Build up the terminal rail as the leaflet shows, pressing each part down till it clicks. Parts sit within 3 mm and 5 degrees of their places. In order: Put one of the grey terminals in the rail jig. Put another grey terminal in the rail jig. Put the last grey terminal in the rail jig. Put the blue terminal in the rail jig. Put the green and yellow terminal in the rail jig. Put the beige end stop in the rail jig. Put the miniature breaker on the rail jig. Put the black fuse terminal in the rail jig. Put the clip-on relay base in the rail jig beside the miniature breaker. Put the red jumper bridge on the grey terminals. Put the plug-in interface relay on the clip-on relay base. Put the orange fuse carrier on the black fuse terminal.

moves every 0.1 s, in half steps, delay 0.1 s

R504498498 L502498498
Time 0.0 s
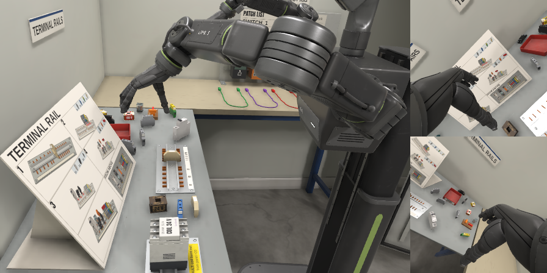C526 R502548550500600500400500499081t513490603i518589604m503590605r489590602l476588586e593522578 L464569427500600500600500501081t513510603i518411604m503410605r489410602l476412586e530519363

Rm500499500
Ri498500500m500484499r500491501l500498501
Ri496500500m500463488r500464495l502480506
Ri496500500m501454468r502447472l505455497
Rm502466464r502458456l506449473
Rm501486474r502482464l503470461
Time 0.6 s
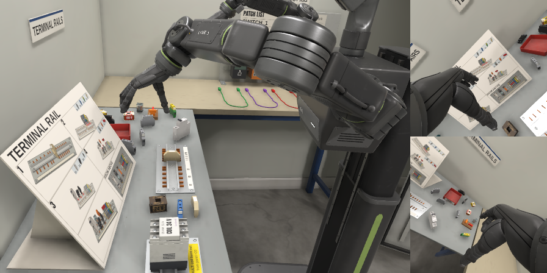C526 R503548550500600500400500499062t513490603i514588604m504540576r491536575l481541581e593522578 L464569427500600500600500501081t513510603i518411604m503410605r489410602l476412586e530519363

Rl502491469
Rm500499494l500500489
Rr500501496l501500496
R500502500
R495514507498496500500r500500498
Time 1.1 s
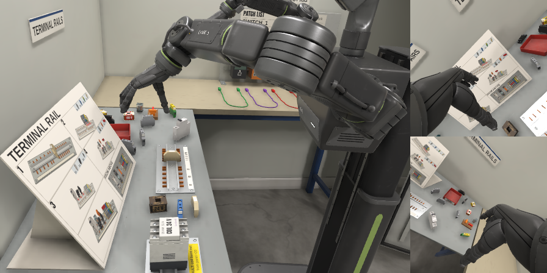C526 R503548550500600500400500499060t513489603i513588604m505536563r491534557l482532551e593522578 L464569427500600500600500501081t513510603i518411604m503410605r489410602l476412586e530519363

R483538516498490500500l500500499e482550520
R468568523496482500500e463588530
R452600521496472500500e445618531 L502500500
R438628504496464500500e426642527
R428646477498456500500e411656512
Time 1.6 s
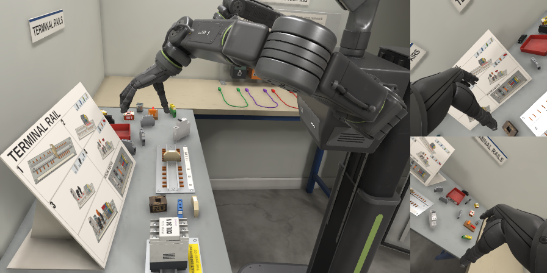C526 R496560553500600497401500488060t513489603i513588604m505536563r492533556l482532550e588534582 L464569427500600500600500501081t513510603i518411604m503410605r489410602l476412586e530519363

R425650445502452500500e399654493
R426640420504450502500e397638477
R437616409506454503500
R452584418506462503500
R473552442504476504500
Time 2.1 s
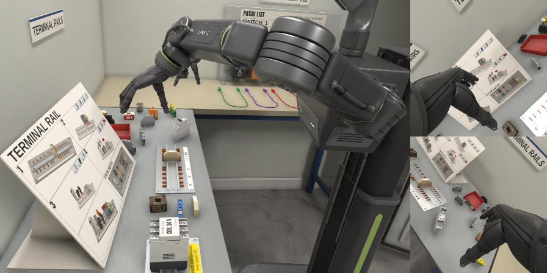C526 R481588542501600498410500456060t513489603i513588604m505536563r492533556l482532550e569563581 L464569427500600500600500501081t513510603i518411604m503410605r489410602l476412586e530519363

R489524469
hold
R502500496500498502500
hold
hold
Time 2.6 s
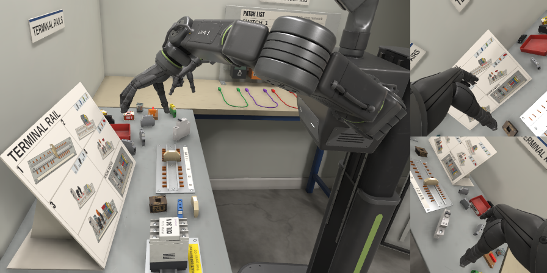C526 R479593536500600500414500449060t513489603i513588604m505536563r492533556l482532550e564569578 L464569427500600500600500501081t513510603i518411604m503410605r489410602l476412586e530519363

R490502483500508500500t500501500i499499500 L510510479
R476506462500516500500t500506501i499493501e462514481 L522522458500498500500
R458512436500526500500t500512501i500488501e439512471 L536540428500496500500
R444514415502536500500t500514501i500490500e420506461 L544552406500494500500
R433518402502542500500t500506500e407498452 L550560393500494500500
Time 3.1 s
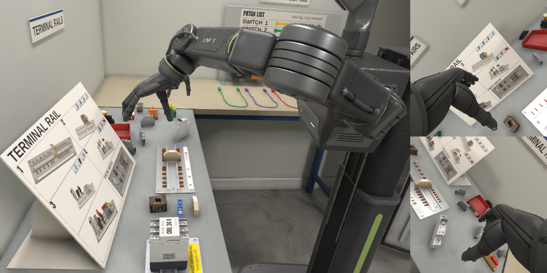C526 R474595530500600500409500458045t513498604i513576607m505536563r492533556l482532550e559571576 L468573420500600500600500502081t513510603i518411604m503410605r489410602l476412586e533521358

R428518396502546502500t500505500i500500499e398492441 L554564389500494500500
R426518394500546502500t500505500i500498500e395486431 L556566386500494500500
R426520394500546502500t501517499i501486499m500500498r500500498l500501499e394480421 L556566386500494500500
R426520394500546502500t500505500i500495500m500500499r500500499l500501500e396468413 L556564388500494498500
R426520394500548502500t500496500i500504500e399460403 L553560395500494498500
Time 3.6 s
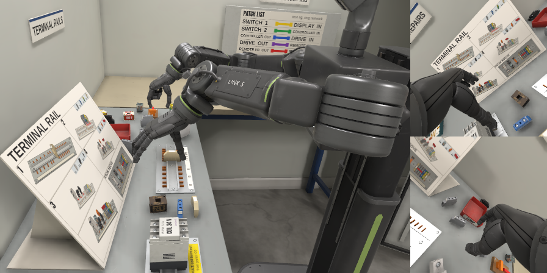C526 R457600507501600500400501491024t513514604i513565605m505536562r492533555l482533549e535568561 L479588394499600500600501507081t513510603i518411604m503410605r489410602l476412586e551533337

R426522394500548502500m500500501r500500501l500500501e404452392 L544550412500494498500
R426526396502546502500e411448380 L534538435
R429532400502544502500e420450369 L521522462
R436538412502542504500e434458368 L510510483
R454540438500530504500e454470396
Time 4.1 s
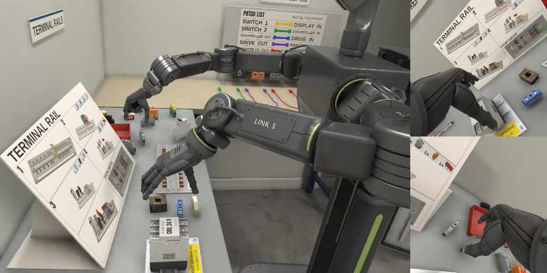C526 R443605488502600500402502520036t513506605i513573606m505536562r492533556l482533550e519560542 L485595381500600500600500509081t513510603i518411604m503410605r489410602l476412586e562540330

R473538466500518504500
R489528487498508502500
R500518498
R502510502
hold
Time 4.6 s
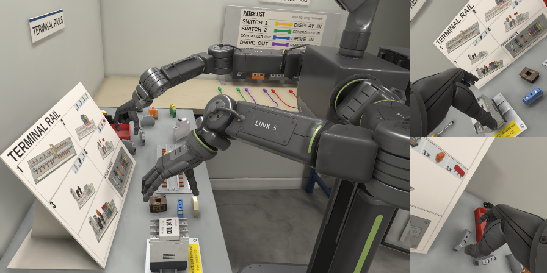C526 R438611481500600500405500531036t513506605i513573606m505536562r492533556l482533550e514557529 L485595381500600500600500509081t513510603i518411604m503410605r489410602l476412586e563541330

R502502500
hold
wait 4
R502498504 L504498502
R504496504 L504496504
hold
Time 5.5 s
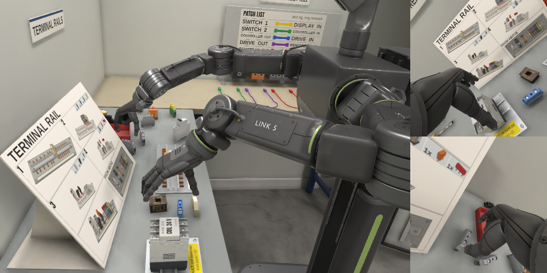C526 R438612481500600500405500531036t513506605i513573606m505536562r492533556l482533550e514558529 L486595381500600500600500509081t513510603i518411604m503410605r489410602l476412586e563541330

hold
hold
hold
R502512502
R502526502
R502538502
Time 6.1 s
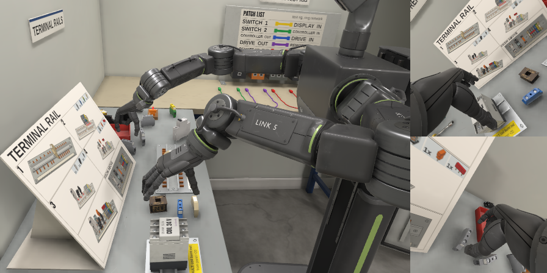C526 R439613481500600500405500531036t513506605i513573606m505536562r492533556l482533550e514558529 L486595381500600500600500509081t513510603i518411604m503410605r489410602l476412586e563541330

R502544502t500503500i500499500
R502542502t500506500i500496500
R502534502
R502522502t500504500i500496500
Rt499504500i499496500
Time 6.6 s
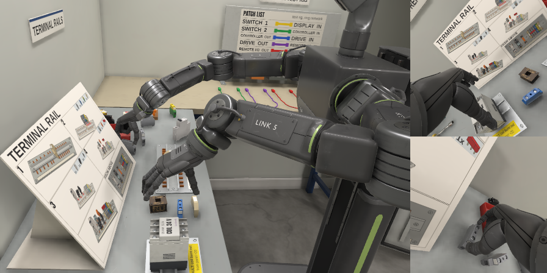C526 R438621481500600500405500531029t513511605i513569606m505536562r492533556l482533550e514562528 L486595381500600500600500509081t513510603i518411604m503410605r489410602l476412586e563541330

Ri499495500
Rt500504500i500495500
Rt500500499i500499500
Rt501507499i501493499m500500499r500500499l500500499
R502488502t501514498i502486497m501500497r500500497l500500498
R504468502t501518497i502482496l501500498
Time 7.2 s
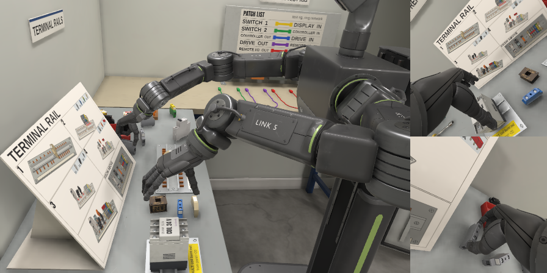C526 R438622481500600500405500531025t513514604i512565606m505536562r492533555l482533550e514563527 L486595381500600500600500509081t513510603i518411604m503410605r489410602l476412586e563541330

R514440501500496500500m500500497r500500497l501501498e499468514
R534416497500490500500t501519496i501482496m500500497l501501498e503442530
R562410492500482500500i502482496r500500498e511424549
R589422488500472500500m500500497r500500498l500500498e519416558
R613446486500464498500e528432568
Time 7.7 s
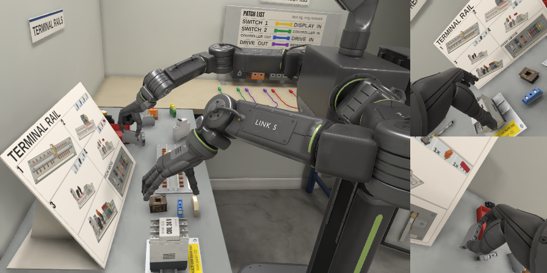C526 R442610480500600500404500527023t513515604i512564605m505536557r492534551l482534547e515555532 L486595381500600500600500509081t513510603i518411604m503410605r489410602l476412586e563541330

R627466484500458498500m500500497r500500498l500500498e532454567
R631484482500456498500
R633500480500456498500
R613522484500462496500t502519496m500501499r500501499l500501498
R577550489500474496500
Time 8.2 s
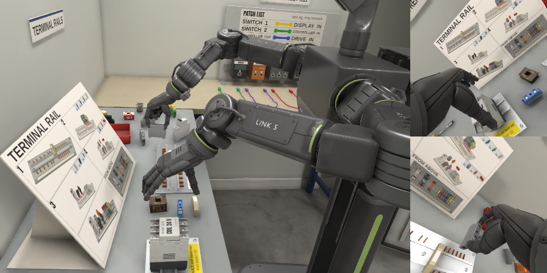C526 R467603477499600500400499499023t512515604i513564605m505536554r492533549l482534544e521546546 L486595381500600500600500509081t513510603i518411604m503410605r489410602l476412586e563541330

R542566496500486498500
R518564498500494498500e498530498
R508548499r500501499
R504528502
R504514502
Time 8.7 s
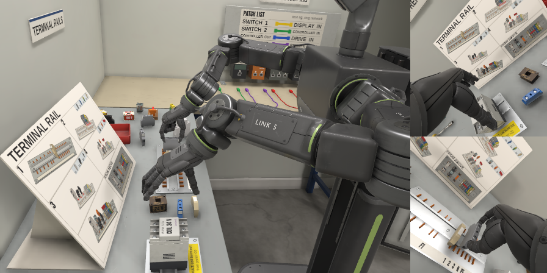C526 R476614475501600500401501487023t513515604i513564605m505537553r492535548l482535543e522551549 L486595381500600500600500509081t513510603i518411604m503410605r489410602l476412586e563541330

hold
R502502502
hold
hold
hold
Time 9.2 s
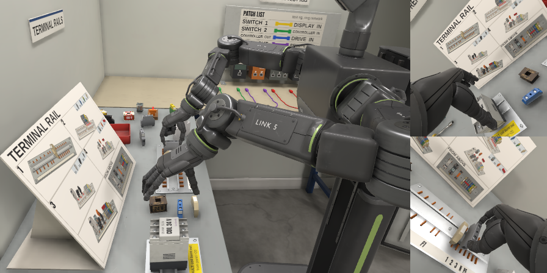C526 R477616475501600500401501487023t513515604i513564605m505537553r492535547l482535543e522552548 L486595381500600500600500509081t513510603i518411604m503410605r489410602l476412586e563541330

R502502496
R501506490
R503512488
R503514490498502500500
R503514494
R502512498
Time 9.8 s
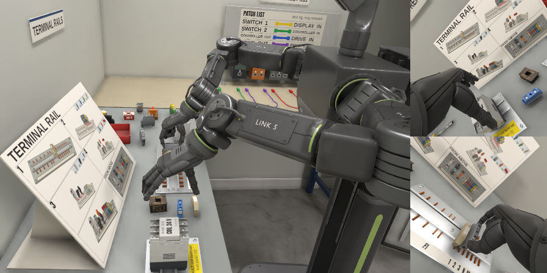C526 R477618473501600500401501487023t513515604i513564605m505537553r492535547l482535543e521554547 L486595381500600500600500509081t513510603i518411604m503410605r489410602l476412586e563541330

R502510500500500500500
R502510502
hold
hold
hold
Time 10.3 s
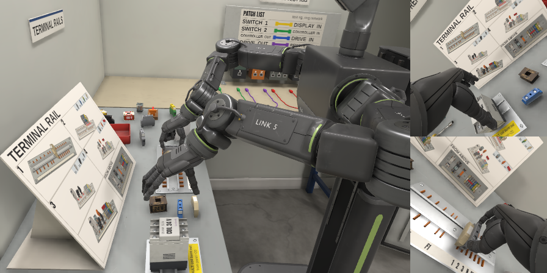C526 R477620473501600500401501488023t513515604i513564605m505537553r492535547l482535543e521555546 L486595381500600500600500509081t513510603i518411604m503410605r489410602l476412586e563541330

Rt504526493i503475493r499501499
R504504502t504527492i503474492
R504512502
R504522500
R502528500
R502532502
R502530502t503527493i504473492
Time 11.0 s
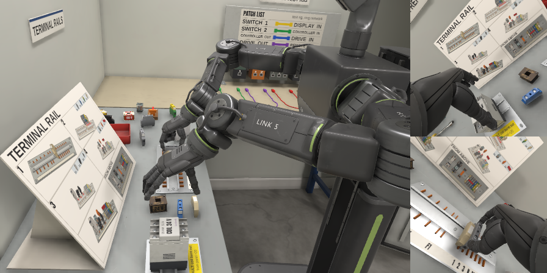C526 R477621473500600500401500488022t512516604i512564605m505537553r491536547l482535543e521556546 L486595381500600500600500509081t513510603i518411604m503410605r489410602l476412586e563541330

R502526502
R502510502
R502494502e498486498
R502490502e500488502
R502490502e500488502
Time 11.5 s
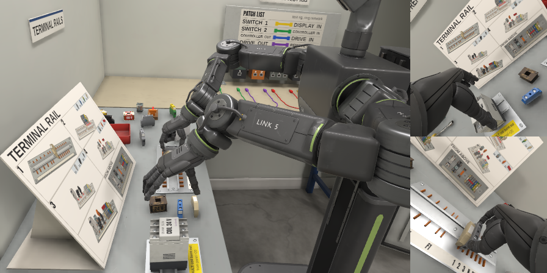C526 R477621473500600500401500488023t512515604i513563605m505537553r491536547l482535543e521556546 L486595381500600500600500509081t513510603i518411604m503410605r489410602l476412586e563541330

R504490502
hold
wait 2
R502496500t501514497i501486497
R502498500t500500499i500499500
R502500500t500499500i500501500
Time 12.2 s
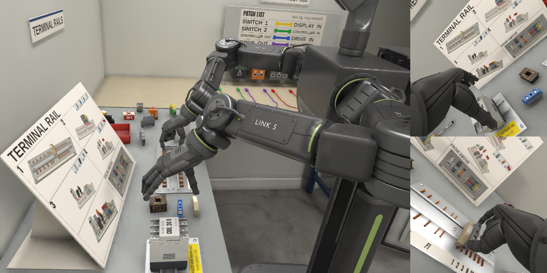C526 R477620473501600500401501488023t513515605i513564605m505537553r491536547l482535543e521554546 L486595381500600500600500509081t513510603i518411604m503410605r489410602l476412586e563541330

R502498502t500499500i500502500
R502496502t500499500i500502500
R502490502t500498500i500502500
R502476502t500493500i500506500m500499503r500499503l500499503
R502464502t500495500i500504500m500500505
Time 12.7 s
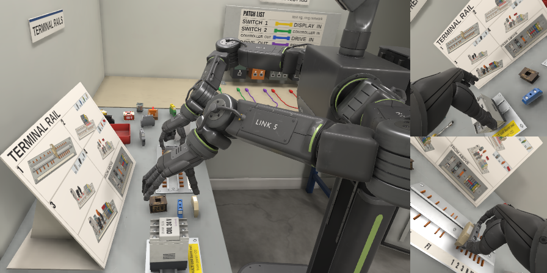C526 R477620473501600500401501488028t513512604i513567605m505537553r491536547l482535543e521554546 L486595381500600500600500509081t513510603i518411604m503410605r489410602l476412586e563541330

R502468502m500500505r500499506l501498505
Rm500500505l500500503
Rm500500504l500500502
Rm500500503r500500502l500500501
hold
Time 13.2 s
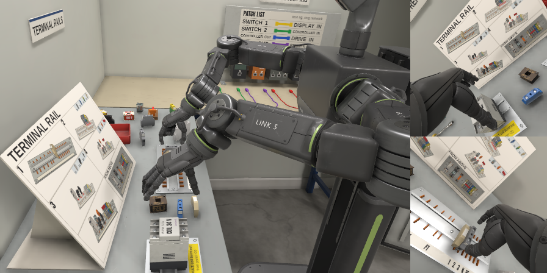C526 R477615473501600500401501488034t512507604i513571605m505537560r491535553l481534548e522552547 L486595381500600500600500509081t513510603i518411604m503410605r489410602l476412586e563541330

Rl501500501
R498498504500504500500t500498500i500502500r500500501
R493496511500512500500l500500501
R484494518500522500500t500499500r500499501
R476494526500534500500e493492493
R471492533500542502500e490476483 Le496498502
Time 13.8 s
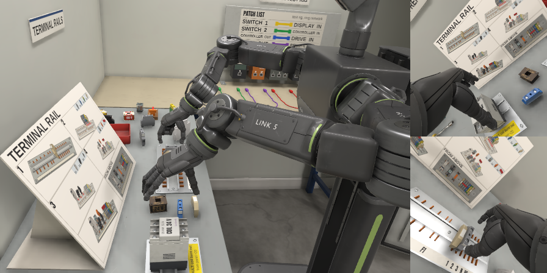C526 R475614474501600500400501493036t512506604i513573605m505537562r491534555l482533549e521552547 L486595381500600500600500509081t513510603i518411604m503410605r489410602l476412586e563541330

R467492535500546502500e488456475
R465490535500548502500e487446471
R463490538500548500500e487446465
R463490538500548500500e486446459
R463490538500548500500e488448459
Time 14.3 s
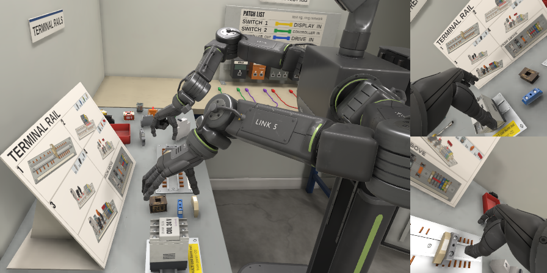C526 R468613481501600499403501525036t512506604i513573605m505537562r491534556l481533550e519544542 L486595381500600500600500509081t513510603i518411604m503410605r489410602l476412586e563541330

R463488538502550502500e488452453
R463488540502550502500e490458455
R465488537502550502500e490472459
R465490537500548500500e490478459
R465490537500548500500e490486461
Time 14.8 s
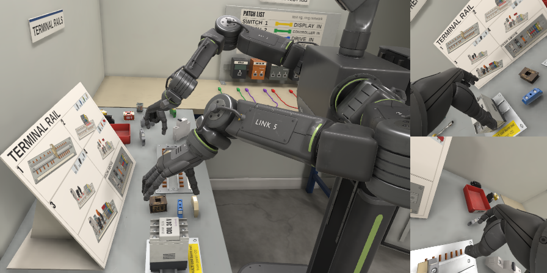C526 R460611489500600500418500557036t512506604i513573605m505537562r491534556l482533550e517535534 L486595381500600500600500509081t513510603i518411604m503410605r489410602l476412586e563540330

R463490540500548500500e490490461
R465490537500548500500e488494455
R465492537500548502500e488502459
R465498537502548502500e486516459
R465504537502546500500e484526457
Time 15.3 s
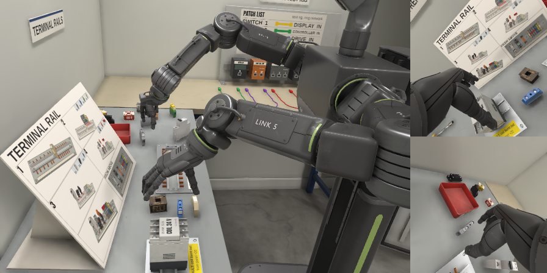C526 R453610496500600499442501582036t512506604i513573605m505537562r491534556l482533550e515532526 L486595381500600500600500509081t513510603i518411604m503410605r489410602l476412586e563540330

R473516531502540500500e486526455
R482528522500526500500e489526465
R491530511500514502500e492524475
R497522506e495518486
R500514504
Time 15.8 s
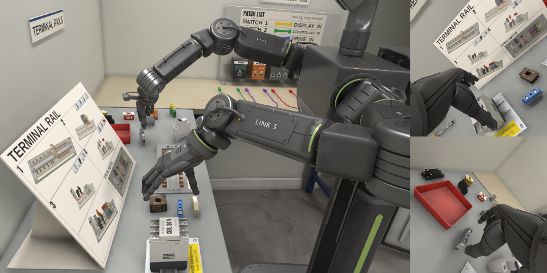C526 R447613501500600500464500593036t512506604i513573605m505537562r491534556l482533550e513537519 L486595381500600500600500509081t513510603i518411604m503410605r489410602l476412586e563540330

hold
hold
hold
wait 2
R502514502500502500500
R502528502t500503500i500497500l501499501
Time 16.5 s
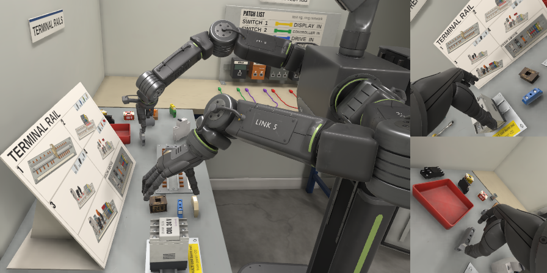C526 R447615502500600500465500594036t512506604i513573605m505537562r491534556l482533550e512538518 L486595381500600500600500509081t513510603i518411604m503410605r489410602l476412586e563541330

R502538502t500505500i500495500
R502536502t500505500i500495500
R504524502t500505500i500495500
R504514502t500504500i500495500
Rt500504500i500495500
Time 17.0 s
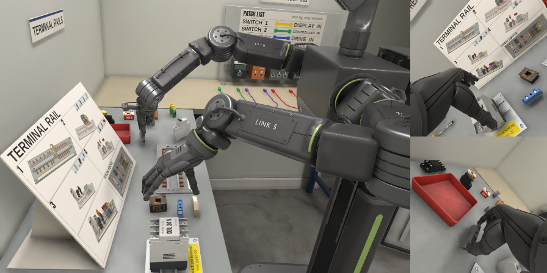C526 R447622502500600500466500594028t512511604i513567605m505537562r491533556l482532550e512542517 L486595381500600500600500509081t513510603i518411604m503410605r489410602l476412586e563540330

Rt500504500i500495500
Rl500500499
Rt501511498i501490498m500500498r500500498l500500498
R502486502t502517497i502483496m500500497l501500498
R502462502t501518497i502483496r500500497l501500498
R508432497500492500500t501519496i502482496m500500497l501500498e509452511
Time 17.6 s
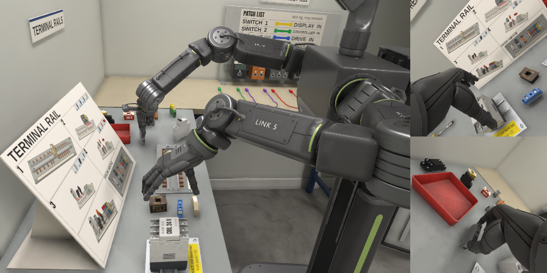C526 R447621502500600500466500594024t513514604i513563605m505537560r491533554l482532549e512543517 L486595381500600500600500509081t513510603i518411604m503410605r489410602l476412586e563541330

R519410490500480500500i502482496r500500498l501500498e516430523
R528410481500466500500m500500497r500500498l500500498e523422530
R536432475500456500500r500500498l500500498
R540460472500452500500
R539482470500450498500m500500498r500500498l500501498
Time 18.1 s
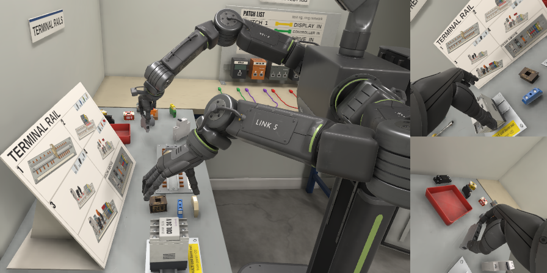C526 R451606498499600500448499586023t512514604i513563605m505537556r492533551l482533545e515530522 L486595381500600500600500509081t513510603i518411604m503410605r489410602l476412586e563541330

R541492470500450498500
R541494470498448498500
R541494470498448500500m500501498r500501499l500501499
R541496470498448500500
R541496470500450500500e512504539
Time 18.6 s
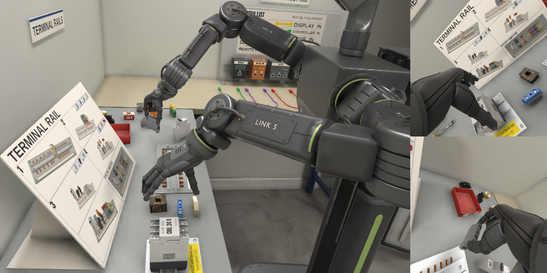C526 R460604491500600500419500558024t512514604i513563605m505538553r492534549l482534543e520523530 L486595381500600500600500509081t513510603i518411604m503410605r489410602l476412586e563541330

R541496468500450498500e510518545
R539496470500450498500r500501499l500501499e510522547
R539496470498448500500e512518543
R539496470498448500500e512524545
R541496470498448500500e512522539
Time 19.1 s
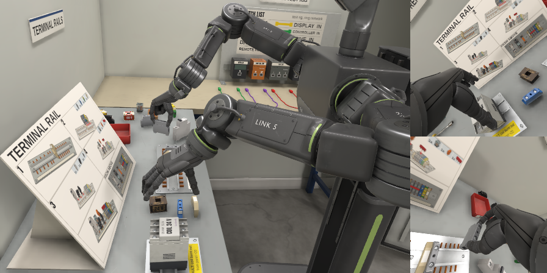C526 R467604485500600500404500529024t512514604i513563605m505538553r492535548l482535542e522525538 L486595381500600500600500509081t513510603i518411604m503410605r489410602l476412586e563541330

R541498470500450500500r500501499
R541504468500450500500
R536522473500456500500
R528548479498464498500
R519566488498478498500
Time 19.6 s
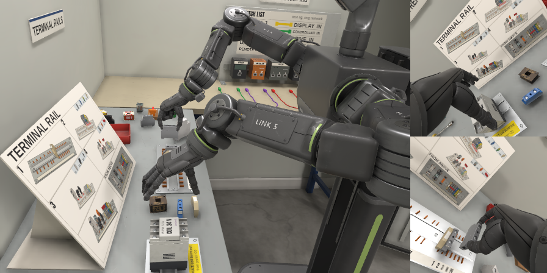C526 R475607478500600500400500492024t512514604i513563605m505538553r492536547l482535542e523530544 L486595381500600500600500509081t513510603i518411604m503410605r489410602l476412586e563541330

R510568495
R506554499500496500500
R504532500e491518493
R502516502e495506494
R502506502
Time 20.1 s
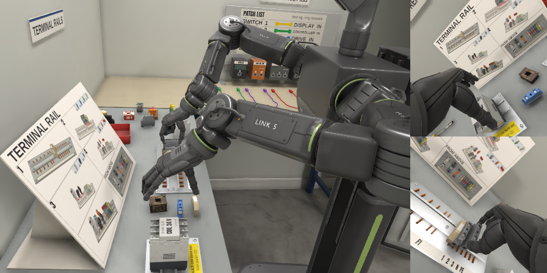C526 R476617477501600500401501487024t512514604i513563605m505538553r492536547l482535542e521536543 L486595381500600500600500509081t513510603i518411604m503410605r489410602l476412586e563541330

hold
hold
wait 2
R502502498
R503504494
R503506492
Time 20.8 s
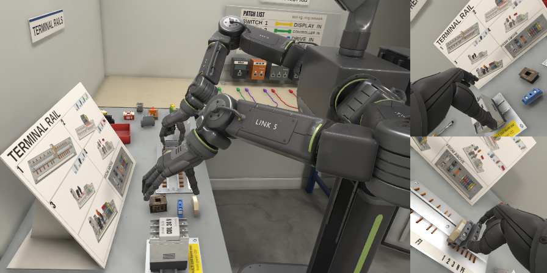C526 R476618477501600500401501487024t512514604i513563605m505538553r492536547l482535542e521536543 L486595381500600500600500509081t513510603i518411604m503410605r489410602l476412586e563541330

R503508494
R504510496
R502510500
R502510500
R502510502
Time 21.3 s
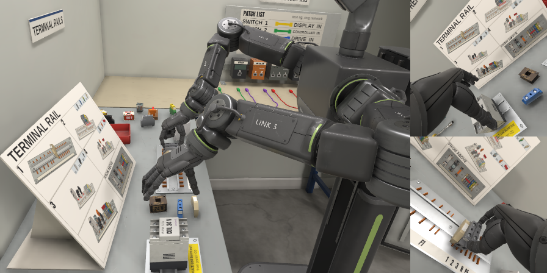C526 R476619476501600500401501487024t512514604i513563605m505538553r492536547l482535542e520538542 L486595381500600500600500509081t513510603i518411604m503410605r489410602l476412586e563541330

hold
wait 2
Rt502525494i503475493
R504504502t502527493i503473492
R504512502
R504522502t503527492
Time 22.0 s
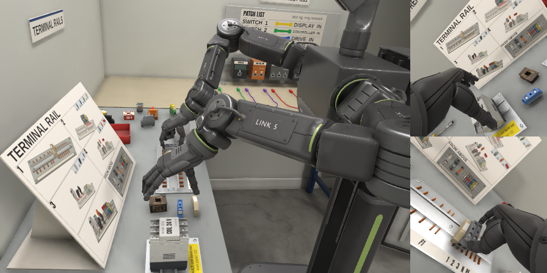C526 R476620476500600500401500487023t512515604i513563605m505538553r492536547l482535542e520538542 L486595381500600500600500509081t513510603i518411604m503410605r489410602l476412586e563541330

R504528502
R502532502500500500500
R502532502
R502528502e496524500
R502512504e501522508
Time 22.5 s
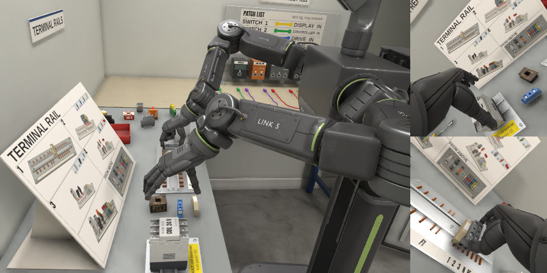C526 R476621476498600500401498487023t512515604i512563605m505538553r492536547l482535542e520540542 L486595381500600500600500509081t513510603i518411604m503410605r489410602l476412586e562540330

R502496504
R502492504
R504490502
R504492502
hold
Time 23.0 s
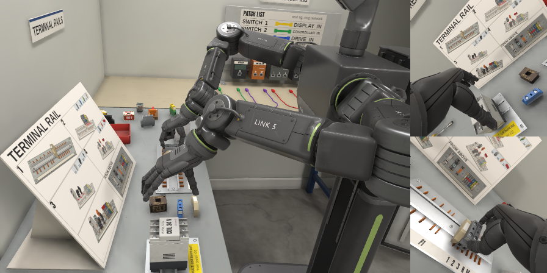C526 R476621476500600500401500487023t512514604i512563605m505538553r492536547l482535542e520541543 L485595381500600500600500509081t513510603i518411604m503410605r489410602l476412586e563540330

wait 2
R502496500t502521496i504479495
R502500500t500507499i501493499
Rt500499500i499500500
Rt500499500i499501500
R502496502t500499500i500502500
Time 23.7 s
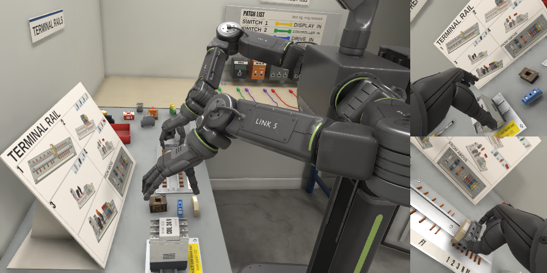C526 R476620476500600500401500487026t512513604i511565605m505538553r492536547l482535542e520541543 L486595381500600500600500509081t513510603i518411604m503410605r489410602l476412586e563540330

R502490502t500498500i500502500
R502474502t500494500i500505500m500500501r500499501l500500501
R502464502t501494500i501505500m500499505r500498503l501498502
R502468502t501497500r500499505l500499503
Rm500500505l500498505
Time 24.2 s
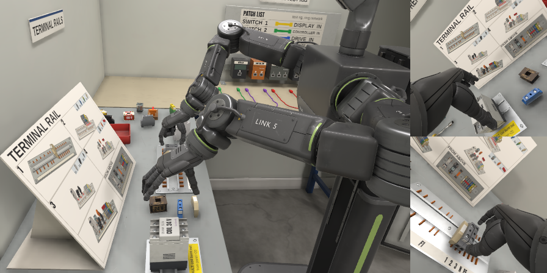C526 R476616476500600500401500487034t512507604i512570605m505537556r492534549l482534544e521540544 L486595381500600500600500509081t513510603i518411604m503410605r489410602l476412586e563540330

Rm500500505r500500502l500499504
Rr500500503l500500503
Rm500500503l501500501
Rl501500501
R497498510500498500500t500498500i500502500r500500502l500500501
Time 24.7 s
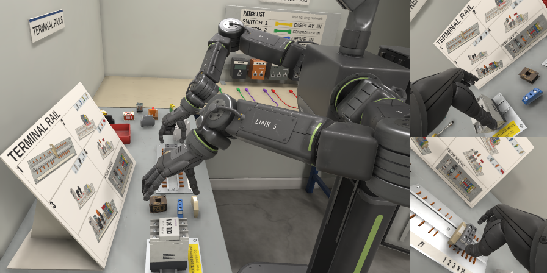C526 R476615476500600500401500487034t513507604i512571605m505537562r492534554l482533549e521538544 L486595381500600500600500509081t513510603i518411604m503410605r489410602l476412586e563540330

R488496527500496500500l500500501
R475492555500492500500
R461490582498488500500
R453488603498484500500
R446488613500482502500e550506566
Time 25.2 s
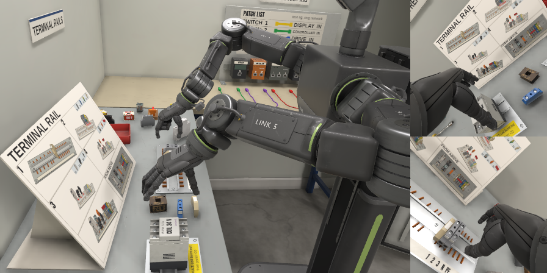C526 R472614485501600500402501482037t512505604i512573605m505537562r492534555l482533550e524538550 L486595381500600500600500509081t513510603i518411604m503410605r489410602l476412586e563540330

R445486618500482502500e548518560
R443488618500482502500e543524552
R445486618500482500500
R443486618500482502500
R443488618500482502500
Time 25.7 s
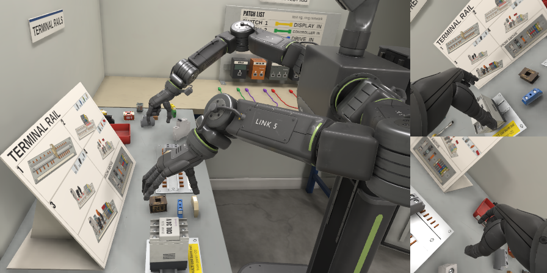C526 R460612508501600499405500469037t512505604i512573605m505537562r492534555l482533550e534541562 L486595381500600500600500509081t513510603i518411604m503410605r489410602l476412586e563540330

R443490618500482502500
R444494616500482502500
R446502611500484502500
R458514590500486502500
R475526559
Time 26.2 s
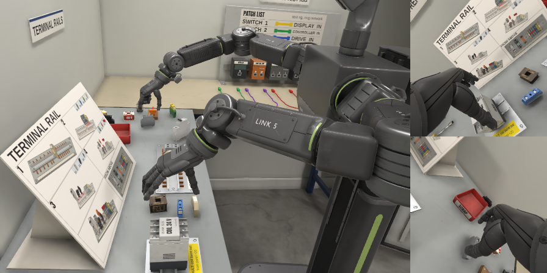C526 R448611532500600499409500458037t512505604i512573605m505537562r492534555l482533550e537546565 L486595381500600500600500509081t513510603i518411604m503410605r489410602l476412586e563540330

R489528529502494502500
R497522510
hold
R502504500
hold
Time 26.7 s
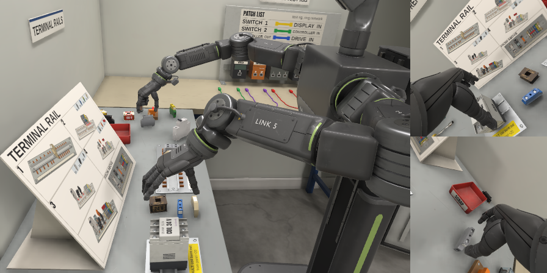C526 R445615538500600500411500455037t512505604i512573605m505537562r492534555l482533550e535551564 L486595381500600500600500509081t513510603i518411604m503410605r489410602l476412586e563540330

hold
R502500500
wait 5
R502498498
hold
hold
hold
R506510497500502500500
R506524497t500503500i500497500
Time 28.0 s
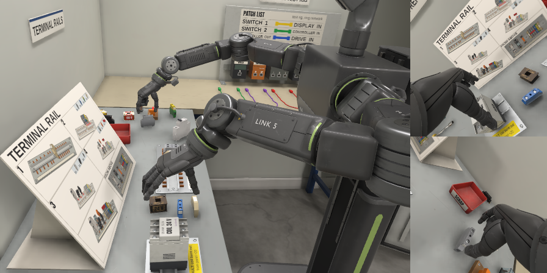C526 R445616538500600500411500455037t512505604i512573605m505537562r492534555l482533550e535551564 L486595381500600500600500509081t513510603i518411604m503410605r489410602l476412586e563540330

R506534497t500506500i500495500
R504534500i500495500
R504522500t500505500i500495500
Rt500504500i500495500
Ri500495500
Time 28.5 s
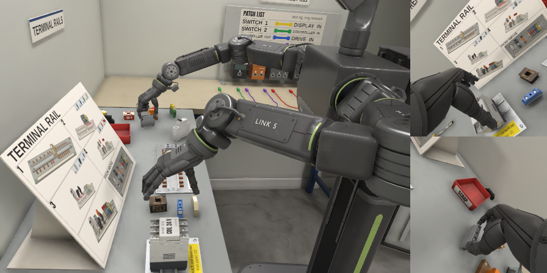C526 R445622537500600500410500456027t512512604i512566605m505537562r492534555l482533550e535554563 L486595381500600500600500509081t513510603i518411604m503410605r489410602l476412586e563540330

Rt500504500i500495500
Rt501505499i501494499
Rt501512498i502488498m500500497r500500498l500500498
R502488500t501518497i502483496e496488496 Le496500502
R502466498r500500497l501500498
R509440485500502500500t501519496i502482496m500500497l501501498
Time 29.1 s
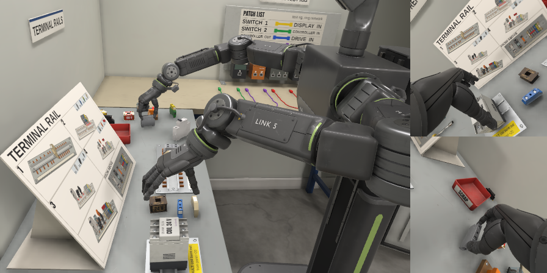C526 R446622537500600500410500456024t513514604i513563605m505537560r492534554l482533548e535553563 L486595381500600500600500509081t513510603i518411604m503410605r489410602l476412586e563540330

R521418464500506500500r500500498
R536416436500510500500m500500497r500500498l500500498
R550430411500514500500
R558452392500518498500m500500498r500500498l500500498
R564472384500518498500
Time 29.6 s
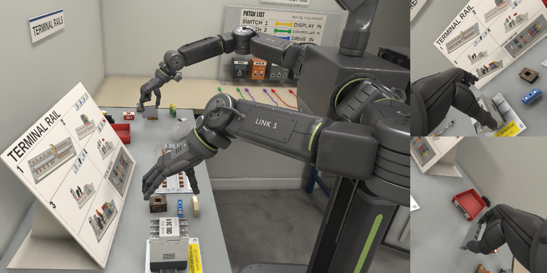C526 R450608529500600500408500460023t512514604i513563605m505537556r492534551l482533546e538543566 L486595381500600500600500509081t513510603i518411604m503410605r489410602l476412586e563540330

R565484380500520498500m500500498r500500498l500501498e489476485
R565490380500520500500
R565492380498520500500
R565492378498520500500m500501499r499501499l500501499
R567498379498520500500
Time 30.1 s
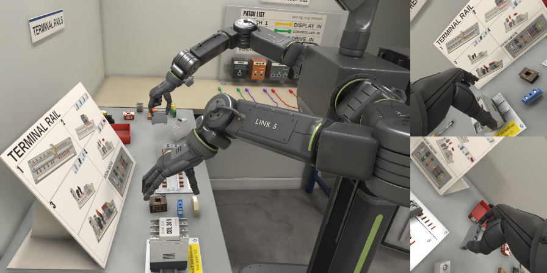C526 R463604504500600501404500473023t512514604i513563605m505537554r492534548l482534543e536538563 L486595381500600500600500509081t513510603i518411604m503410605r489410602l476412586e563540330

R565506380498520500500e446490435
R557526398498518500500e448506438
R540550428t502518497r500501499e455520446
R523564462
R511564485
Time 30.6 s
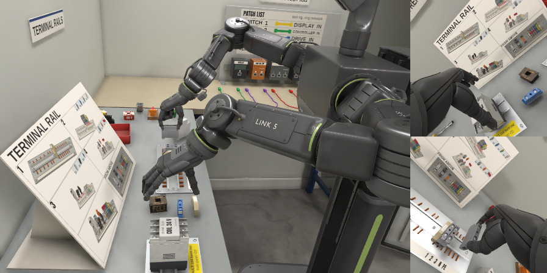C526 R474607482500600500401500486024t513514604i513563605m505538553r491535547l482535543e526538552 L486595381500600500600500509081t513510603i518411604m503410605r489410602l476412586e563540330

R506548497
R504530502
hold
R502506502
hold
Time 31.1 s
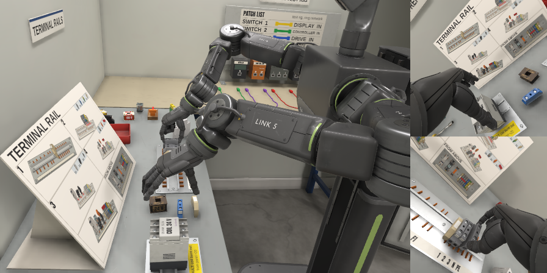C526 R476617480500600500401500486024t513514605i513563605m505538553r491535547l482535542e523543549 L486595381500600500600500509081t513510603i518411604m503410605r489410602l476412586e563540330

hold
hold
hold
R502500500500502500500
hold
R502500498502502500500
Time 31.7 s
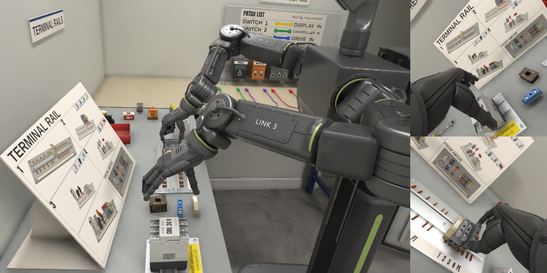C526 R476617480500600500401500487024t513514605i513563605m505538553r491535547l482535542e523544549 L486595381500600500600500509081t513510603i518411604m503410605r489410602l476412586e563540330

R502502498
R502504496504502500500
R504508496
R504508498
R502510500
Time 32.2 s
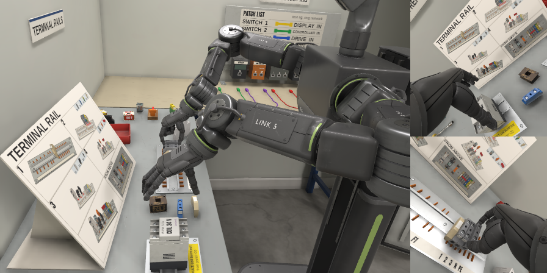C526 R476618479501600502401501488024t513514605i513563605m505538553r491535547l482535542e522544548 L486595381500600500600500509081t513510603i518411604m503410605r489410602l476412586e563540330

R502510502t503519496r500501500
R502510502
hold
hold
hold
Rt502525493i502475493
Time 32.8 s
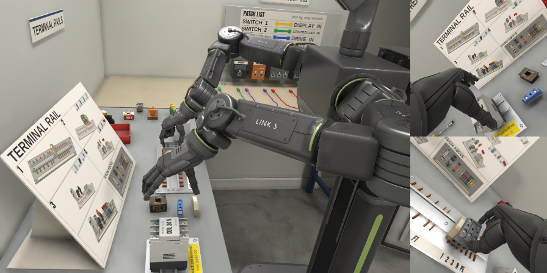C526 R476620479500600502401501488024t514514605i513563605m505538553r492536547l482535542e522545547 L486595381500600500600500509081t513510603i518411604m503410605r489410602l476412586e563540330

R504504502t503527492i503474492
R504512502
R504522502i504473492
R502528502
R502532502
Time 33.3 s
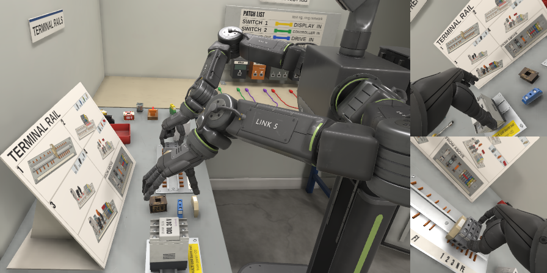C526 R476620479500600502401500488023t513515604i514563605m505538553r492536547l482535542e522546547 L486595381500600500600500509081t513510603i518411604m503410605r489410602l476412586e563540330

R502532502t502526493
R502526502e495508492
R502510502e497494494
R502494502
R502490502
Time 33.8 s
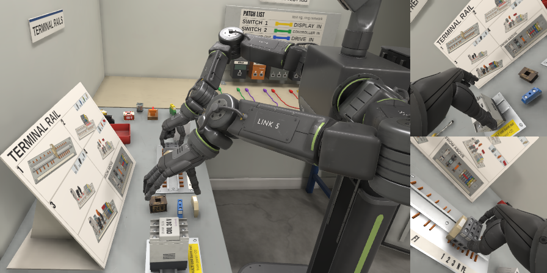C526 R476621479499600501401499488023t513515604i514563605m505538553r492536547l482535542e522546547 L486595381500600500600500509081t513510603i518411604m503410605r489410602l476412586e562540330

R504490502
hold
R504492500
hold
hold
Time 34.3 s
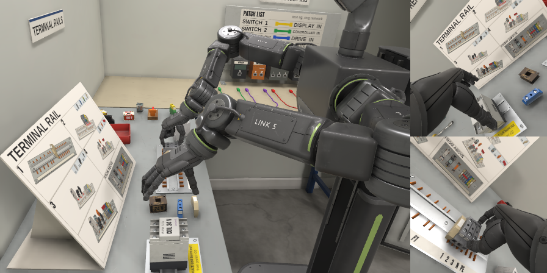C526 R476620479500600502401501488023t513515604i514563605m505538553r492536547l482535542e522544547 L485595381500600500600500509081t513510603i518411604m503410605r489410602l476412586e563540330

R502496500t501521495i501479494
R502500500500502500500t500507499i500493499
Rt500499500i500501500
R502498502t500499500
R502496502t501499500i501502500
R502490502t501498500i501502500
R502476502t500494500i500505500m500500501r500499501l500499501
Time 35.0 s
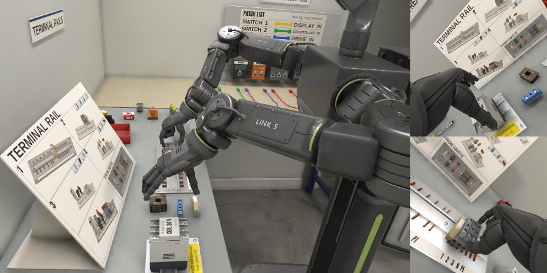C526 R476620479500600502401501489027t513512605i514565605m505538553r492536547l482535542e522544547 L486595381500600500600500509081t513510603i518411604m503410605r489410602l476412586e563540330

R502464502i499505500m500499504r500500503
R502468502t499497500m500498506r500499504l500498504
R502480502i499501500m500499506r500497504l500499503
Rm500500505r500498503l501499505
Rr500499503
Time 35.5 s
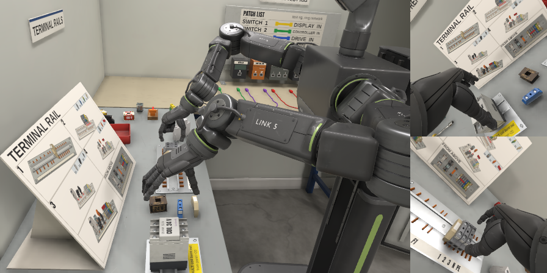C526 R476615479500600502401501489034t513507605i513571606m505536559r492534551l482533546e523542548 L486595381500600500600500509081t513510603i518411604m503410605r489410602l476412586e563540330

Rl501500503
Rr500500502
Rl500500501
Rr500500501
R502500502m500500501
hold
Rt500501500
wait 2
R503498490500492500500t500498500i500502500 L508496483500496500500
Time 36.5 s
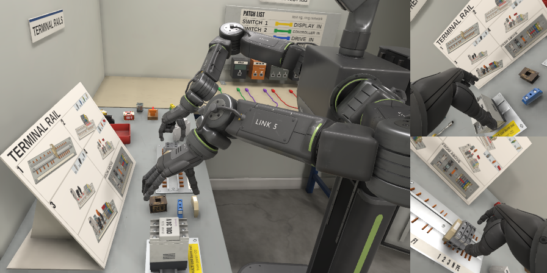C526 R476615479501600502401501489034t513507605i513571606m505537563r492533555l482533550e523542548 L486595381500600500600500509081t513510603i518411604m503410605r489410602l476412586e563540330

R506496475500484500500 L514494461500494500500
R510494453500472500500 L522490430500490500500
R514492436500462500500e483494467 L528488407500488502500
R517492426500456500500e480492462 L532484389500486502500
R517492422498454500500e480492460 L535484382500484500500
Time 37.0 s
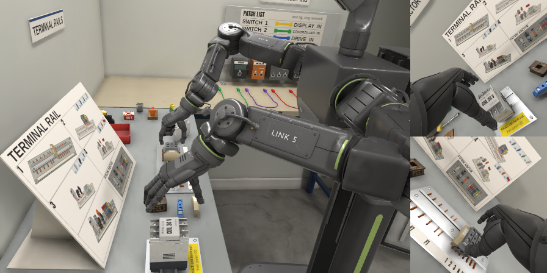C526 R477614471500600502404501473036t513506605i513572606m505537563r492533555l482533550e521541545 L489594370500600500599500515081t513510603i518411604m503410605r489410602l476412586e571545327

R517494422498452500500e482490461 L536484384500484500500
R517494422498452500500 L534486392498484500500
R517492422498452500500 L528488411498486500500
R517490422498452500500 L522490434
R515492422498452500500 L512494461
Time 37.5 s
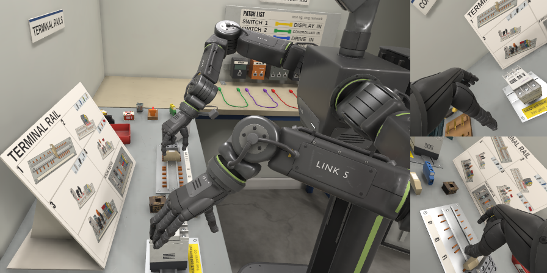C526 R480613455500600502418501442036t513506605i513572606m505537563r492533555l482533550e517539536 L495591347499600501597501526081t513510603i518411604m503410605r489410602l476412586e588555325

R515492422498452500500e483492443 L507496483
R517492422498454500500e484488439
R517492422498454500500
R517492422498454500500 L502498502500498500500
R517492422498452500500
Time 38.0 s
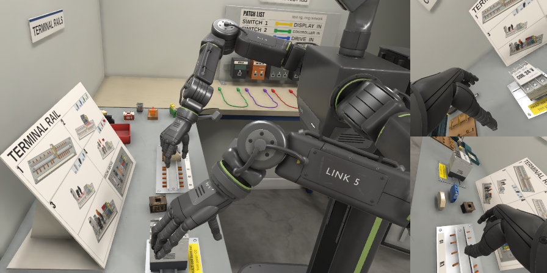C526 R483612438500600501442501418036t513506605i513572606m505537563r492533555l482533550e514537525 L496591343500600500596500527081t513510603i518411604m503410605r489410602l476412586e590556325

R517492422498452500500
R517492422498452500500
R517492422498452500500
R517492422498452500500
R517492422498452500500
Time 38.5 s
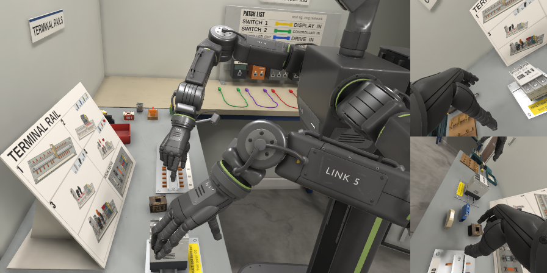C526 R486610421500600501473501404036t513506605i513572606m505537563r492533555l482533550e511541513 L496591343500600500596500527081t513510603i518411604m503410605r489410602l476412586e590556325

R517496422498452500500
R517502424498454500500
R516512428498456500500e509568419
R511524449498468500500e510570435
R509532471e510564461
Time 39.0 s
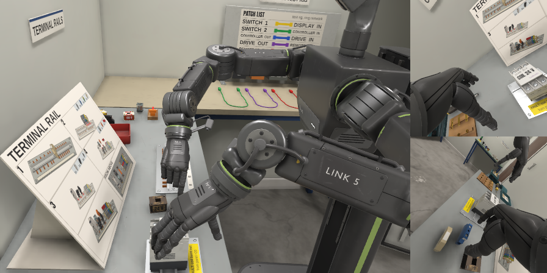C526 R489611405500600500506500400036t513506605i513572606m505537563r492533555l482533550e511553498 L496591343500600500596500527081t513510603i518411604m503410605r489410602l476412586e590556325

R505528489500492500500e508544477
R504518498e505524488
Re503512494
hold
R502500502
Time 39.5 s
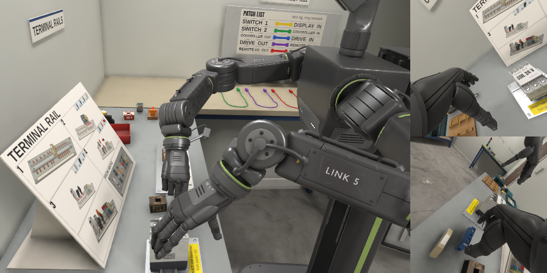C526 R489615402501600501511500401036t513506605i513572606m505537563r492533555l482533550e512562493 L496591343500600500596500527081t513510603i518411604m503410605r489410602l476412586e590556325

R502500502
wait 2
R502512502498500502500
R502524500t500503500i500498500e505530493
R500534500t500505500i500496500e510538495
R502534502i500496500
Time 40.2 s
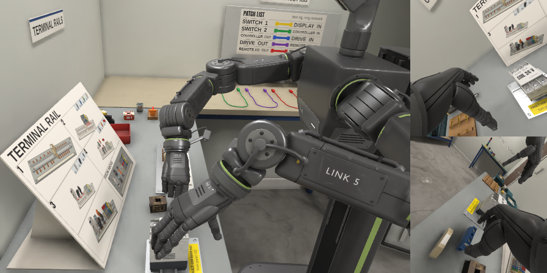C526 R489617402500600500511500401036t513506605i513572606m505537563r492533555l482533550e513563493 L496591343500600500596500527081t513510603i518411604m503410605r489410602l476412586e590556325

R502524502t500504500i500495500
Rt500504500i500495500
Rt500504500i500495500
Rt500504500i500495500
Rt500502500i500497500
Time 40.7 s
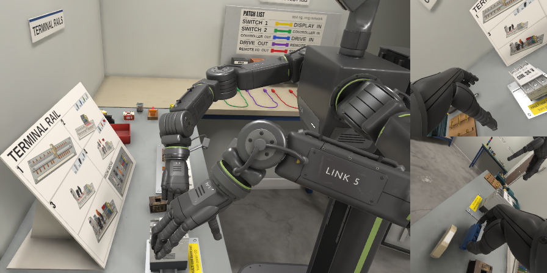C526 R489622402500600500511500401026t513512605i513564606m505537563r492533555l482533550e514568493 L496591343500600500596500527081t513510603i518411604m503410605r489410602l476412586e590556325

Rt500509499i500491499m500500498r500501499l500500499
R500486504t501516497i501484496m500500497r500500497l500500498
R500462504500502500500t501518497i502482496l501500498
R489434515498508500500t501520496i502481495m500500497r500500498l501500498
R473410535498518500500r500500498l501500498
R451410557500530500500m500500497r500500498l500500498
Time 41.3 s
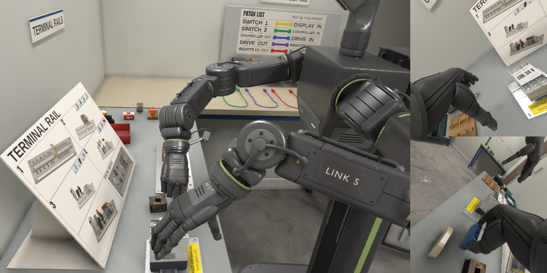C526 R488614404500600499507499400023t512514605i512563605m505537558r492534552l483533547e512563496 L496591343500600500596500527081t513510603i518411604m503410605r489410602l476412586e590556325

R433428576500540500500r500500498l500500498
R422456588500546500500e492458569
R420476594500550500500m500500498r500500498l500500498e496470571
R426486595500550500500e498476564
R434488594500550500500e502480566
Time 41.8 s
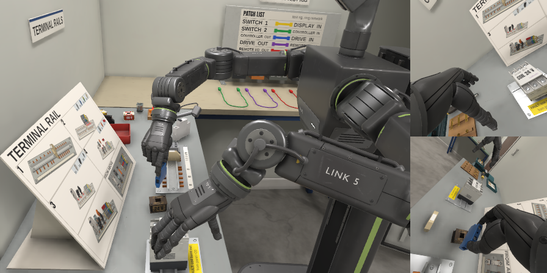C526 R474604419500600499479499402024t512514605i512563605m506537556r492533549l482533545e511556507 L496591343500600500596500527081t513510603i518411604m503410605r489410602l476412586e590556325

R444490593500550500500m500500498r500501499l500501499e504476562
R454490595500550500500
R465490596500552500500
R475492595500552500500
R485492594500550500500m500501499r499501499l500501499
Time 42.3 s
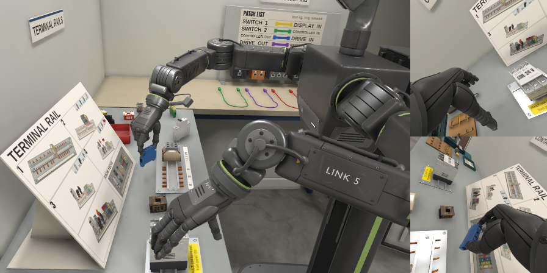C526 R462602440500600499443499418024t512514605i512563605m506537553r492534548l482534543e512551525 L496591343500600500596500527081t513510603i518411604m503410605r489410602l476412586e590556325

R492492593500550500500
R503490594500550500500e522474564
R513492595502552500500e526476566
R523490594500552500500e530478568
R533490595500550500500
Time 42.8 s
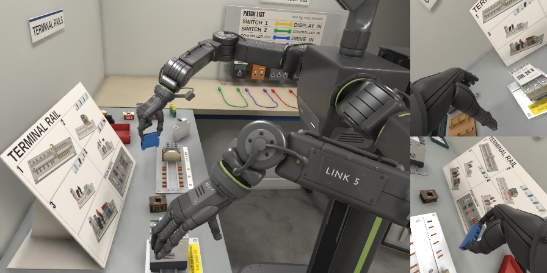C526 R462601457499600500419499441024t512514605i512563605m505538552r491535547l482535543e516547536 L496591343500600500596500527081t513510603i518411604m503410605r489410602l476412586e590556325

R541492595500550498500
R549494596500550498500
R553504592500550498500
R554518587502548498500
R545544570502538498500t500520496i503481496r500501500
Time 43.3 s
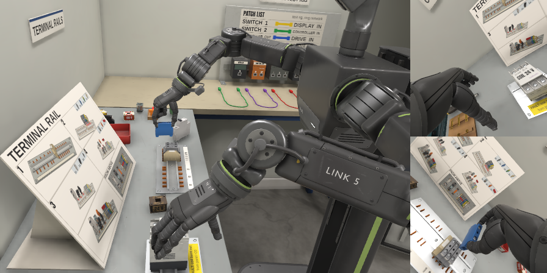C526 R471600476499600499404499473024t512514605i512563605m505538552r491535547l482535543e524545551 L496591343500600500596500527081t513510603i518411604m503410605r489410602l476412586e590556325

R528570544e512530517
R514582521e500536504 L502498502
R505576506e493532491
R502558502
R502534502
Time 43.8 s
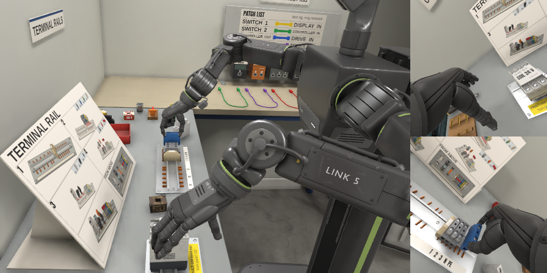C526 R475614483500600500401500486024t511514604i512563606m505538552r491536547l482535543e527551555 L496591343500600500596500527081t513510603i518411604m503410605r489410602l476412586e590556325

R504516502
hold
R502502502
hold
hold
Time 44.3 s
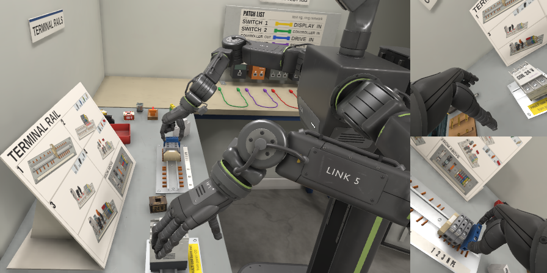C526 R475617483500600500401500486024t511514604i512563606m505538552r491536547l482535543e527553555 L496591343500600500596500527081t513510603i518411604m503410605r489410602l476412586e590556325

hold
R502500498498504502500
R501502494498506502500
R501506490t503520496
R501508492498504500500
R502508496
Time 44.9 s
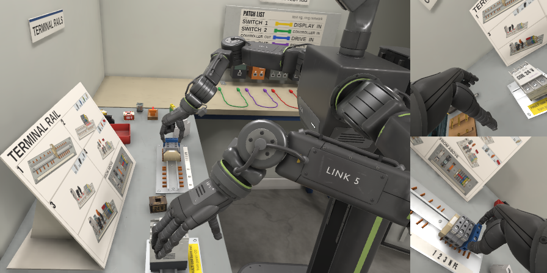C526 R475618482500600499401500488024t511514605i512563606m505538552r491536547l482535543e526554554 L496591343500600500596500527081t513510603i518411604m503410605r489410602l476412586e590556325

R502508500
R502510500
R502510500
hold
R502504502
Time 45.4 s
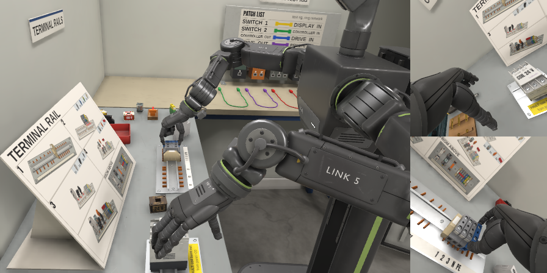C526 R475620482500600499401500489024t511514604i512563606m505538552r491536547l482535543e526555553 L496590344500600500596500527081t513510603i518411604m503410605r489410602l476412586e590556325

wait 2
Rt503523495i503478494
R504506502t504528493i504474492
R504514502t504528492i504473491
R504522502
R502528500
R502534500
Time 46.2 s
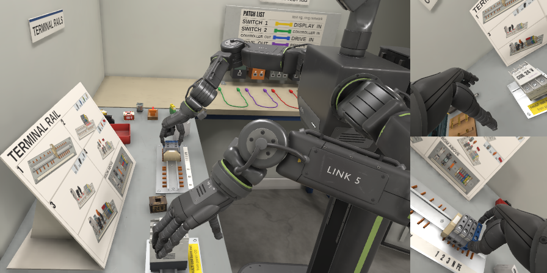C526 R475621482499600498401499489023t512515604i514563605m505538552r491536547l482535543e526556553 L496590344499600500596500527081t513510603i518411604m503410605r489410602l476412586e590556325

hold
R502528502
R502512502
R502496502
R502492502
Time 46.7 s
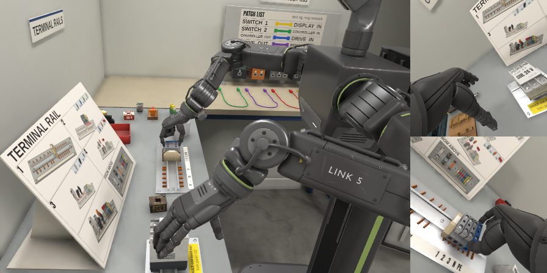C526 R475621482499600499401499490023t511514604i514563605m505538552r491536547l482535543e526556553 L496591343499600500596500527081t513510603i518411604m503410605r489410602l476412586e590556325

R502490500
hold
hold
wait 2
R502496500t501515498i500486497
R502500502t500499500i500499500
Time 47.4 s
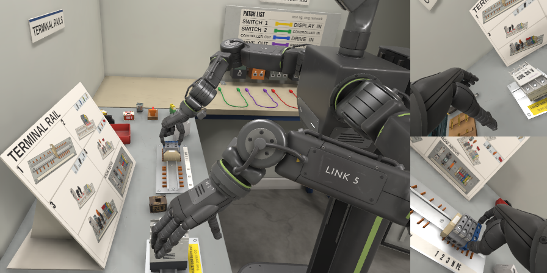C526 R475620482500600499401500489024t512514604i514563605m505538552r491536547l482535543e526556554 L496590344500600500596500527081t513510603i518411604m503410605r489410602l476412586e590556325

Ri500501500
R502498502500502500500t500499500i501501500
R502496502t501499500i501501500
R502490502t500498500i500502500e498490498
R502476502t501494500i500507500m500499504r500500501l500499503e500484502
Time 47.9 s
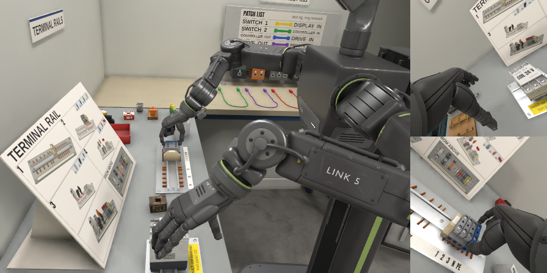C526 R475620482500600499400500490028t512511604i514566606m505538552r491536547l482535543e526556554 L496591343500600500596500527081t513510603i518411604m503410605r489410602l476412586e590556325

R502464502t501495500i499506500m500498506r500498505e500478502
R502468502t501498500m500498506r500499504l501499505e500480502
Rm500500505
Ri499500500m500501504r500500502l500500502
Rl500500501
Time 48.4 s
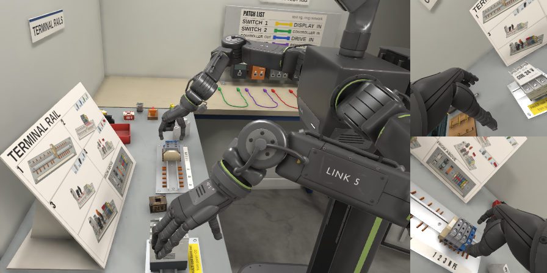C526 R475615482500600499400500490034t513507604i513571606m506536560r491535552l482534548e526553554 L496591343500600500596500527081t513510603i518411604m503410605r489410602l476412586e590557325

Rr500500502l500500501
hold
R497498512500504502500t500498500i500502500r500500502l500500501
R489496531500512500500
R477494560500524500500
R466492589500534500500r500499501
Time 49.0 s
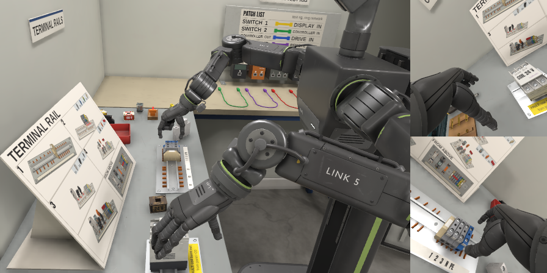C526 R474615485500600499400500494036t513506604i513573606m505537562r491534555l482534549e527552555 L496591343500600500596500527081t513510603i518411604m503410605r489410602l476412586e590557325

R460492612500542500500
R459492624500548500500e531494535
R463490626500550500500e531492533
R468490628500550502500e529492529
R472490627502550500500
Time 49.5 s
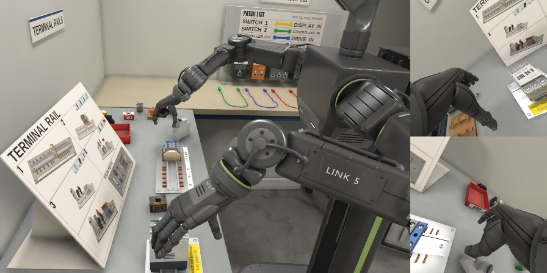C526 R466613507500600498403500525037t513505604i513573606m505537562r492533556l482534549e533552562 L496590344500600500596500527081t513510603i518411604m503410605r489410602l476412586e590557325

R477490627502550500500
R484490628502550500500
R489490625500550500500
R496490627500550500500e526498524
R504490626500550500500e526494520
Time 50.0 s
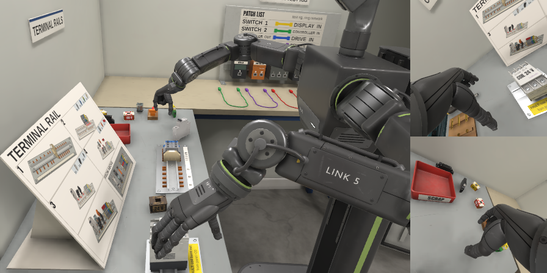C526 R461611533500600499418500557037t513505604i513573606m505537562r492533556l482534549e539552567 L496591344500600500596500527081t513510603i518411604m503410605r489410602l476412586e590556325

R512490627502550500500e526482518 Le498494498
R520490627502550500500e524474516
R526496626502550500500e528478518
R529502622502548500500e526486516
R527516602502540500500
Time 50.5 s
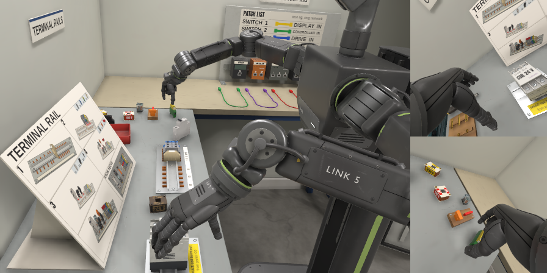C526 R464610560500600499443501582037t513505604i513573606m505537562r492533556l482534549e545548571 L496591344500600500596500527081t513510603i518411604m503410605r489410602l476412586e590556325

R520528568502526500500
R511532535500514500500
R505526514
R502514504
hold
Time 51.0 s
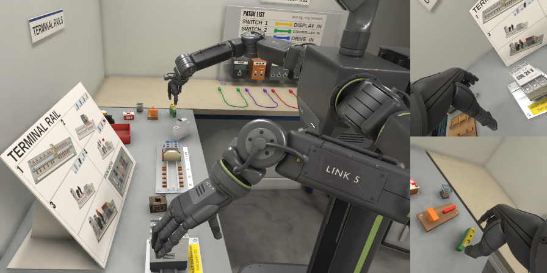C526 R467615571500600499456501590037t513505604i513573606m505537562r492533556l482534549e548549573 L496590344500600500596500527081t513510603i518411604m503410605r489410602l476412586e590556325

hold
R502500502
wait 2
R504512500502500500500
R504524502t500503500i500498500l501499501
R504534502t500505500i500496500
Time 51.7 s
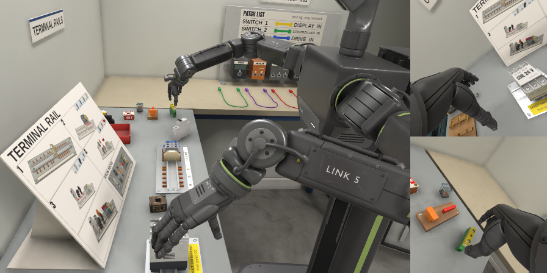C526 R467616571500600500457500590037t513505604i513573606m505537562r492533556l482534549e547550573 L496590344500600500596500527081t513510603i518411604m503410605r489410602l476412586e590556325

R504534502t500505500
R504524500t500505500i500496500
Rt500504500i500496500
Rt500504500i500495500
Rt500504500i500495500
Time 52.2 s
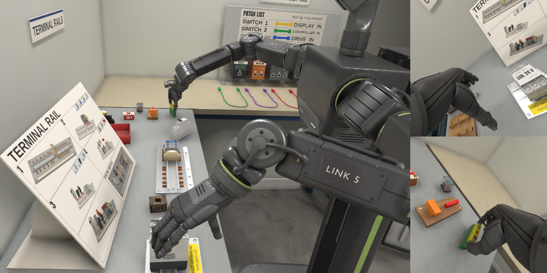C526 R468622571500600500457500590028t513512604i513567606m505537562r492533556l482533550e546552572 L496590344500600500596500527081t513510603i518411604m503410605r489410602l476412586e590556325

Rt500504500i500498500
Rt500505499i501494499l500500499
R502486500t501512498i502487497m500500498r500500498l500500498
R500464498t501517497i502481496m500500497
R497436486500496500500r500500497l501500498
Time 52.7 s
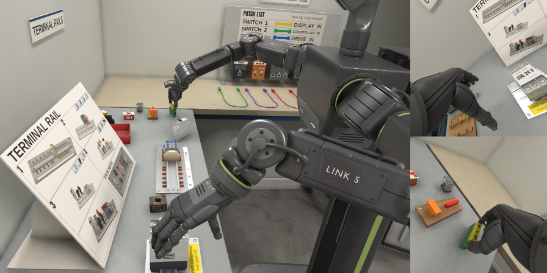C526 R468621571500600500456500590024t513514604i513564605m505537561r492533555l482533549e547552572 L496591344500600500596500527081t513510603i518411604m503410605r489410602l476412586e590556325

R491412465500486500500t501519496m500500497l501500498e502466500
R484412437500474500500r500500498e495454494
R478432412500462500500m500500497r500500498l500500498e480456484 Le496504502
R474460396500456498500
R474480388500452498500i502482496m500500498r500500498l500500498
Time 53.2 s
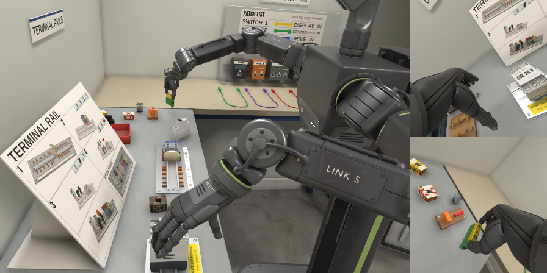C526 R464606561500600500443500582023t513514604i513563605m506537556r492533551l482533546e547545572 L496590344500600500596500527081t513510603i518411604m503410605r489410602l476412586e590556325

R479490385500452500500m500500498r500500498
R485494385498450500500
R493494384498450500500m500500498r500501498l500501499e474490478
R500494386498450500500e474492478
R508494385498450500500e474488476
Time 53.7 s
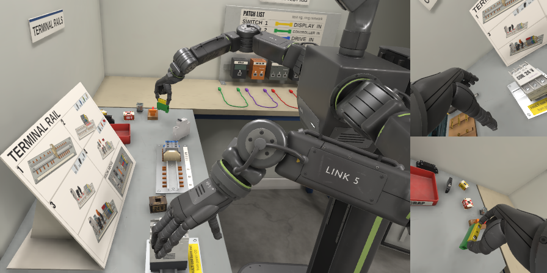C526 R460604537500600500418500558023t513514604i513563605m506537554r492533549l482533544e540543568 L496590344500600500596500527081t513510603i518411604m503410605r489410602l476412586e590556325

R513496384498450500500
R520496386498452500500
R528496387498452500500t502518496m500501500r500501499l500501499
R536496386498450500500
R542496386498450500500
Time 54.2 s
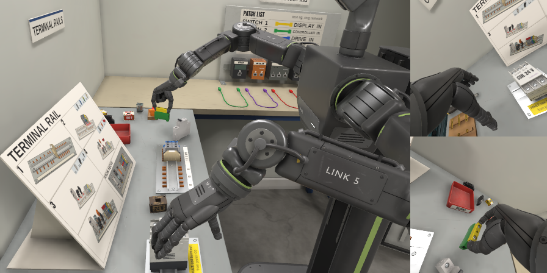C526 R463604513500600500404500526023t513514604i513563605m506538553r492534548l482534543e536541563 L496591344500600500596500527081t513510603i518411604m503410605r489410602l476412586e590556325

R548498385500450500500
R550504387500450500500
R547522401498458500500r499501499
R536552428498468498500
R522568460e478530478
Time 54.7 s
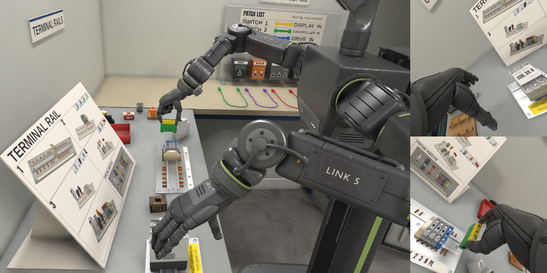C526 R472606490500600500400500493024t513515604i513563605m506538553r491535547l482535543e530542558 L496591343500600500596500527081t513510603i518411604m503410605r489410602l476412586e590556325

R510568483
R506552495
R504530500
R502516504
R502506504500498502500
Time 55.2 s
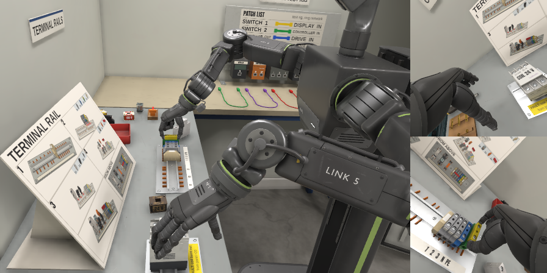C526 R474617486501600500401501487024t513515604i513563605m506538553r491535547l482535543e527547555 L496591343500600500596500527081t513510603i518411604m503410605r489410602l476412586e590556325

hold
hold
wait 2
R504502500
R504504498
R506506495
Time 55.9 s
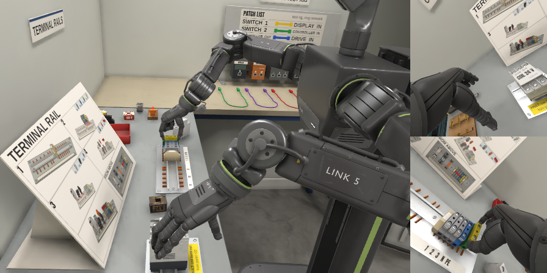C526 R474618486500600500401500486024t513515604i513563605m506538553r491535547l482535543e527548555 L496591343500600500596500527081t513510603i518411604m503410605r489410602l476412586e590556325

R506508497500498502500
R504510498
R504510500
R502510502
R502508502
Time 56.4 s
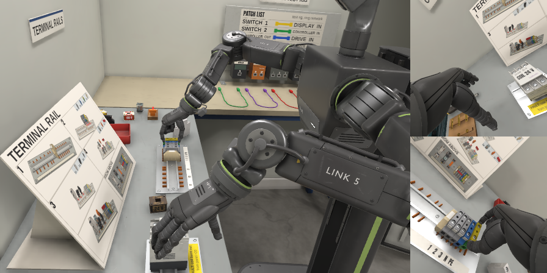C526 R475620486500600500401500486024t513515604i513563605m506538553r491535547l482535543e527550555 L496591343500600500596500527081t513510603i518411604m503410605r489410602l476412586e590556325

hold
hold
hold
R502504502t501521495i502479495r500501500
R504506502t502526493i503474492
R504514502t502527493
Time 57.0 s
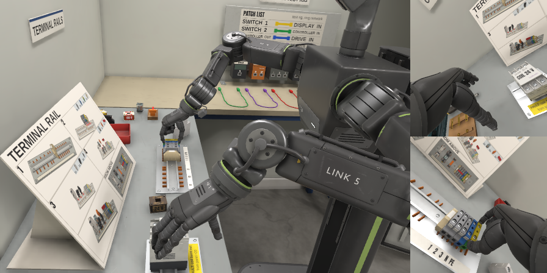C526 R475620486499600500401499486023t513515604i512563605m506538553r491536547l482535543e527550555 L496591343500600500596500527081t513510603i518411604m503410605r489410602l476412586e590556325

R504522502
R502528502
R502534504
R502534504
R502530504
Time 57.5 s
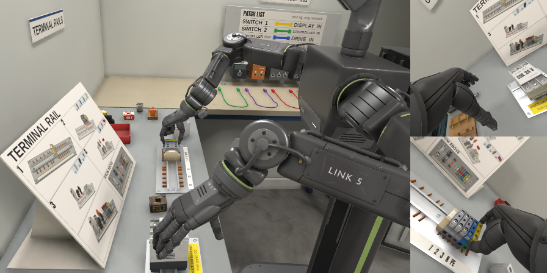C526 R475621485498600500401498486023t512515604i511563605m506538553r491536547l482535543e527551555 L497590343499600500596501527081t513510603i518411604m503410605r489410602l476412586e590556325

R502514504
R502498504e500490502 Le498500500
R502492504
R502490504
hold
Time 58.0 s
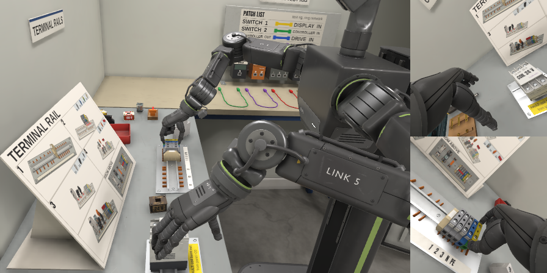C526 R475621485500600500401500485023t512515604i512563605m506538553r491536547l482535543e527550555 L496591343500600500596500527081t513510603i518411604m503410605r489410602l476412586e590556325

hold
hold
hold
R502494502
R502492502
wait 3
R502496502t500514497i502486497
R502500502t500501500i500500501
Rt500499500i500501500
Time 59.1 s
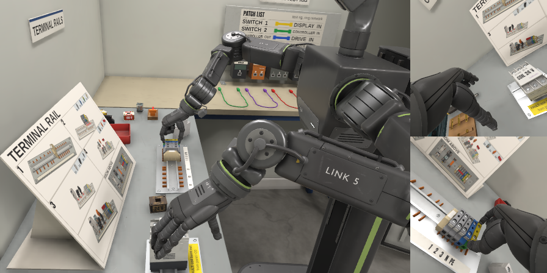C526 R475620485500600500401500485023t513515604i512564605m506538553r491536547l482535543e527550555 L496591343500600500596500527081t513510603i518411604m503410605r489410602l476412586e590556325

R502498502t500499500i500501500
R502496502t500498500i500501500
R502490502t500498500i500502500
R502476502t500493500i500506500m500499503r500499503l500500502
R502464502t500495500i500505500m500500505l500499503
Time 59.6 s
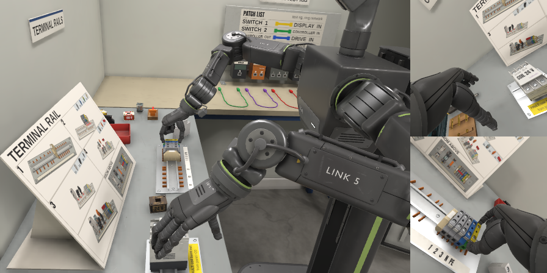C526 R475620485500600500401500486028t513512605i512567606m506538553r491536547l482535543e527549555 L496591343500600500596500527081t513510603i518411604m503410605r489410602l476412586e590556325

R502468502i501502500m500500505r500498506l501498505
Ri501500500m500500505r500500503
Rm500499504r500501503l500500502
Rm500499503r500500502l500500501
Rl500500501
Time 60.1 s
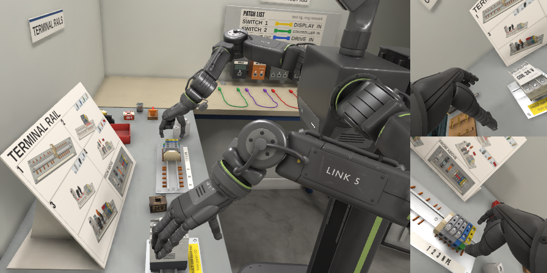C526 R475615485499600500401500486034t513507605i513571606m506537560r491535553l482533548e528547556 L496591343500600500596500527081t513510603i518411604m503410605r489410602l476412586e590556325

Rl500500501
R503498494500496500500t500494500i500507500r500500501l501500501
R508496481500488500500t500493500i500508500
R513494463500476500500t500494500r500499501
R519492446500464500500e486490481
R524492434498456500500e481486472
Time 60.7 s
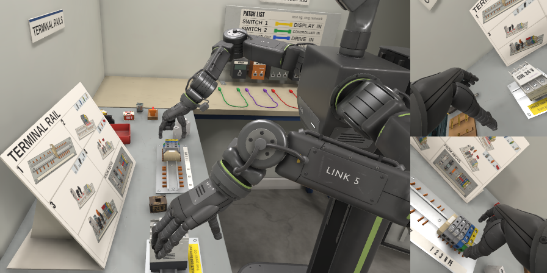C526 R476615483500600500402500480044t512501605i513578606m506536562r491534555l482533550e527547555 L496591343500600500596500527081t513510603i518411604m503410605r489410602l476412586e590556325

R525492427498452500500
R527492423498450500500
R527490423500450500500
R527490423500450500500
R527490423500450500500
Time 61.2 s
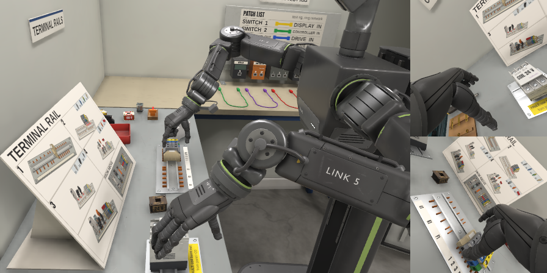C526 R480613468500600500414500449045t513499605i513579606m506536562r492534555l482533550e523544548 L496591343500600500596500527081t513510603i518411604m503410605r489410602l476412586e590557325

R527490423498450500500
R527490423498450500500e477480450
R527490423498450500500
R527488423498450500500
R527488423498450500500
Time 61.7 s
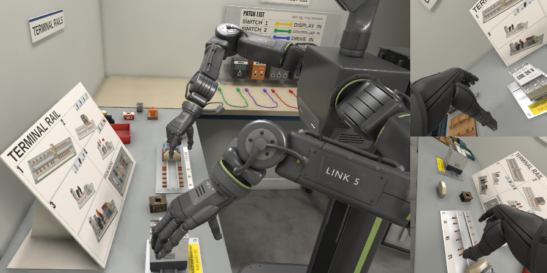C526 R486611451500600500438500422045t513500605i513579606m506536562r492534555l482533550e518541538 L496591343500600500596500527081t513510603i518411604m503410605r489410602l476412586e590557325

R527488423500450500500
R525490423500450500500
R527490423500450500500
R527490423498450500500
R527490423498448500500
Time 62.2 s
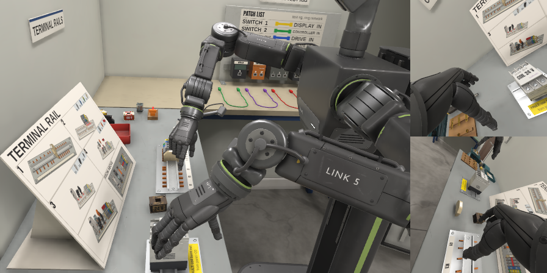C526 R491609435500600500469500405045t513500605i513579606m506536562r492534555l482533550e514540526 L496591343500600500596500527081t513510603i518411604m503410605r489410602l476412586e590557325

R527490423498448500500
R527494423498448500500
R527506427498452500500e491546423
R526524433498456500500
R521540448498466500500
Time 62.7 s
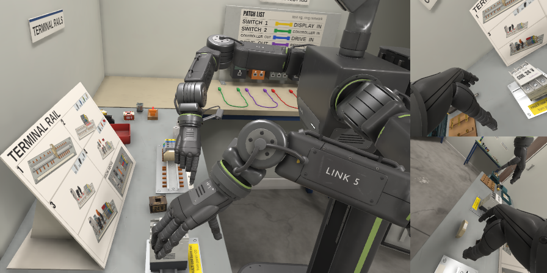C526 R496608419501600500505500400045t513500605i513579606m506536562r492534555l482533550e511549512 L496591343500600500596500527081t513510603i518411604m503410605r489410602l476412586e590557325

R513550469500478502500
R507544487
R502530500
R502514502498500500500
R502506504
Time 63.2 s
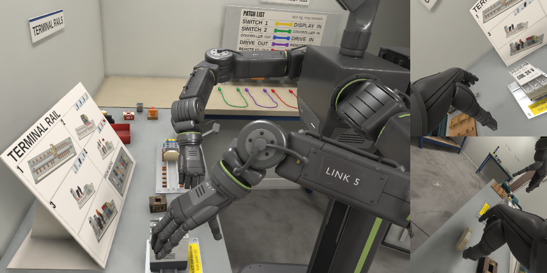C526 R498617412500600500521500402045t513500605i513579606m506536562r492534555l482533550e511557504 L496591343500600500596500527081t513510603i518411604m503410605r489410602l476412586e590556325

hold
R502500502
R502500502
hold
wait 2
R504512504500502502500
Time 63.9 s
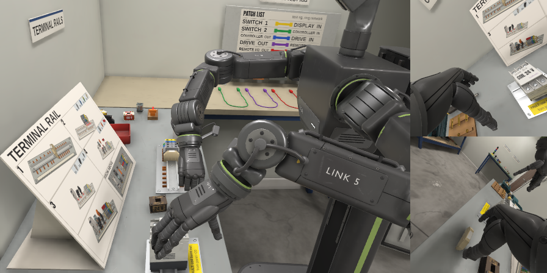C526 R498618412501600499521499402045t513500605i513579606m506536562r492534555l482533550e511558504 L496591343500600500596500527081t513510603i518411604m503410605r489410602l476412586e590556325

R506524503502502502500
R506536503
R504538502t500502500i500498500e503516494
R504538502t500504500i500496500
R502532504t500504500
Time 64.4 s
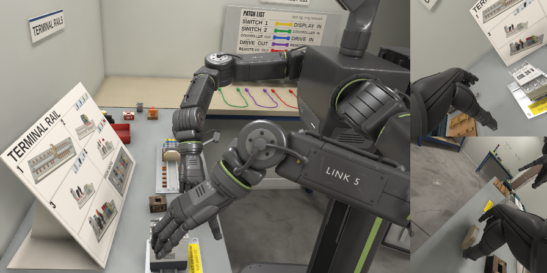C526 R499624412500600500520500402044t513501605i513578606m506536562r492534555l482533550e511560503 L496591343500600500596500527081t513510603i518411604m503410605r489410602l476412586e590556325

R502520502t500504500i500496500
R502510502t500504500i500496500
Ri500496500
Rt500503500i500496500
Rt500503500i500496500
Rt500502500i500498500
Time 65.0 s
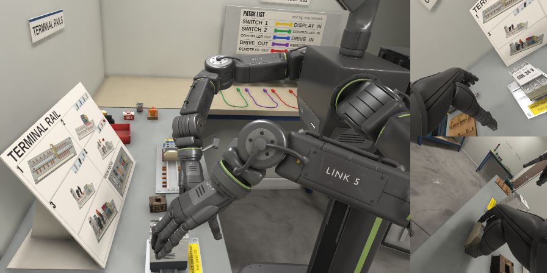C526 R499627412500600500520500402034t512506605i513571606m506536562r492534555l482533550e511562503 L496591343500600500596500527081t513510603i518411604m503410605r489410602l476412586e590556325

R502486504t501509500i501491500m500500499r500500499l500500499
R500462504t501516499i501484498m500500497r500500497l500500498
R499430510500506500500t501518498i501483498
R494400523500514500500t501519497i501482497m500500497r500500498l501500498e493428529
R492392541500524500500t501520497i502482497m500500497r500500498l501500498
R485406560500534500500i502481497r500500498
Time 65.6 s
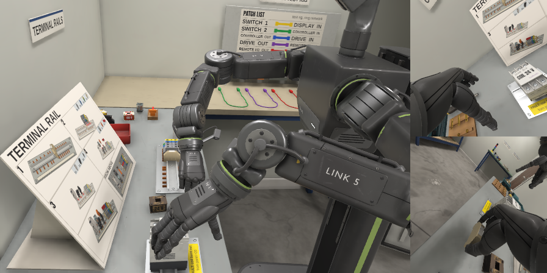C526 R498618413500600500517500401032t513508605i512569605m506536559r492533553l482533547e511557505 L496591343500600500596500527081t513510603i518411604m503410605r489410602l476412586e590556325

R481434574500544500500t501519498m500500497r500500498l500500498
R477462582500548500500
R478484584500550500500m500500498r500500498l500500498
R478492584500550500500
R477496582500550500500m500501498r500501498l500501499e520458560
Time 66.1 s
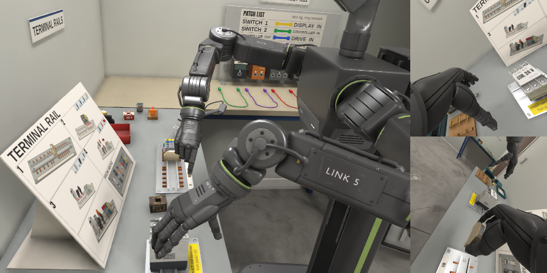C526 R494605427499600501487500401032t513508605i513569605m506536555r492533550l482533545e512541520 L496591343500600500596500527081t513510603i518411604m503410605r489410602l476412586e590557325

R478496584500550498500e521462556
R478498584500550498500
R478498584500550500500
R477498582500550500500
R478498584500550500500
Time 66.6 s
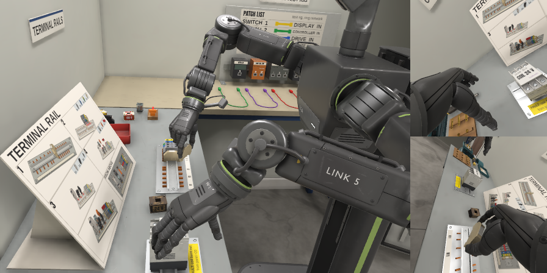C526 R489605444500600500453500412033t513508605i513569605m506537553r492534548l482534544e517534533 L496591343500600500596500527081t513510603i518411604m503410605r489410602l476412586e590556325

R475498583500550500500
R476496585502550500500e525500550
R476496585502550500500e524500544
R478496584502550500500e526500546
R478498584500550500500e526502542
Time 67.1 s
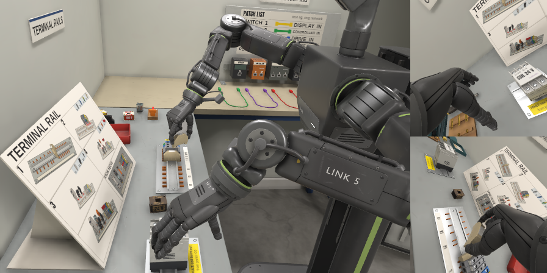C526 R483604463501600500423501436033t513508605i513569605m506537553r492534548l482534544e523534546 L496591343500600500596500527081t513510603i518411604m503410605r489410602l476412586e590556325

R478498584500550500500
R475500583500550500500
R477502582500550500500
R477510580502548500500
R479526578502546500500
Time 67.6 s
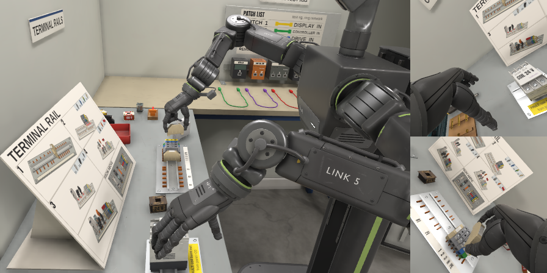C526 R478605478501600500407501464033t513508605i513569605m506537553r492534548l482534544e528535553 L496591343500600500596500527081t513510603i518411604m503410605r489410602l476412586e590556325

R484548562502536500500e503522510
R492572539500524500500
R497580516
R501574506
R502554502
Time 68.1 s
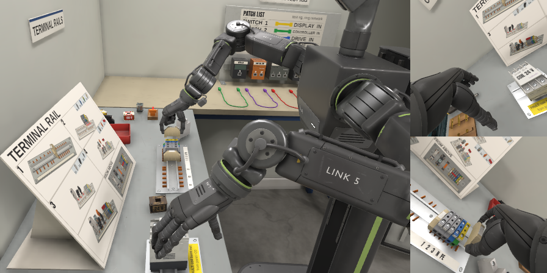C526 R475615489501600500401501487033t513508605i513569605m506537553r492534548l482534544e529541556 L496591343500600500596500527081t513510603i518411604m503410605r489410602l476412586e590556325

R502532502
R502516502
hold
R502502500
R502500500
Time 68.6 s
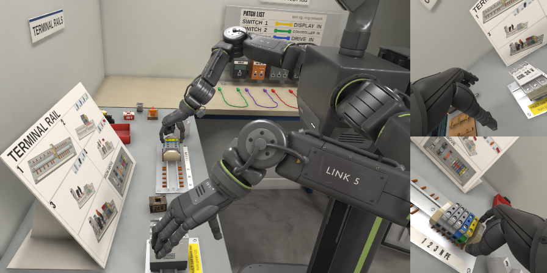C526 R475623490501600500401501487033t513508605i513569605m506537553r492534548l482534544e527546555 L496591343500600500596500527081t513510603i518411604m503410605r489410602l476412586e590557325

hold
hold
R502500498502498502500
R501502494504498504500
R501506492505498506500
R501508492504498504500
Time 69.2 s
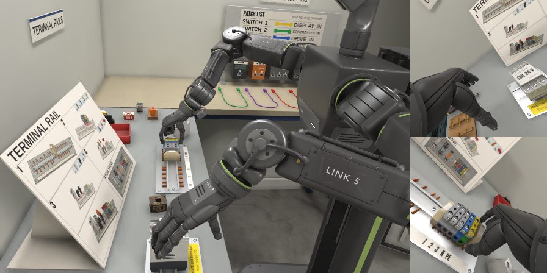C526 R475623489500600502401500487033t513508605i513569605m506537553r492534548l482534544e527546554 L496591343500600500596500527081t513510603i518411604m503410605r489410602l476412586e590556325

R502508496
R502508500502500502500
R502510500
R502510502
hold
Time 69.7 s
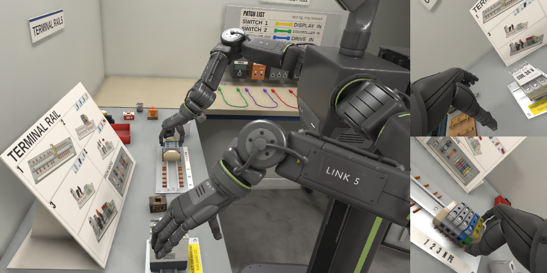C526 R475625488499600504401499486033t513508605i513569605m506537553r492534548l482534544e525547553 L496591343500600500596500527081t513510603i518411604m503410605r489410602l476412586e590556325

R502502502
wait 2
R504502502t501530494i503471493r500501499l500501500
R504504502t503542486i505459485
R504512502t503543486l500501499
R504522502t504543485i505457483r500501499
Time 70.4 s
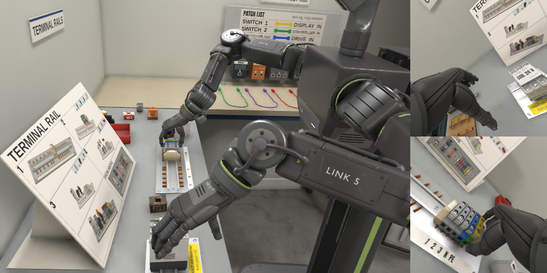C526 R475626488498600504401499486031t512509604i513569605m506537553r492535547l482535543e525548553 L496591343500600500596500527081t513510603i518411604m503410605r489410602l476412586e590556325

R504528502e493512491
R502532502
R500530502
R500526502
R500512502
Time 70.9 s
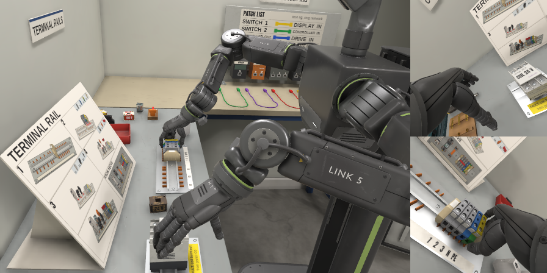C526 R475627488498600503401498487030t511512604i513571604m506537553r492536547l482535543e525548552 L497590343499600500596501527081t513510603i518411604m503410605r489410602l476412586e590556325

R500496502
R500492502
R500492502
hold
hold
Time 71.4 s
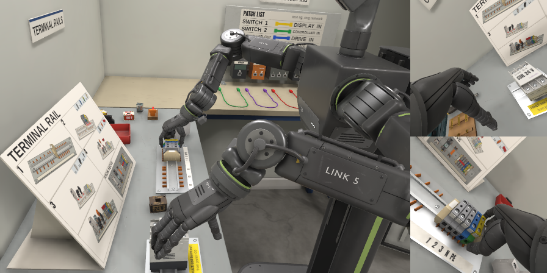C526 R475626488499600504401499487030t512511604i513571605m506538553r492536547l482535543e525548552 L496591344500600500596500527081t513510603i518411604m503410605r489410602l476412586e590556325

R502494500
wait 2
R502498500t502523495i502476496
R502500502t500501500i500500501
Rt500499500i500501500
Rt500499500i500501500
R502496502t500499500i500501500
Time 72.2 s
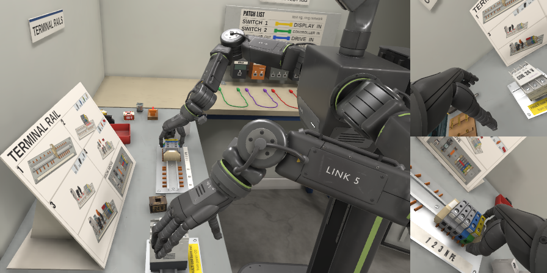C526 R475626488498600503401499486034t512509604i514573605m506538553r492536547l482535543e525548553 L496590343499600500596500527081t513510603i518411604m503410605r489410602l476412586e590556325

R502488502t500498500i500502500
R502464502t500491500i500508500m500499504r500500502l500499503
R502444502m500499506r500499503e506464503
R502450502t500495500i499503500m500499506r500498506l501498505e506468503
R502470502i499498500m500500505r500500504l500499503
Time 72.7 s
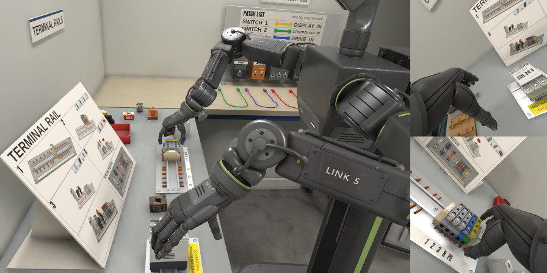C526 R475620488498600503401499486045t512501604i513581605m506536557r492535549l482534545e526544554 L496591343500600500596500527081t513510603i518411604m503410605r489410602l476412586e590556325

Rt501501500i500496500m500500504r500500502l500500502
Ri500497500r500500502l500500501
R502498502l500500501
R502498502l500500501
R503486506r500500502l501500502
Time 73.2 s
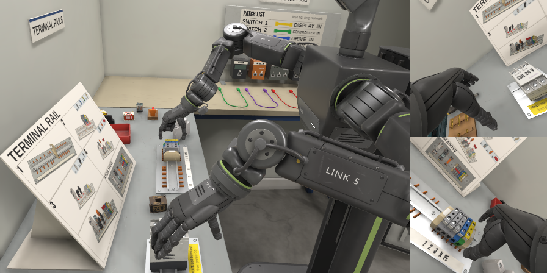C526 R475618488498600504401499486043t513501604i513577605m506536562r492534554l482533549e527543554 L496591343500600500596500527081t513510603i518411604m503410605r489410602l476412586e590556325

R505466512500502500500
R511448537500506500500
R521440574500510500500
R528442608498516500500e584480581
R534448629498518500500e602486587
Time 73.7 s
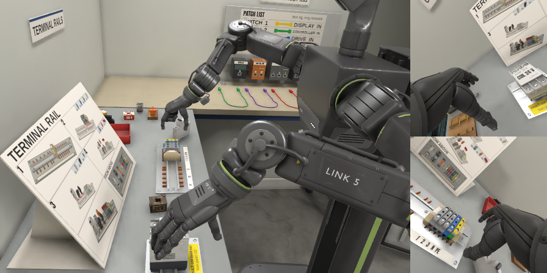C526 R477610495498600504401499490043t513501604i513577605m506536562r492534556l483533550e531540559 L496591343500600500596500527081t513510603i518411604m503410605r489410602l476412586e590557325

R535456639498520498500
R537460641498520498500
R537462641498522498500e625540573
R537462643500522498500
R537462643500522498500
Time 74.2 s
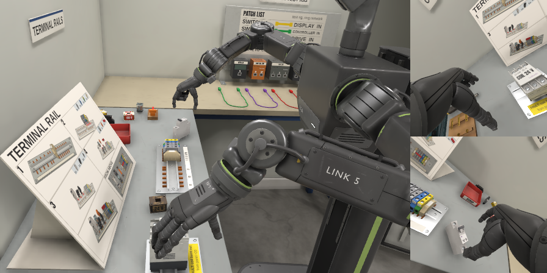C526 R484601523499600501400499504043t513501604i513577605m506536562r492534556l483533550e555541576 L496590344500600500596500527081t513510603i518411604m503410605r489410602l476412586e590556325

R537462645500522498500
R537464643500520500500
R537464639500520500500
R532468626500518500500
R527474602500516500500
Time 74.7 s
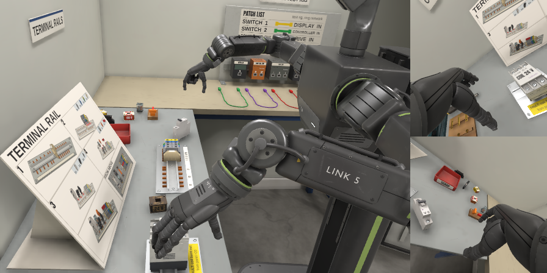C526 R491593552499600501402499519043t513501604i513577605m506536562r492534556l483533550e579551584 L496590344500600500596500527081t513510603i518411604m503410605r489410602l476412586e590556325

R519482571500512500500
R511490537
hold
hold
hold
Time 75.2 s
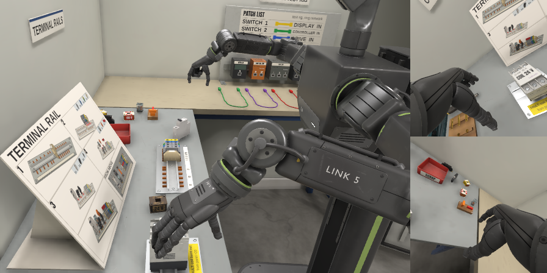C526 R494590563499600500403499525043t513501604i513577605m506536562r492534556l483533550e587555584 L496590344500600500596500527081t513510603i518411604m503410605r489410602l476412586e590556325

hold
B501497503
B503489512
B507477524
B511466537
B515455547
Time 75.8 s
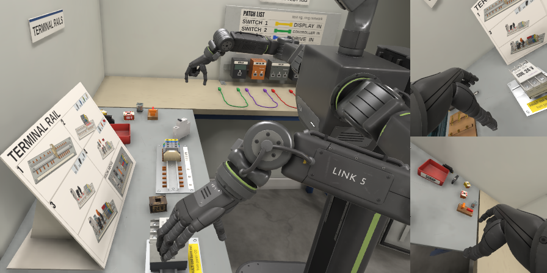C526 R489590563499600501402499522043t513501604i513577605m506536562r492534556l483533550e581554588 L499591343499600501595500531081t513510603i518411604m503410605r489410602l476412586e593556329

B518447556
B520441562
B522439566
R500498500 B522438567
B522440565
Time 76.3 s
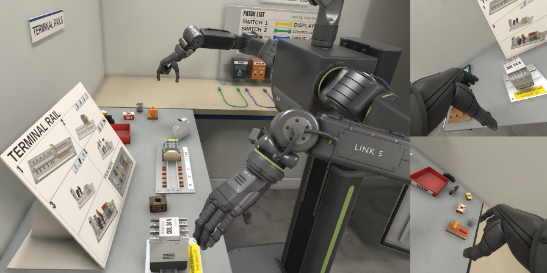C526 R458590565499600500400499501043t513501604i513577605m506536562r492534556l483533550e543554607 L512590352499600500587500549081t513510603i518411604m503410605r489410602l476412586e608556357

B520444561
B517450554
R504498498500500500500 B514459545
B510469533
B506481520
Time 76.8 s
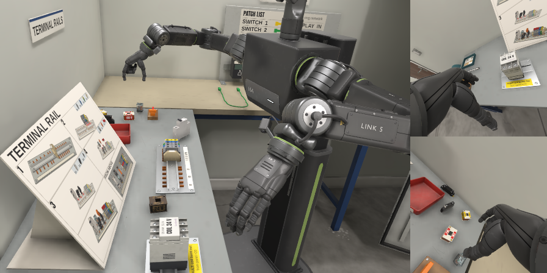C526 R426591560500600500402500480043t513501604i513577605m506536562r492534556l483533550e501554618 L524590363500600500575500567081t513510603i518411604m503410605r489410602l476412586e617556387

B502492508
hold
hold
R502498500
hold
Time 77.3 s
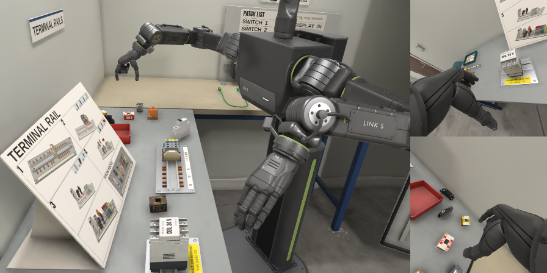C526 R421590557499600500403499477043t513501604i513577605m506536562r492534556l483533550e494555619 L527591364499600500572500569081t513510603i518411604m503410605r489410602l476412586e618556392

hold
hold
hold
hold
Lm500501500
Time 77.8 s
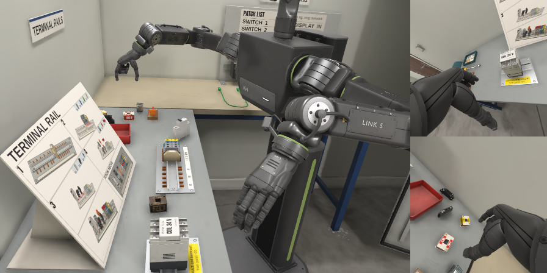C526 R421590557500600500403500477043t513501604i513577605m506536562r492534556l483533550e494554619 L526590364500600500572500569081t513510603i518411604m503410605r489410602l476412586e618556392

Li498500500m500516499r500509501l500502501
Li497500500m500537488r500536496l502520506
Li496500500m501546468r502553473l505545497
Li497500500m502534464r502542457l506551473
Lm501514474r502518463l503530461
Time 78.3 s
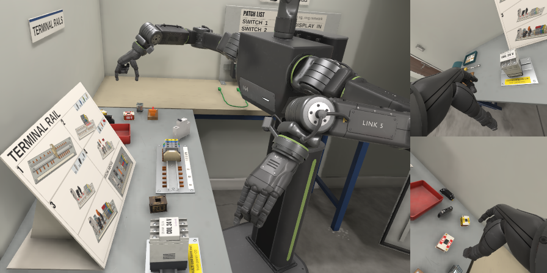C526 R421590557500600500403500477043t513501604i513577605m506536562r492534556l483533550e494554619 L526590364500600500572500569068t513510603i515411604m504449591r489449595l479436591e618556392

Ll502509469
Lm500501494l500500489
Lr500500496l500500496
L499500510500506500500t500494501i500505501
L494500525500512500500t500489501i500511501
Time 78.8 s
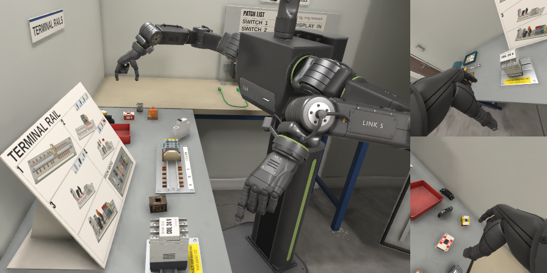C526 R421590557500600500403500477043t513501604i513577605m506536562r492534556l483533550e494554619 L526590364500600500572500569060t513510603i513411604m505464563r491466557l482468551e618556392

L488502545500524500500t500488501i500508501
L482502566500536500500t500495500i500506500
L479504580500544500500t500496500i500505500l501500500
L478504588500548500500t500487500i500514500m500500499r500500499l501500499
L476504591500548500500t500498500i500502500r500499500
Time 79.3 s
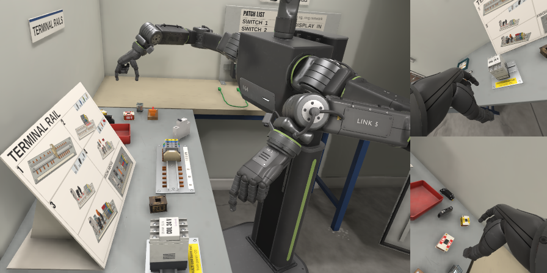C526 R421590557500600500403500477043t513501604i513577605m506536562r492534556l483533550e494554619 L523591375500600500585500553040t513497605i513425605m505464563r491466556l482467550e618556392

L476504591500550500500t500501500
L476504591502550500500
L476506591502550502500m500500501l500500501
L474504593502550502500
L474506593502550500500r500501500
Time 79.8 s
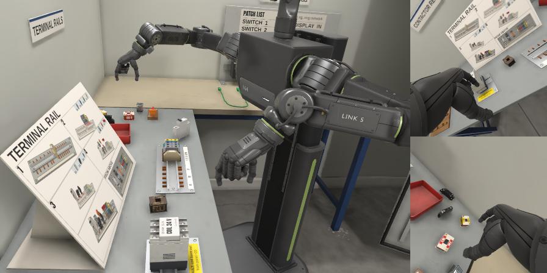C526 R421590557500600500403500477043t513501604i513577605m506536562r492534556l483533550e494554619 L518592392500600499597500523038t513496605i513426605m505464562r492466556l482467550e616554391

L474506593502550500500
L476506591502550500500
L476504591502550500500
L476504591500550500500e446466481
L476504591500550502500e434458484
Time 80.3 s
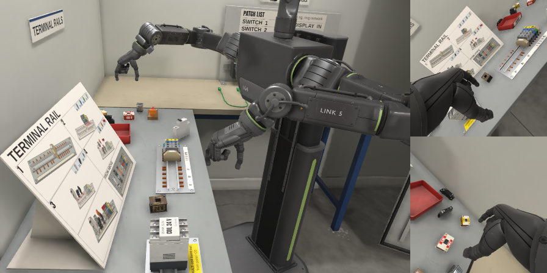C526 R421590557500600500403500477043t513501604i513577605m506536562r492534556l483533550e494554619 L513593411500600500599500488039t513496605i513426605m505464563r492467556l482467550e608549387

L476504591500548502500e432454484
L476504591502548500500e420456487
L476504591502548500500
L476506591502550500500
L474506591502550502500
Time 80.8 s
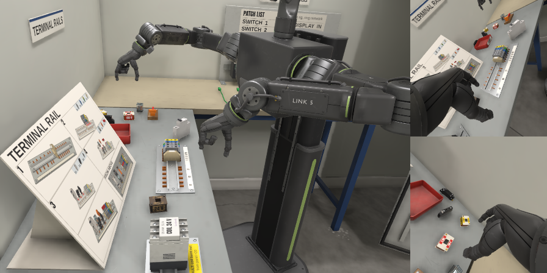C526 R421590557500600500403500477043t513501604i513577605m506536562r492534556l483533550e494555619 L507595430500600500589500454039t513496605i513426605m505464563r492467556l482467550e593541384

L476506591500550502500
L474504591500550502500
L476504591502550500500e393476514
L476504593502550500500
L476506593502548500500
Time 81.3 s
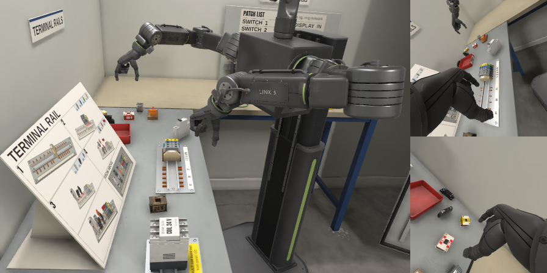C526 R421590558500600500403500477043t513501604i513577605m506536562r492534556l483533550e494555619 L502596448500600499567500426039t513496605i513426605m505464563r492467556l482467550e572535384

L476504591500548502500
L476504591502548502500
L476504591502550502500e397508540
L476506591502550500500
L476506591500550500500
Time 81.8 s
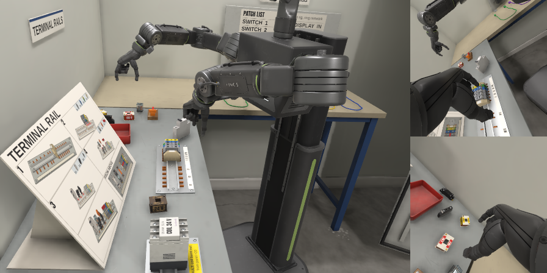C526 R421590558500600500403500477043t513501604i513577605m506536562r492534556l483533550e494555619 L496597467500600500538500407039t513496605i513426605m505464563r492467556l482467550e550534391

L476504591500548500500
L476504589502548502500
L478504588502548502500e412530568
L478504588502550502500e415530576
L478504590500550500500e417530584
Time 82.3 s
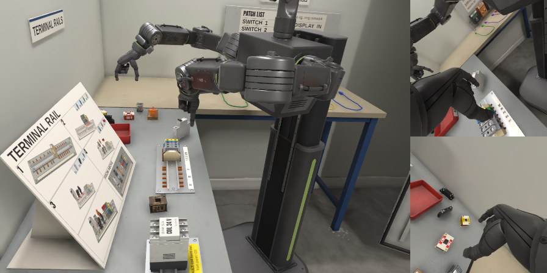C526 R421590558500600500403500477043t513501604i513577605m506536562r492534556l483533550e494555620 L491598486500600500503500400039t513496605i513426605m505464563r492467556l482467550e529539403

L478504590500550500500e424532587
L478506590502548500500e428536595
L476506591502548502500e437532598
L478512588502548502500
L478518586500548502500e448550609
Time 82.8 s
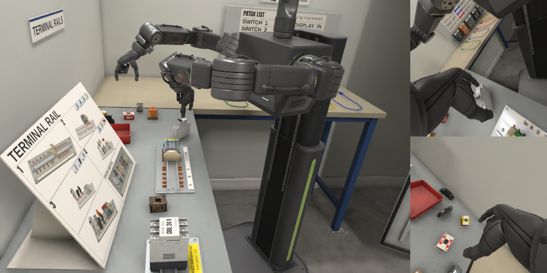C526 R421590558500600500403500477043t513501604i513577605m506536562r492534556l483533550e494554620 L485599505501600500468500405039t513496605i513426605m505464563r492467556l482467550e514545421

L482528570500538502500e464556592
L490538545500524502500
L496534522500512502500
L501524508
L502512502
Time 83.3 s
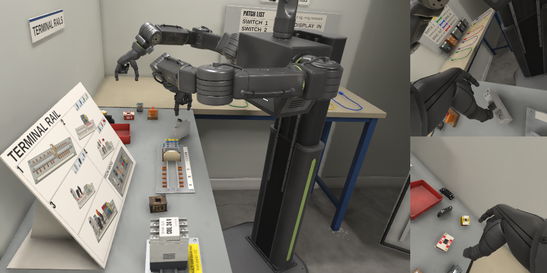C526 R421590558500600500403500477043t513501604i513577605m506536562r492534556l483533550e494555619 L481605518500600500446500416039t513496605i513426605m505464563r492467556l482467550e506554438

hold
L502502500
hold
hold
hold
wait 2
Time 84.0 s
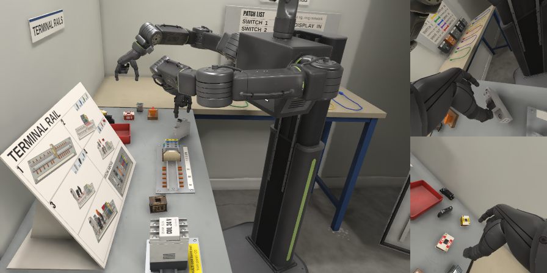C526 R421590558500600500403500477043t513501604i513577605m506536562r492534556l483533550e494555619 L481607518500600500445500416039t513496605i513426605m505464563r492467556l482467550e506556439

L504500498
L506500495
hold
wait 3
L504512500500502500500
L504524500
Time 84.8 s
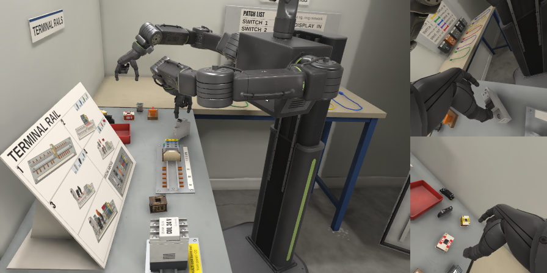C526 R421590558500600500403500477043t513501604i513577605m506536562r492534556l483533550e494555619 L482607518500600500445500416039t513496605i513426605m505464563r492467556l482467550e506556438

L504534500502502500500
L502536500t500498500i500504500e503542506
L502534498t500496500i500506500e504542504
L502530498
L504520498t500497500i500505500
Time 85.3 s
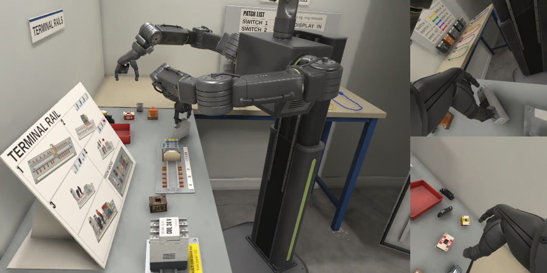C526 R421590558500600500403500477043t513501604i513577605m506536562r492534556l483533550e494555619 L482614518500600501444501417035t513494605i513429605m505464563r492467556l482467550e507561439

L504510500t500497500i500505500
Lt500497500i500505500
Lt500496500i499500500
Lt500501500i499500500
Lt500494499i500507499m500500499r500500499l500500499
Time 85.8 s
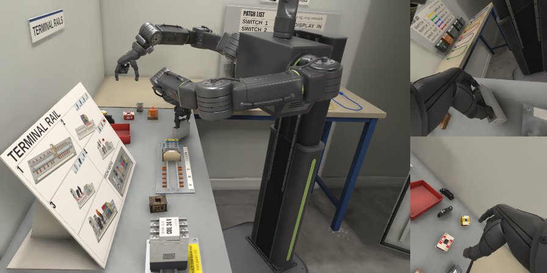C526 R421590558500600500403500477043t513501604i513577605m506536562r492534556l483533550e494554619 L482616518500600501444501417029t513490605i513434605m505464563r492467556l482467550e507564439

L502486500t501487498i502515498m500500497r500500498l500500498
L502464498t501482497i502518496r500500497l501500498
L503430494500496500500m500500497l501500498
L503398488500490500500t501481497i502519496m500500497r500500498l501499498e498444482
L504384476500480500500i502518496r500500498l501500498e505434465
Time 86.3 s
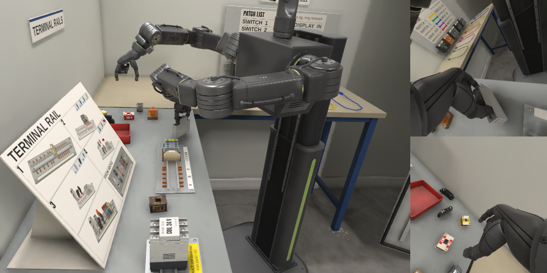C526 R421590558500600500403500477043t513501604i513577605m506536562r492534556l483533550e494555619 L482612518500600500445500417026t513489604i513437605m505464560r492467553l483467548e507562438

L503392462500468500500m501500497r500500498l500500498e515436444
L503420449500458500500e526448431
L503452442500452500500t501480497m500500497r500500498l500500498
L502476440500450500500
L502490440500450500500
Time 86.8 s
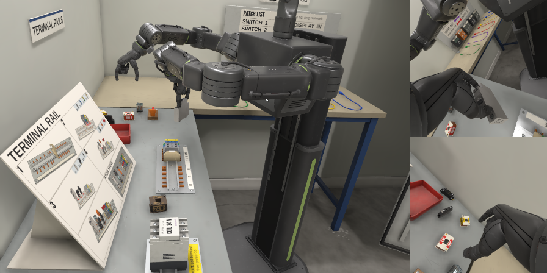C526 R421590558500600500403500477043t513501604i513577605m506536562r492534556l483533550e494554619 L482593510500600500465500406026t513489604i513437605m506464555r492467550l482467545e511550426

L504496439500450500500m500499499r500499498l500499499
L504498439500452498500
L504500437500452500500e548476437
L502498440500450500500e549470443
L502498440500450500500e549472447
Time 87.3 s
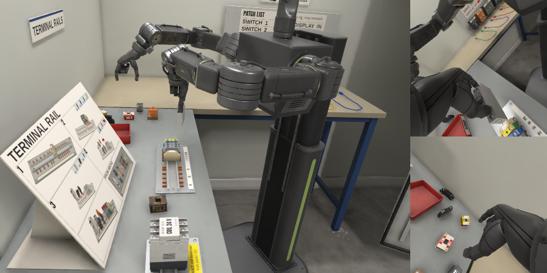C526 R421590558500600500403500477043t513501604i513577605m506536562r492534556l483533550e494554620 L482592496500600500503500400026t513489605i513437605m505463553r492466548l482466544e522544410

L502498440500450500500e550474451
L502498440500450500500e550474455
L502498440500450500500e550470459
L502498440500450500500
L502498440500450500500
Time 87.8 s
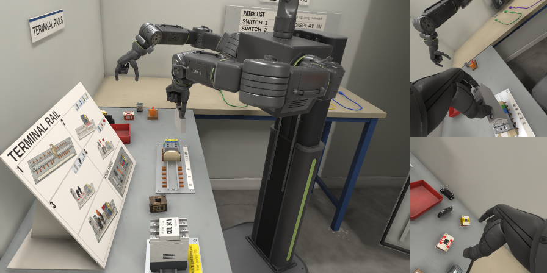C526 R421590558500600500403500477043t513501604i513577605m506536562r492534556l483533550e494554620 L481592485500600500535500406026t513489605i513437605m505463553r492466548l482466544e530540402

L502498440500450500500
L504498439500450500500
L504498439498450500500
L504498439498450502500
L502498440498450502500
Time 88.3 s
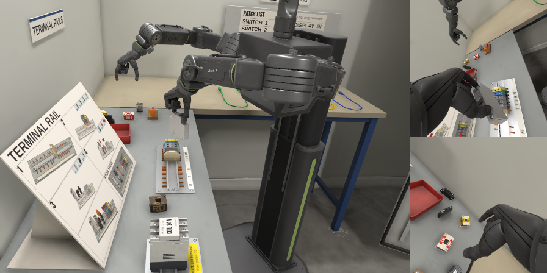C526 R421590558500600500403500477043t513501604i513577605m506536562r492534556l483533550e494554620 L482592472500600500566500425026t513489605i513437605m505463553r492466548l482466544e540535395

L502496440500450502500e541490482
L502498440500450500500e537490485
L502498440500450500500
L502498440500450500500
L502498440500450500500
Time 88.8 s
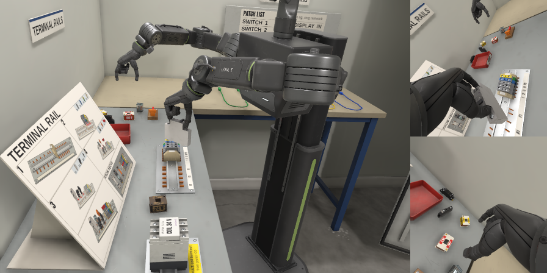C526 R421590558500600500403500477043t513501604i513577605m506536562r492534556l483533550e494555620 L481592459499600500590501456026t513489605i513437605m505463553r492466548l482466544e550534390

L502498440498450500500
L502498440498450500500
L502506440498450500500
L502520440500450500500
L503548444500454500500
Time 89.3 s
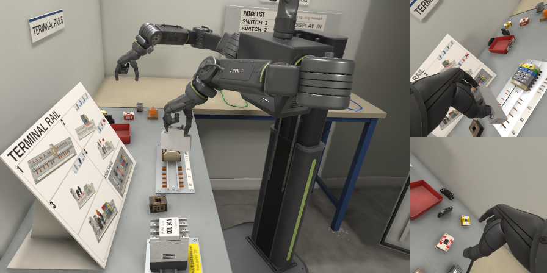C526 R421590558500600500403500477043t513501604i513577605m506536562r492534556l483533550e494555620 L481592446499600499600501491026t513489605i513437605m505463553r492466548l482466544e555535388

L504580453498462500500e493544495
L503596468498472500500e488548495
L504586482e486544499
L503562492e488532501
L504534498
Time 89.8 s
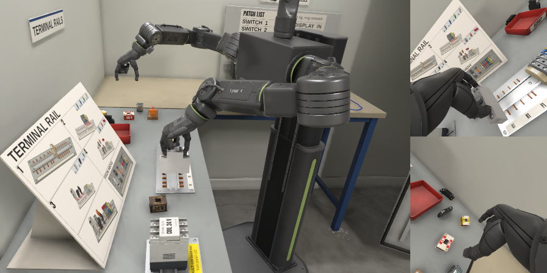C526 R421590557500600500403500477043t513501604i513577605m506536562r492534556l483533550e494554620 L481606439500600499599500513026t513489605i513437605m505463553r492466548l482466544e554543387

L504514500
hold
L502502500
hold
hold
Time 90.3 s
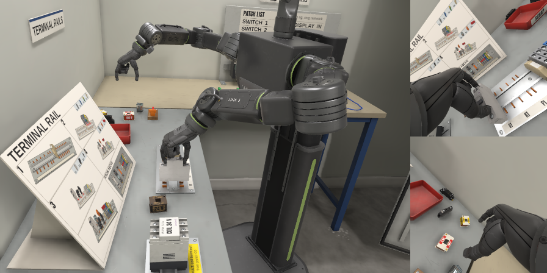C526 R421590558500600500403500477043t513501604i513577605m506536562r492534556l483533550e494554620 L481611438500600499599501513026t513489605i513437605m505463553r492466548l482466544e553545387

hold
L502500500
L500502502498500500500
L498506502
L498508502496500500500
L500510500
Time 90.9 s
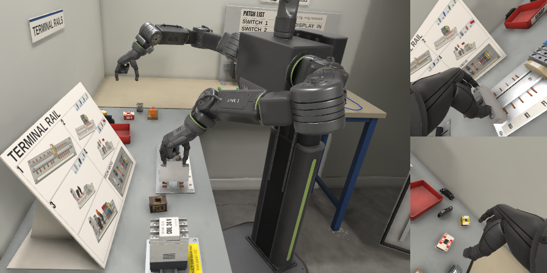C526 R421590558500600500403500477043t513501604i513577605m506536562r492534556l483533550e494554620 L481612438500600498599501513026t513489605i513437605m505463553r492466548l482466544e553545387

L502510500
L502510500
L502508500
hold
L502502500
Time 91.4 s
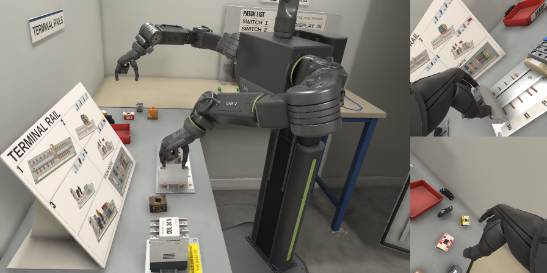C526 R421590558500600500403500477043t513501604i513577605m506536562r492534556l483533550e494554620 L481614439500600497599501513026t513489605i512437605m505463553r492466548l482466544e551547388

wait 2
L504502498t503476495i503522494r500499500l500499499
L506504497t504463488i505534487
L506512499t505458484i506539483
L504522500t504457483i506540481r499499499
L504528500m500500499
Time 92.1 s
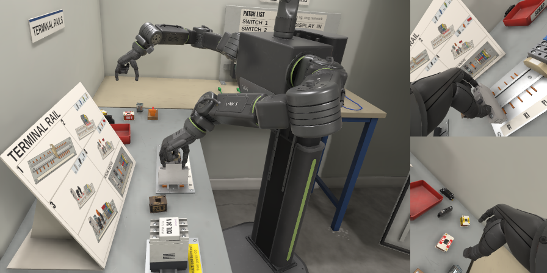C526 R421590558500600500403500477043t513501604i513577605m506536562r492534556l483533550e494554620 L481615439499600497599501513025t513487604i513437605m505463553r492465548l482465543e552547388

L502534498i507541481
L502534498502496498500
L502534496500492498500
L501532494500500500500
L501530494500510500500
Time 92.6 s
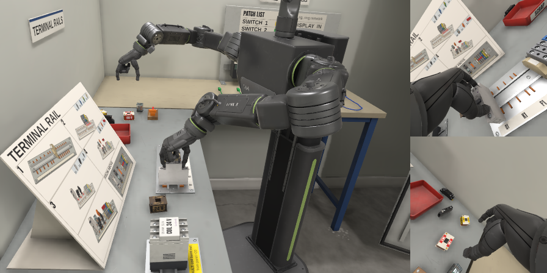C526 R422590558499600500403499477043t513501604i513577605m506536562r492534556l483533550e494554619 L481615439500600497599501515024t511486604i511436604m505463553r491465547l482465543e551548388

L501514494500510500500e506496497
L501498494500502500500e500490502
L502492496500496500500
L500490498
hold
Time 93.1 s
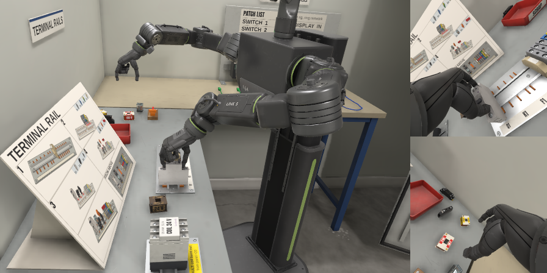C526 R421591558500600500403500477043t513501604i513577605m506536562r492534556l483533550e494555619 L481615439500600497599500513025t513486604i511436605m505463553r491465547l482465543e552547388

L502492500
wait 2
L502496500t502477495i504523495
L502498500t499500500i500501500
Lt500501500i499499500
Lt500501500i499498500
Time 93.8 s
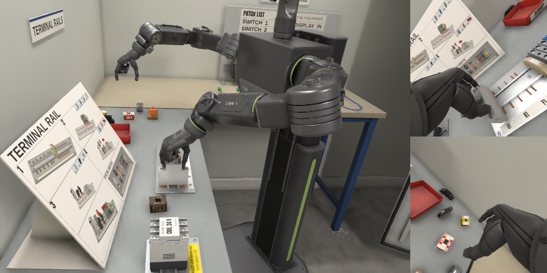C526 R421590558500600500403500477043t513501604i513577605m506536562r492534556l483533550e494555620 L481614439500600497599501513027t512489604i512435605m505463553r491465547l482465543e552547388

L504496500t500501500i500498500
L504488500t500501500i500498500
L504464500t500507500i500492500m500501504r500500502l500500502
L504444500t501506500i501493500m500501506r500501503l500501503
L504450500t500503500i501497500m500500507r501502504l501502505
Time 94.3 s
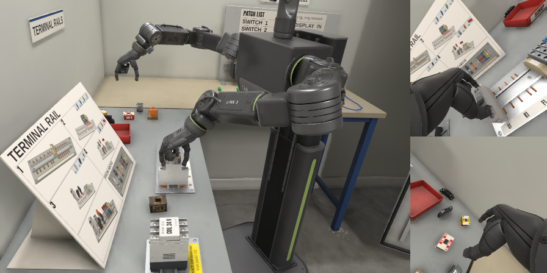C526 R421590558500600500403500477043t513501604i513577605m506536562r492534556l483533550e494555620 L481613439500600497599501513032t512492604i511430605m505463553r491465548l482465543e552546388

Li501501500m500500505r500501505
Lt500499500m500500504l500500503
L502498500r500499503l500500501
Lr500500502l500500501
hold
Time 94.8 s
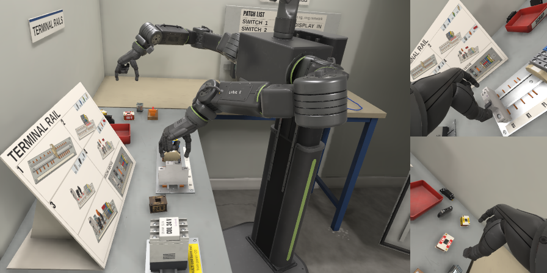C526 R421590558500600500403500477043t513501604i513577605m506536562r492534556l483533550e494555619 L481606439500600497599501513036t513494604i512427605m505464562r491466554l482467549e553542388

R499504492500502500500t500502500i500498500 L507496487500498500500l500500501
R490514477500508500500t500511501i500487501m500500499r500500499l500500499 L517492468502492500500
R478530452500514500500t500502500i500497500m499500500r500499500l500499500 L530486437502486500500e561494482
R465544429500520500500t500507500i500493500 L546480407502478500500e592496475
R458556411500526500500t500498500i500504500m500500501 L556476386502472500500e614498475
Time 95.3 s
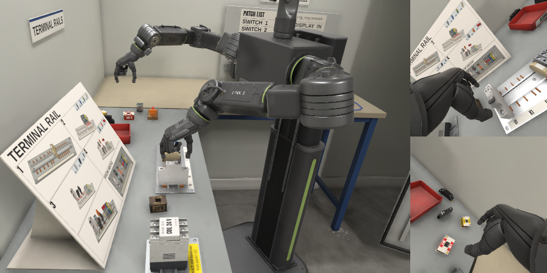C526 R419593555500600500402500480033t513507605i513569606m505536562r492534555l482533550e491553618 L483605435500600497599500517036t513494604i512428605m505464562r492466555l482467550e558542386

R453562402500528502500i500503500 L563474376502470500500e623504483
R455568402500528502500 L563474372502468500500e625510488
R458574410500526502500 L565474372502468500500e622516497
R465572429498522502500 L565472372500468500500e615520504
R480564456 L565472372500468500500e603518511
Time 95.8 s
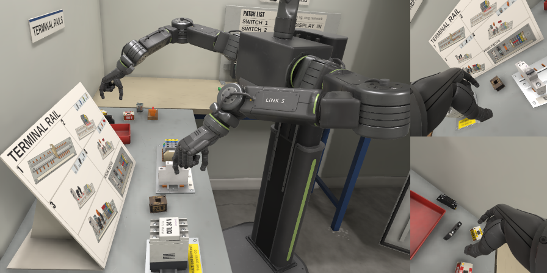C526 R410606536500600500400500499036t513505605i513573605m505536563r492533556l482532550e471545601 L495600410500600499593500537036t513494604i512428605m505464562r492466555l482467550e583543383

R492546479 L563472376500468500500
R499528494500502500500 L561472378502468500500
R500512500 L554474391500472500500
L544480412500478500500
R500502500 L531488439500484500500
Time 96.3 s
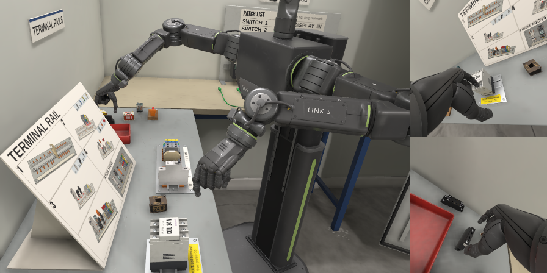C526 R407615530500600500400500505037t513505605i513573605m505536563r492533556l482532550e465547593 L507595384500600501583500556036t513494604i512428605m505464562r492466555l482467550e602548385

L517492468
R502500502
R502500502 L504498498
hold
hold
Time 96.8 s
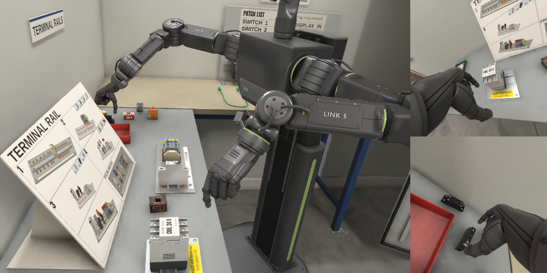C526 R407616530500600500400500505037t513505605i513573605m505536563r492533556l482532550e465547592 L511593376500600501578500562036t513494604i512428605m505464562r492466555l482467550e606549386

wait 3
L500498504
hold
L500498504
hold
hold
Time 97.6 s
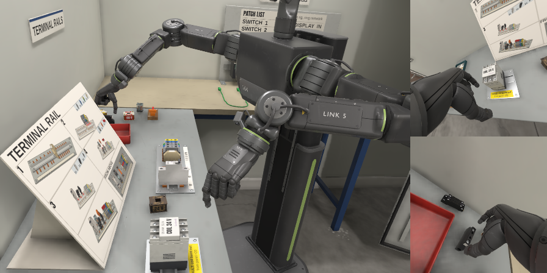C526 R407616530500600500400500505037t513505605i513573605m505536563r492533556l482532550e465547592 L511593376500600501578500562036t513494604i512428605m505464562r492466555l482467550e605549386

hold
R500512502
R500524504i500498500
R500534504498500500500t500503500i500496500
R502534502i500496500
R502524502i500495500
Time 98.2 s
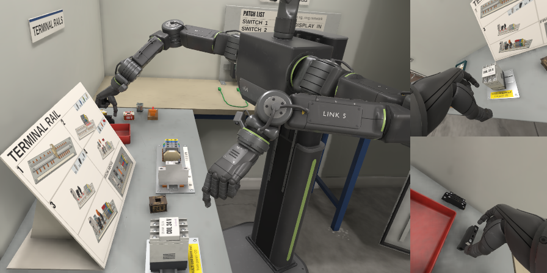C526 R406620530500600500400500505033t513507605i513570605m505536563r492533556l482532550e465549592 L511593376500600501578500562036t513494604i512428605m505464562r492466555l482467550e605549386

Rt500502500i500495500
Rt500502500i500495500
Rt500503500i500495500
Ri500495500
Rt500504500i500494500
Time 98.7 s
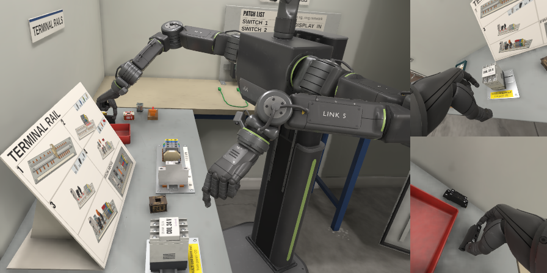C526 R407622530500600499400500505027t513510605i513563606m505536563r492533556l482532550e465549592 L511593376500600501578500562036t513494604i512428605m505464562r492466555l482467550e605549386

R502484500t500502499i500497499
R502462500t500509499i501491498m500500498r500501498l500501499
R509434485t501516497i502485496m500500497r500500497l500500498e502476502
R523412462500498500500t501519497i502483496l501500498e497464490
R538414430500496500500t501520497i502481495m500500497r500500498l501500498
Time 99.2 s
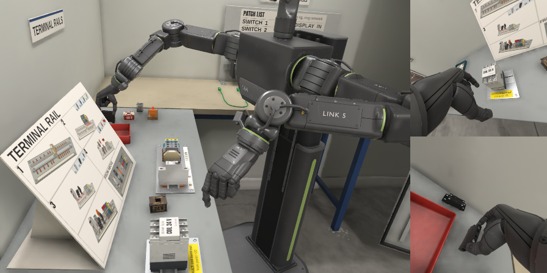C526 R407615529500600499400500505025t513511604i513561605m505536560r492534553l482533549e465548592 L511593376500600501578500562036t513494604i512428605m505464562r492466555l482467550e605549386

R553438401500494500500t501519497m500500497r500500498l501500498
R566466384500494500500r500500498l500500498
R575486377500492500500m500500497r499500498l500500498e462482411
R583496378500492500500e465474401
R590498381500492500500m500500497r500500498l500500498e471452386
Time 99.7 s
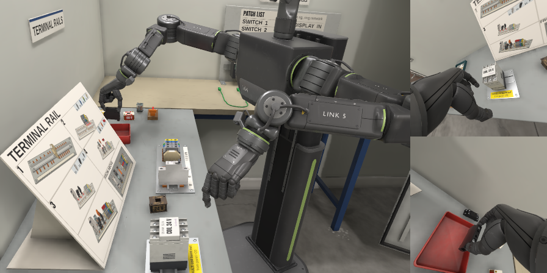C526 R419605508500600500400500501024t513511604i512560605m505536556r492533550l483533546e460542582 L511593376500600501578500562036t513494604i512428605m505464562r492466555l482467550e605549386

R596500387500492500500e479446381
R603498392500492500500e490436374
R609500398500492498500m500501499r500501499l500501499e502434369
R612498403500492498500e514434366
R616498409500492498500e524440367 L500498502
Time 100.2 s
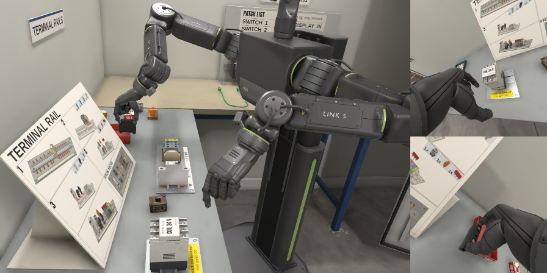C526 R439606484500600500400500495025t513511604i512560605m505537553r492534548l482533544e456531558 L511593376500600501578500562036t513494604i512428605m505464562r492466555l482467550e605549386

R621498415500492500500e536444366
R623500420498492500500r499501499l500501499e548446367
R628504426500492500500e556456370
R622516433500492498500e553482379
R615538439500494498500e544514388
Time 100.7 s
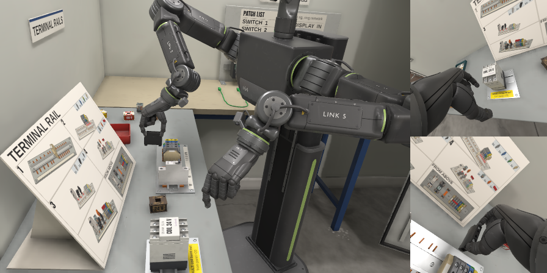C526 R466606465499600500401499489025t513511604i512560605m505537553r491535547l482535543e466518525 L511593376500600501578500562036t513494604i512428605m505464562r492466555l482467550e605549386

R590554454
R556558473498496498500
R527548487
R510532499t500519496r500501499
hold
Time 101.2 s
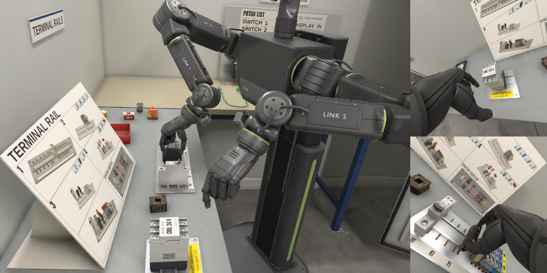C526 R478617459500600499401500487025t513511604i512560605m505537553r491535547l482535543e470525512 L511593376500600501578500562036t513494604i512428605m505464562r492466555l482467550e605549386

R500506502500500500500
hold
R500500502
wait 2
R500500504
R498502504
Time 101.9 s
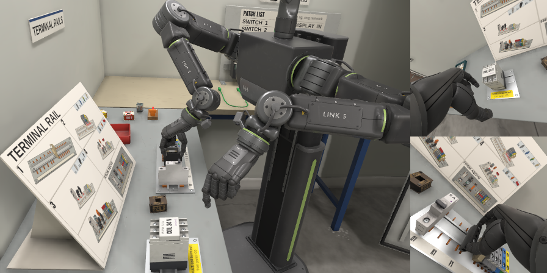C526 R478618459500600500401500487025t512511604i512560605m505537553r491536547l482535543e470526511 L511593376500600501578500562036t513494604i512428605m505464562r492466555l482467550e605549386

R498506504498500502500
R498508502
R500508502
R500508502
R500508504
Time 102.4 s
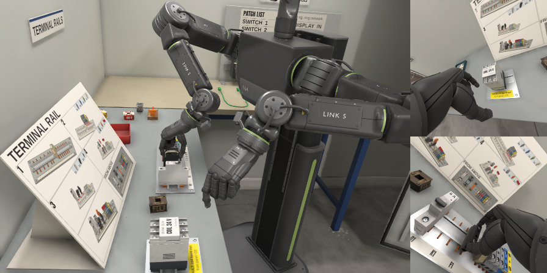C526 R478619459500600499401499487025t512511604i512560605m505537553r491536547l482535543e470527511 L511593376500600501578500562036t513494604i512428605m505464562r492466555l482467550e605549386

R500510504
hold
hold
hold
Rt501526495i504475492
R502504502t502527494i505474491
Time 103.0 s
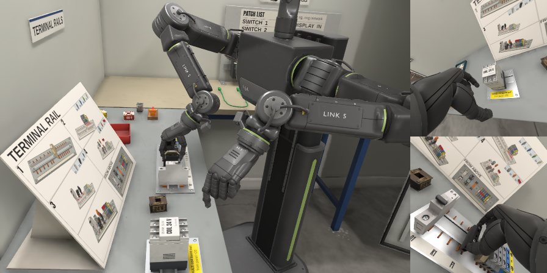C526 R478620459500600499401499487025t512511604i512560605m505537553r491536547l482535543e469528510 L511593376500600501578500562036t513494604i512428605m505464562r492466555l482467550e605549386

R502512502t502528494i505473491
R502522502e495524494
R502528502e493530495
R502532502
R502532504502494498500
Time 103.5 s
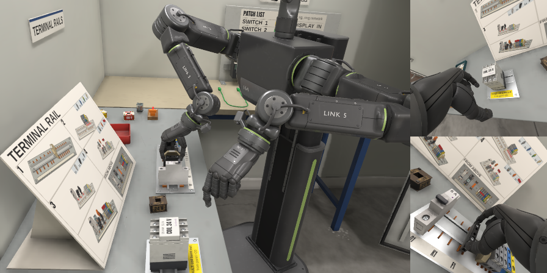C526 R478621459499600498401499488024t515512604i520560606m505537553r491536547l482535543e469529510 L511593376500600501579500562036t513494604i512428605m505464562r492466555l482467550e605549386

R502532504502492498500
R502532504502498498500
R502528504502508498500
R502514504502506498500t499523496i496478493
R502498502504498498500t498517497i495484495r500500501l500500501
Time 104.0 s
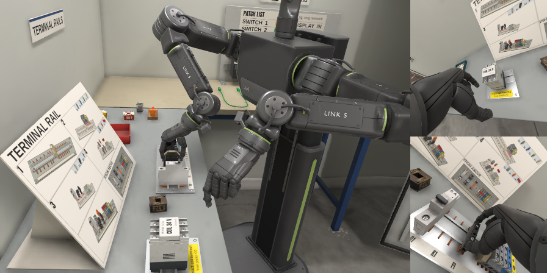C526 R478621459498600498401498489024t514512604i519560606m505537553r491536547l482535543e469530510 L511593376500600501578500562036t513494604i512428605m505464562r492466555l482467550e605549386

R500492504m500500501r500500502
R500490504t502517497i500482495m500500502
Rt502519497i501481495l501500501
R502492504t502521497i502480495
Rt502522496i503479494
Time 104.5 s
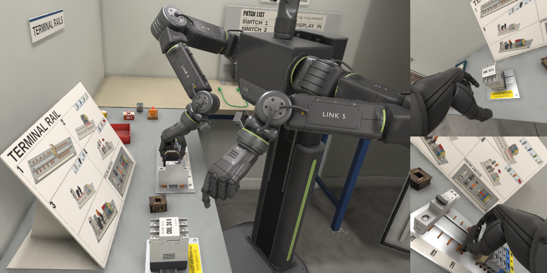C526 R478620459500600499401500487025t512511604i512560605m505537555r491536549l482535544e468530511 L511593376500600501578500562036t513494604i512428605m505464562r492466555l482467550e605549386

Rt503523496i504478493
Rt502524495i503476492m500500499
hold
R502494502t502526494i503474491r500500499l500500499
Rt503527493i505473490m500500499
R502492504
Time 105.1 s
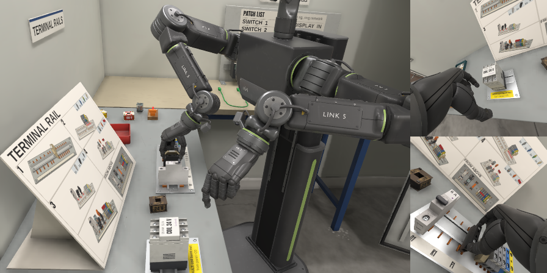C526 R478620459499600500401499487024t511512604i512560605m505537554r491536548l482535544e468529511 L511593376500600501578500562036t513494604i512428605m505464562r492466555l482467550e605549386

hold
Rt500527493r500501499
hold
hold
hold
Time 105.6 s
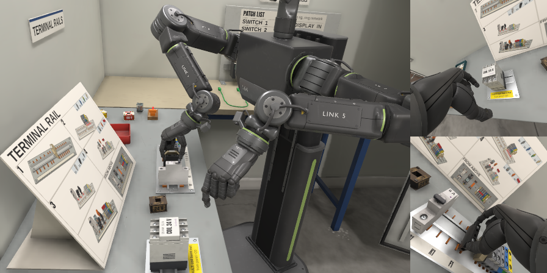C526 R478620459499600500401499488024t513512605i519560606m505537553r492537547l482535543e468529511 L511593376500600501579500562036t513494604i512428605m505464562r492466555l482467550e605549386

R502496500t500521496i498477492
R500500504500500500500t500507499i498493498
Rt500499500i501500500
R500498504t500499500i501501500
R500494504t500499500i502501500
R500488504t500498500i501502500
R500476504t500495500i501505500m500500501r500499501l500500501e506478503
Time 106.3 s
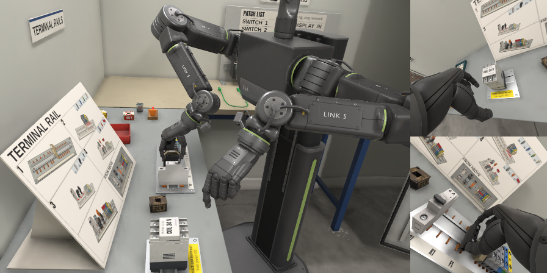C526 R478620459499600500401499488028t514509605i519563606m505537553r492537547l482535543e468529511 L511593376500600501578500562036t513494604i512428605m505464562r492466555l482467550e605549386

R502464502i497507500m500499505r500500503l500499503e512462503
R502468502t500499500i496506500m500500505r500499504e514464501
Rt499501500i495504500m500500505l501498503
Rm500500504r500498504l501499503
Ri497501499m500500503l501499502
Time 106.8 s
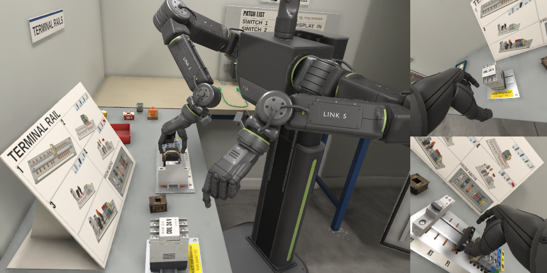C526 R478615459499600500401499488035t513507605i514571606m505537560r492535552l482533547e470524512 L511593376500600501578500562036t513494604i512428605m505464562r492466555l482467550e605549386

Rm500500502r500499503
Rl500500501
R497486506500498500500t500496500i500504500l500500501
R491466509500494500500r500500501
R472450519502484502500i500503500l500500501
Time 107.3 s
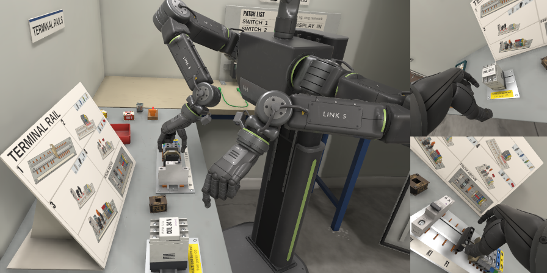C526 R478614460499600500401499487037t513505605i513574605m505537562r492534555l482532549e470523512 L511593376500600501578500562036t513494604i512428605m505464562r492466555l482467550e605549386

R449448533506470501500
R428460545508460503500
R416476550508454503500
R412488552508452503500e462504610
R412494552509450505500e457528620
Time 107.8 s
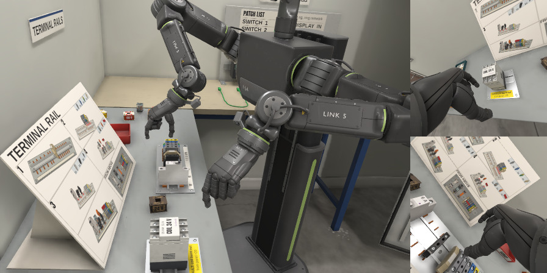C526 R465606467498600504407499464040t513503605i513575605m505537562r492534556l482532550e466517527 L511593376500600501579500562036t513494604i512428605m505464562r492466555l482467550e605549386

R412498552509450505500e457546626
R413500554509450507500e464556628
R413500554509450507500e475560621
R413500554507450507500e485560618
R413500554507450509500e494558609
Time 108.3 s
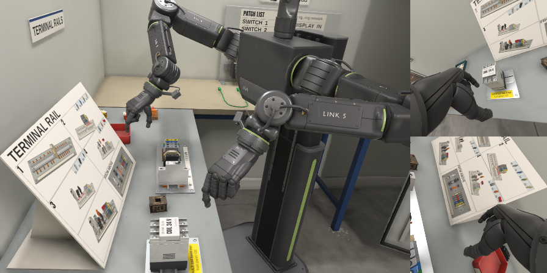C526 R447606477492599509425500434040t513503605i513575605m505537562r492534556l482532550e458525553 L511593376500600501579500562036t513494604i512428605m505464562r492466555l482467550e605549386

R411498554505450510500e501556600
R411498554505450510500e506552588
R413500554505450510500e508544570
R413500554505450510500e512534561
R413500554503450512500e510526543
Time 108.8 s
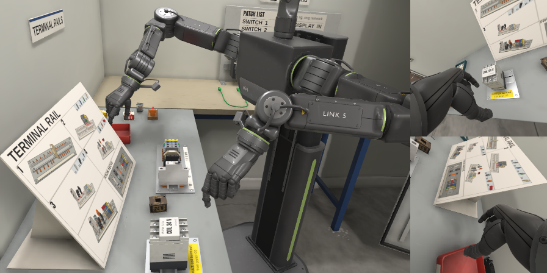C526 R428606488483598508453499412040t513503605i513575605m505537562r492534556l482532550e458535573 L511593376500600501579500562036t513494604i512428605m505464562r492466555l482467550e605549386

R413498554503450512500e509522535
R413498554503450512500
R411498554501450512500
R413498554501450512500
R413502554499450512500
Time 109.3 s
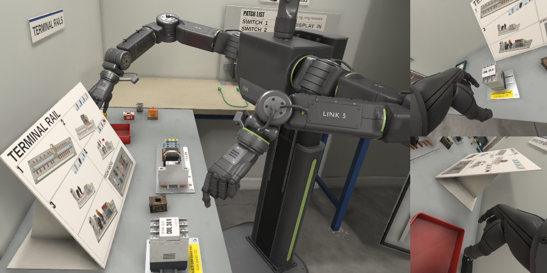C526 R409606498474597503487499401040t513503605i513575605m505537562r492534556l482532550e460541581 L511593376500600501578500562036t513494604i512428605m505464562r492466555l482467550e605549386

R413508554499450512500
R418530550497452512500
R426558545497456510500
R445576535499466508500
R468574523499478506500
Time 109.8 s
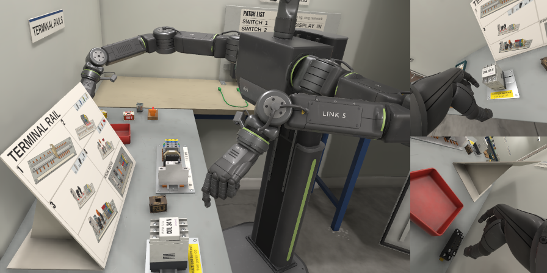C526 R392611508469595492520498402040t513503605i513575605m505537562r492534556l482532550e458553577 L511593376500600501578500562036t513494604i512428605m505464562r492466555l482467550e605549386

R487556511
R496532504e496514482
R500514502
R502506502
hold
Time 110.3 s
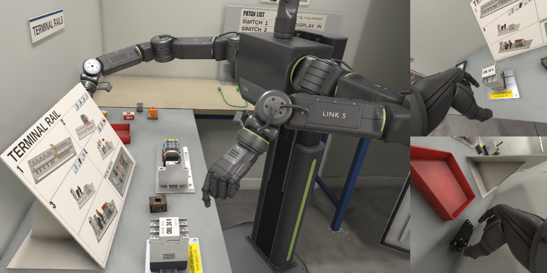C526 R389621510467594489527498404040t513503605i513575605m505537562r492534556l482532550e457560572 L511593376500600501578500562036t513494604i512428605m505464562r492466555l482467550e605549386

hold
hold
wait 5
R504508500
R504518500t500502500i500497500
R504526500t500504500i500495500
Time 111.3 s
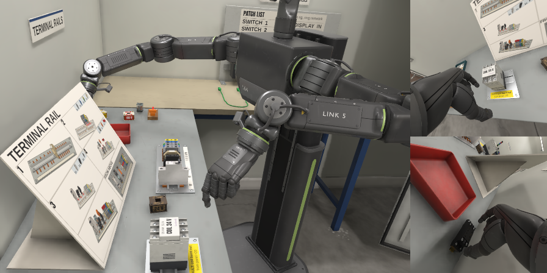C526 R389622510467594490527499404040t513503605i513575605m505537562r492534556l482532550e457560572 L511593376500600501578500562036t513494604i512428605m505464562r492466555l482467550e605549386

R504526500i500495500
R504518500t500503500i500495500
R502508502t500503500i500495500
Rt500503500i500495500
Rt500499500i500499500
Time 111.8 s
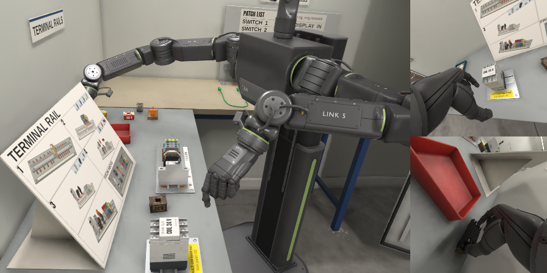C526 R389626510467594490527499404032t512508605i513568605m505537562r492534556l482532550e457563571 L511593376500600501578500562036t513494604i512428605m505464562r492466555l482467550e605549386

Rt501506500i501493500r500500499l500501499
Rt501514499i501486498m500500497r500500497l501500498
R502488502t502519498i502483497l501500498
R504470502t501518498l501500498
R515444509t501520497i502482496m500500497r500500498l500500498
R534420517r500500498l500500498
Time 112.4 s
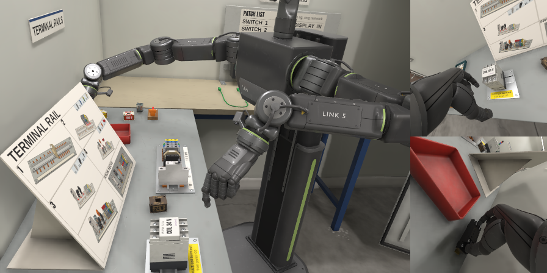C526 R389625510467594490527499404030t513509605i513566605m505537559r492534553l483533548e457562571 L510593376500600501578500562036t513494604i512428605m505464562r492466555l482467550e605549386

R551406527m500500497r500500498l500500498e521440574
R561404533e530444582
R561416533m500500498r500500498l500501498
R551434527
R536454519m500500498r500501498
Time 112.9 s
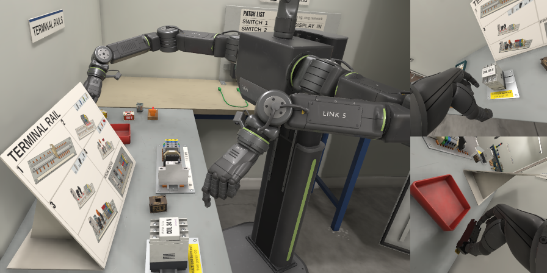C526 R398607515466594490526499404030t513509605i513566605m505537555r492534550l482533545e461552586 L511593376500600501578500562036t513494604i512428605m505464562r492466555l482467550e605549386

hold
hold
Rm500501499r500501499l500501499
hold
hold
B498503498
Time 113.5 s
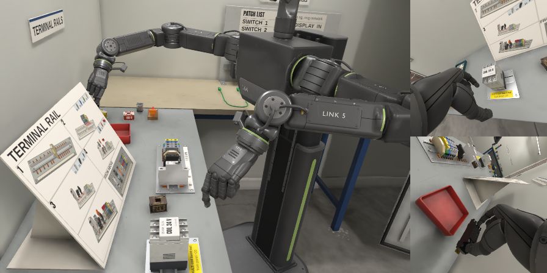C526 R402602517467594490527499404030t513509605i513566605m505538553r492535548l482535543e464550591 L510593376500600501578500562036t513494604i512428605m505464562r492466555l482467550e605549386

Rr499501499 B491511491
B481523481
B472535472
B466543466
B463546463
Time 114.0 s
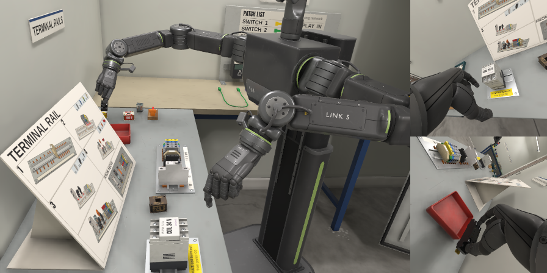C526 R412603522467594491522498402030t513509605i513566605m505538553r491536547l482535543e478550592 L513593376500600500581500558036t513494604i512428605m505464562r492466555l482467550e610549381

B464545463
B468540467
B474532474
B483521483
B493510492
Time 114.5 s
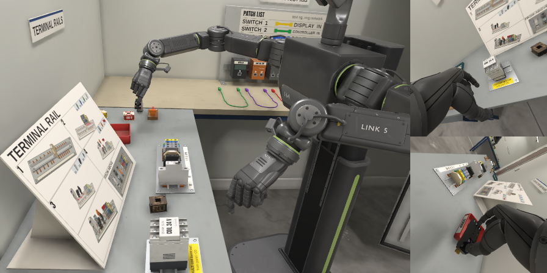C526 R441601528466594496510499400030t513509605i513566605m505538553r491536547l482535543e513550590 L523593371500600501588500548036t513494604i512428605m505464562r492466555l482467550e618549365

hold
hold
hold
hold
hold
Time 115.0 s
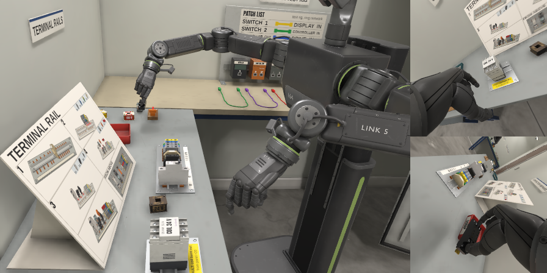C526 R442603529466594496508498400030t513509605i513566605m505538553r491536547l482535543e517550590 L523593371500600501589499546036t513494604i512428605m505464562r492466555l482467550e618549363

hold
hold
hold
hold
hold
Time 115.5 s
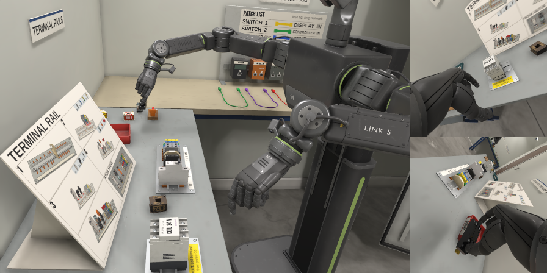C526 R443602529466594496508499400030t513509605i513566605m505538553r491536547l482535543e517550590 L524593371500600501589500546036t513494604i512428605m505464562r492466555l482467550e619549363

hold
R509498485500508500500
R515500468500516500500
R525502447500528500500
R534502431500538500500
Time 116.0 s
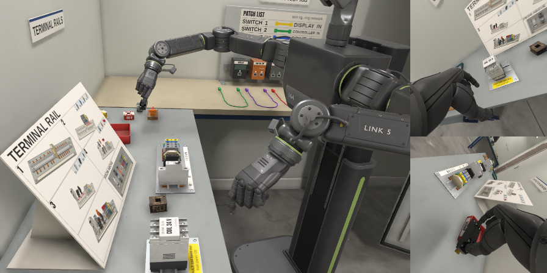C526 R444602527466594497505499400030t513509605i513566605m505538553r491536547l482535543e518549590 L524593371500600501589500546036t513494604i512428605m505464562r492466555l482467550e619549363

R539502418500544500500
R542500412500546500500e482464474
R542500410498546500500e474460462
R542500408498546500500e467466451
R542502410498548502500
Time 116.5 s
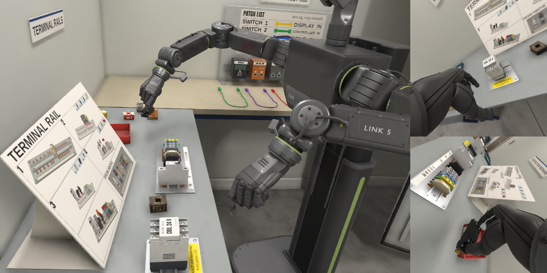C526 R451603512467594508475500403030t513509605i513566605m505538553r491536547l482535543e515544587 L524593371500600501589500546036t513494604i512428605m505464562r492466555l482467550e619549363

R540500410498548502500
R540500410498548502500
R538500410498548502500
R540502410498548502500
R540500410498550502500e458502391
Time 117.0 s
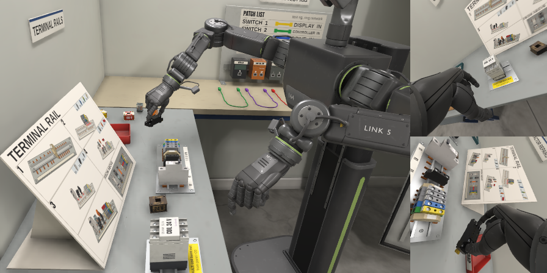C526 R460604491471594520442500418030t513509605i513566605m505538553r491536547l482535543e505542570 L524593371500600501589500546036t513494604i512428605m505464562r492466555l482467550e619549363

R540502410498548500500e463500385
R540502412498548500500e471496376
R540502412498548500500e480486369
R540502412500548500500e491472360
R540502412500548500500e504462349
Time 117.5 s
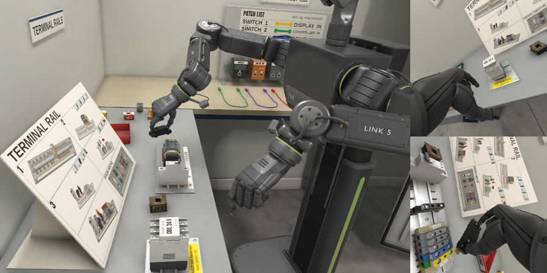C526 R467604475479594527420499440030t513509605i513566605m505538553r491536547l482535543e500541550 L524593371500600501589500546036t513494604i512428605m505464562r492466555l482467550e619549363

R540504414500548502500e518460346
R538510414500548502500e530468347
R537522416500546502500e539486352
R533550425500542500500e538520368
R529572439498534500500e534546388
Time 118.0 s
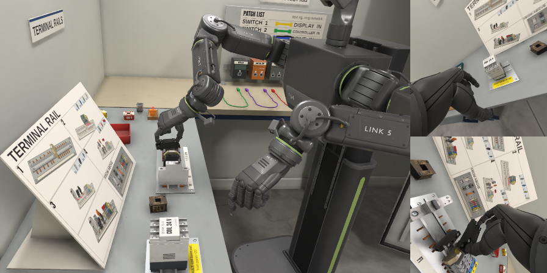C526 R475607457489594533404499471030t513509605i513566605m505538553r491536547l482535543e503534519 L524593370500600501589500546036t513494604i512428605m505464562r492466555l482467550e619549363

R521576462498522500500e523554424
R512562483e510552459
R506540495
R502522502t502519497
hold
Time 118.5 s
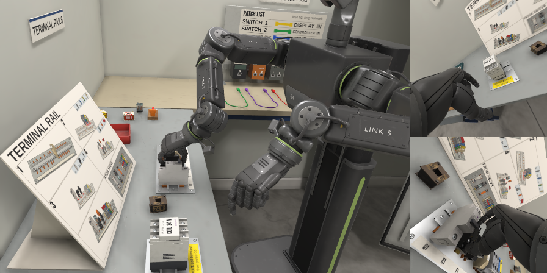C526 R479620448494594534401499487030t513509605i513566605m505538553r491536547l482535543e507543504 L524593371500600501589500546036t513494604i512428605m505464562r492466555l482467550e619549363

R500504502
hold
hold
hold
R502498504
hold
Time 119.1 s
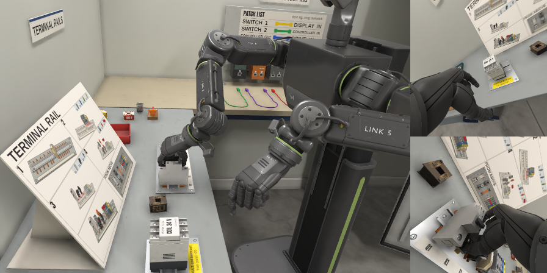C526 R479621448494594534401499486030t514509604i513566605m505538553r491536547l482535543e507544504 L524593371500600501589500546036t513494604i512428605m505464562r492466555l482467550e619549363

R502498504502500500500
R500500504
R499504506504500500500
R499506506504500498500
R501508506
R500508504
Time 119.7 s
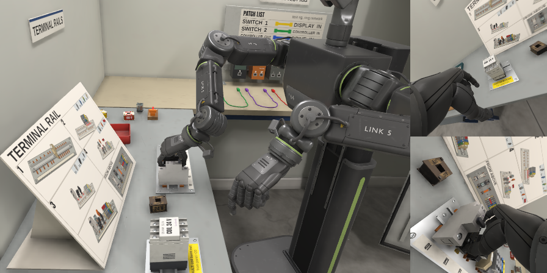C526 R479622448495593536401500486030t514509604i513566605m505538553r491536547l482535543e507545504 L524593371500600501589500546036t513494604i512428605m505464562r492466555l482467550e619549363

R502510502
R502510502
R502510502
hold
R500506502
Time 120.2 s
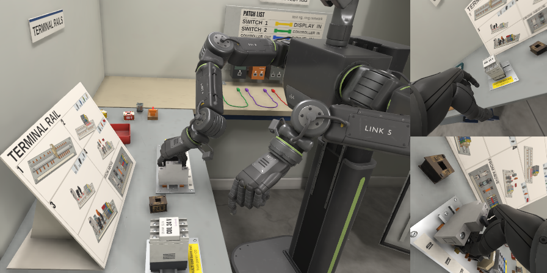C526 R479624449495593536401500486030t514509604i513566605m505538553r491536547l482535543e507546504 L524593371500600501589500546036t513494604i512428605m505464562r492466555l482467550e619549363

hold
hold
R500494502
R500488502
R500486502t500519497
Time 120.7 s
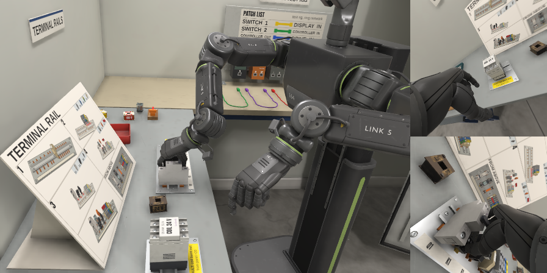C526 R479624449495594535401500486030t514509604i513566605m505538553r491536547l482535543e507546504 L524593371500600501589500546036t513494604i512428605m505464562r492466555l482467550e618549363

R502486502502500502500
hold
hold
hold
R500496502
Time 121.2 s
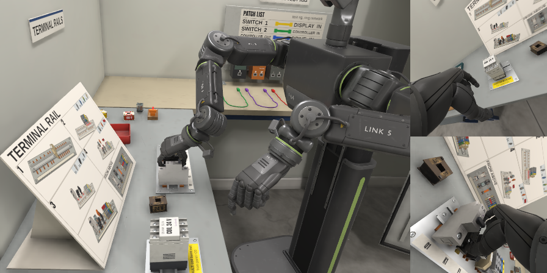C526 R479622448495593536401500486030t513509604i513566605m505538553r491536547l482535543e507545504 L524593371500600501589500546036t513494604i512428605m505464562r492466555l482467550e619549363

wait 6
R500500504
hold
hold
R502500504
R502502504500502500500
R502504502
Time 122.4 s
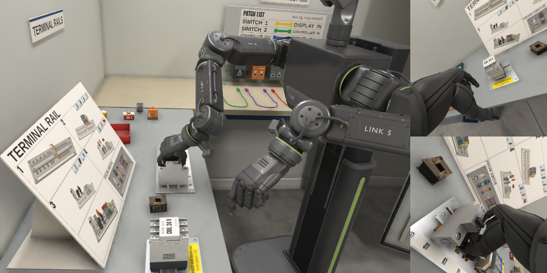C526 R479622449495593536401500486030t513509604i513566605m505538553r491536547l482535543e507545504 L524593371500600501589500546036t513494604i512428605m505464562r492466555l482467550e619549363

R502506502
R502508502
R502508502
R502508502
R502510502
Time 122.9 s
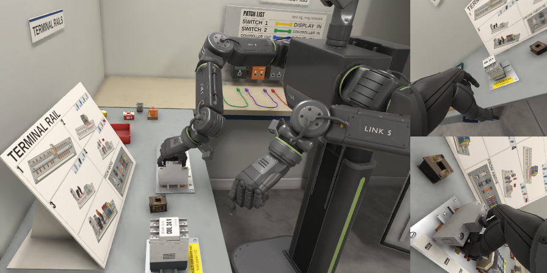C526 R479623449495593536401500487030t513509604i513566605m505538553r491536547l482535543e507546504 L524593371500600501589500546036t513494604i512428605m505464562r492466555l482467550e619549363

hold
hold
hold
R500498504
R500490504
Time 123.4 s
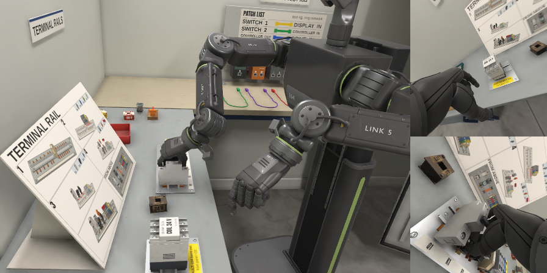C526 R479624449495593535401500486030t512509604i513566605m505538553r491536547l482535543e507546504 L524593371500600501589500546036t513494604i512428605m505464562r492466555l482467550e618549363

R500488504e503490494
R500488502
hold
hold
R502496504
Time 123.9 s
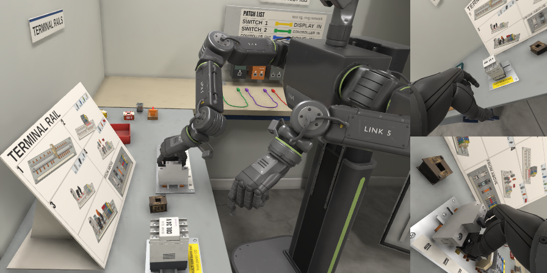C526 R479622448495593536401500487030t512509604i513566605m505538553r491536547l482535543e508545504 L524593370500600501589500546036t513494604i512428605m505464562r492466555l482467550e619549363

hold
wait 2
R502498502498502502500t502519498
hold
R502502502
R500504502498502500500
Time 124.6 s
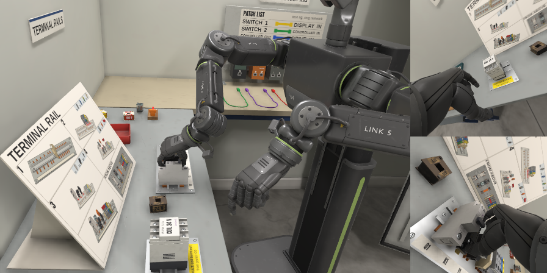C526 R479622449495593536401499488030t513509604i513566605m505538553r491536547l482535543e508544504 L524593371500600501589500546036t513494604i512428605m505464562r492466555l482467550e619549363

R500506502
R500506504
R502508504
R502510504
hold
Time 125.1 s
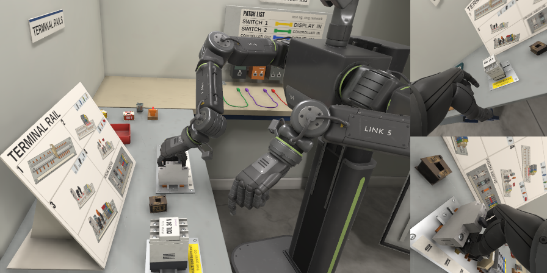C526 R479623449495593535401499488030t513509605i513566605m505538553r491536547l482535543e508545504 L524593371500600501589500546036t513494604i512428605m505464562r492466555l482467550e619549363

hold
hold
R500496502
R500490502
R500488502
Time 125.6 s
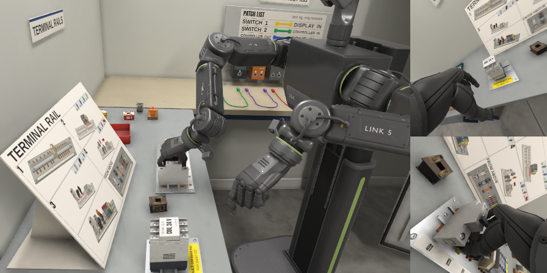C526 R479623449495594535401499488030t513509605i513566605m505538553r491536547l482535543e507546504 L524593371500600501589500546036t513494604i512428605m505464562r492466555l482467550e618549363

R502488502
hold
R502494504
hold
R500496504
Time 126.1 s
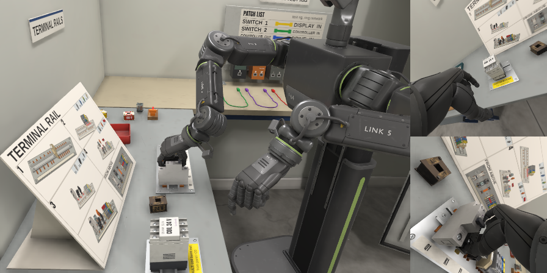C526 R479622449495593535401499488030t513509605i513566605m505538553r491536547l482535543e507545504 L524593371500600501589500546036t513494604i512428605m505464562r492466555l482467550e619549363

Re503494494
hold
hold
R502498502
hold
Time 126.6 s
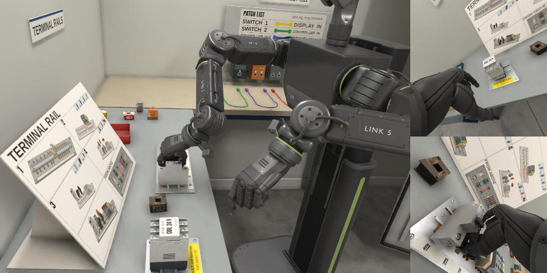C526 R479622449495593535401499488030t513509605i513566605m505538553r491536547l482535543e508544504 L524593371500600501589500546036t513494604i512428605m505464562r492466555l482467550e619549363

hold
R502500500
R502502500502498500500
R502504500
R502504500502498498500
R500506500
R500508502
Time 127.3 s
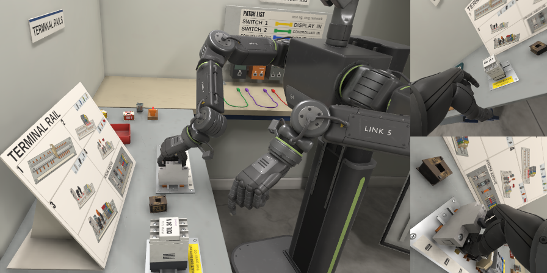C526 R479622448495593536401500487030t513509605i513566605m505538553r491536547l482535543e508544503 L524593371500600501589500546036t513494604i512428605m505464562r492466555l482467550e619549363

R500510502
R500512502
hold
hold
R500508502
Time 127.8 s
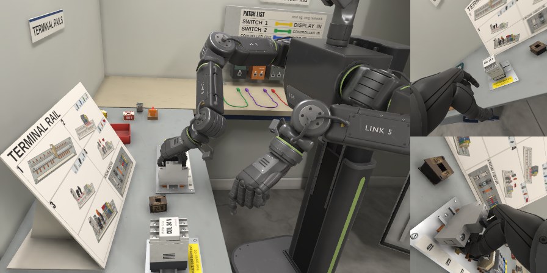C526 R479623448496593535401500487030t513509605i513566605m505538553r491536547l482535543e508545503 L524593371500600501589500546036t513494604i512428605m505464562r492466555l482467550e618549363

hold
hold
R500500502
R500492502
R500490502
R500490502
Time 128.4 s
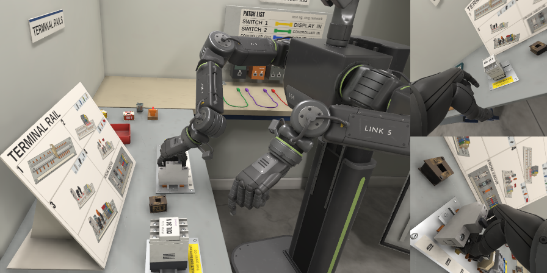C526 R479623448496593535401501487030t513509605i513566605m505538553r491536547l482535543e508545503 L524593371500600501589500546036t513494604i512428605m505464562r492466555l482467550e618549363

hold
R502494502
hold
R502496504
hold
hold
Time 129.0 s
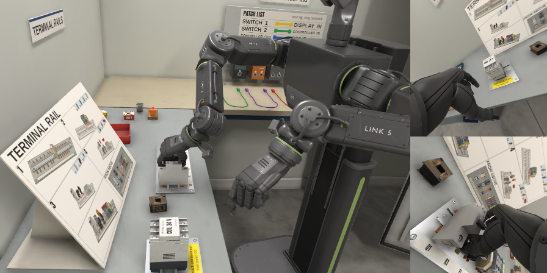C526 R479622448496593536401500487030t513509605i513566605m505538553r491536547l482535543e508544503 L524593371500600501589500546036t513494604i512428605m505464562r492466555l482467550e619549363

hold
R500500504
hold
R498502504498498500500
R498504504
R500506504e496514504
R502508504
R502510504
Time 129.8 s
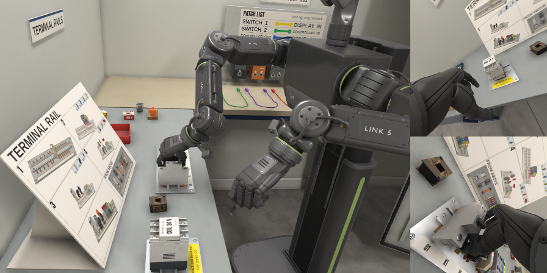C526 R478622448495593536401500487030t513509605i513566605m505538553r491536547l482535543e507545504 L524593371500600501589500546036t513494604i512428605m505464562r492466555l482467550e619549363

R502510504
R500508502
hold
R500504502
hold
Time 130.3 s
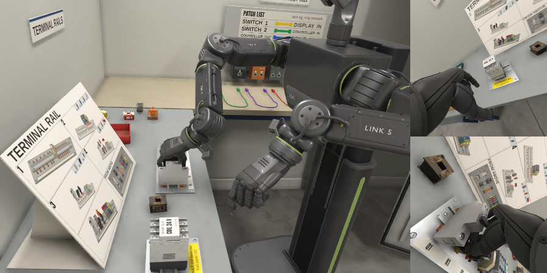C526 R479624449496594535401500486031t513508605i513565605m505538553r491536547l482535543e507547504 L524593371500600501589500546036t513494604i512428605m505464562r492466555l482467550e618549363

hold
R502504502t502523496i502479495
R502506502t502528495i502474494
R502512502t503528494i503474493
R502520502t502528494
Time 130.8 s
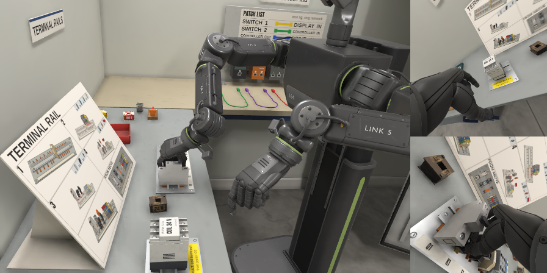C526 R479624449496594534401500486030t513509605i512565605m505538553r491536547l482535543e507547505 L524593371500600501589500546036t513494604i512428605m505464562r492466555l482467550e618549363

R502524502i504474493
R502528502e500532496
R500530502504496500500
R500528504504494500500
R500528504506502499500
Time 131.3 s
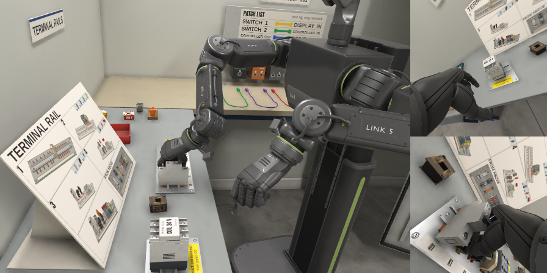C526 R479625448495594533401499486030t511509604i513566605m505538553r491536547l482535543e507549505 L524593371500600501589500546036t513494604i512428605m505464562r492466555l482467550e618548363

R498524504506512499500e512508479 Le502502500
R498512504506510499500e510498481
R498498504506502499500e507486487
R498492502508498497500
R500490502
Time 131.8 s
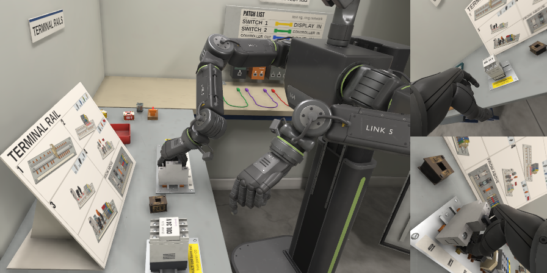C526 R479624448495594533401499487030t512509604i514566605m505538553r491536547l482535543e507547505 L524593371500600501589500546036t513494604i512428605m505464562r492466555l482467550e618549363

hold
hold
Rt500528494
hold
hold
R500492502
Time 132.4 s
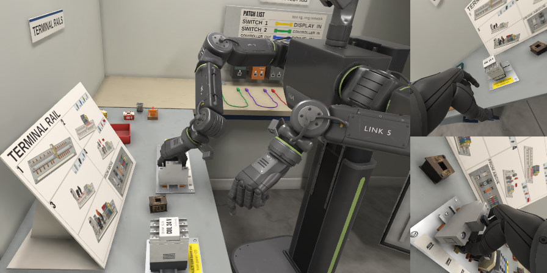C526 R479624449495594535401500486030t513509604i514566605m505538553r491536547l482535543e507546505 L524593371500600501589500546036t513494604i512428605m505464562r492466555l482467550e619549363

hold
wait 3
R500496502500500500500t499514499i500486498
R500500502t501500500i499500500
Rt501499500i500501500
R502500504t501499500i500502500
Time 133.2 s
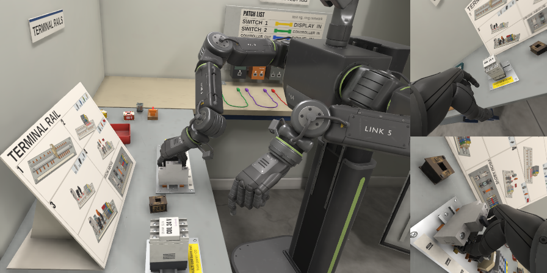C526 R479624449495594535401500485032t513507604i514567605m505538553r491536547l482535543e507546505 L524593371500600501589500546036t513494604i512428605m505464562r492466555l482467550e619549363

R502496504t500499500
R502490504t500498500i500502500
R502480502t500496500i500505500m500499503r500499503l500500502
R502474502i499505500m500500505l500499503
R502478502t499499500m500500505r500498504l500498505
Rt499501500m500500505r500499504
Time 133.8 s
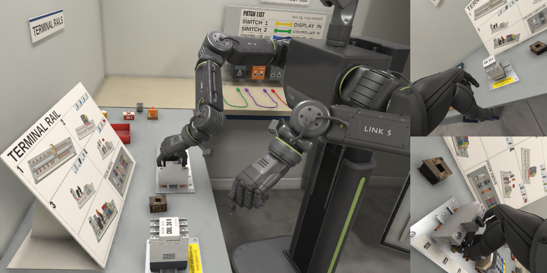C526 R479621449495594535401500486039t513503604i514572606m505537556r491535549l482534545e507545505 L524593371500600501589500546036t513494604i512428605m505464562r492466555l482467550e619549363

Rm500499504r500499504l500500502
Rt500501500m500499503r500500504l501500501
Rt500501500m500500502r500500502l501500501
Rr500500501l501500501
R501486506t500506500i500495500l500500502e502486500
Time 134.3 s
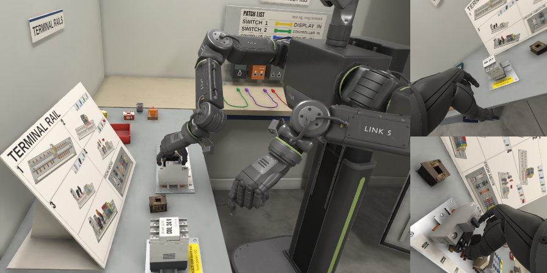C526 R479620449495594535401500486038t513504604i513573606m505536562r491534555l482533549e507544505 L524593371500600501589500546036t513494604i512428605m505464562r492466555l482467550e619549363

R499464510t500511500i500490500l500500501e502466504
R495440531496500500500t500512500i500489500e497440528
R485424560494500501500t500511500i500488500e495412555
R477430595492500499500t500509500i500495500e492406583
R469446621490500499500t500502500i500495500e488418610
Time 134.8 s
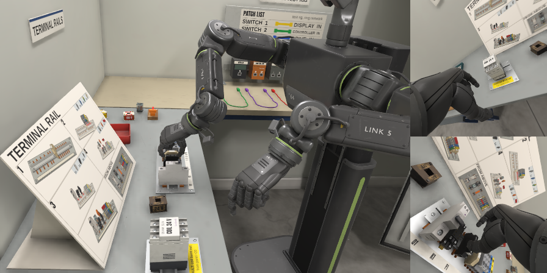C526 R478612452495594534401500485019t513517604i513561606m505537562r491534555l482533550e506535509 L524594370500600501589500546036t513494604i512428605m505464562r492466555l482467550e619549363

R466468636490500497500t500503500e485444626
R465484642490502497500t500502499i500494499e487466638
R463494644490502497500t501512497i501487496m500500498r500500498l500500499e493482641
R463498644490500497500t500501500i500498500m500500501r500500501l501500500e501490644
R465500644488500497500i499505501m500500501r500500501e508508654
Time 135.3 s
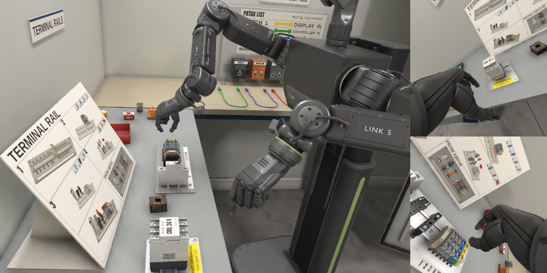C526 R470605478496596526401500486007t513525603i513551604m505537562r491534555l482533550e504523535 L524593371500600501589500546036t513494604i512428605m505464562r492466555l482467550e619549363

R465500644488500499500l500500501e513540665
R465500644488500499500e524566673
R463500644490500499500e540574669
R461500646490500499500e554578656
R463500646490502499500e567572640
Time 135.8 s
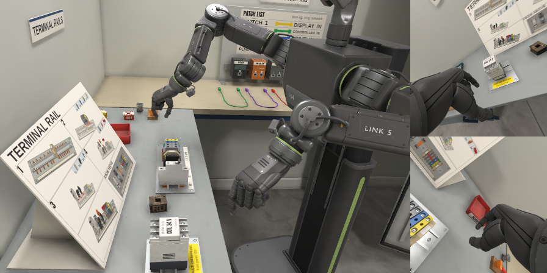C526 R463605507497598518401500485011t513523604i512556605m506537563r491534556l482533550e508530570 L524593371500600501589500546036t513494604i512428605m505464562r492466555l482467550e619549363

R463500646488502499500e573560620
R463500644488502499500e576550602
R463500644488500499500e578546589
R463500644490500499500
R463504644490500499500
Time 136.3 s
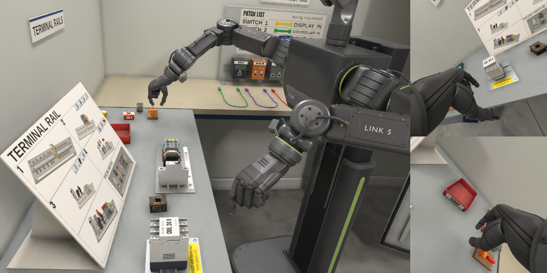C526 R455605536499600509401500486011t513523604i512556605m506537563r491534556l482533550e523543595 L524593371500600501589500546036t513494604i512428605m505464562r492466555l482467550e619549363

R463510642490500499500
R466528632490500499500
R470554615490500501500
R478570586
R487568553
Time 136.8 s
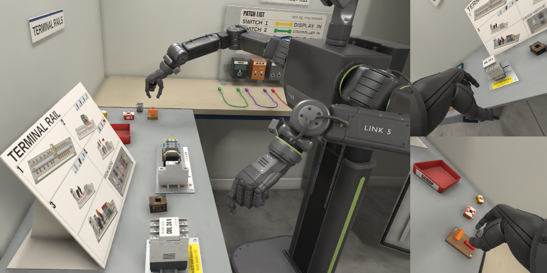C526 R447611566500600501401500485011t513523604i512556605m506537563r491534556l482533550e534550604 L524593371500600501589500546036t513494604i512428605m505464562r492466555l482467550e619549363

R496550524
R501530508
R502514500
R502506500
hold
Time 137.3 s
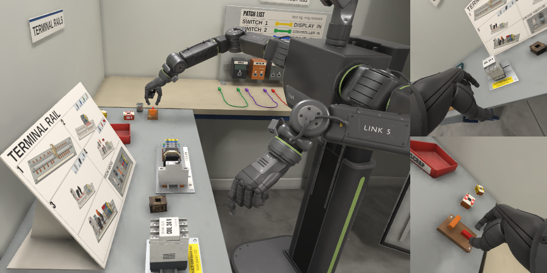C526 R445620571499600500401499485011t513523604i512556605m506537563r491534556l482533550e533551604 L524593371500600501589500546036t513494604i512428605m505464562r492466555l482467550e619549363

hold
hold
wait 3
R504498498
R504498496
hold
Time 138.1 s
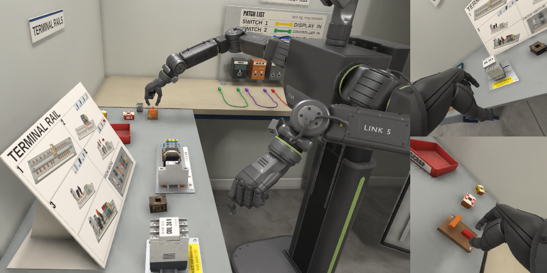C526 R445620570499600500401499485011t513523604i512556605m506537563r491534556l482533550e533551604 L524593371500600501589500546036t513494604i512428605m505464562r492466555l482467550e619549363

hold
hold
hold
R502512500500502498500
R502524500t500502500i500497500
R502532500t500505500i500495500
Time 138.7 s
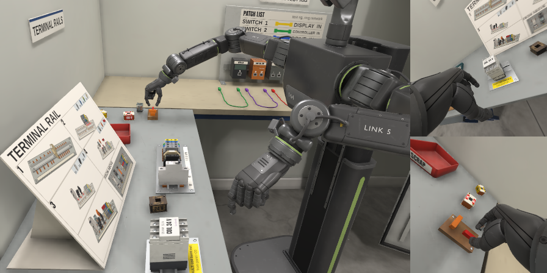C526 R446621570500600500401500486011t513523604i512556605m506537563r491534556l482533550e533551604 L524593371500600501589500546036t513494604i512428605m505464562r492466555l482467550e619549363

R502530500i501495500
R502520500t500504500i501495500
Rt500504500i501495500
Ri500495500
Rt500504500i500495500
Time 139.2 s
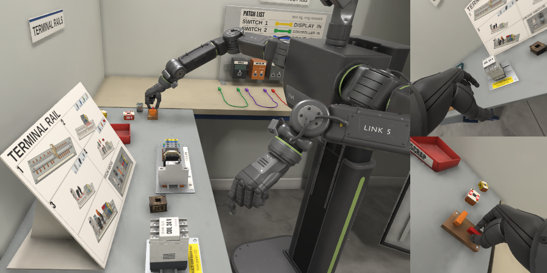C526 R445626570500600500401500486001t513529604i514548606m505537563r491534556l482533550e531552602 L524593371500600501589500546036t513494604i512428605m505464562r492466555l482467550e619549363

Rt500502499i500497499
Rt501507497i502492496m500500498r500500498l501500499
R502486500t501513495i502487494m500500497l501500498
R502464500t501514495i502486494r500500497
R505434491m500500497l501500498
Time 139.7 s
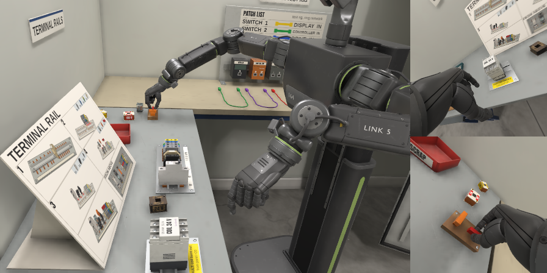C526 R445625570500600500401500486000t513530604i514546605m506537560r492534554l482533549e531552602 L524593371500600501589500546036t513494604i512428605m505464562r492466555l482467550e619549363

R512408473r500500498l501500498
R519400446m500500497r500500498
R528412415498500500500r500500498l500500498
R536438390
R543464374498500498500t502514495m500500498r500500498l500500498
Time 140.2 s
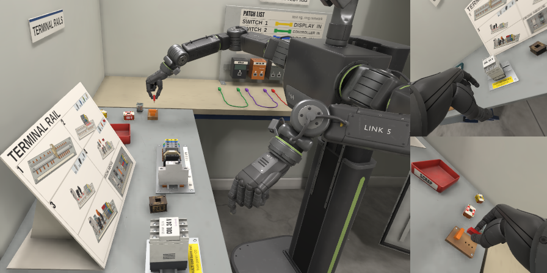C526 R448608560500600500401500486000t512530604i514546605m506537557r492533551l482533546e534550604 L524593371500600501589500546036t513494604i512428605m505464562r492466555l482467550e619549363

R544480367e457480468
R546490365e448478459
R546494363i502487495m500500498r500501498l500501499e439478447
R546498365e436478440
R546498365
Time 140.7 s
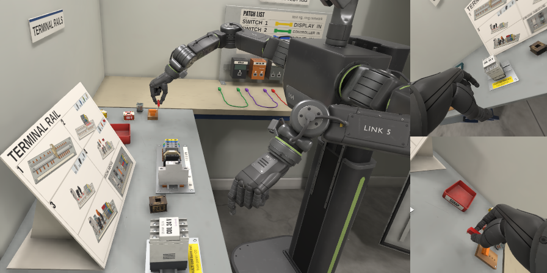C526 R457605533501600499401501487000t512531604i514546605m506537554r492534549l482534544e526546598 L524593371500600501589500546036t513494604i512428605m505464562r492466555l482467550e618549363

R546498365
R546496365498498498500
R546496363m500501499r500501499l500501499
R546498365e438484395
R546500365
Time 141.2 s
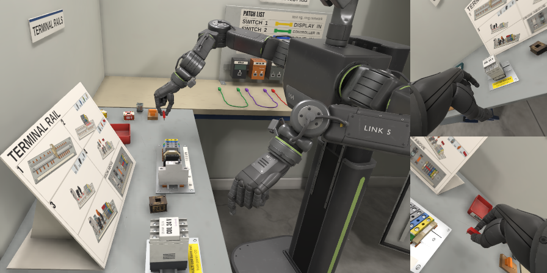C526 R466604505501600499401501486000t512531604i514546605m506538553r492535547l482535543e512543582 L524593371500600501589500546036t513494604i512428605m505464562r492466555l482467550e619549363

R546504367e448482376
R544512371498500498500r499501500e458480371
R536522394e470488388
R526532431
R515530466
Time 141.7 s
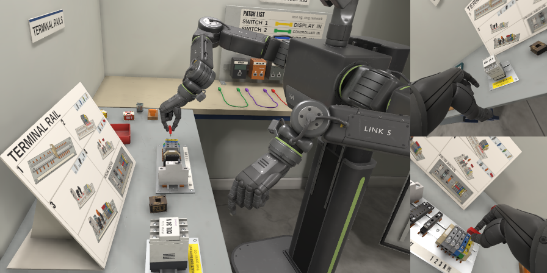C526 R474607479502600499401502486000t512531604i514546605m506538553r491536547l482535543e502539557 L524594370500600501589500546036t513494604i512428605m505464562r492466555l482467550e619549363

R507522489
R502512498
hold
hold
hold
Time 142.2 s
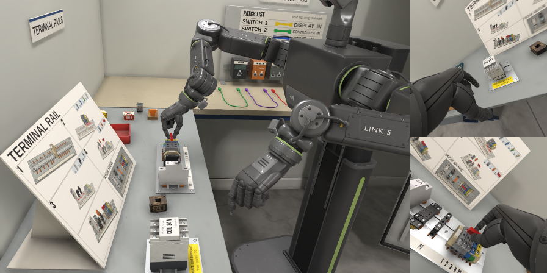C526 R475611476502600498401502486000t512531604i514546605m506538553r491536547l482535543e500541552 L524593371500600501589500546036t513494604i512428605m505464562r492466555l482467550e619549363

R502500502
hold
hold
hold
R500500504
R501500506
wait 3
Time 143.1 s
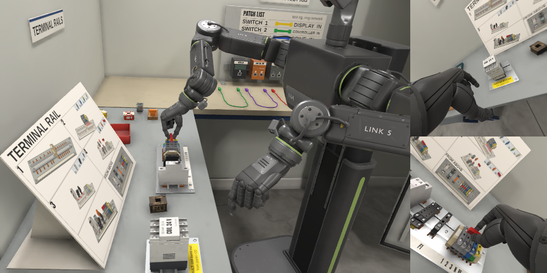C526 R475611476502600498401502486000t512531604i514546605m506538553r491536547l482535543e500542552 L524593371500600501589500546036t513494604i512428605m505464562r492466555l482467550e619549363

hold
R502500504498502502500
R502504504496502502500
R503508506494504503500
R502510504494504503500
R502510504t503513495
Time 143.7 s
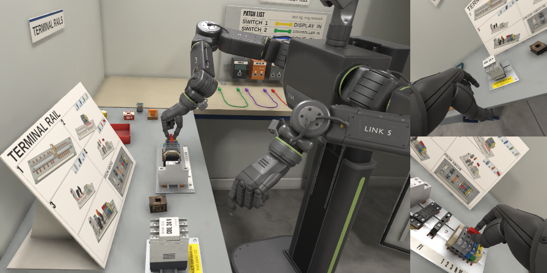C526 R476612476501600496401501487000t512531604i514546605m506538553r491536547l482535543e500542553 L524593371500600501589500546036t513494604i512428605m505464562r492466555l482467550e619549363

R502510502
R502512502498500500500
R502512502
R500512504
R500512504
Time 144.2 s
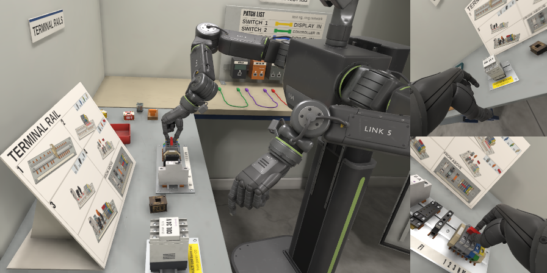C526 R476615476501600494401500488000t513531604i514546605m506538553r491536547l482535543e500545553 L524593371500600501589500546036t513494604i512428605m505464562r492466555l482467550e619549363

hold
hold
hold
R500504502t502517493i503484492
R500506502t503527487i505475485m500499501
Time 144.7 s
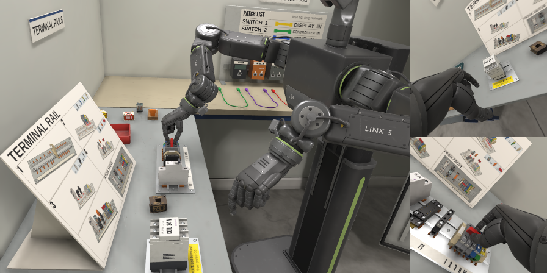C526 R476616476501600494401500488000t514530604i514545605m506538553r491536547l482535543e500545553 L524593371500600501589500546036t513494604i512428605m505464562r492466555l482467550e619549363

R500512502t504531483i506471481
R500518502t504532482
R500522504m500500499
R500526504t504531483
hold
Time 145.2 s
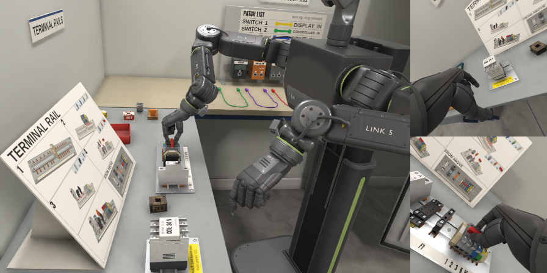C526 R476617476500600494401499488000t513531603i514545605m506537553r491536547l482535543e500546553 L524593371500600501589500546036t513494604i512428605m505464562r492466555l482467550e618549363

R498522504
R498510504
R498498504e500490500
R498494504
R500492504
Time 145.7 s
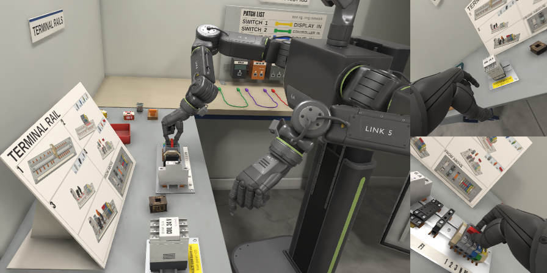C526 R476616476501600494401500488000t514530604i514544604m506537553r491536547l482535543e500546553 L524593370500600501589500546036t513494604i512428605m505464562r492466555l482467550e618549363

hold
hold
hold
R500494504
R500492504
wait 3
R500496502t502517493i503484492
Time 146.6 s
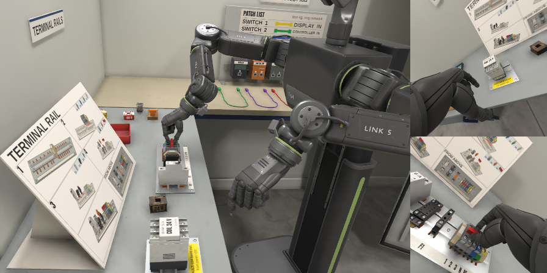C526 R476616476501600495401500488000t514530604i514545604m506537553r491536547l482535543e500545553 L524593370500600501589500546036t513494604i512428605m505464562r492466555l482467550e619548363

R500498502t499500500i500499500
Rt500499500i500501500
Rt500499500i500502500
R502496502t500499499
R502490502t500498500i500502500
R502478502t500496500i500506500m500499504r500500501l500499503
R502468502i499506500m500499503r500498505
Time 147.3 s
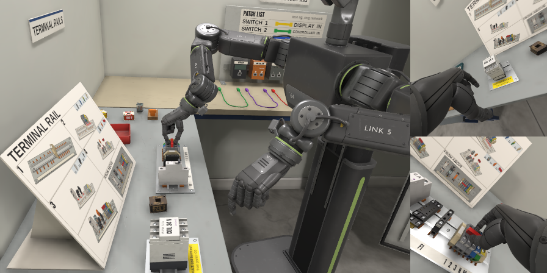C526 R476616476501600494401500488003t513527604i514547605m506537553r491536547l482535543e500545553 L524593371500600501589500546036t513494604i512428605m505464562r492466555l482467550e619548363

R502472502t499498500i499505500m500499506r500499504l501499505
Rm500500504
Rr500500502l500500502
Rm500500502l500500501
Ri500501500r500500502l500500501
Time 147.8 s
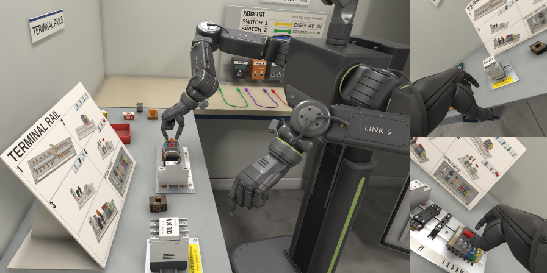C526 R476611476501600494401500488009t513524604i513554605m506536559r491534552l482534548e500543554 L524593371500600501589500546036t513494604i512428605m505464562r492466555l482467550e619548363

Rm499500502
R497500514t500494500i500507500r500500502
R487500533t500489500i500511500m500500502
R473498561502502500500e513496549
R462498588502504500500e521494572
R452498611m500501500e530492590
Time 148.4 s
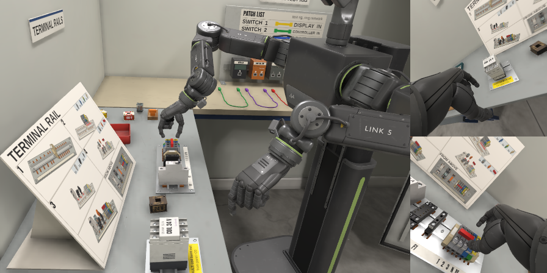C526 R474611480501600495401500488023t513515604i513564605m505536562r491534555l482534549e501543558 L524593370500600501589500546036t513494604i512428605m505464562r492466555l482467550e619548363

R447498621502504500500
R443498626502504502500
R443498628502506502500
R443498628
R443498628502506500500e547506574
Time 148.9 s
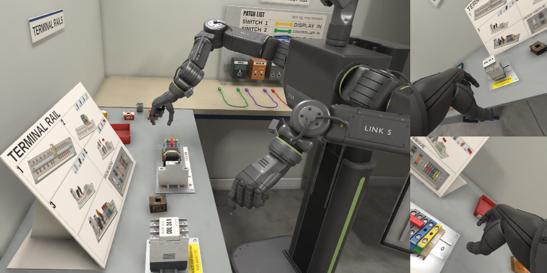C526 R463611504500600496400500491026t512513604i513566605m505537562r491534555l482534549e509543577 L524593371500600501589500546036t513494604i512428605m505464562r492466555l482467550e619549363

R443498628504506500500e544504562
R443498626e541500552
R445498626504504500500
R445498626502506502500
R445496626502506502500
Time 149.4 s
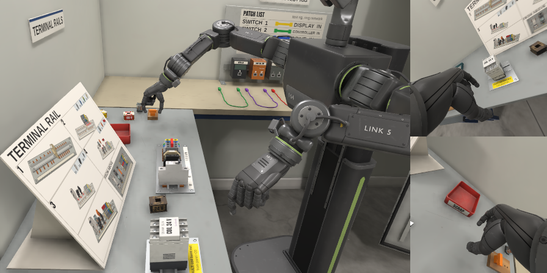C526 R451611530501600497400501495026t512513604i513566605m505537562r491534555l482534549e518544590 L524593371500600501589500546036t513494604i512428605m505464562r492466555l482467550e619549363

R443498628502506502500
R443498626
R443500626502504502500e511506511
R445504624502506502500e500504502
R447512619504506502500e493506495
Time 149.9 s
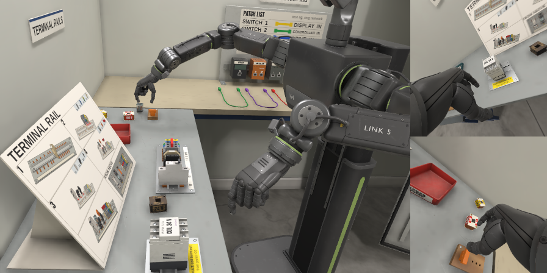C526 R439611556501600498400500498026t512513604i513566605m505537562r491534555l482534549e524546596 L524593371500600501589500546036t513494604i512428605m505464562r492466555l482467550e619549363

R457522598e487510489
R472530565
R487530533
R495522512
R500512504
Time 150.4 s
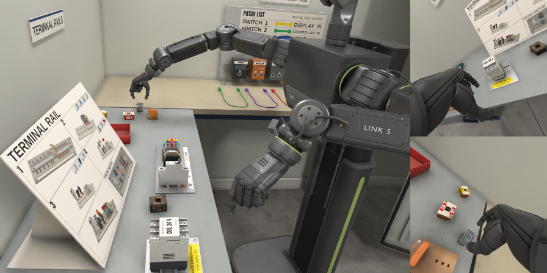C526 R430616574500600500400500500026t512513604i513566605m505537562r491534555l482534549e522548595 L524593371500600501589500546036t513494604i512428605m505464562r492466555l482467550e619549363

hold
R502502500
hold
hold
hold
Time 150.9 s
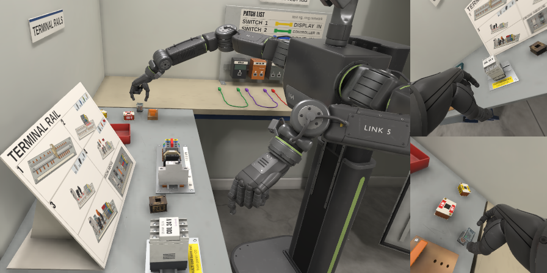C526 R430618575500600500400500500026t512513604i513566605m505537562r491534555l482534549e522549595 L524593371500600501589500546036t513494604i512428605m505464562r492466555l482467550e619549363

hold
hold
R504498498
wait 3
R502512498500504500500
R504526496500506500500t500503500i499498500l501499501
R504536496t500505500i499496500
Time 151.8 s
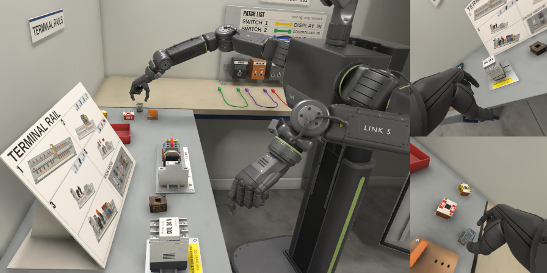C526 R430618574500600500400500501026t512513604i513566605m505537562r491534555l482534549e522549595 L524593371500600501589500546036t513494604i512428605m505464562r492466555l482467550e619549363

R502534498i500496500
R502524500t500504500i500496500
Rt500504500i500496500
Ri500496500
Rt500503500i500496500
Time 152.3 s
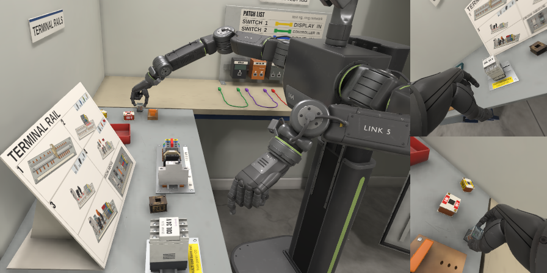C526 R430624574500600500400500503017t513519604i512560605m505537562r491534555l482533550e520551593 L524593371500600501589500546036t513494604i512428605m505464562r492466555l482467550e619549363

Rt500503500i500496500
Rt500501500i500501500
R502486500t500504499i501496499
R504462498t501510498i502490498m500500497r500500498l500500498
R509434485t501514496i502485496
R517410464r500500498l501500498
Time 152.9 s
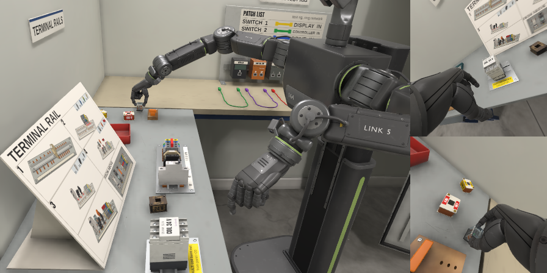C526 R430622574500600500400500503013t513521604i513557605m505537561r491534555l482533550e521550594 L524593371500600501589500546036t513494604i512428605m505464562r492466555l482467550e619549363

R528406435500498500500t501514496m500500497r500500498l501500498
R539420404500496500500i502486496r500500498
R548446383500494498500m500500497r500500498l500500498
R552468371m500500497r500500498l500500498e487482485
R556484366498494498500e478482476
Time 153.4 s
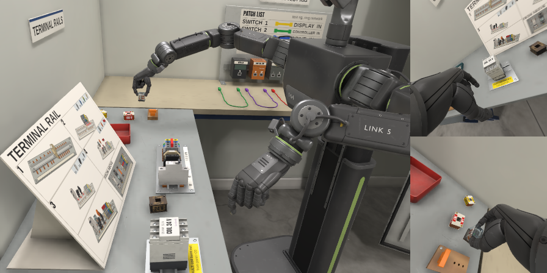C526 R437606557500600500400500501012t513522604i513557605m506537556r492534551l482533546e523545595 L524593371500600501589500546036t513494604i512428605m505464562r492466555l482467550e619549363

R558492364m500500498r500500498l500501498e471482469
R558494364498494500500e464482459
R556494364500494500500e457482448
R556496366500494500500m500501499r500501498l500501499e454482440
R556496364e452484432
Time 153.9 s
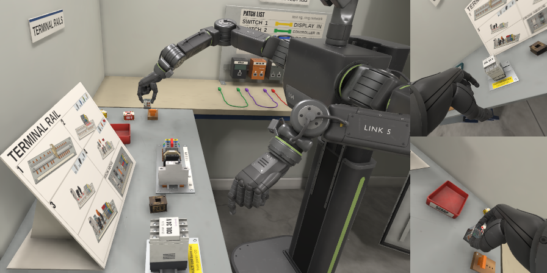C526 R447604532500600500400500498012t513522604i513557605m506537554r492534549l482534544e518542590 L524593371500600501589500546036t513494604i512428605m505464562r492466555l482467550e619549363

R556496364498494498500e451484424
R556496366498494498500e452486418
R556494366498494500500e454486410
R556494366498494500500e457488402
R556496366e460488395
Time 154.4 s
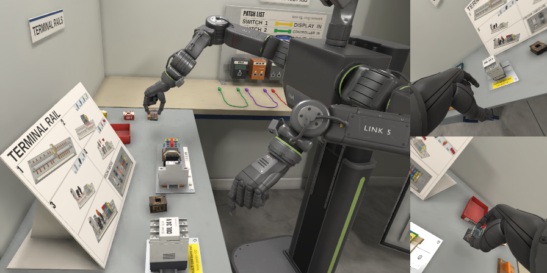C526 R458603504500600500400500494013t513522604i513557605m506538553r492535547l482535543e508539574 L524593371500600501589500546036t513494604i512428605m505464562r492466555l482467550e619549363

R556496366500494500500
R556496366500494500500e473482378
R556494366e482476371
R556496366498494500500e494466364
R556498366e503470361
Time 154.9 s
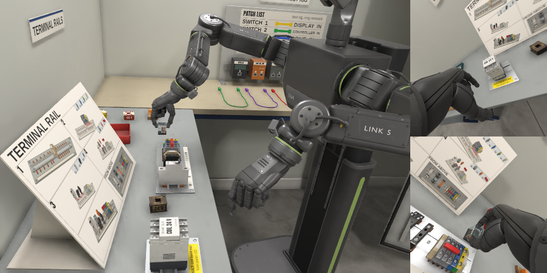C526 R469603476500600500400500491013t513522604i513557605m506538553r492535547l482535543e501535550 L524593371500600501589500546036t513494604i512428605m505464562r492466555l482467550e619549363

R553510375498494500500t502513497r500501499e508486371
R546528389
R535544418498496500500
R522552454
R510544483
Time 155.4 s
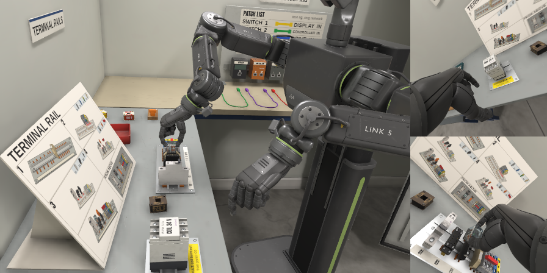C526 R479607451500600500401500488013t513522604i513557605m506538553r492536547l482535543e502534525 L524593370500600501589500546036t513494604i512428605m505464562r492466555l482467550e619549363

R504530500
R502514504
hold
R502502502
hold
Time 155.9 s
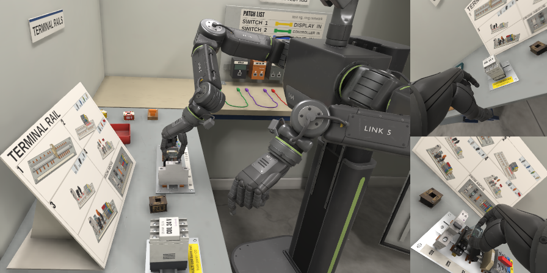C526 R480613448500600499401500487013t513522604i513556605m506538553r492536547l482535543e502538522 L524593371500600501589500546036t513494604i512428605m505464562r492466555l482467550e619549363

hold
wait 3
R500498504
R501498506
hold
hold
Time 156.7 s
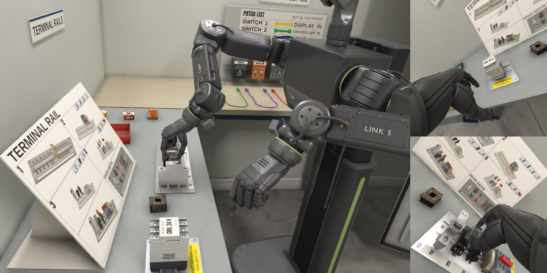C526 R480613448500600499401500487013t513522604i513556605m506538553r492536547l482535543e502538522 L524593371500600501589500546036t513494604i512428605m505464562r492466555l482467550e619549363

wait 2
R500500502504498500500
R500504502508496501500
R500506504508496501500
R502508504508496503500
R502508502
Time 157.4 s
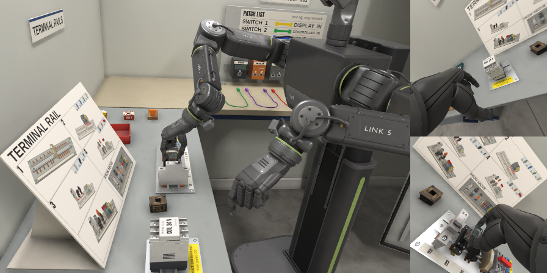C526 R480614449500600502401500485013t513522604i513556605m506538553r492536547l482535543e502538521 L524593371500600501589500546036t513494604i512428605m505464562r492466555l482467550e619549363

R502510502
R502512502
R502514504
hold
hold
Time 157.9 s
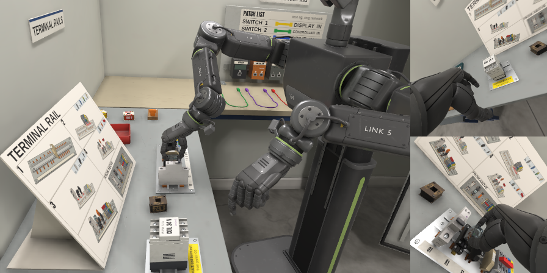C526 R480616449499600505401500484013t514522604i513556605m506538553r492536547l482535543e502540520 L524593371500600501589500546036t513494604i512428605m505464562r492466555l482467550e619549363

hold
R500496502
R500488502e502490500
R502484502e504486496
hold
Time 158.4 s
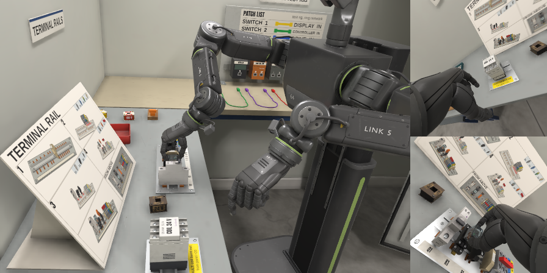C526 R479615449499600505401500484013t514522604i513556605m506538553r492536547l482535543e502539520 L524594371500600501589500546036t513494604i512428605m505464562r492466555l482467550e619549363

R502492502
R502498502
R500504502
R502510502
R502512502
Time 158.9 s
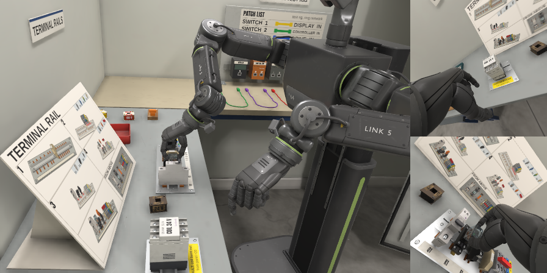C526 R480615448499600505401500484013t514522604i513557605m506538553r492536547l482535543e502538520 L524593371500600501589500546036t513494604i512428605m505464562r492466555l482467550e619549363

R502514502
hold
hold
hold
hold
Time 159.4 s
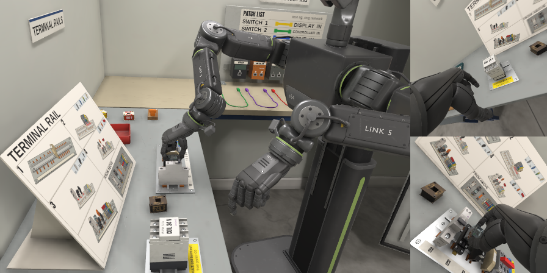C526 R480616448499600505401499484013t514522604i513557605m506538553r492536547l482535543e502539519 L524593371500600501589500546036t513494604i512428605m505464562r492466555l482467550e619549363

R502506504t502524491i503477491r500500501
R504508504t504536483i506466482
R505514506t505538481i508464480
R505520506t505538480i508463479r500501500
R502526504
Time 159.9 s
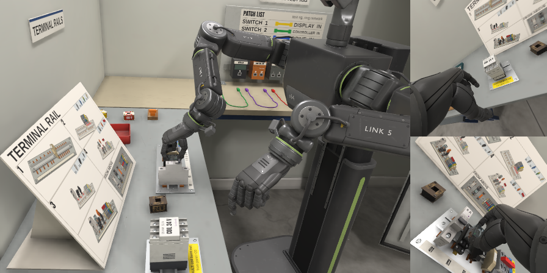C526 R480617448498600504401499484011t513524604i512557605m506538553r492536548l482535543e502540519 L524593371500600501589500546036t513494604i512428605m505464562r492466555l482467550e618549363

R502530504t505536481
Rt505536481r499500499
hold
R500508504
R500498504
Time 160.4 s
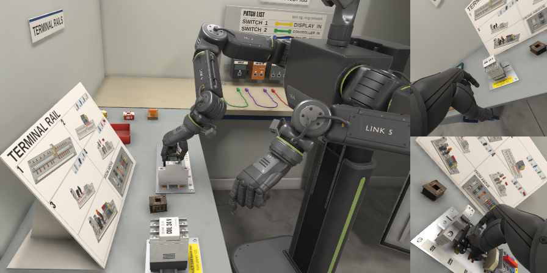C526 R480618448498600504401499484010t513525603i512558605m506538553r491536547l482535543e502541519 L524593371500600501589500546036t513494604i512428605m505464562r492466555l482467550e618549363

R500494504
R500492504
hold
hold
hold
R500498504t502520493i504479493
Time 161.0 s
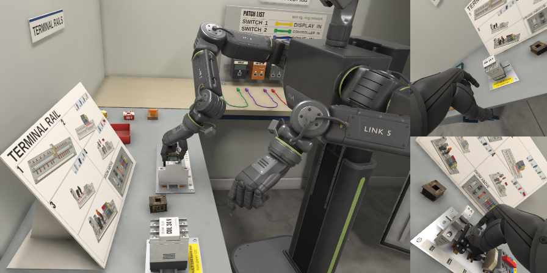C526 R480617448499600505401500484011t513524603i513558605m506538553r491536547l482535543e502540519 L524593371500600501589500546036t513494604i512428605m505464562r492466555l482467550e619549363

R500500502t499500500i500499500
Rt500499500i499501500
R502498502i499502500
R502496502t500499500i500502500
R502490502t500498500i500502500
R500476502t500492500i500505500m500499503r500499503l500500501
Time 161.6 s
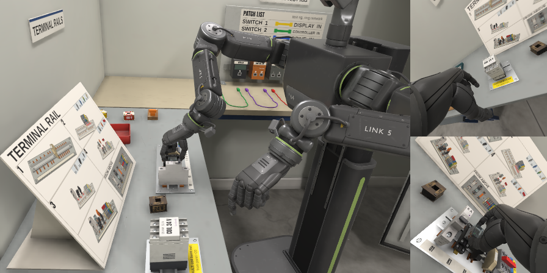C526 R480617448499600505401500484016t513521604i513561605m506538553r491536547l482535543e502540519 L524593371500600501589500546036t513494604i512428605m505464562r492466555l482467550e619549363

R502464504t499493500i500504500m500500505l500499505e503476506
R502466504t499496500i500501500m500500505r500499506e504476500
Rm500500505l500499502e502486502
Rm500499504l501500501
Rm500499503r500500502l501500501
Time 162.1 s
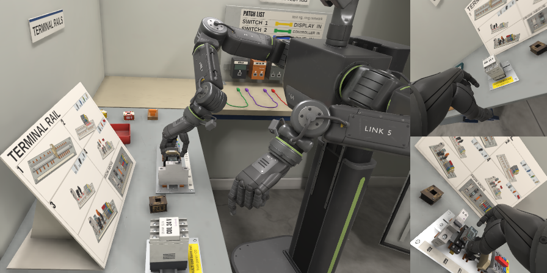C526 R480612448499600505401500484023t513515604i512564605m506537560r491535553l481533547e502537520 L524593371500600501589500546036t513494604i512428605m505464562r492466555l482467550e619549363

hold
Rl500500501
R501488506t500497500i500503500l500500501
R499470510m500500501r500499501
R491460535i500503500
R478462570e494468567
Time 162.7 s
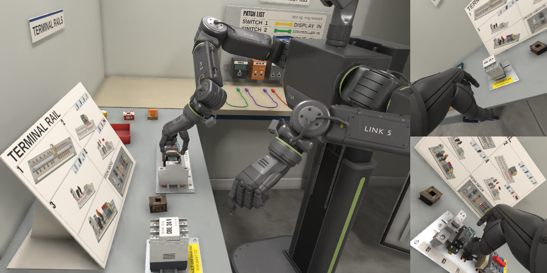C526 R480609449499600505401500484026t512513604i512566605m506536562r491534555l482533549e502536521 L524593371500600501589500546036t513494604i512428605m505464562r492466555l482467550e619549363

R469476605e491476599
R463488626498500500500e494480615
R462498634e499492623
R462502634e506498626
R462504634500502500500e513502621
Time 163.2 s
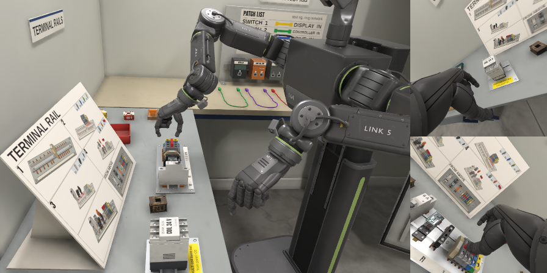C526 R473606471499600503401499484027t512512604i512567605m506536563r491534555l482533549e501531540 L524593371500600501589500546036t513494604i512428605m505464562r492466555l482467550e619549363

R462506634498502500500e521506621
R462508634e527522624
R462506634e536534629
R462508634e541546623
R462508636500502502500e551548620
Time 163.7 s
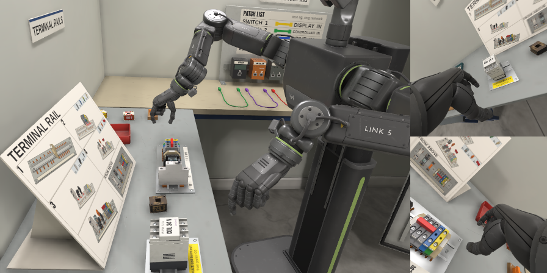C526 R465607498499600502401499485027t512512604i512567605m506536563r491534555l482533549e506533567 L524593371500600501589500546036t513494604i512428605m505464562r492466555l482467550e619549363

R462508636e556542607
R462506636498502502500e561530595
R462506634e562532585
R462506634e563534577
R462506634
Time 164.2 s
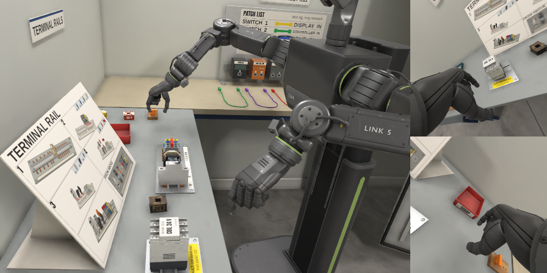C526 R457609526498600501401498486027t512512604i512567605m506536563r491534555l482533549e517542589 L524593371500600501589500546036t513494604i512428605m505464562r492466555l482467550e619549363

R462508634498502502500
R462514630
R463522626
R471530603
R482536568
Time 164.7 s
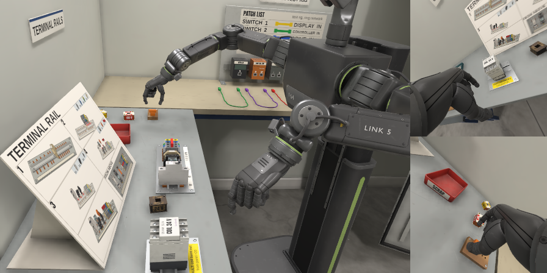C526 R448612552497600500401497486027t512512604i512567605m506536563r491534555l482533549e529548601 L524593371500600501589500546036t513494604i512428605m505464562r492466555l482467550e619549363

R491532535
R497522514
R500512504
hold
R502502500
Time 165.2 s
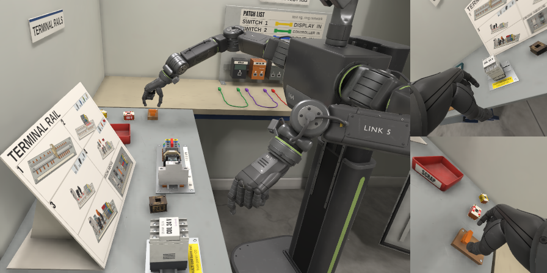C526 R446617559497600500401497487027t512512604i512567605m506536563r491534555l482533549e531550602 L524593371500600501589500546036t513494604i512428605m505464562r492466555l482467550e619549363

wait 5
R504498500
R504500498
hold
hold
R502498500
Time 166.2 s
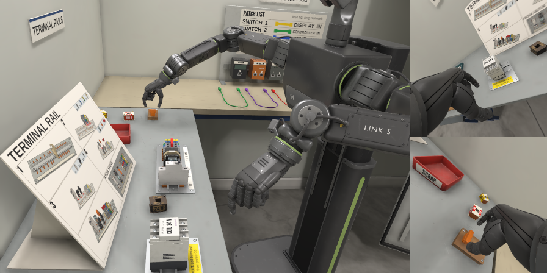C526 R447618559497600500401497487027t512512604i512567605m506536563r491534555l482533549e530550602 L524593371500600501589500546036t513494604i512428605m505464562r492466555l482467550e619549363

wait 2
R504510502498500500500
R504522502t500503500i500497500l501499501
R504532502t500506500i500495500
R504530502
R504520500i500495500
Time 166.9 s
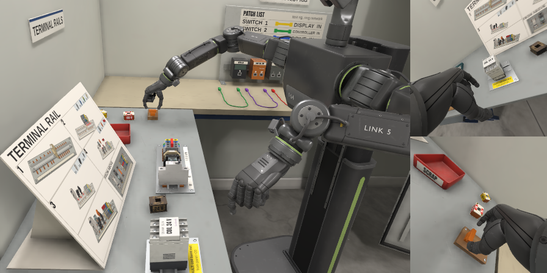C526 R447620559497600499401497487023t512515604i512564605m506536563r491534556l482533550e530550602 L524593371500600501589500546036t513494604i512428605m505464562r492466555l482467550e619549363

R502510500500498500500t500503500i500496500
R502502500i500496500
Rt500503500i500496500
Rt500499500i501500500
Rt501505499i501495499m500500499r500500499l500500499
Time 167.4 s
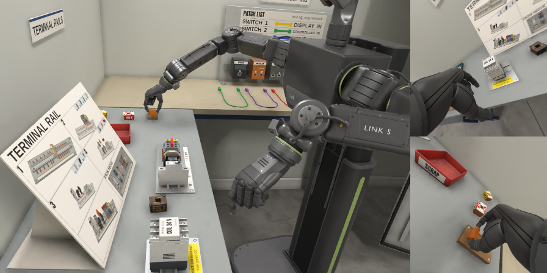C526 R447623559497600499401497486017t512519604i512559605m506536563r491534556l482532550e529551601 L524593371500600501589500546036t513494604i512428605m505464562r492466555l482467550e619549363

R502486500t501511498i501489498m500500497r500500498l500500498
R502462500t501515497i501486497r500500497
R507434485m500500497l501500498
R515410463t501515497i502485496m500500497r500500498l501501498
R526410429r500500498
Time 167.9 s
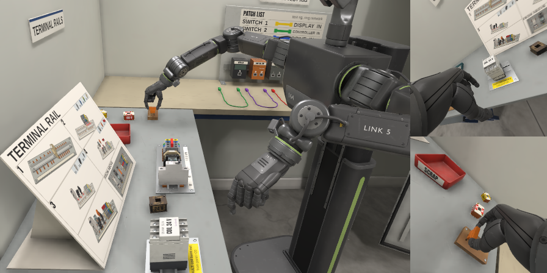C526 R447618558497600499401497486014t513520604i512558605m506537560r491533553l482533548e531550602 L524593371500600501589500546036t513494604i512428605m505464562r492466555l482467550e619549363

R533426399m500500497r500500498l500500498
R539450378t501515496r500500498l500500498
R544472365e445478453
R546484361m500500498r500501498l500501498e439474443
R547490361
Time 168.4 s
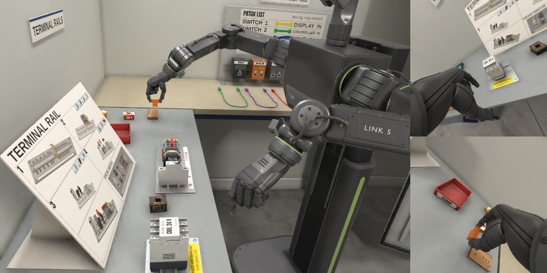C526 R453605538497600500401497486014t513520604i512558605m506537556r492533550l482533545e526547599 L524593371500600501589500546036t513494604i512428605m505464562r492466555l482467550e618549363

R547492361
R547494361m500501499r500501498l500501499
R546494361e431480400
R546494361498502498500
R546492361
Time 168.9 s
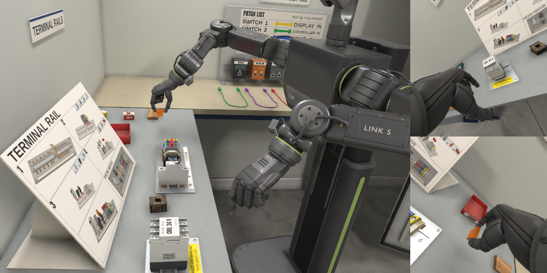C526 R462603509497600500401497486014t513521604i512558605m506537553r492535548l482535543e513543583 L524593371500600501589500546036t513494604i512428605m505464562r492466555l482467550e619549363

R547492361e448474374
R547492359e457458361
R547494361e470446350
R546498363e484446347
R544506367e492468352
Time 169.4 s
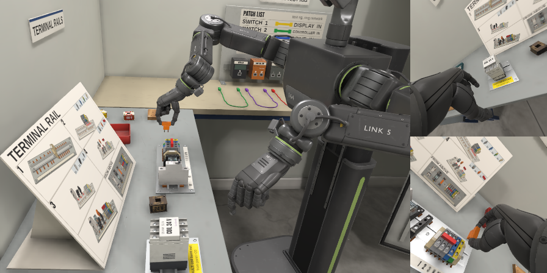C526 R472602477498600499401498487014t513521604i512558605m506538553r492535547l482535543e501533550 L524593371500600501589500546036t513494604i512428605m505464562r492466555l482467550e619549363

R538518390e497494378
R525530427e498512416
R515532464
R505524489
hold
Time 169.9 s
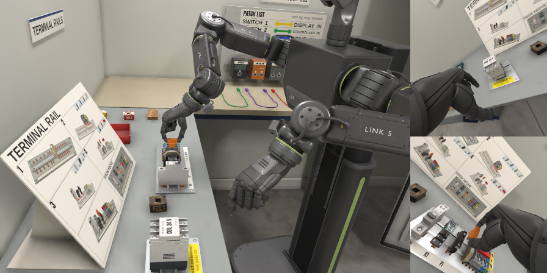C526 R478606459498600499401498487014t513521604i512558605m506538553r492535547l482535543e501533534 L524594370500600501589500546036t513494604i512428605m505464562r492466555l482467550e619549363

R502506502
hold
hold
hold
R500498502
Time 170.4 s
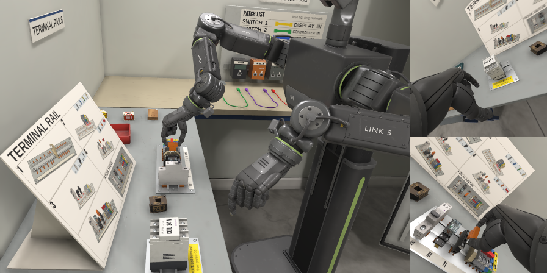C526 R478608459498600499401498487014t513521604i512558605m506538553r492535547l482535543e501534533 L524593371500600501589500546036t513494604i512428605m505464562r492466555l482467550e619549363

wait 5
R501500506
hold
hold
hold
R502498502
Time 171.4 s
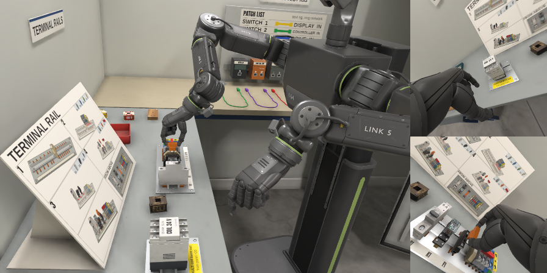C526 R478608459498600499401498487014t513521604i512558605m506538553r492535547l482535543e501534533 L524593371500600501589500546036t513494604i512428605m505464562r492466555l482467550e619549363

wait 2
R502500502500498498500
R502500502497496494500
R500504504497494494500
R500504504497494494500
R502508504498496496500
R502508502
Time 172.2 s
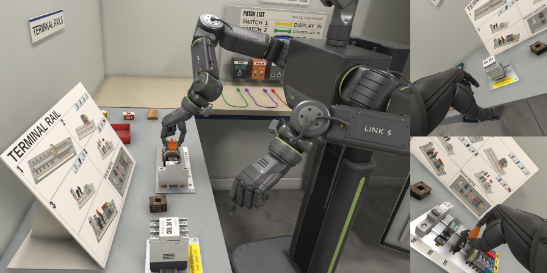C526 R478609459501600498401501484014t513521604i512558605m506538553r492535547l482535543e500535534 L524593371500600501589500546036t513494604i512428605m505464562r492466555l482467550e619549363

R502510502
R500512504
R500514504
R500514504
R502510502
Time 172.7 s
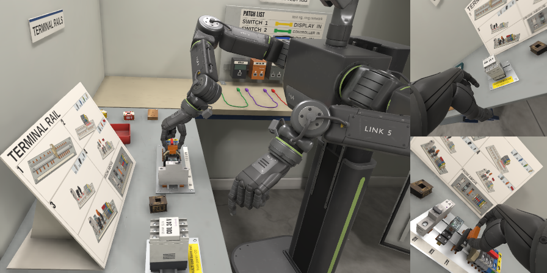C526 R478612459502600497401501483014t513521604i512558605m506538553r492535547l482535543e500537535 L524593371500600501589500546036t513494604i512428605m505464562r492466555l482467550e619549363

hold
hold
hold
R502506504t500518495i503481494r500501500
R504508504t502528489i505471488
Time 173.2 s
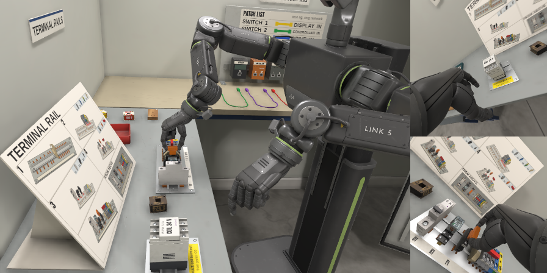C526 R478612459502600497401501483014t513521604i512558605m506538553r492535547l482535543e500537534 L524593371500600501589500546036t513494604i512428605m505464562r492466555l482467550e619549363

R504512504t503533485i506467484
R504518504t503534485i506466484
R502522504
R502522502m500500499
hold
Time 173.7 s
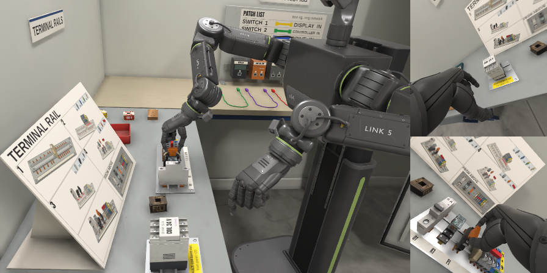C526 R479614459501600497401501484013t512522604i513558605m506538553r492536547l482535543e500538534 L524593371500600501589500546036t513494604i512428605m505464562r492466555l482467550e618549363

hold
R502508504
R502500504
R502496504
R502496502
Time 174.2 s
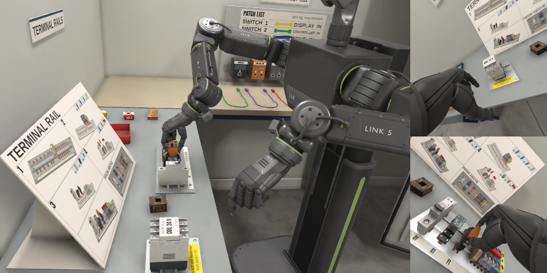C526 R479613459501600497401501484013t512522604i513558605m506538552r492536547l482535543e500538534 L524594371500600501589500546036t513494604i512428605m505464562r492466555l482467550e618549363

R502496502
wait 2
Rt503526490i504473489
Rt501509498i501490498
Rt500499500i499500500
Rt499499500i499501500
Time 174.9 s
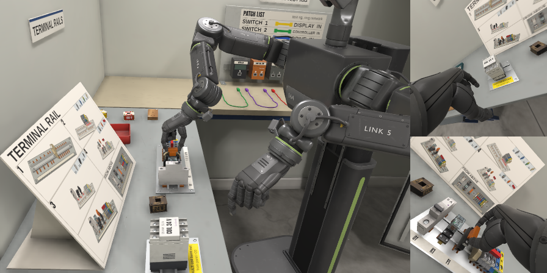C526 R479613459502600497401501484015t513521604i513558606m506538552r492536547l482535543e500538534 L524593371500600501589500546036t513494604i512428605m505464562r492466555l482467550e619549363

R502494502t499499500i500501500
R502490502t500498500i501502500e502490498
R500478504t500494500i500505500m500500502r500499501l500500501e504480498
R500470504t500494500i500506500m500499505r500499504l500500502e504478502
R500472502i499504500m500498506r500499503l500499502e502488502
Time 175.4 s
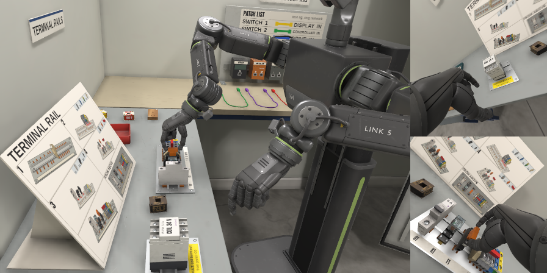C526 R479612459502600497401501483020t512517605i513562606m506538553r492536548l482535543e500537534 L524593371500600501589500546036t513494604i512428605m505464562r492466555l482467550e619549363

R502484502i500501500m500499506r500499506l501498504e500496504
Rm500500505r500499504l500499503
Rr500500504l500500503
Rt501500500l500500501
Rr500500501l501499502
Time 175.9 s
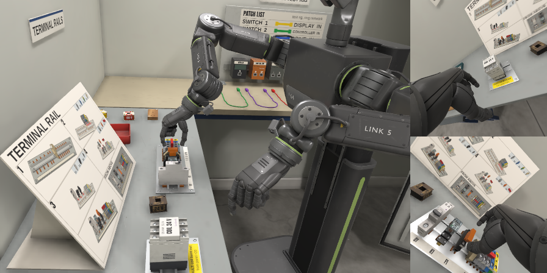C526 R479608459502600497401501483025t512513605i513566606m506536562r492534555l482534548e500535535 L524593371500600501589500546036t513494604i512428605m505464562r492466555l482467550e619549363

R503492508
R502480520
R503460536
R505440552
R508428562t500495500i500505500e514456567
R508422566t500489500i500511500e521450570
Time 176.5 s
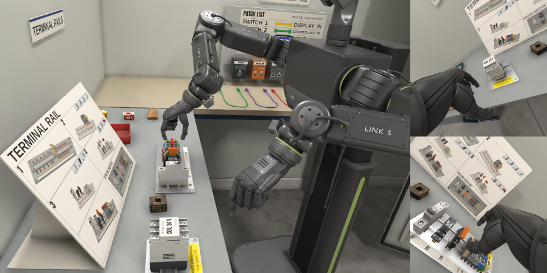C526 R479602465501600497401501483026t513513605i513566606m506536562r492534556l482532550e501530543 L524593371500600501589500546036t513494604i512428605m505464562r492466555l482467550e619549363

R508430562t500486500i500514500e520460566
R505444550e517472553
R503462534
hold
hold
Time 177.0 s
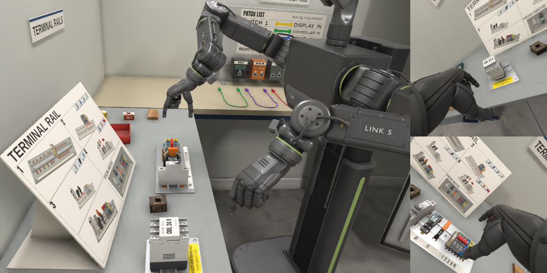C526 R480590474501600497401501483047t513498605i513581606m506536562r492534556l482532550e505524553 L524593371500600501589500546036t513494604i512428605m505464562r492466555l482467550e619549363

R502496504
hold
hold
hold
hold
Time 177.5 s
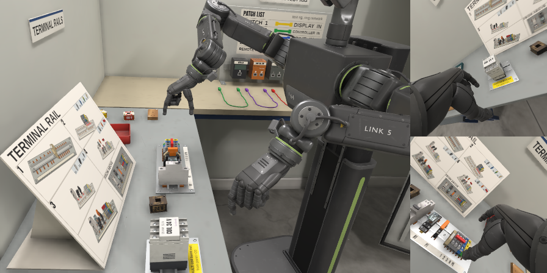C526 R480589475502600497401501483048t513498605i513581606m506536562r492534556l482532550e505524554 L524593371500600501589500546036t513494604i512428605m505464562r492466555l482467550e619549363

hold
hold
hold
hold
hold
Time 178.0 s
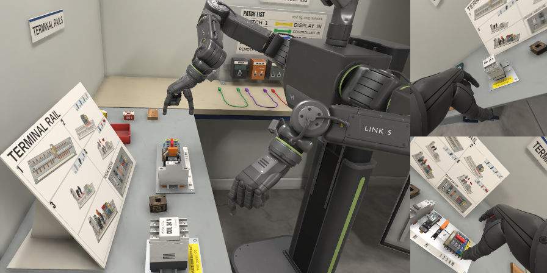C526 R480589475502600497401501483048t513498605i513581606m506536562r492534556l482532550e505524554 L524593371500600501589500546036t513494604i512428605m505464562r492466555l482467550e619549363

done
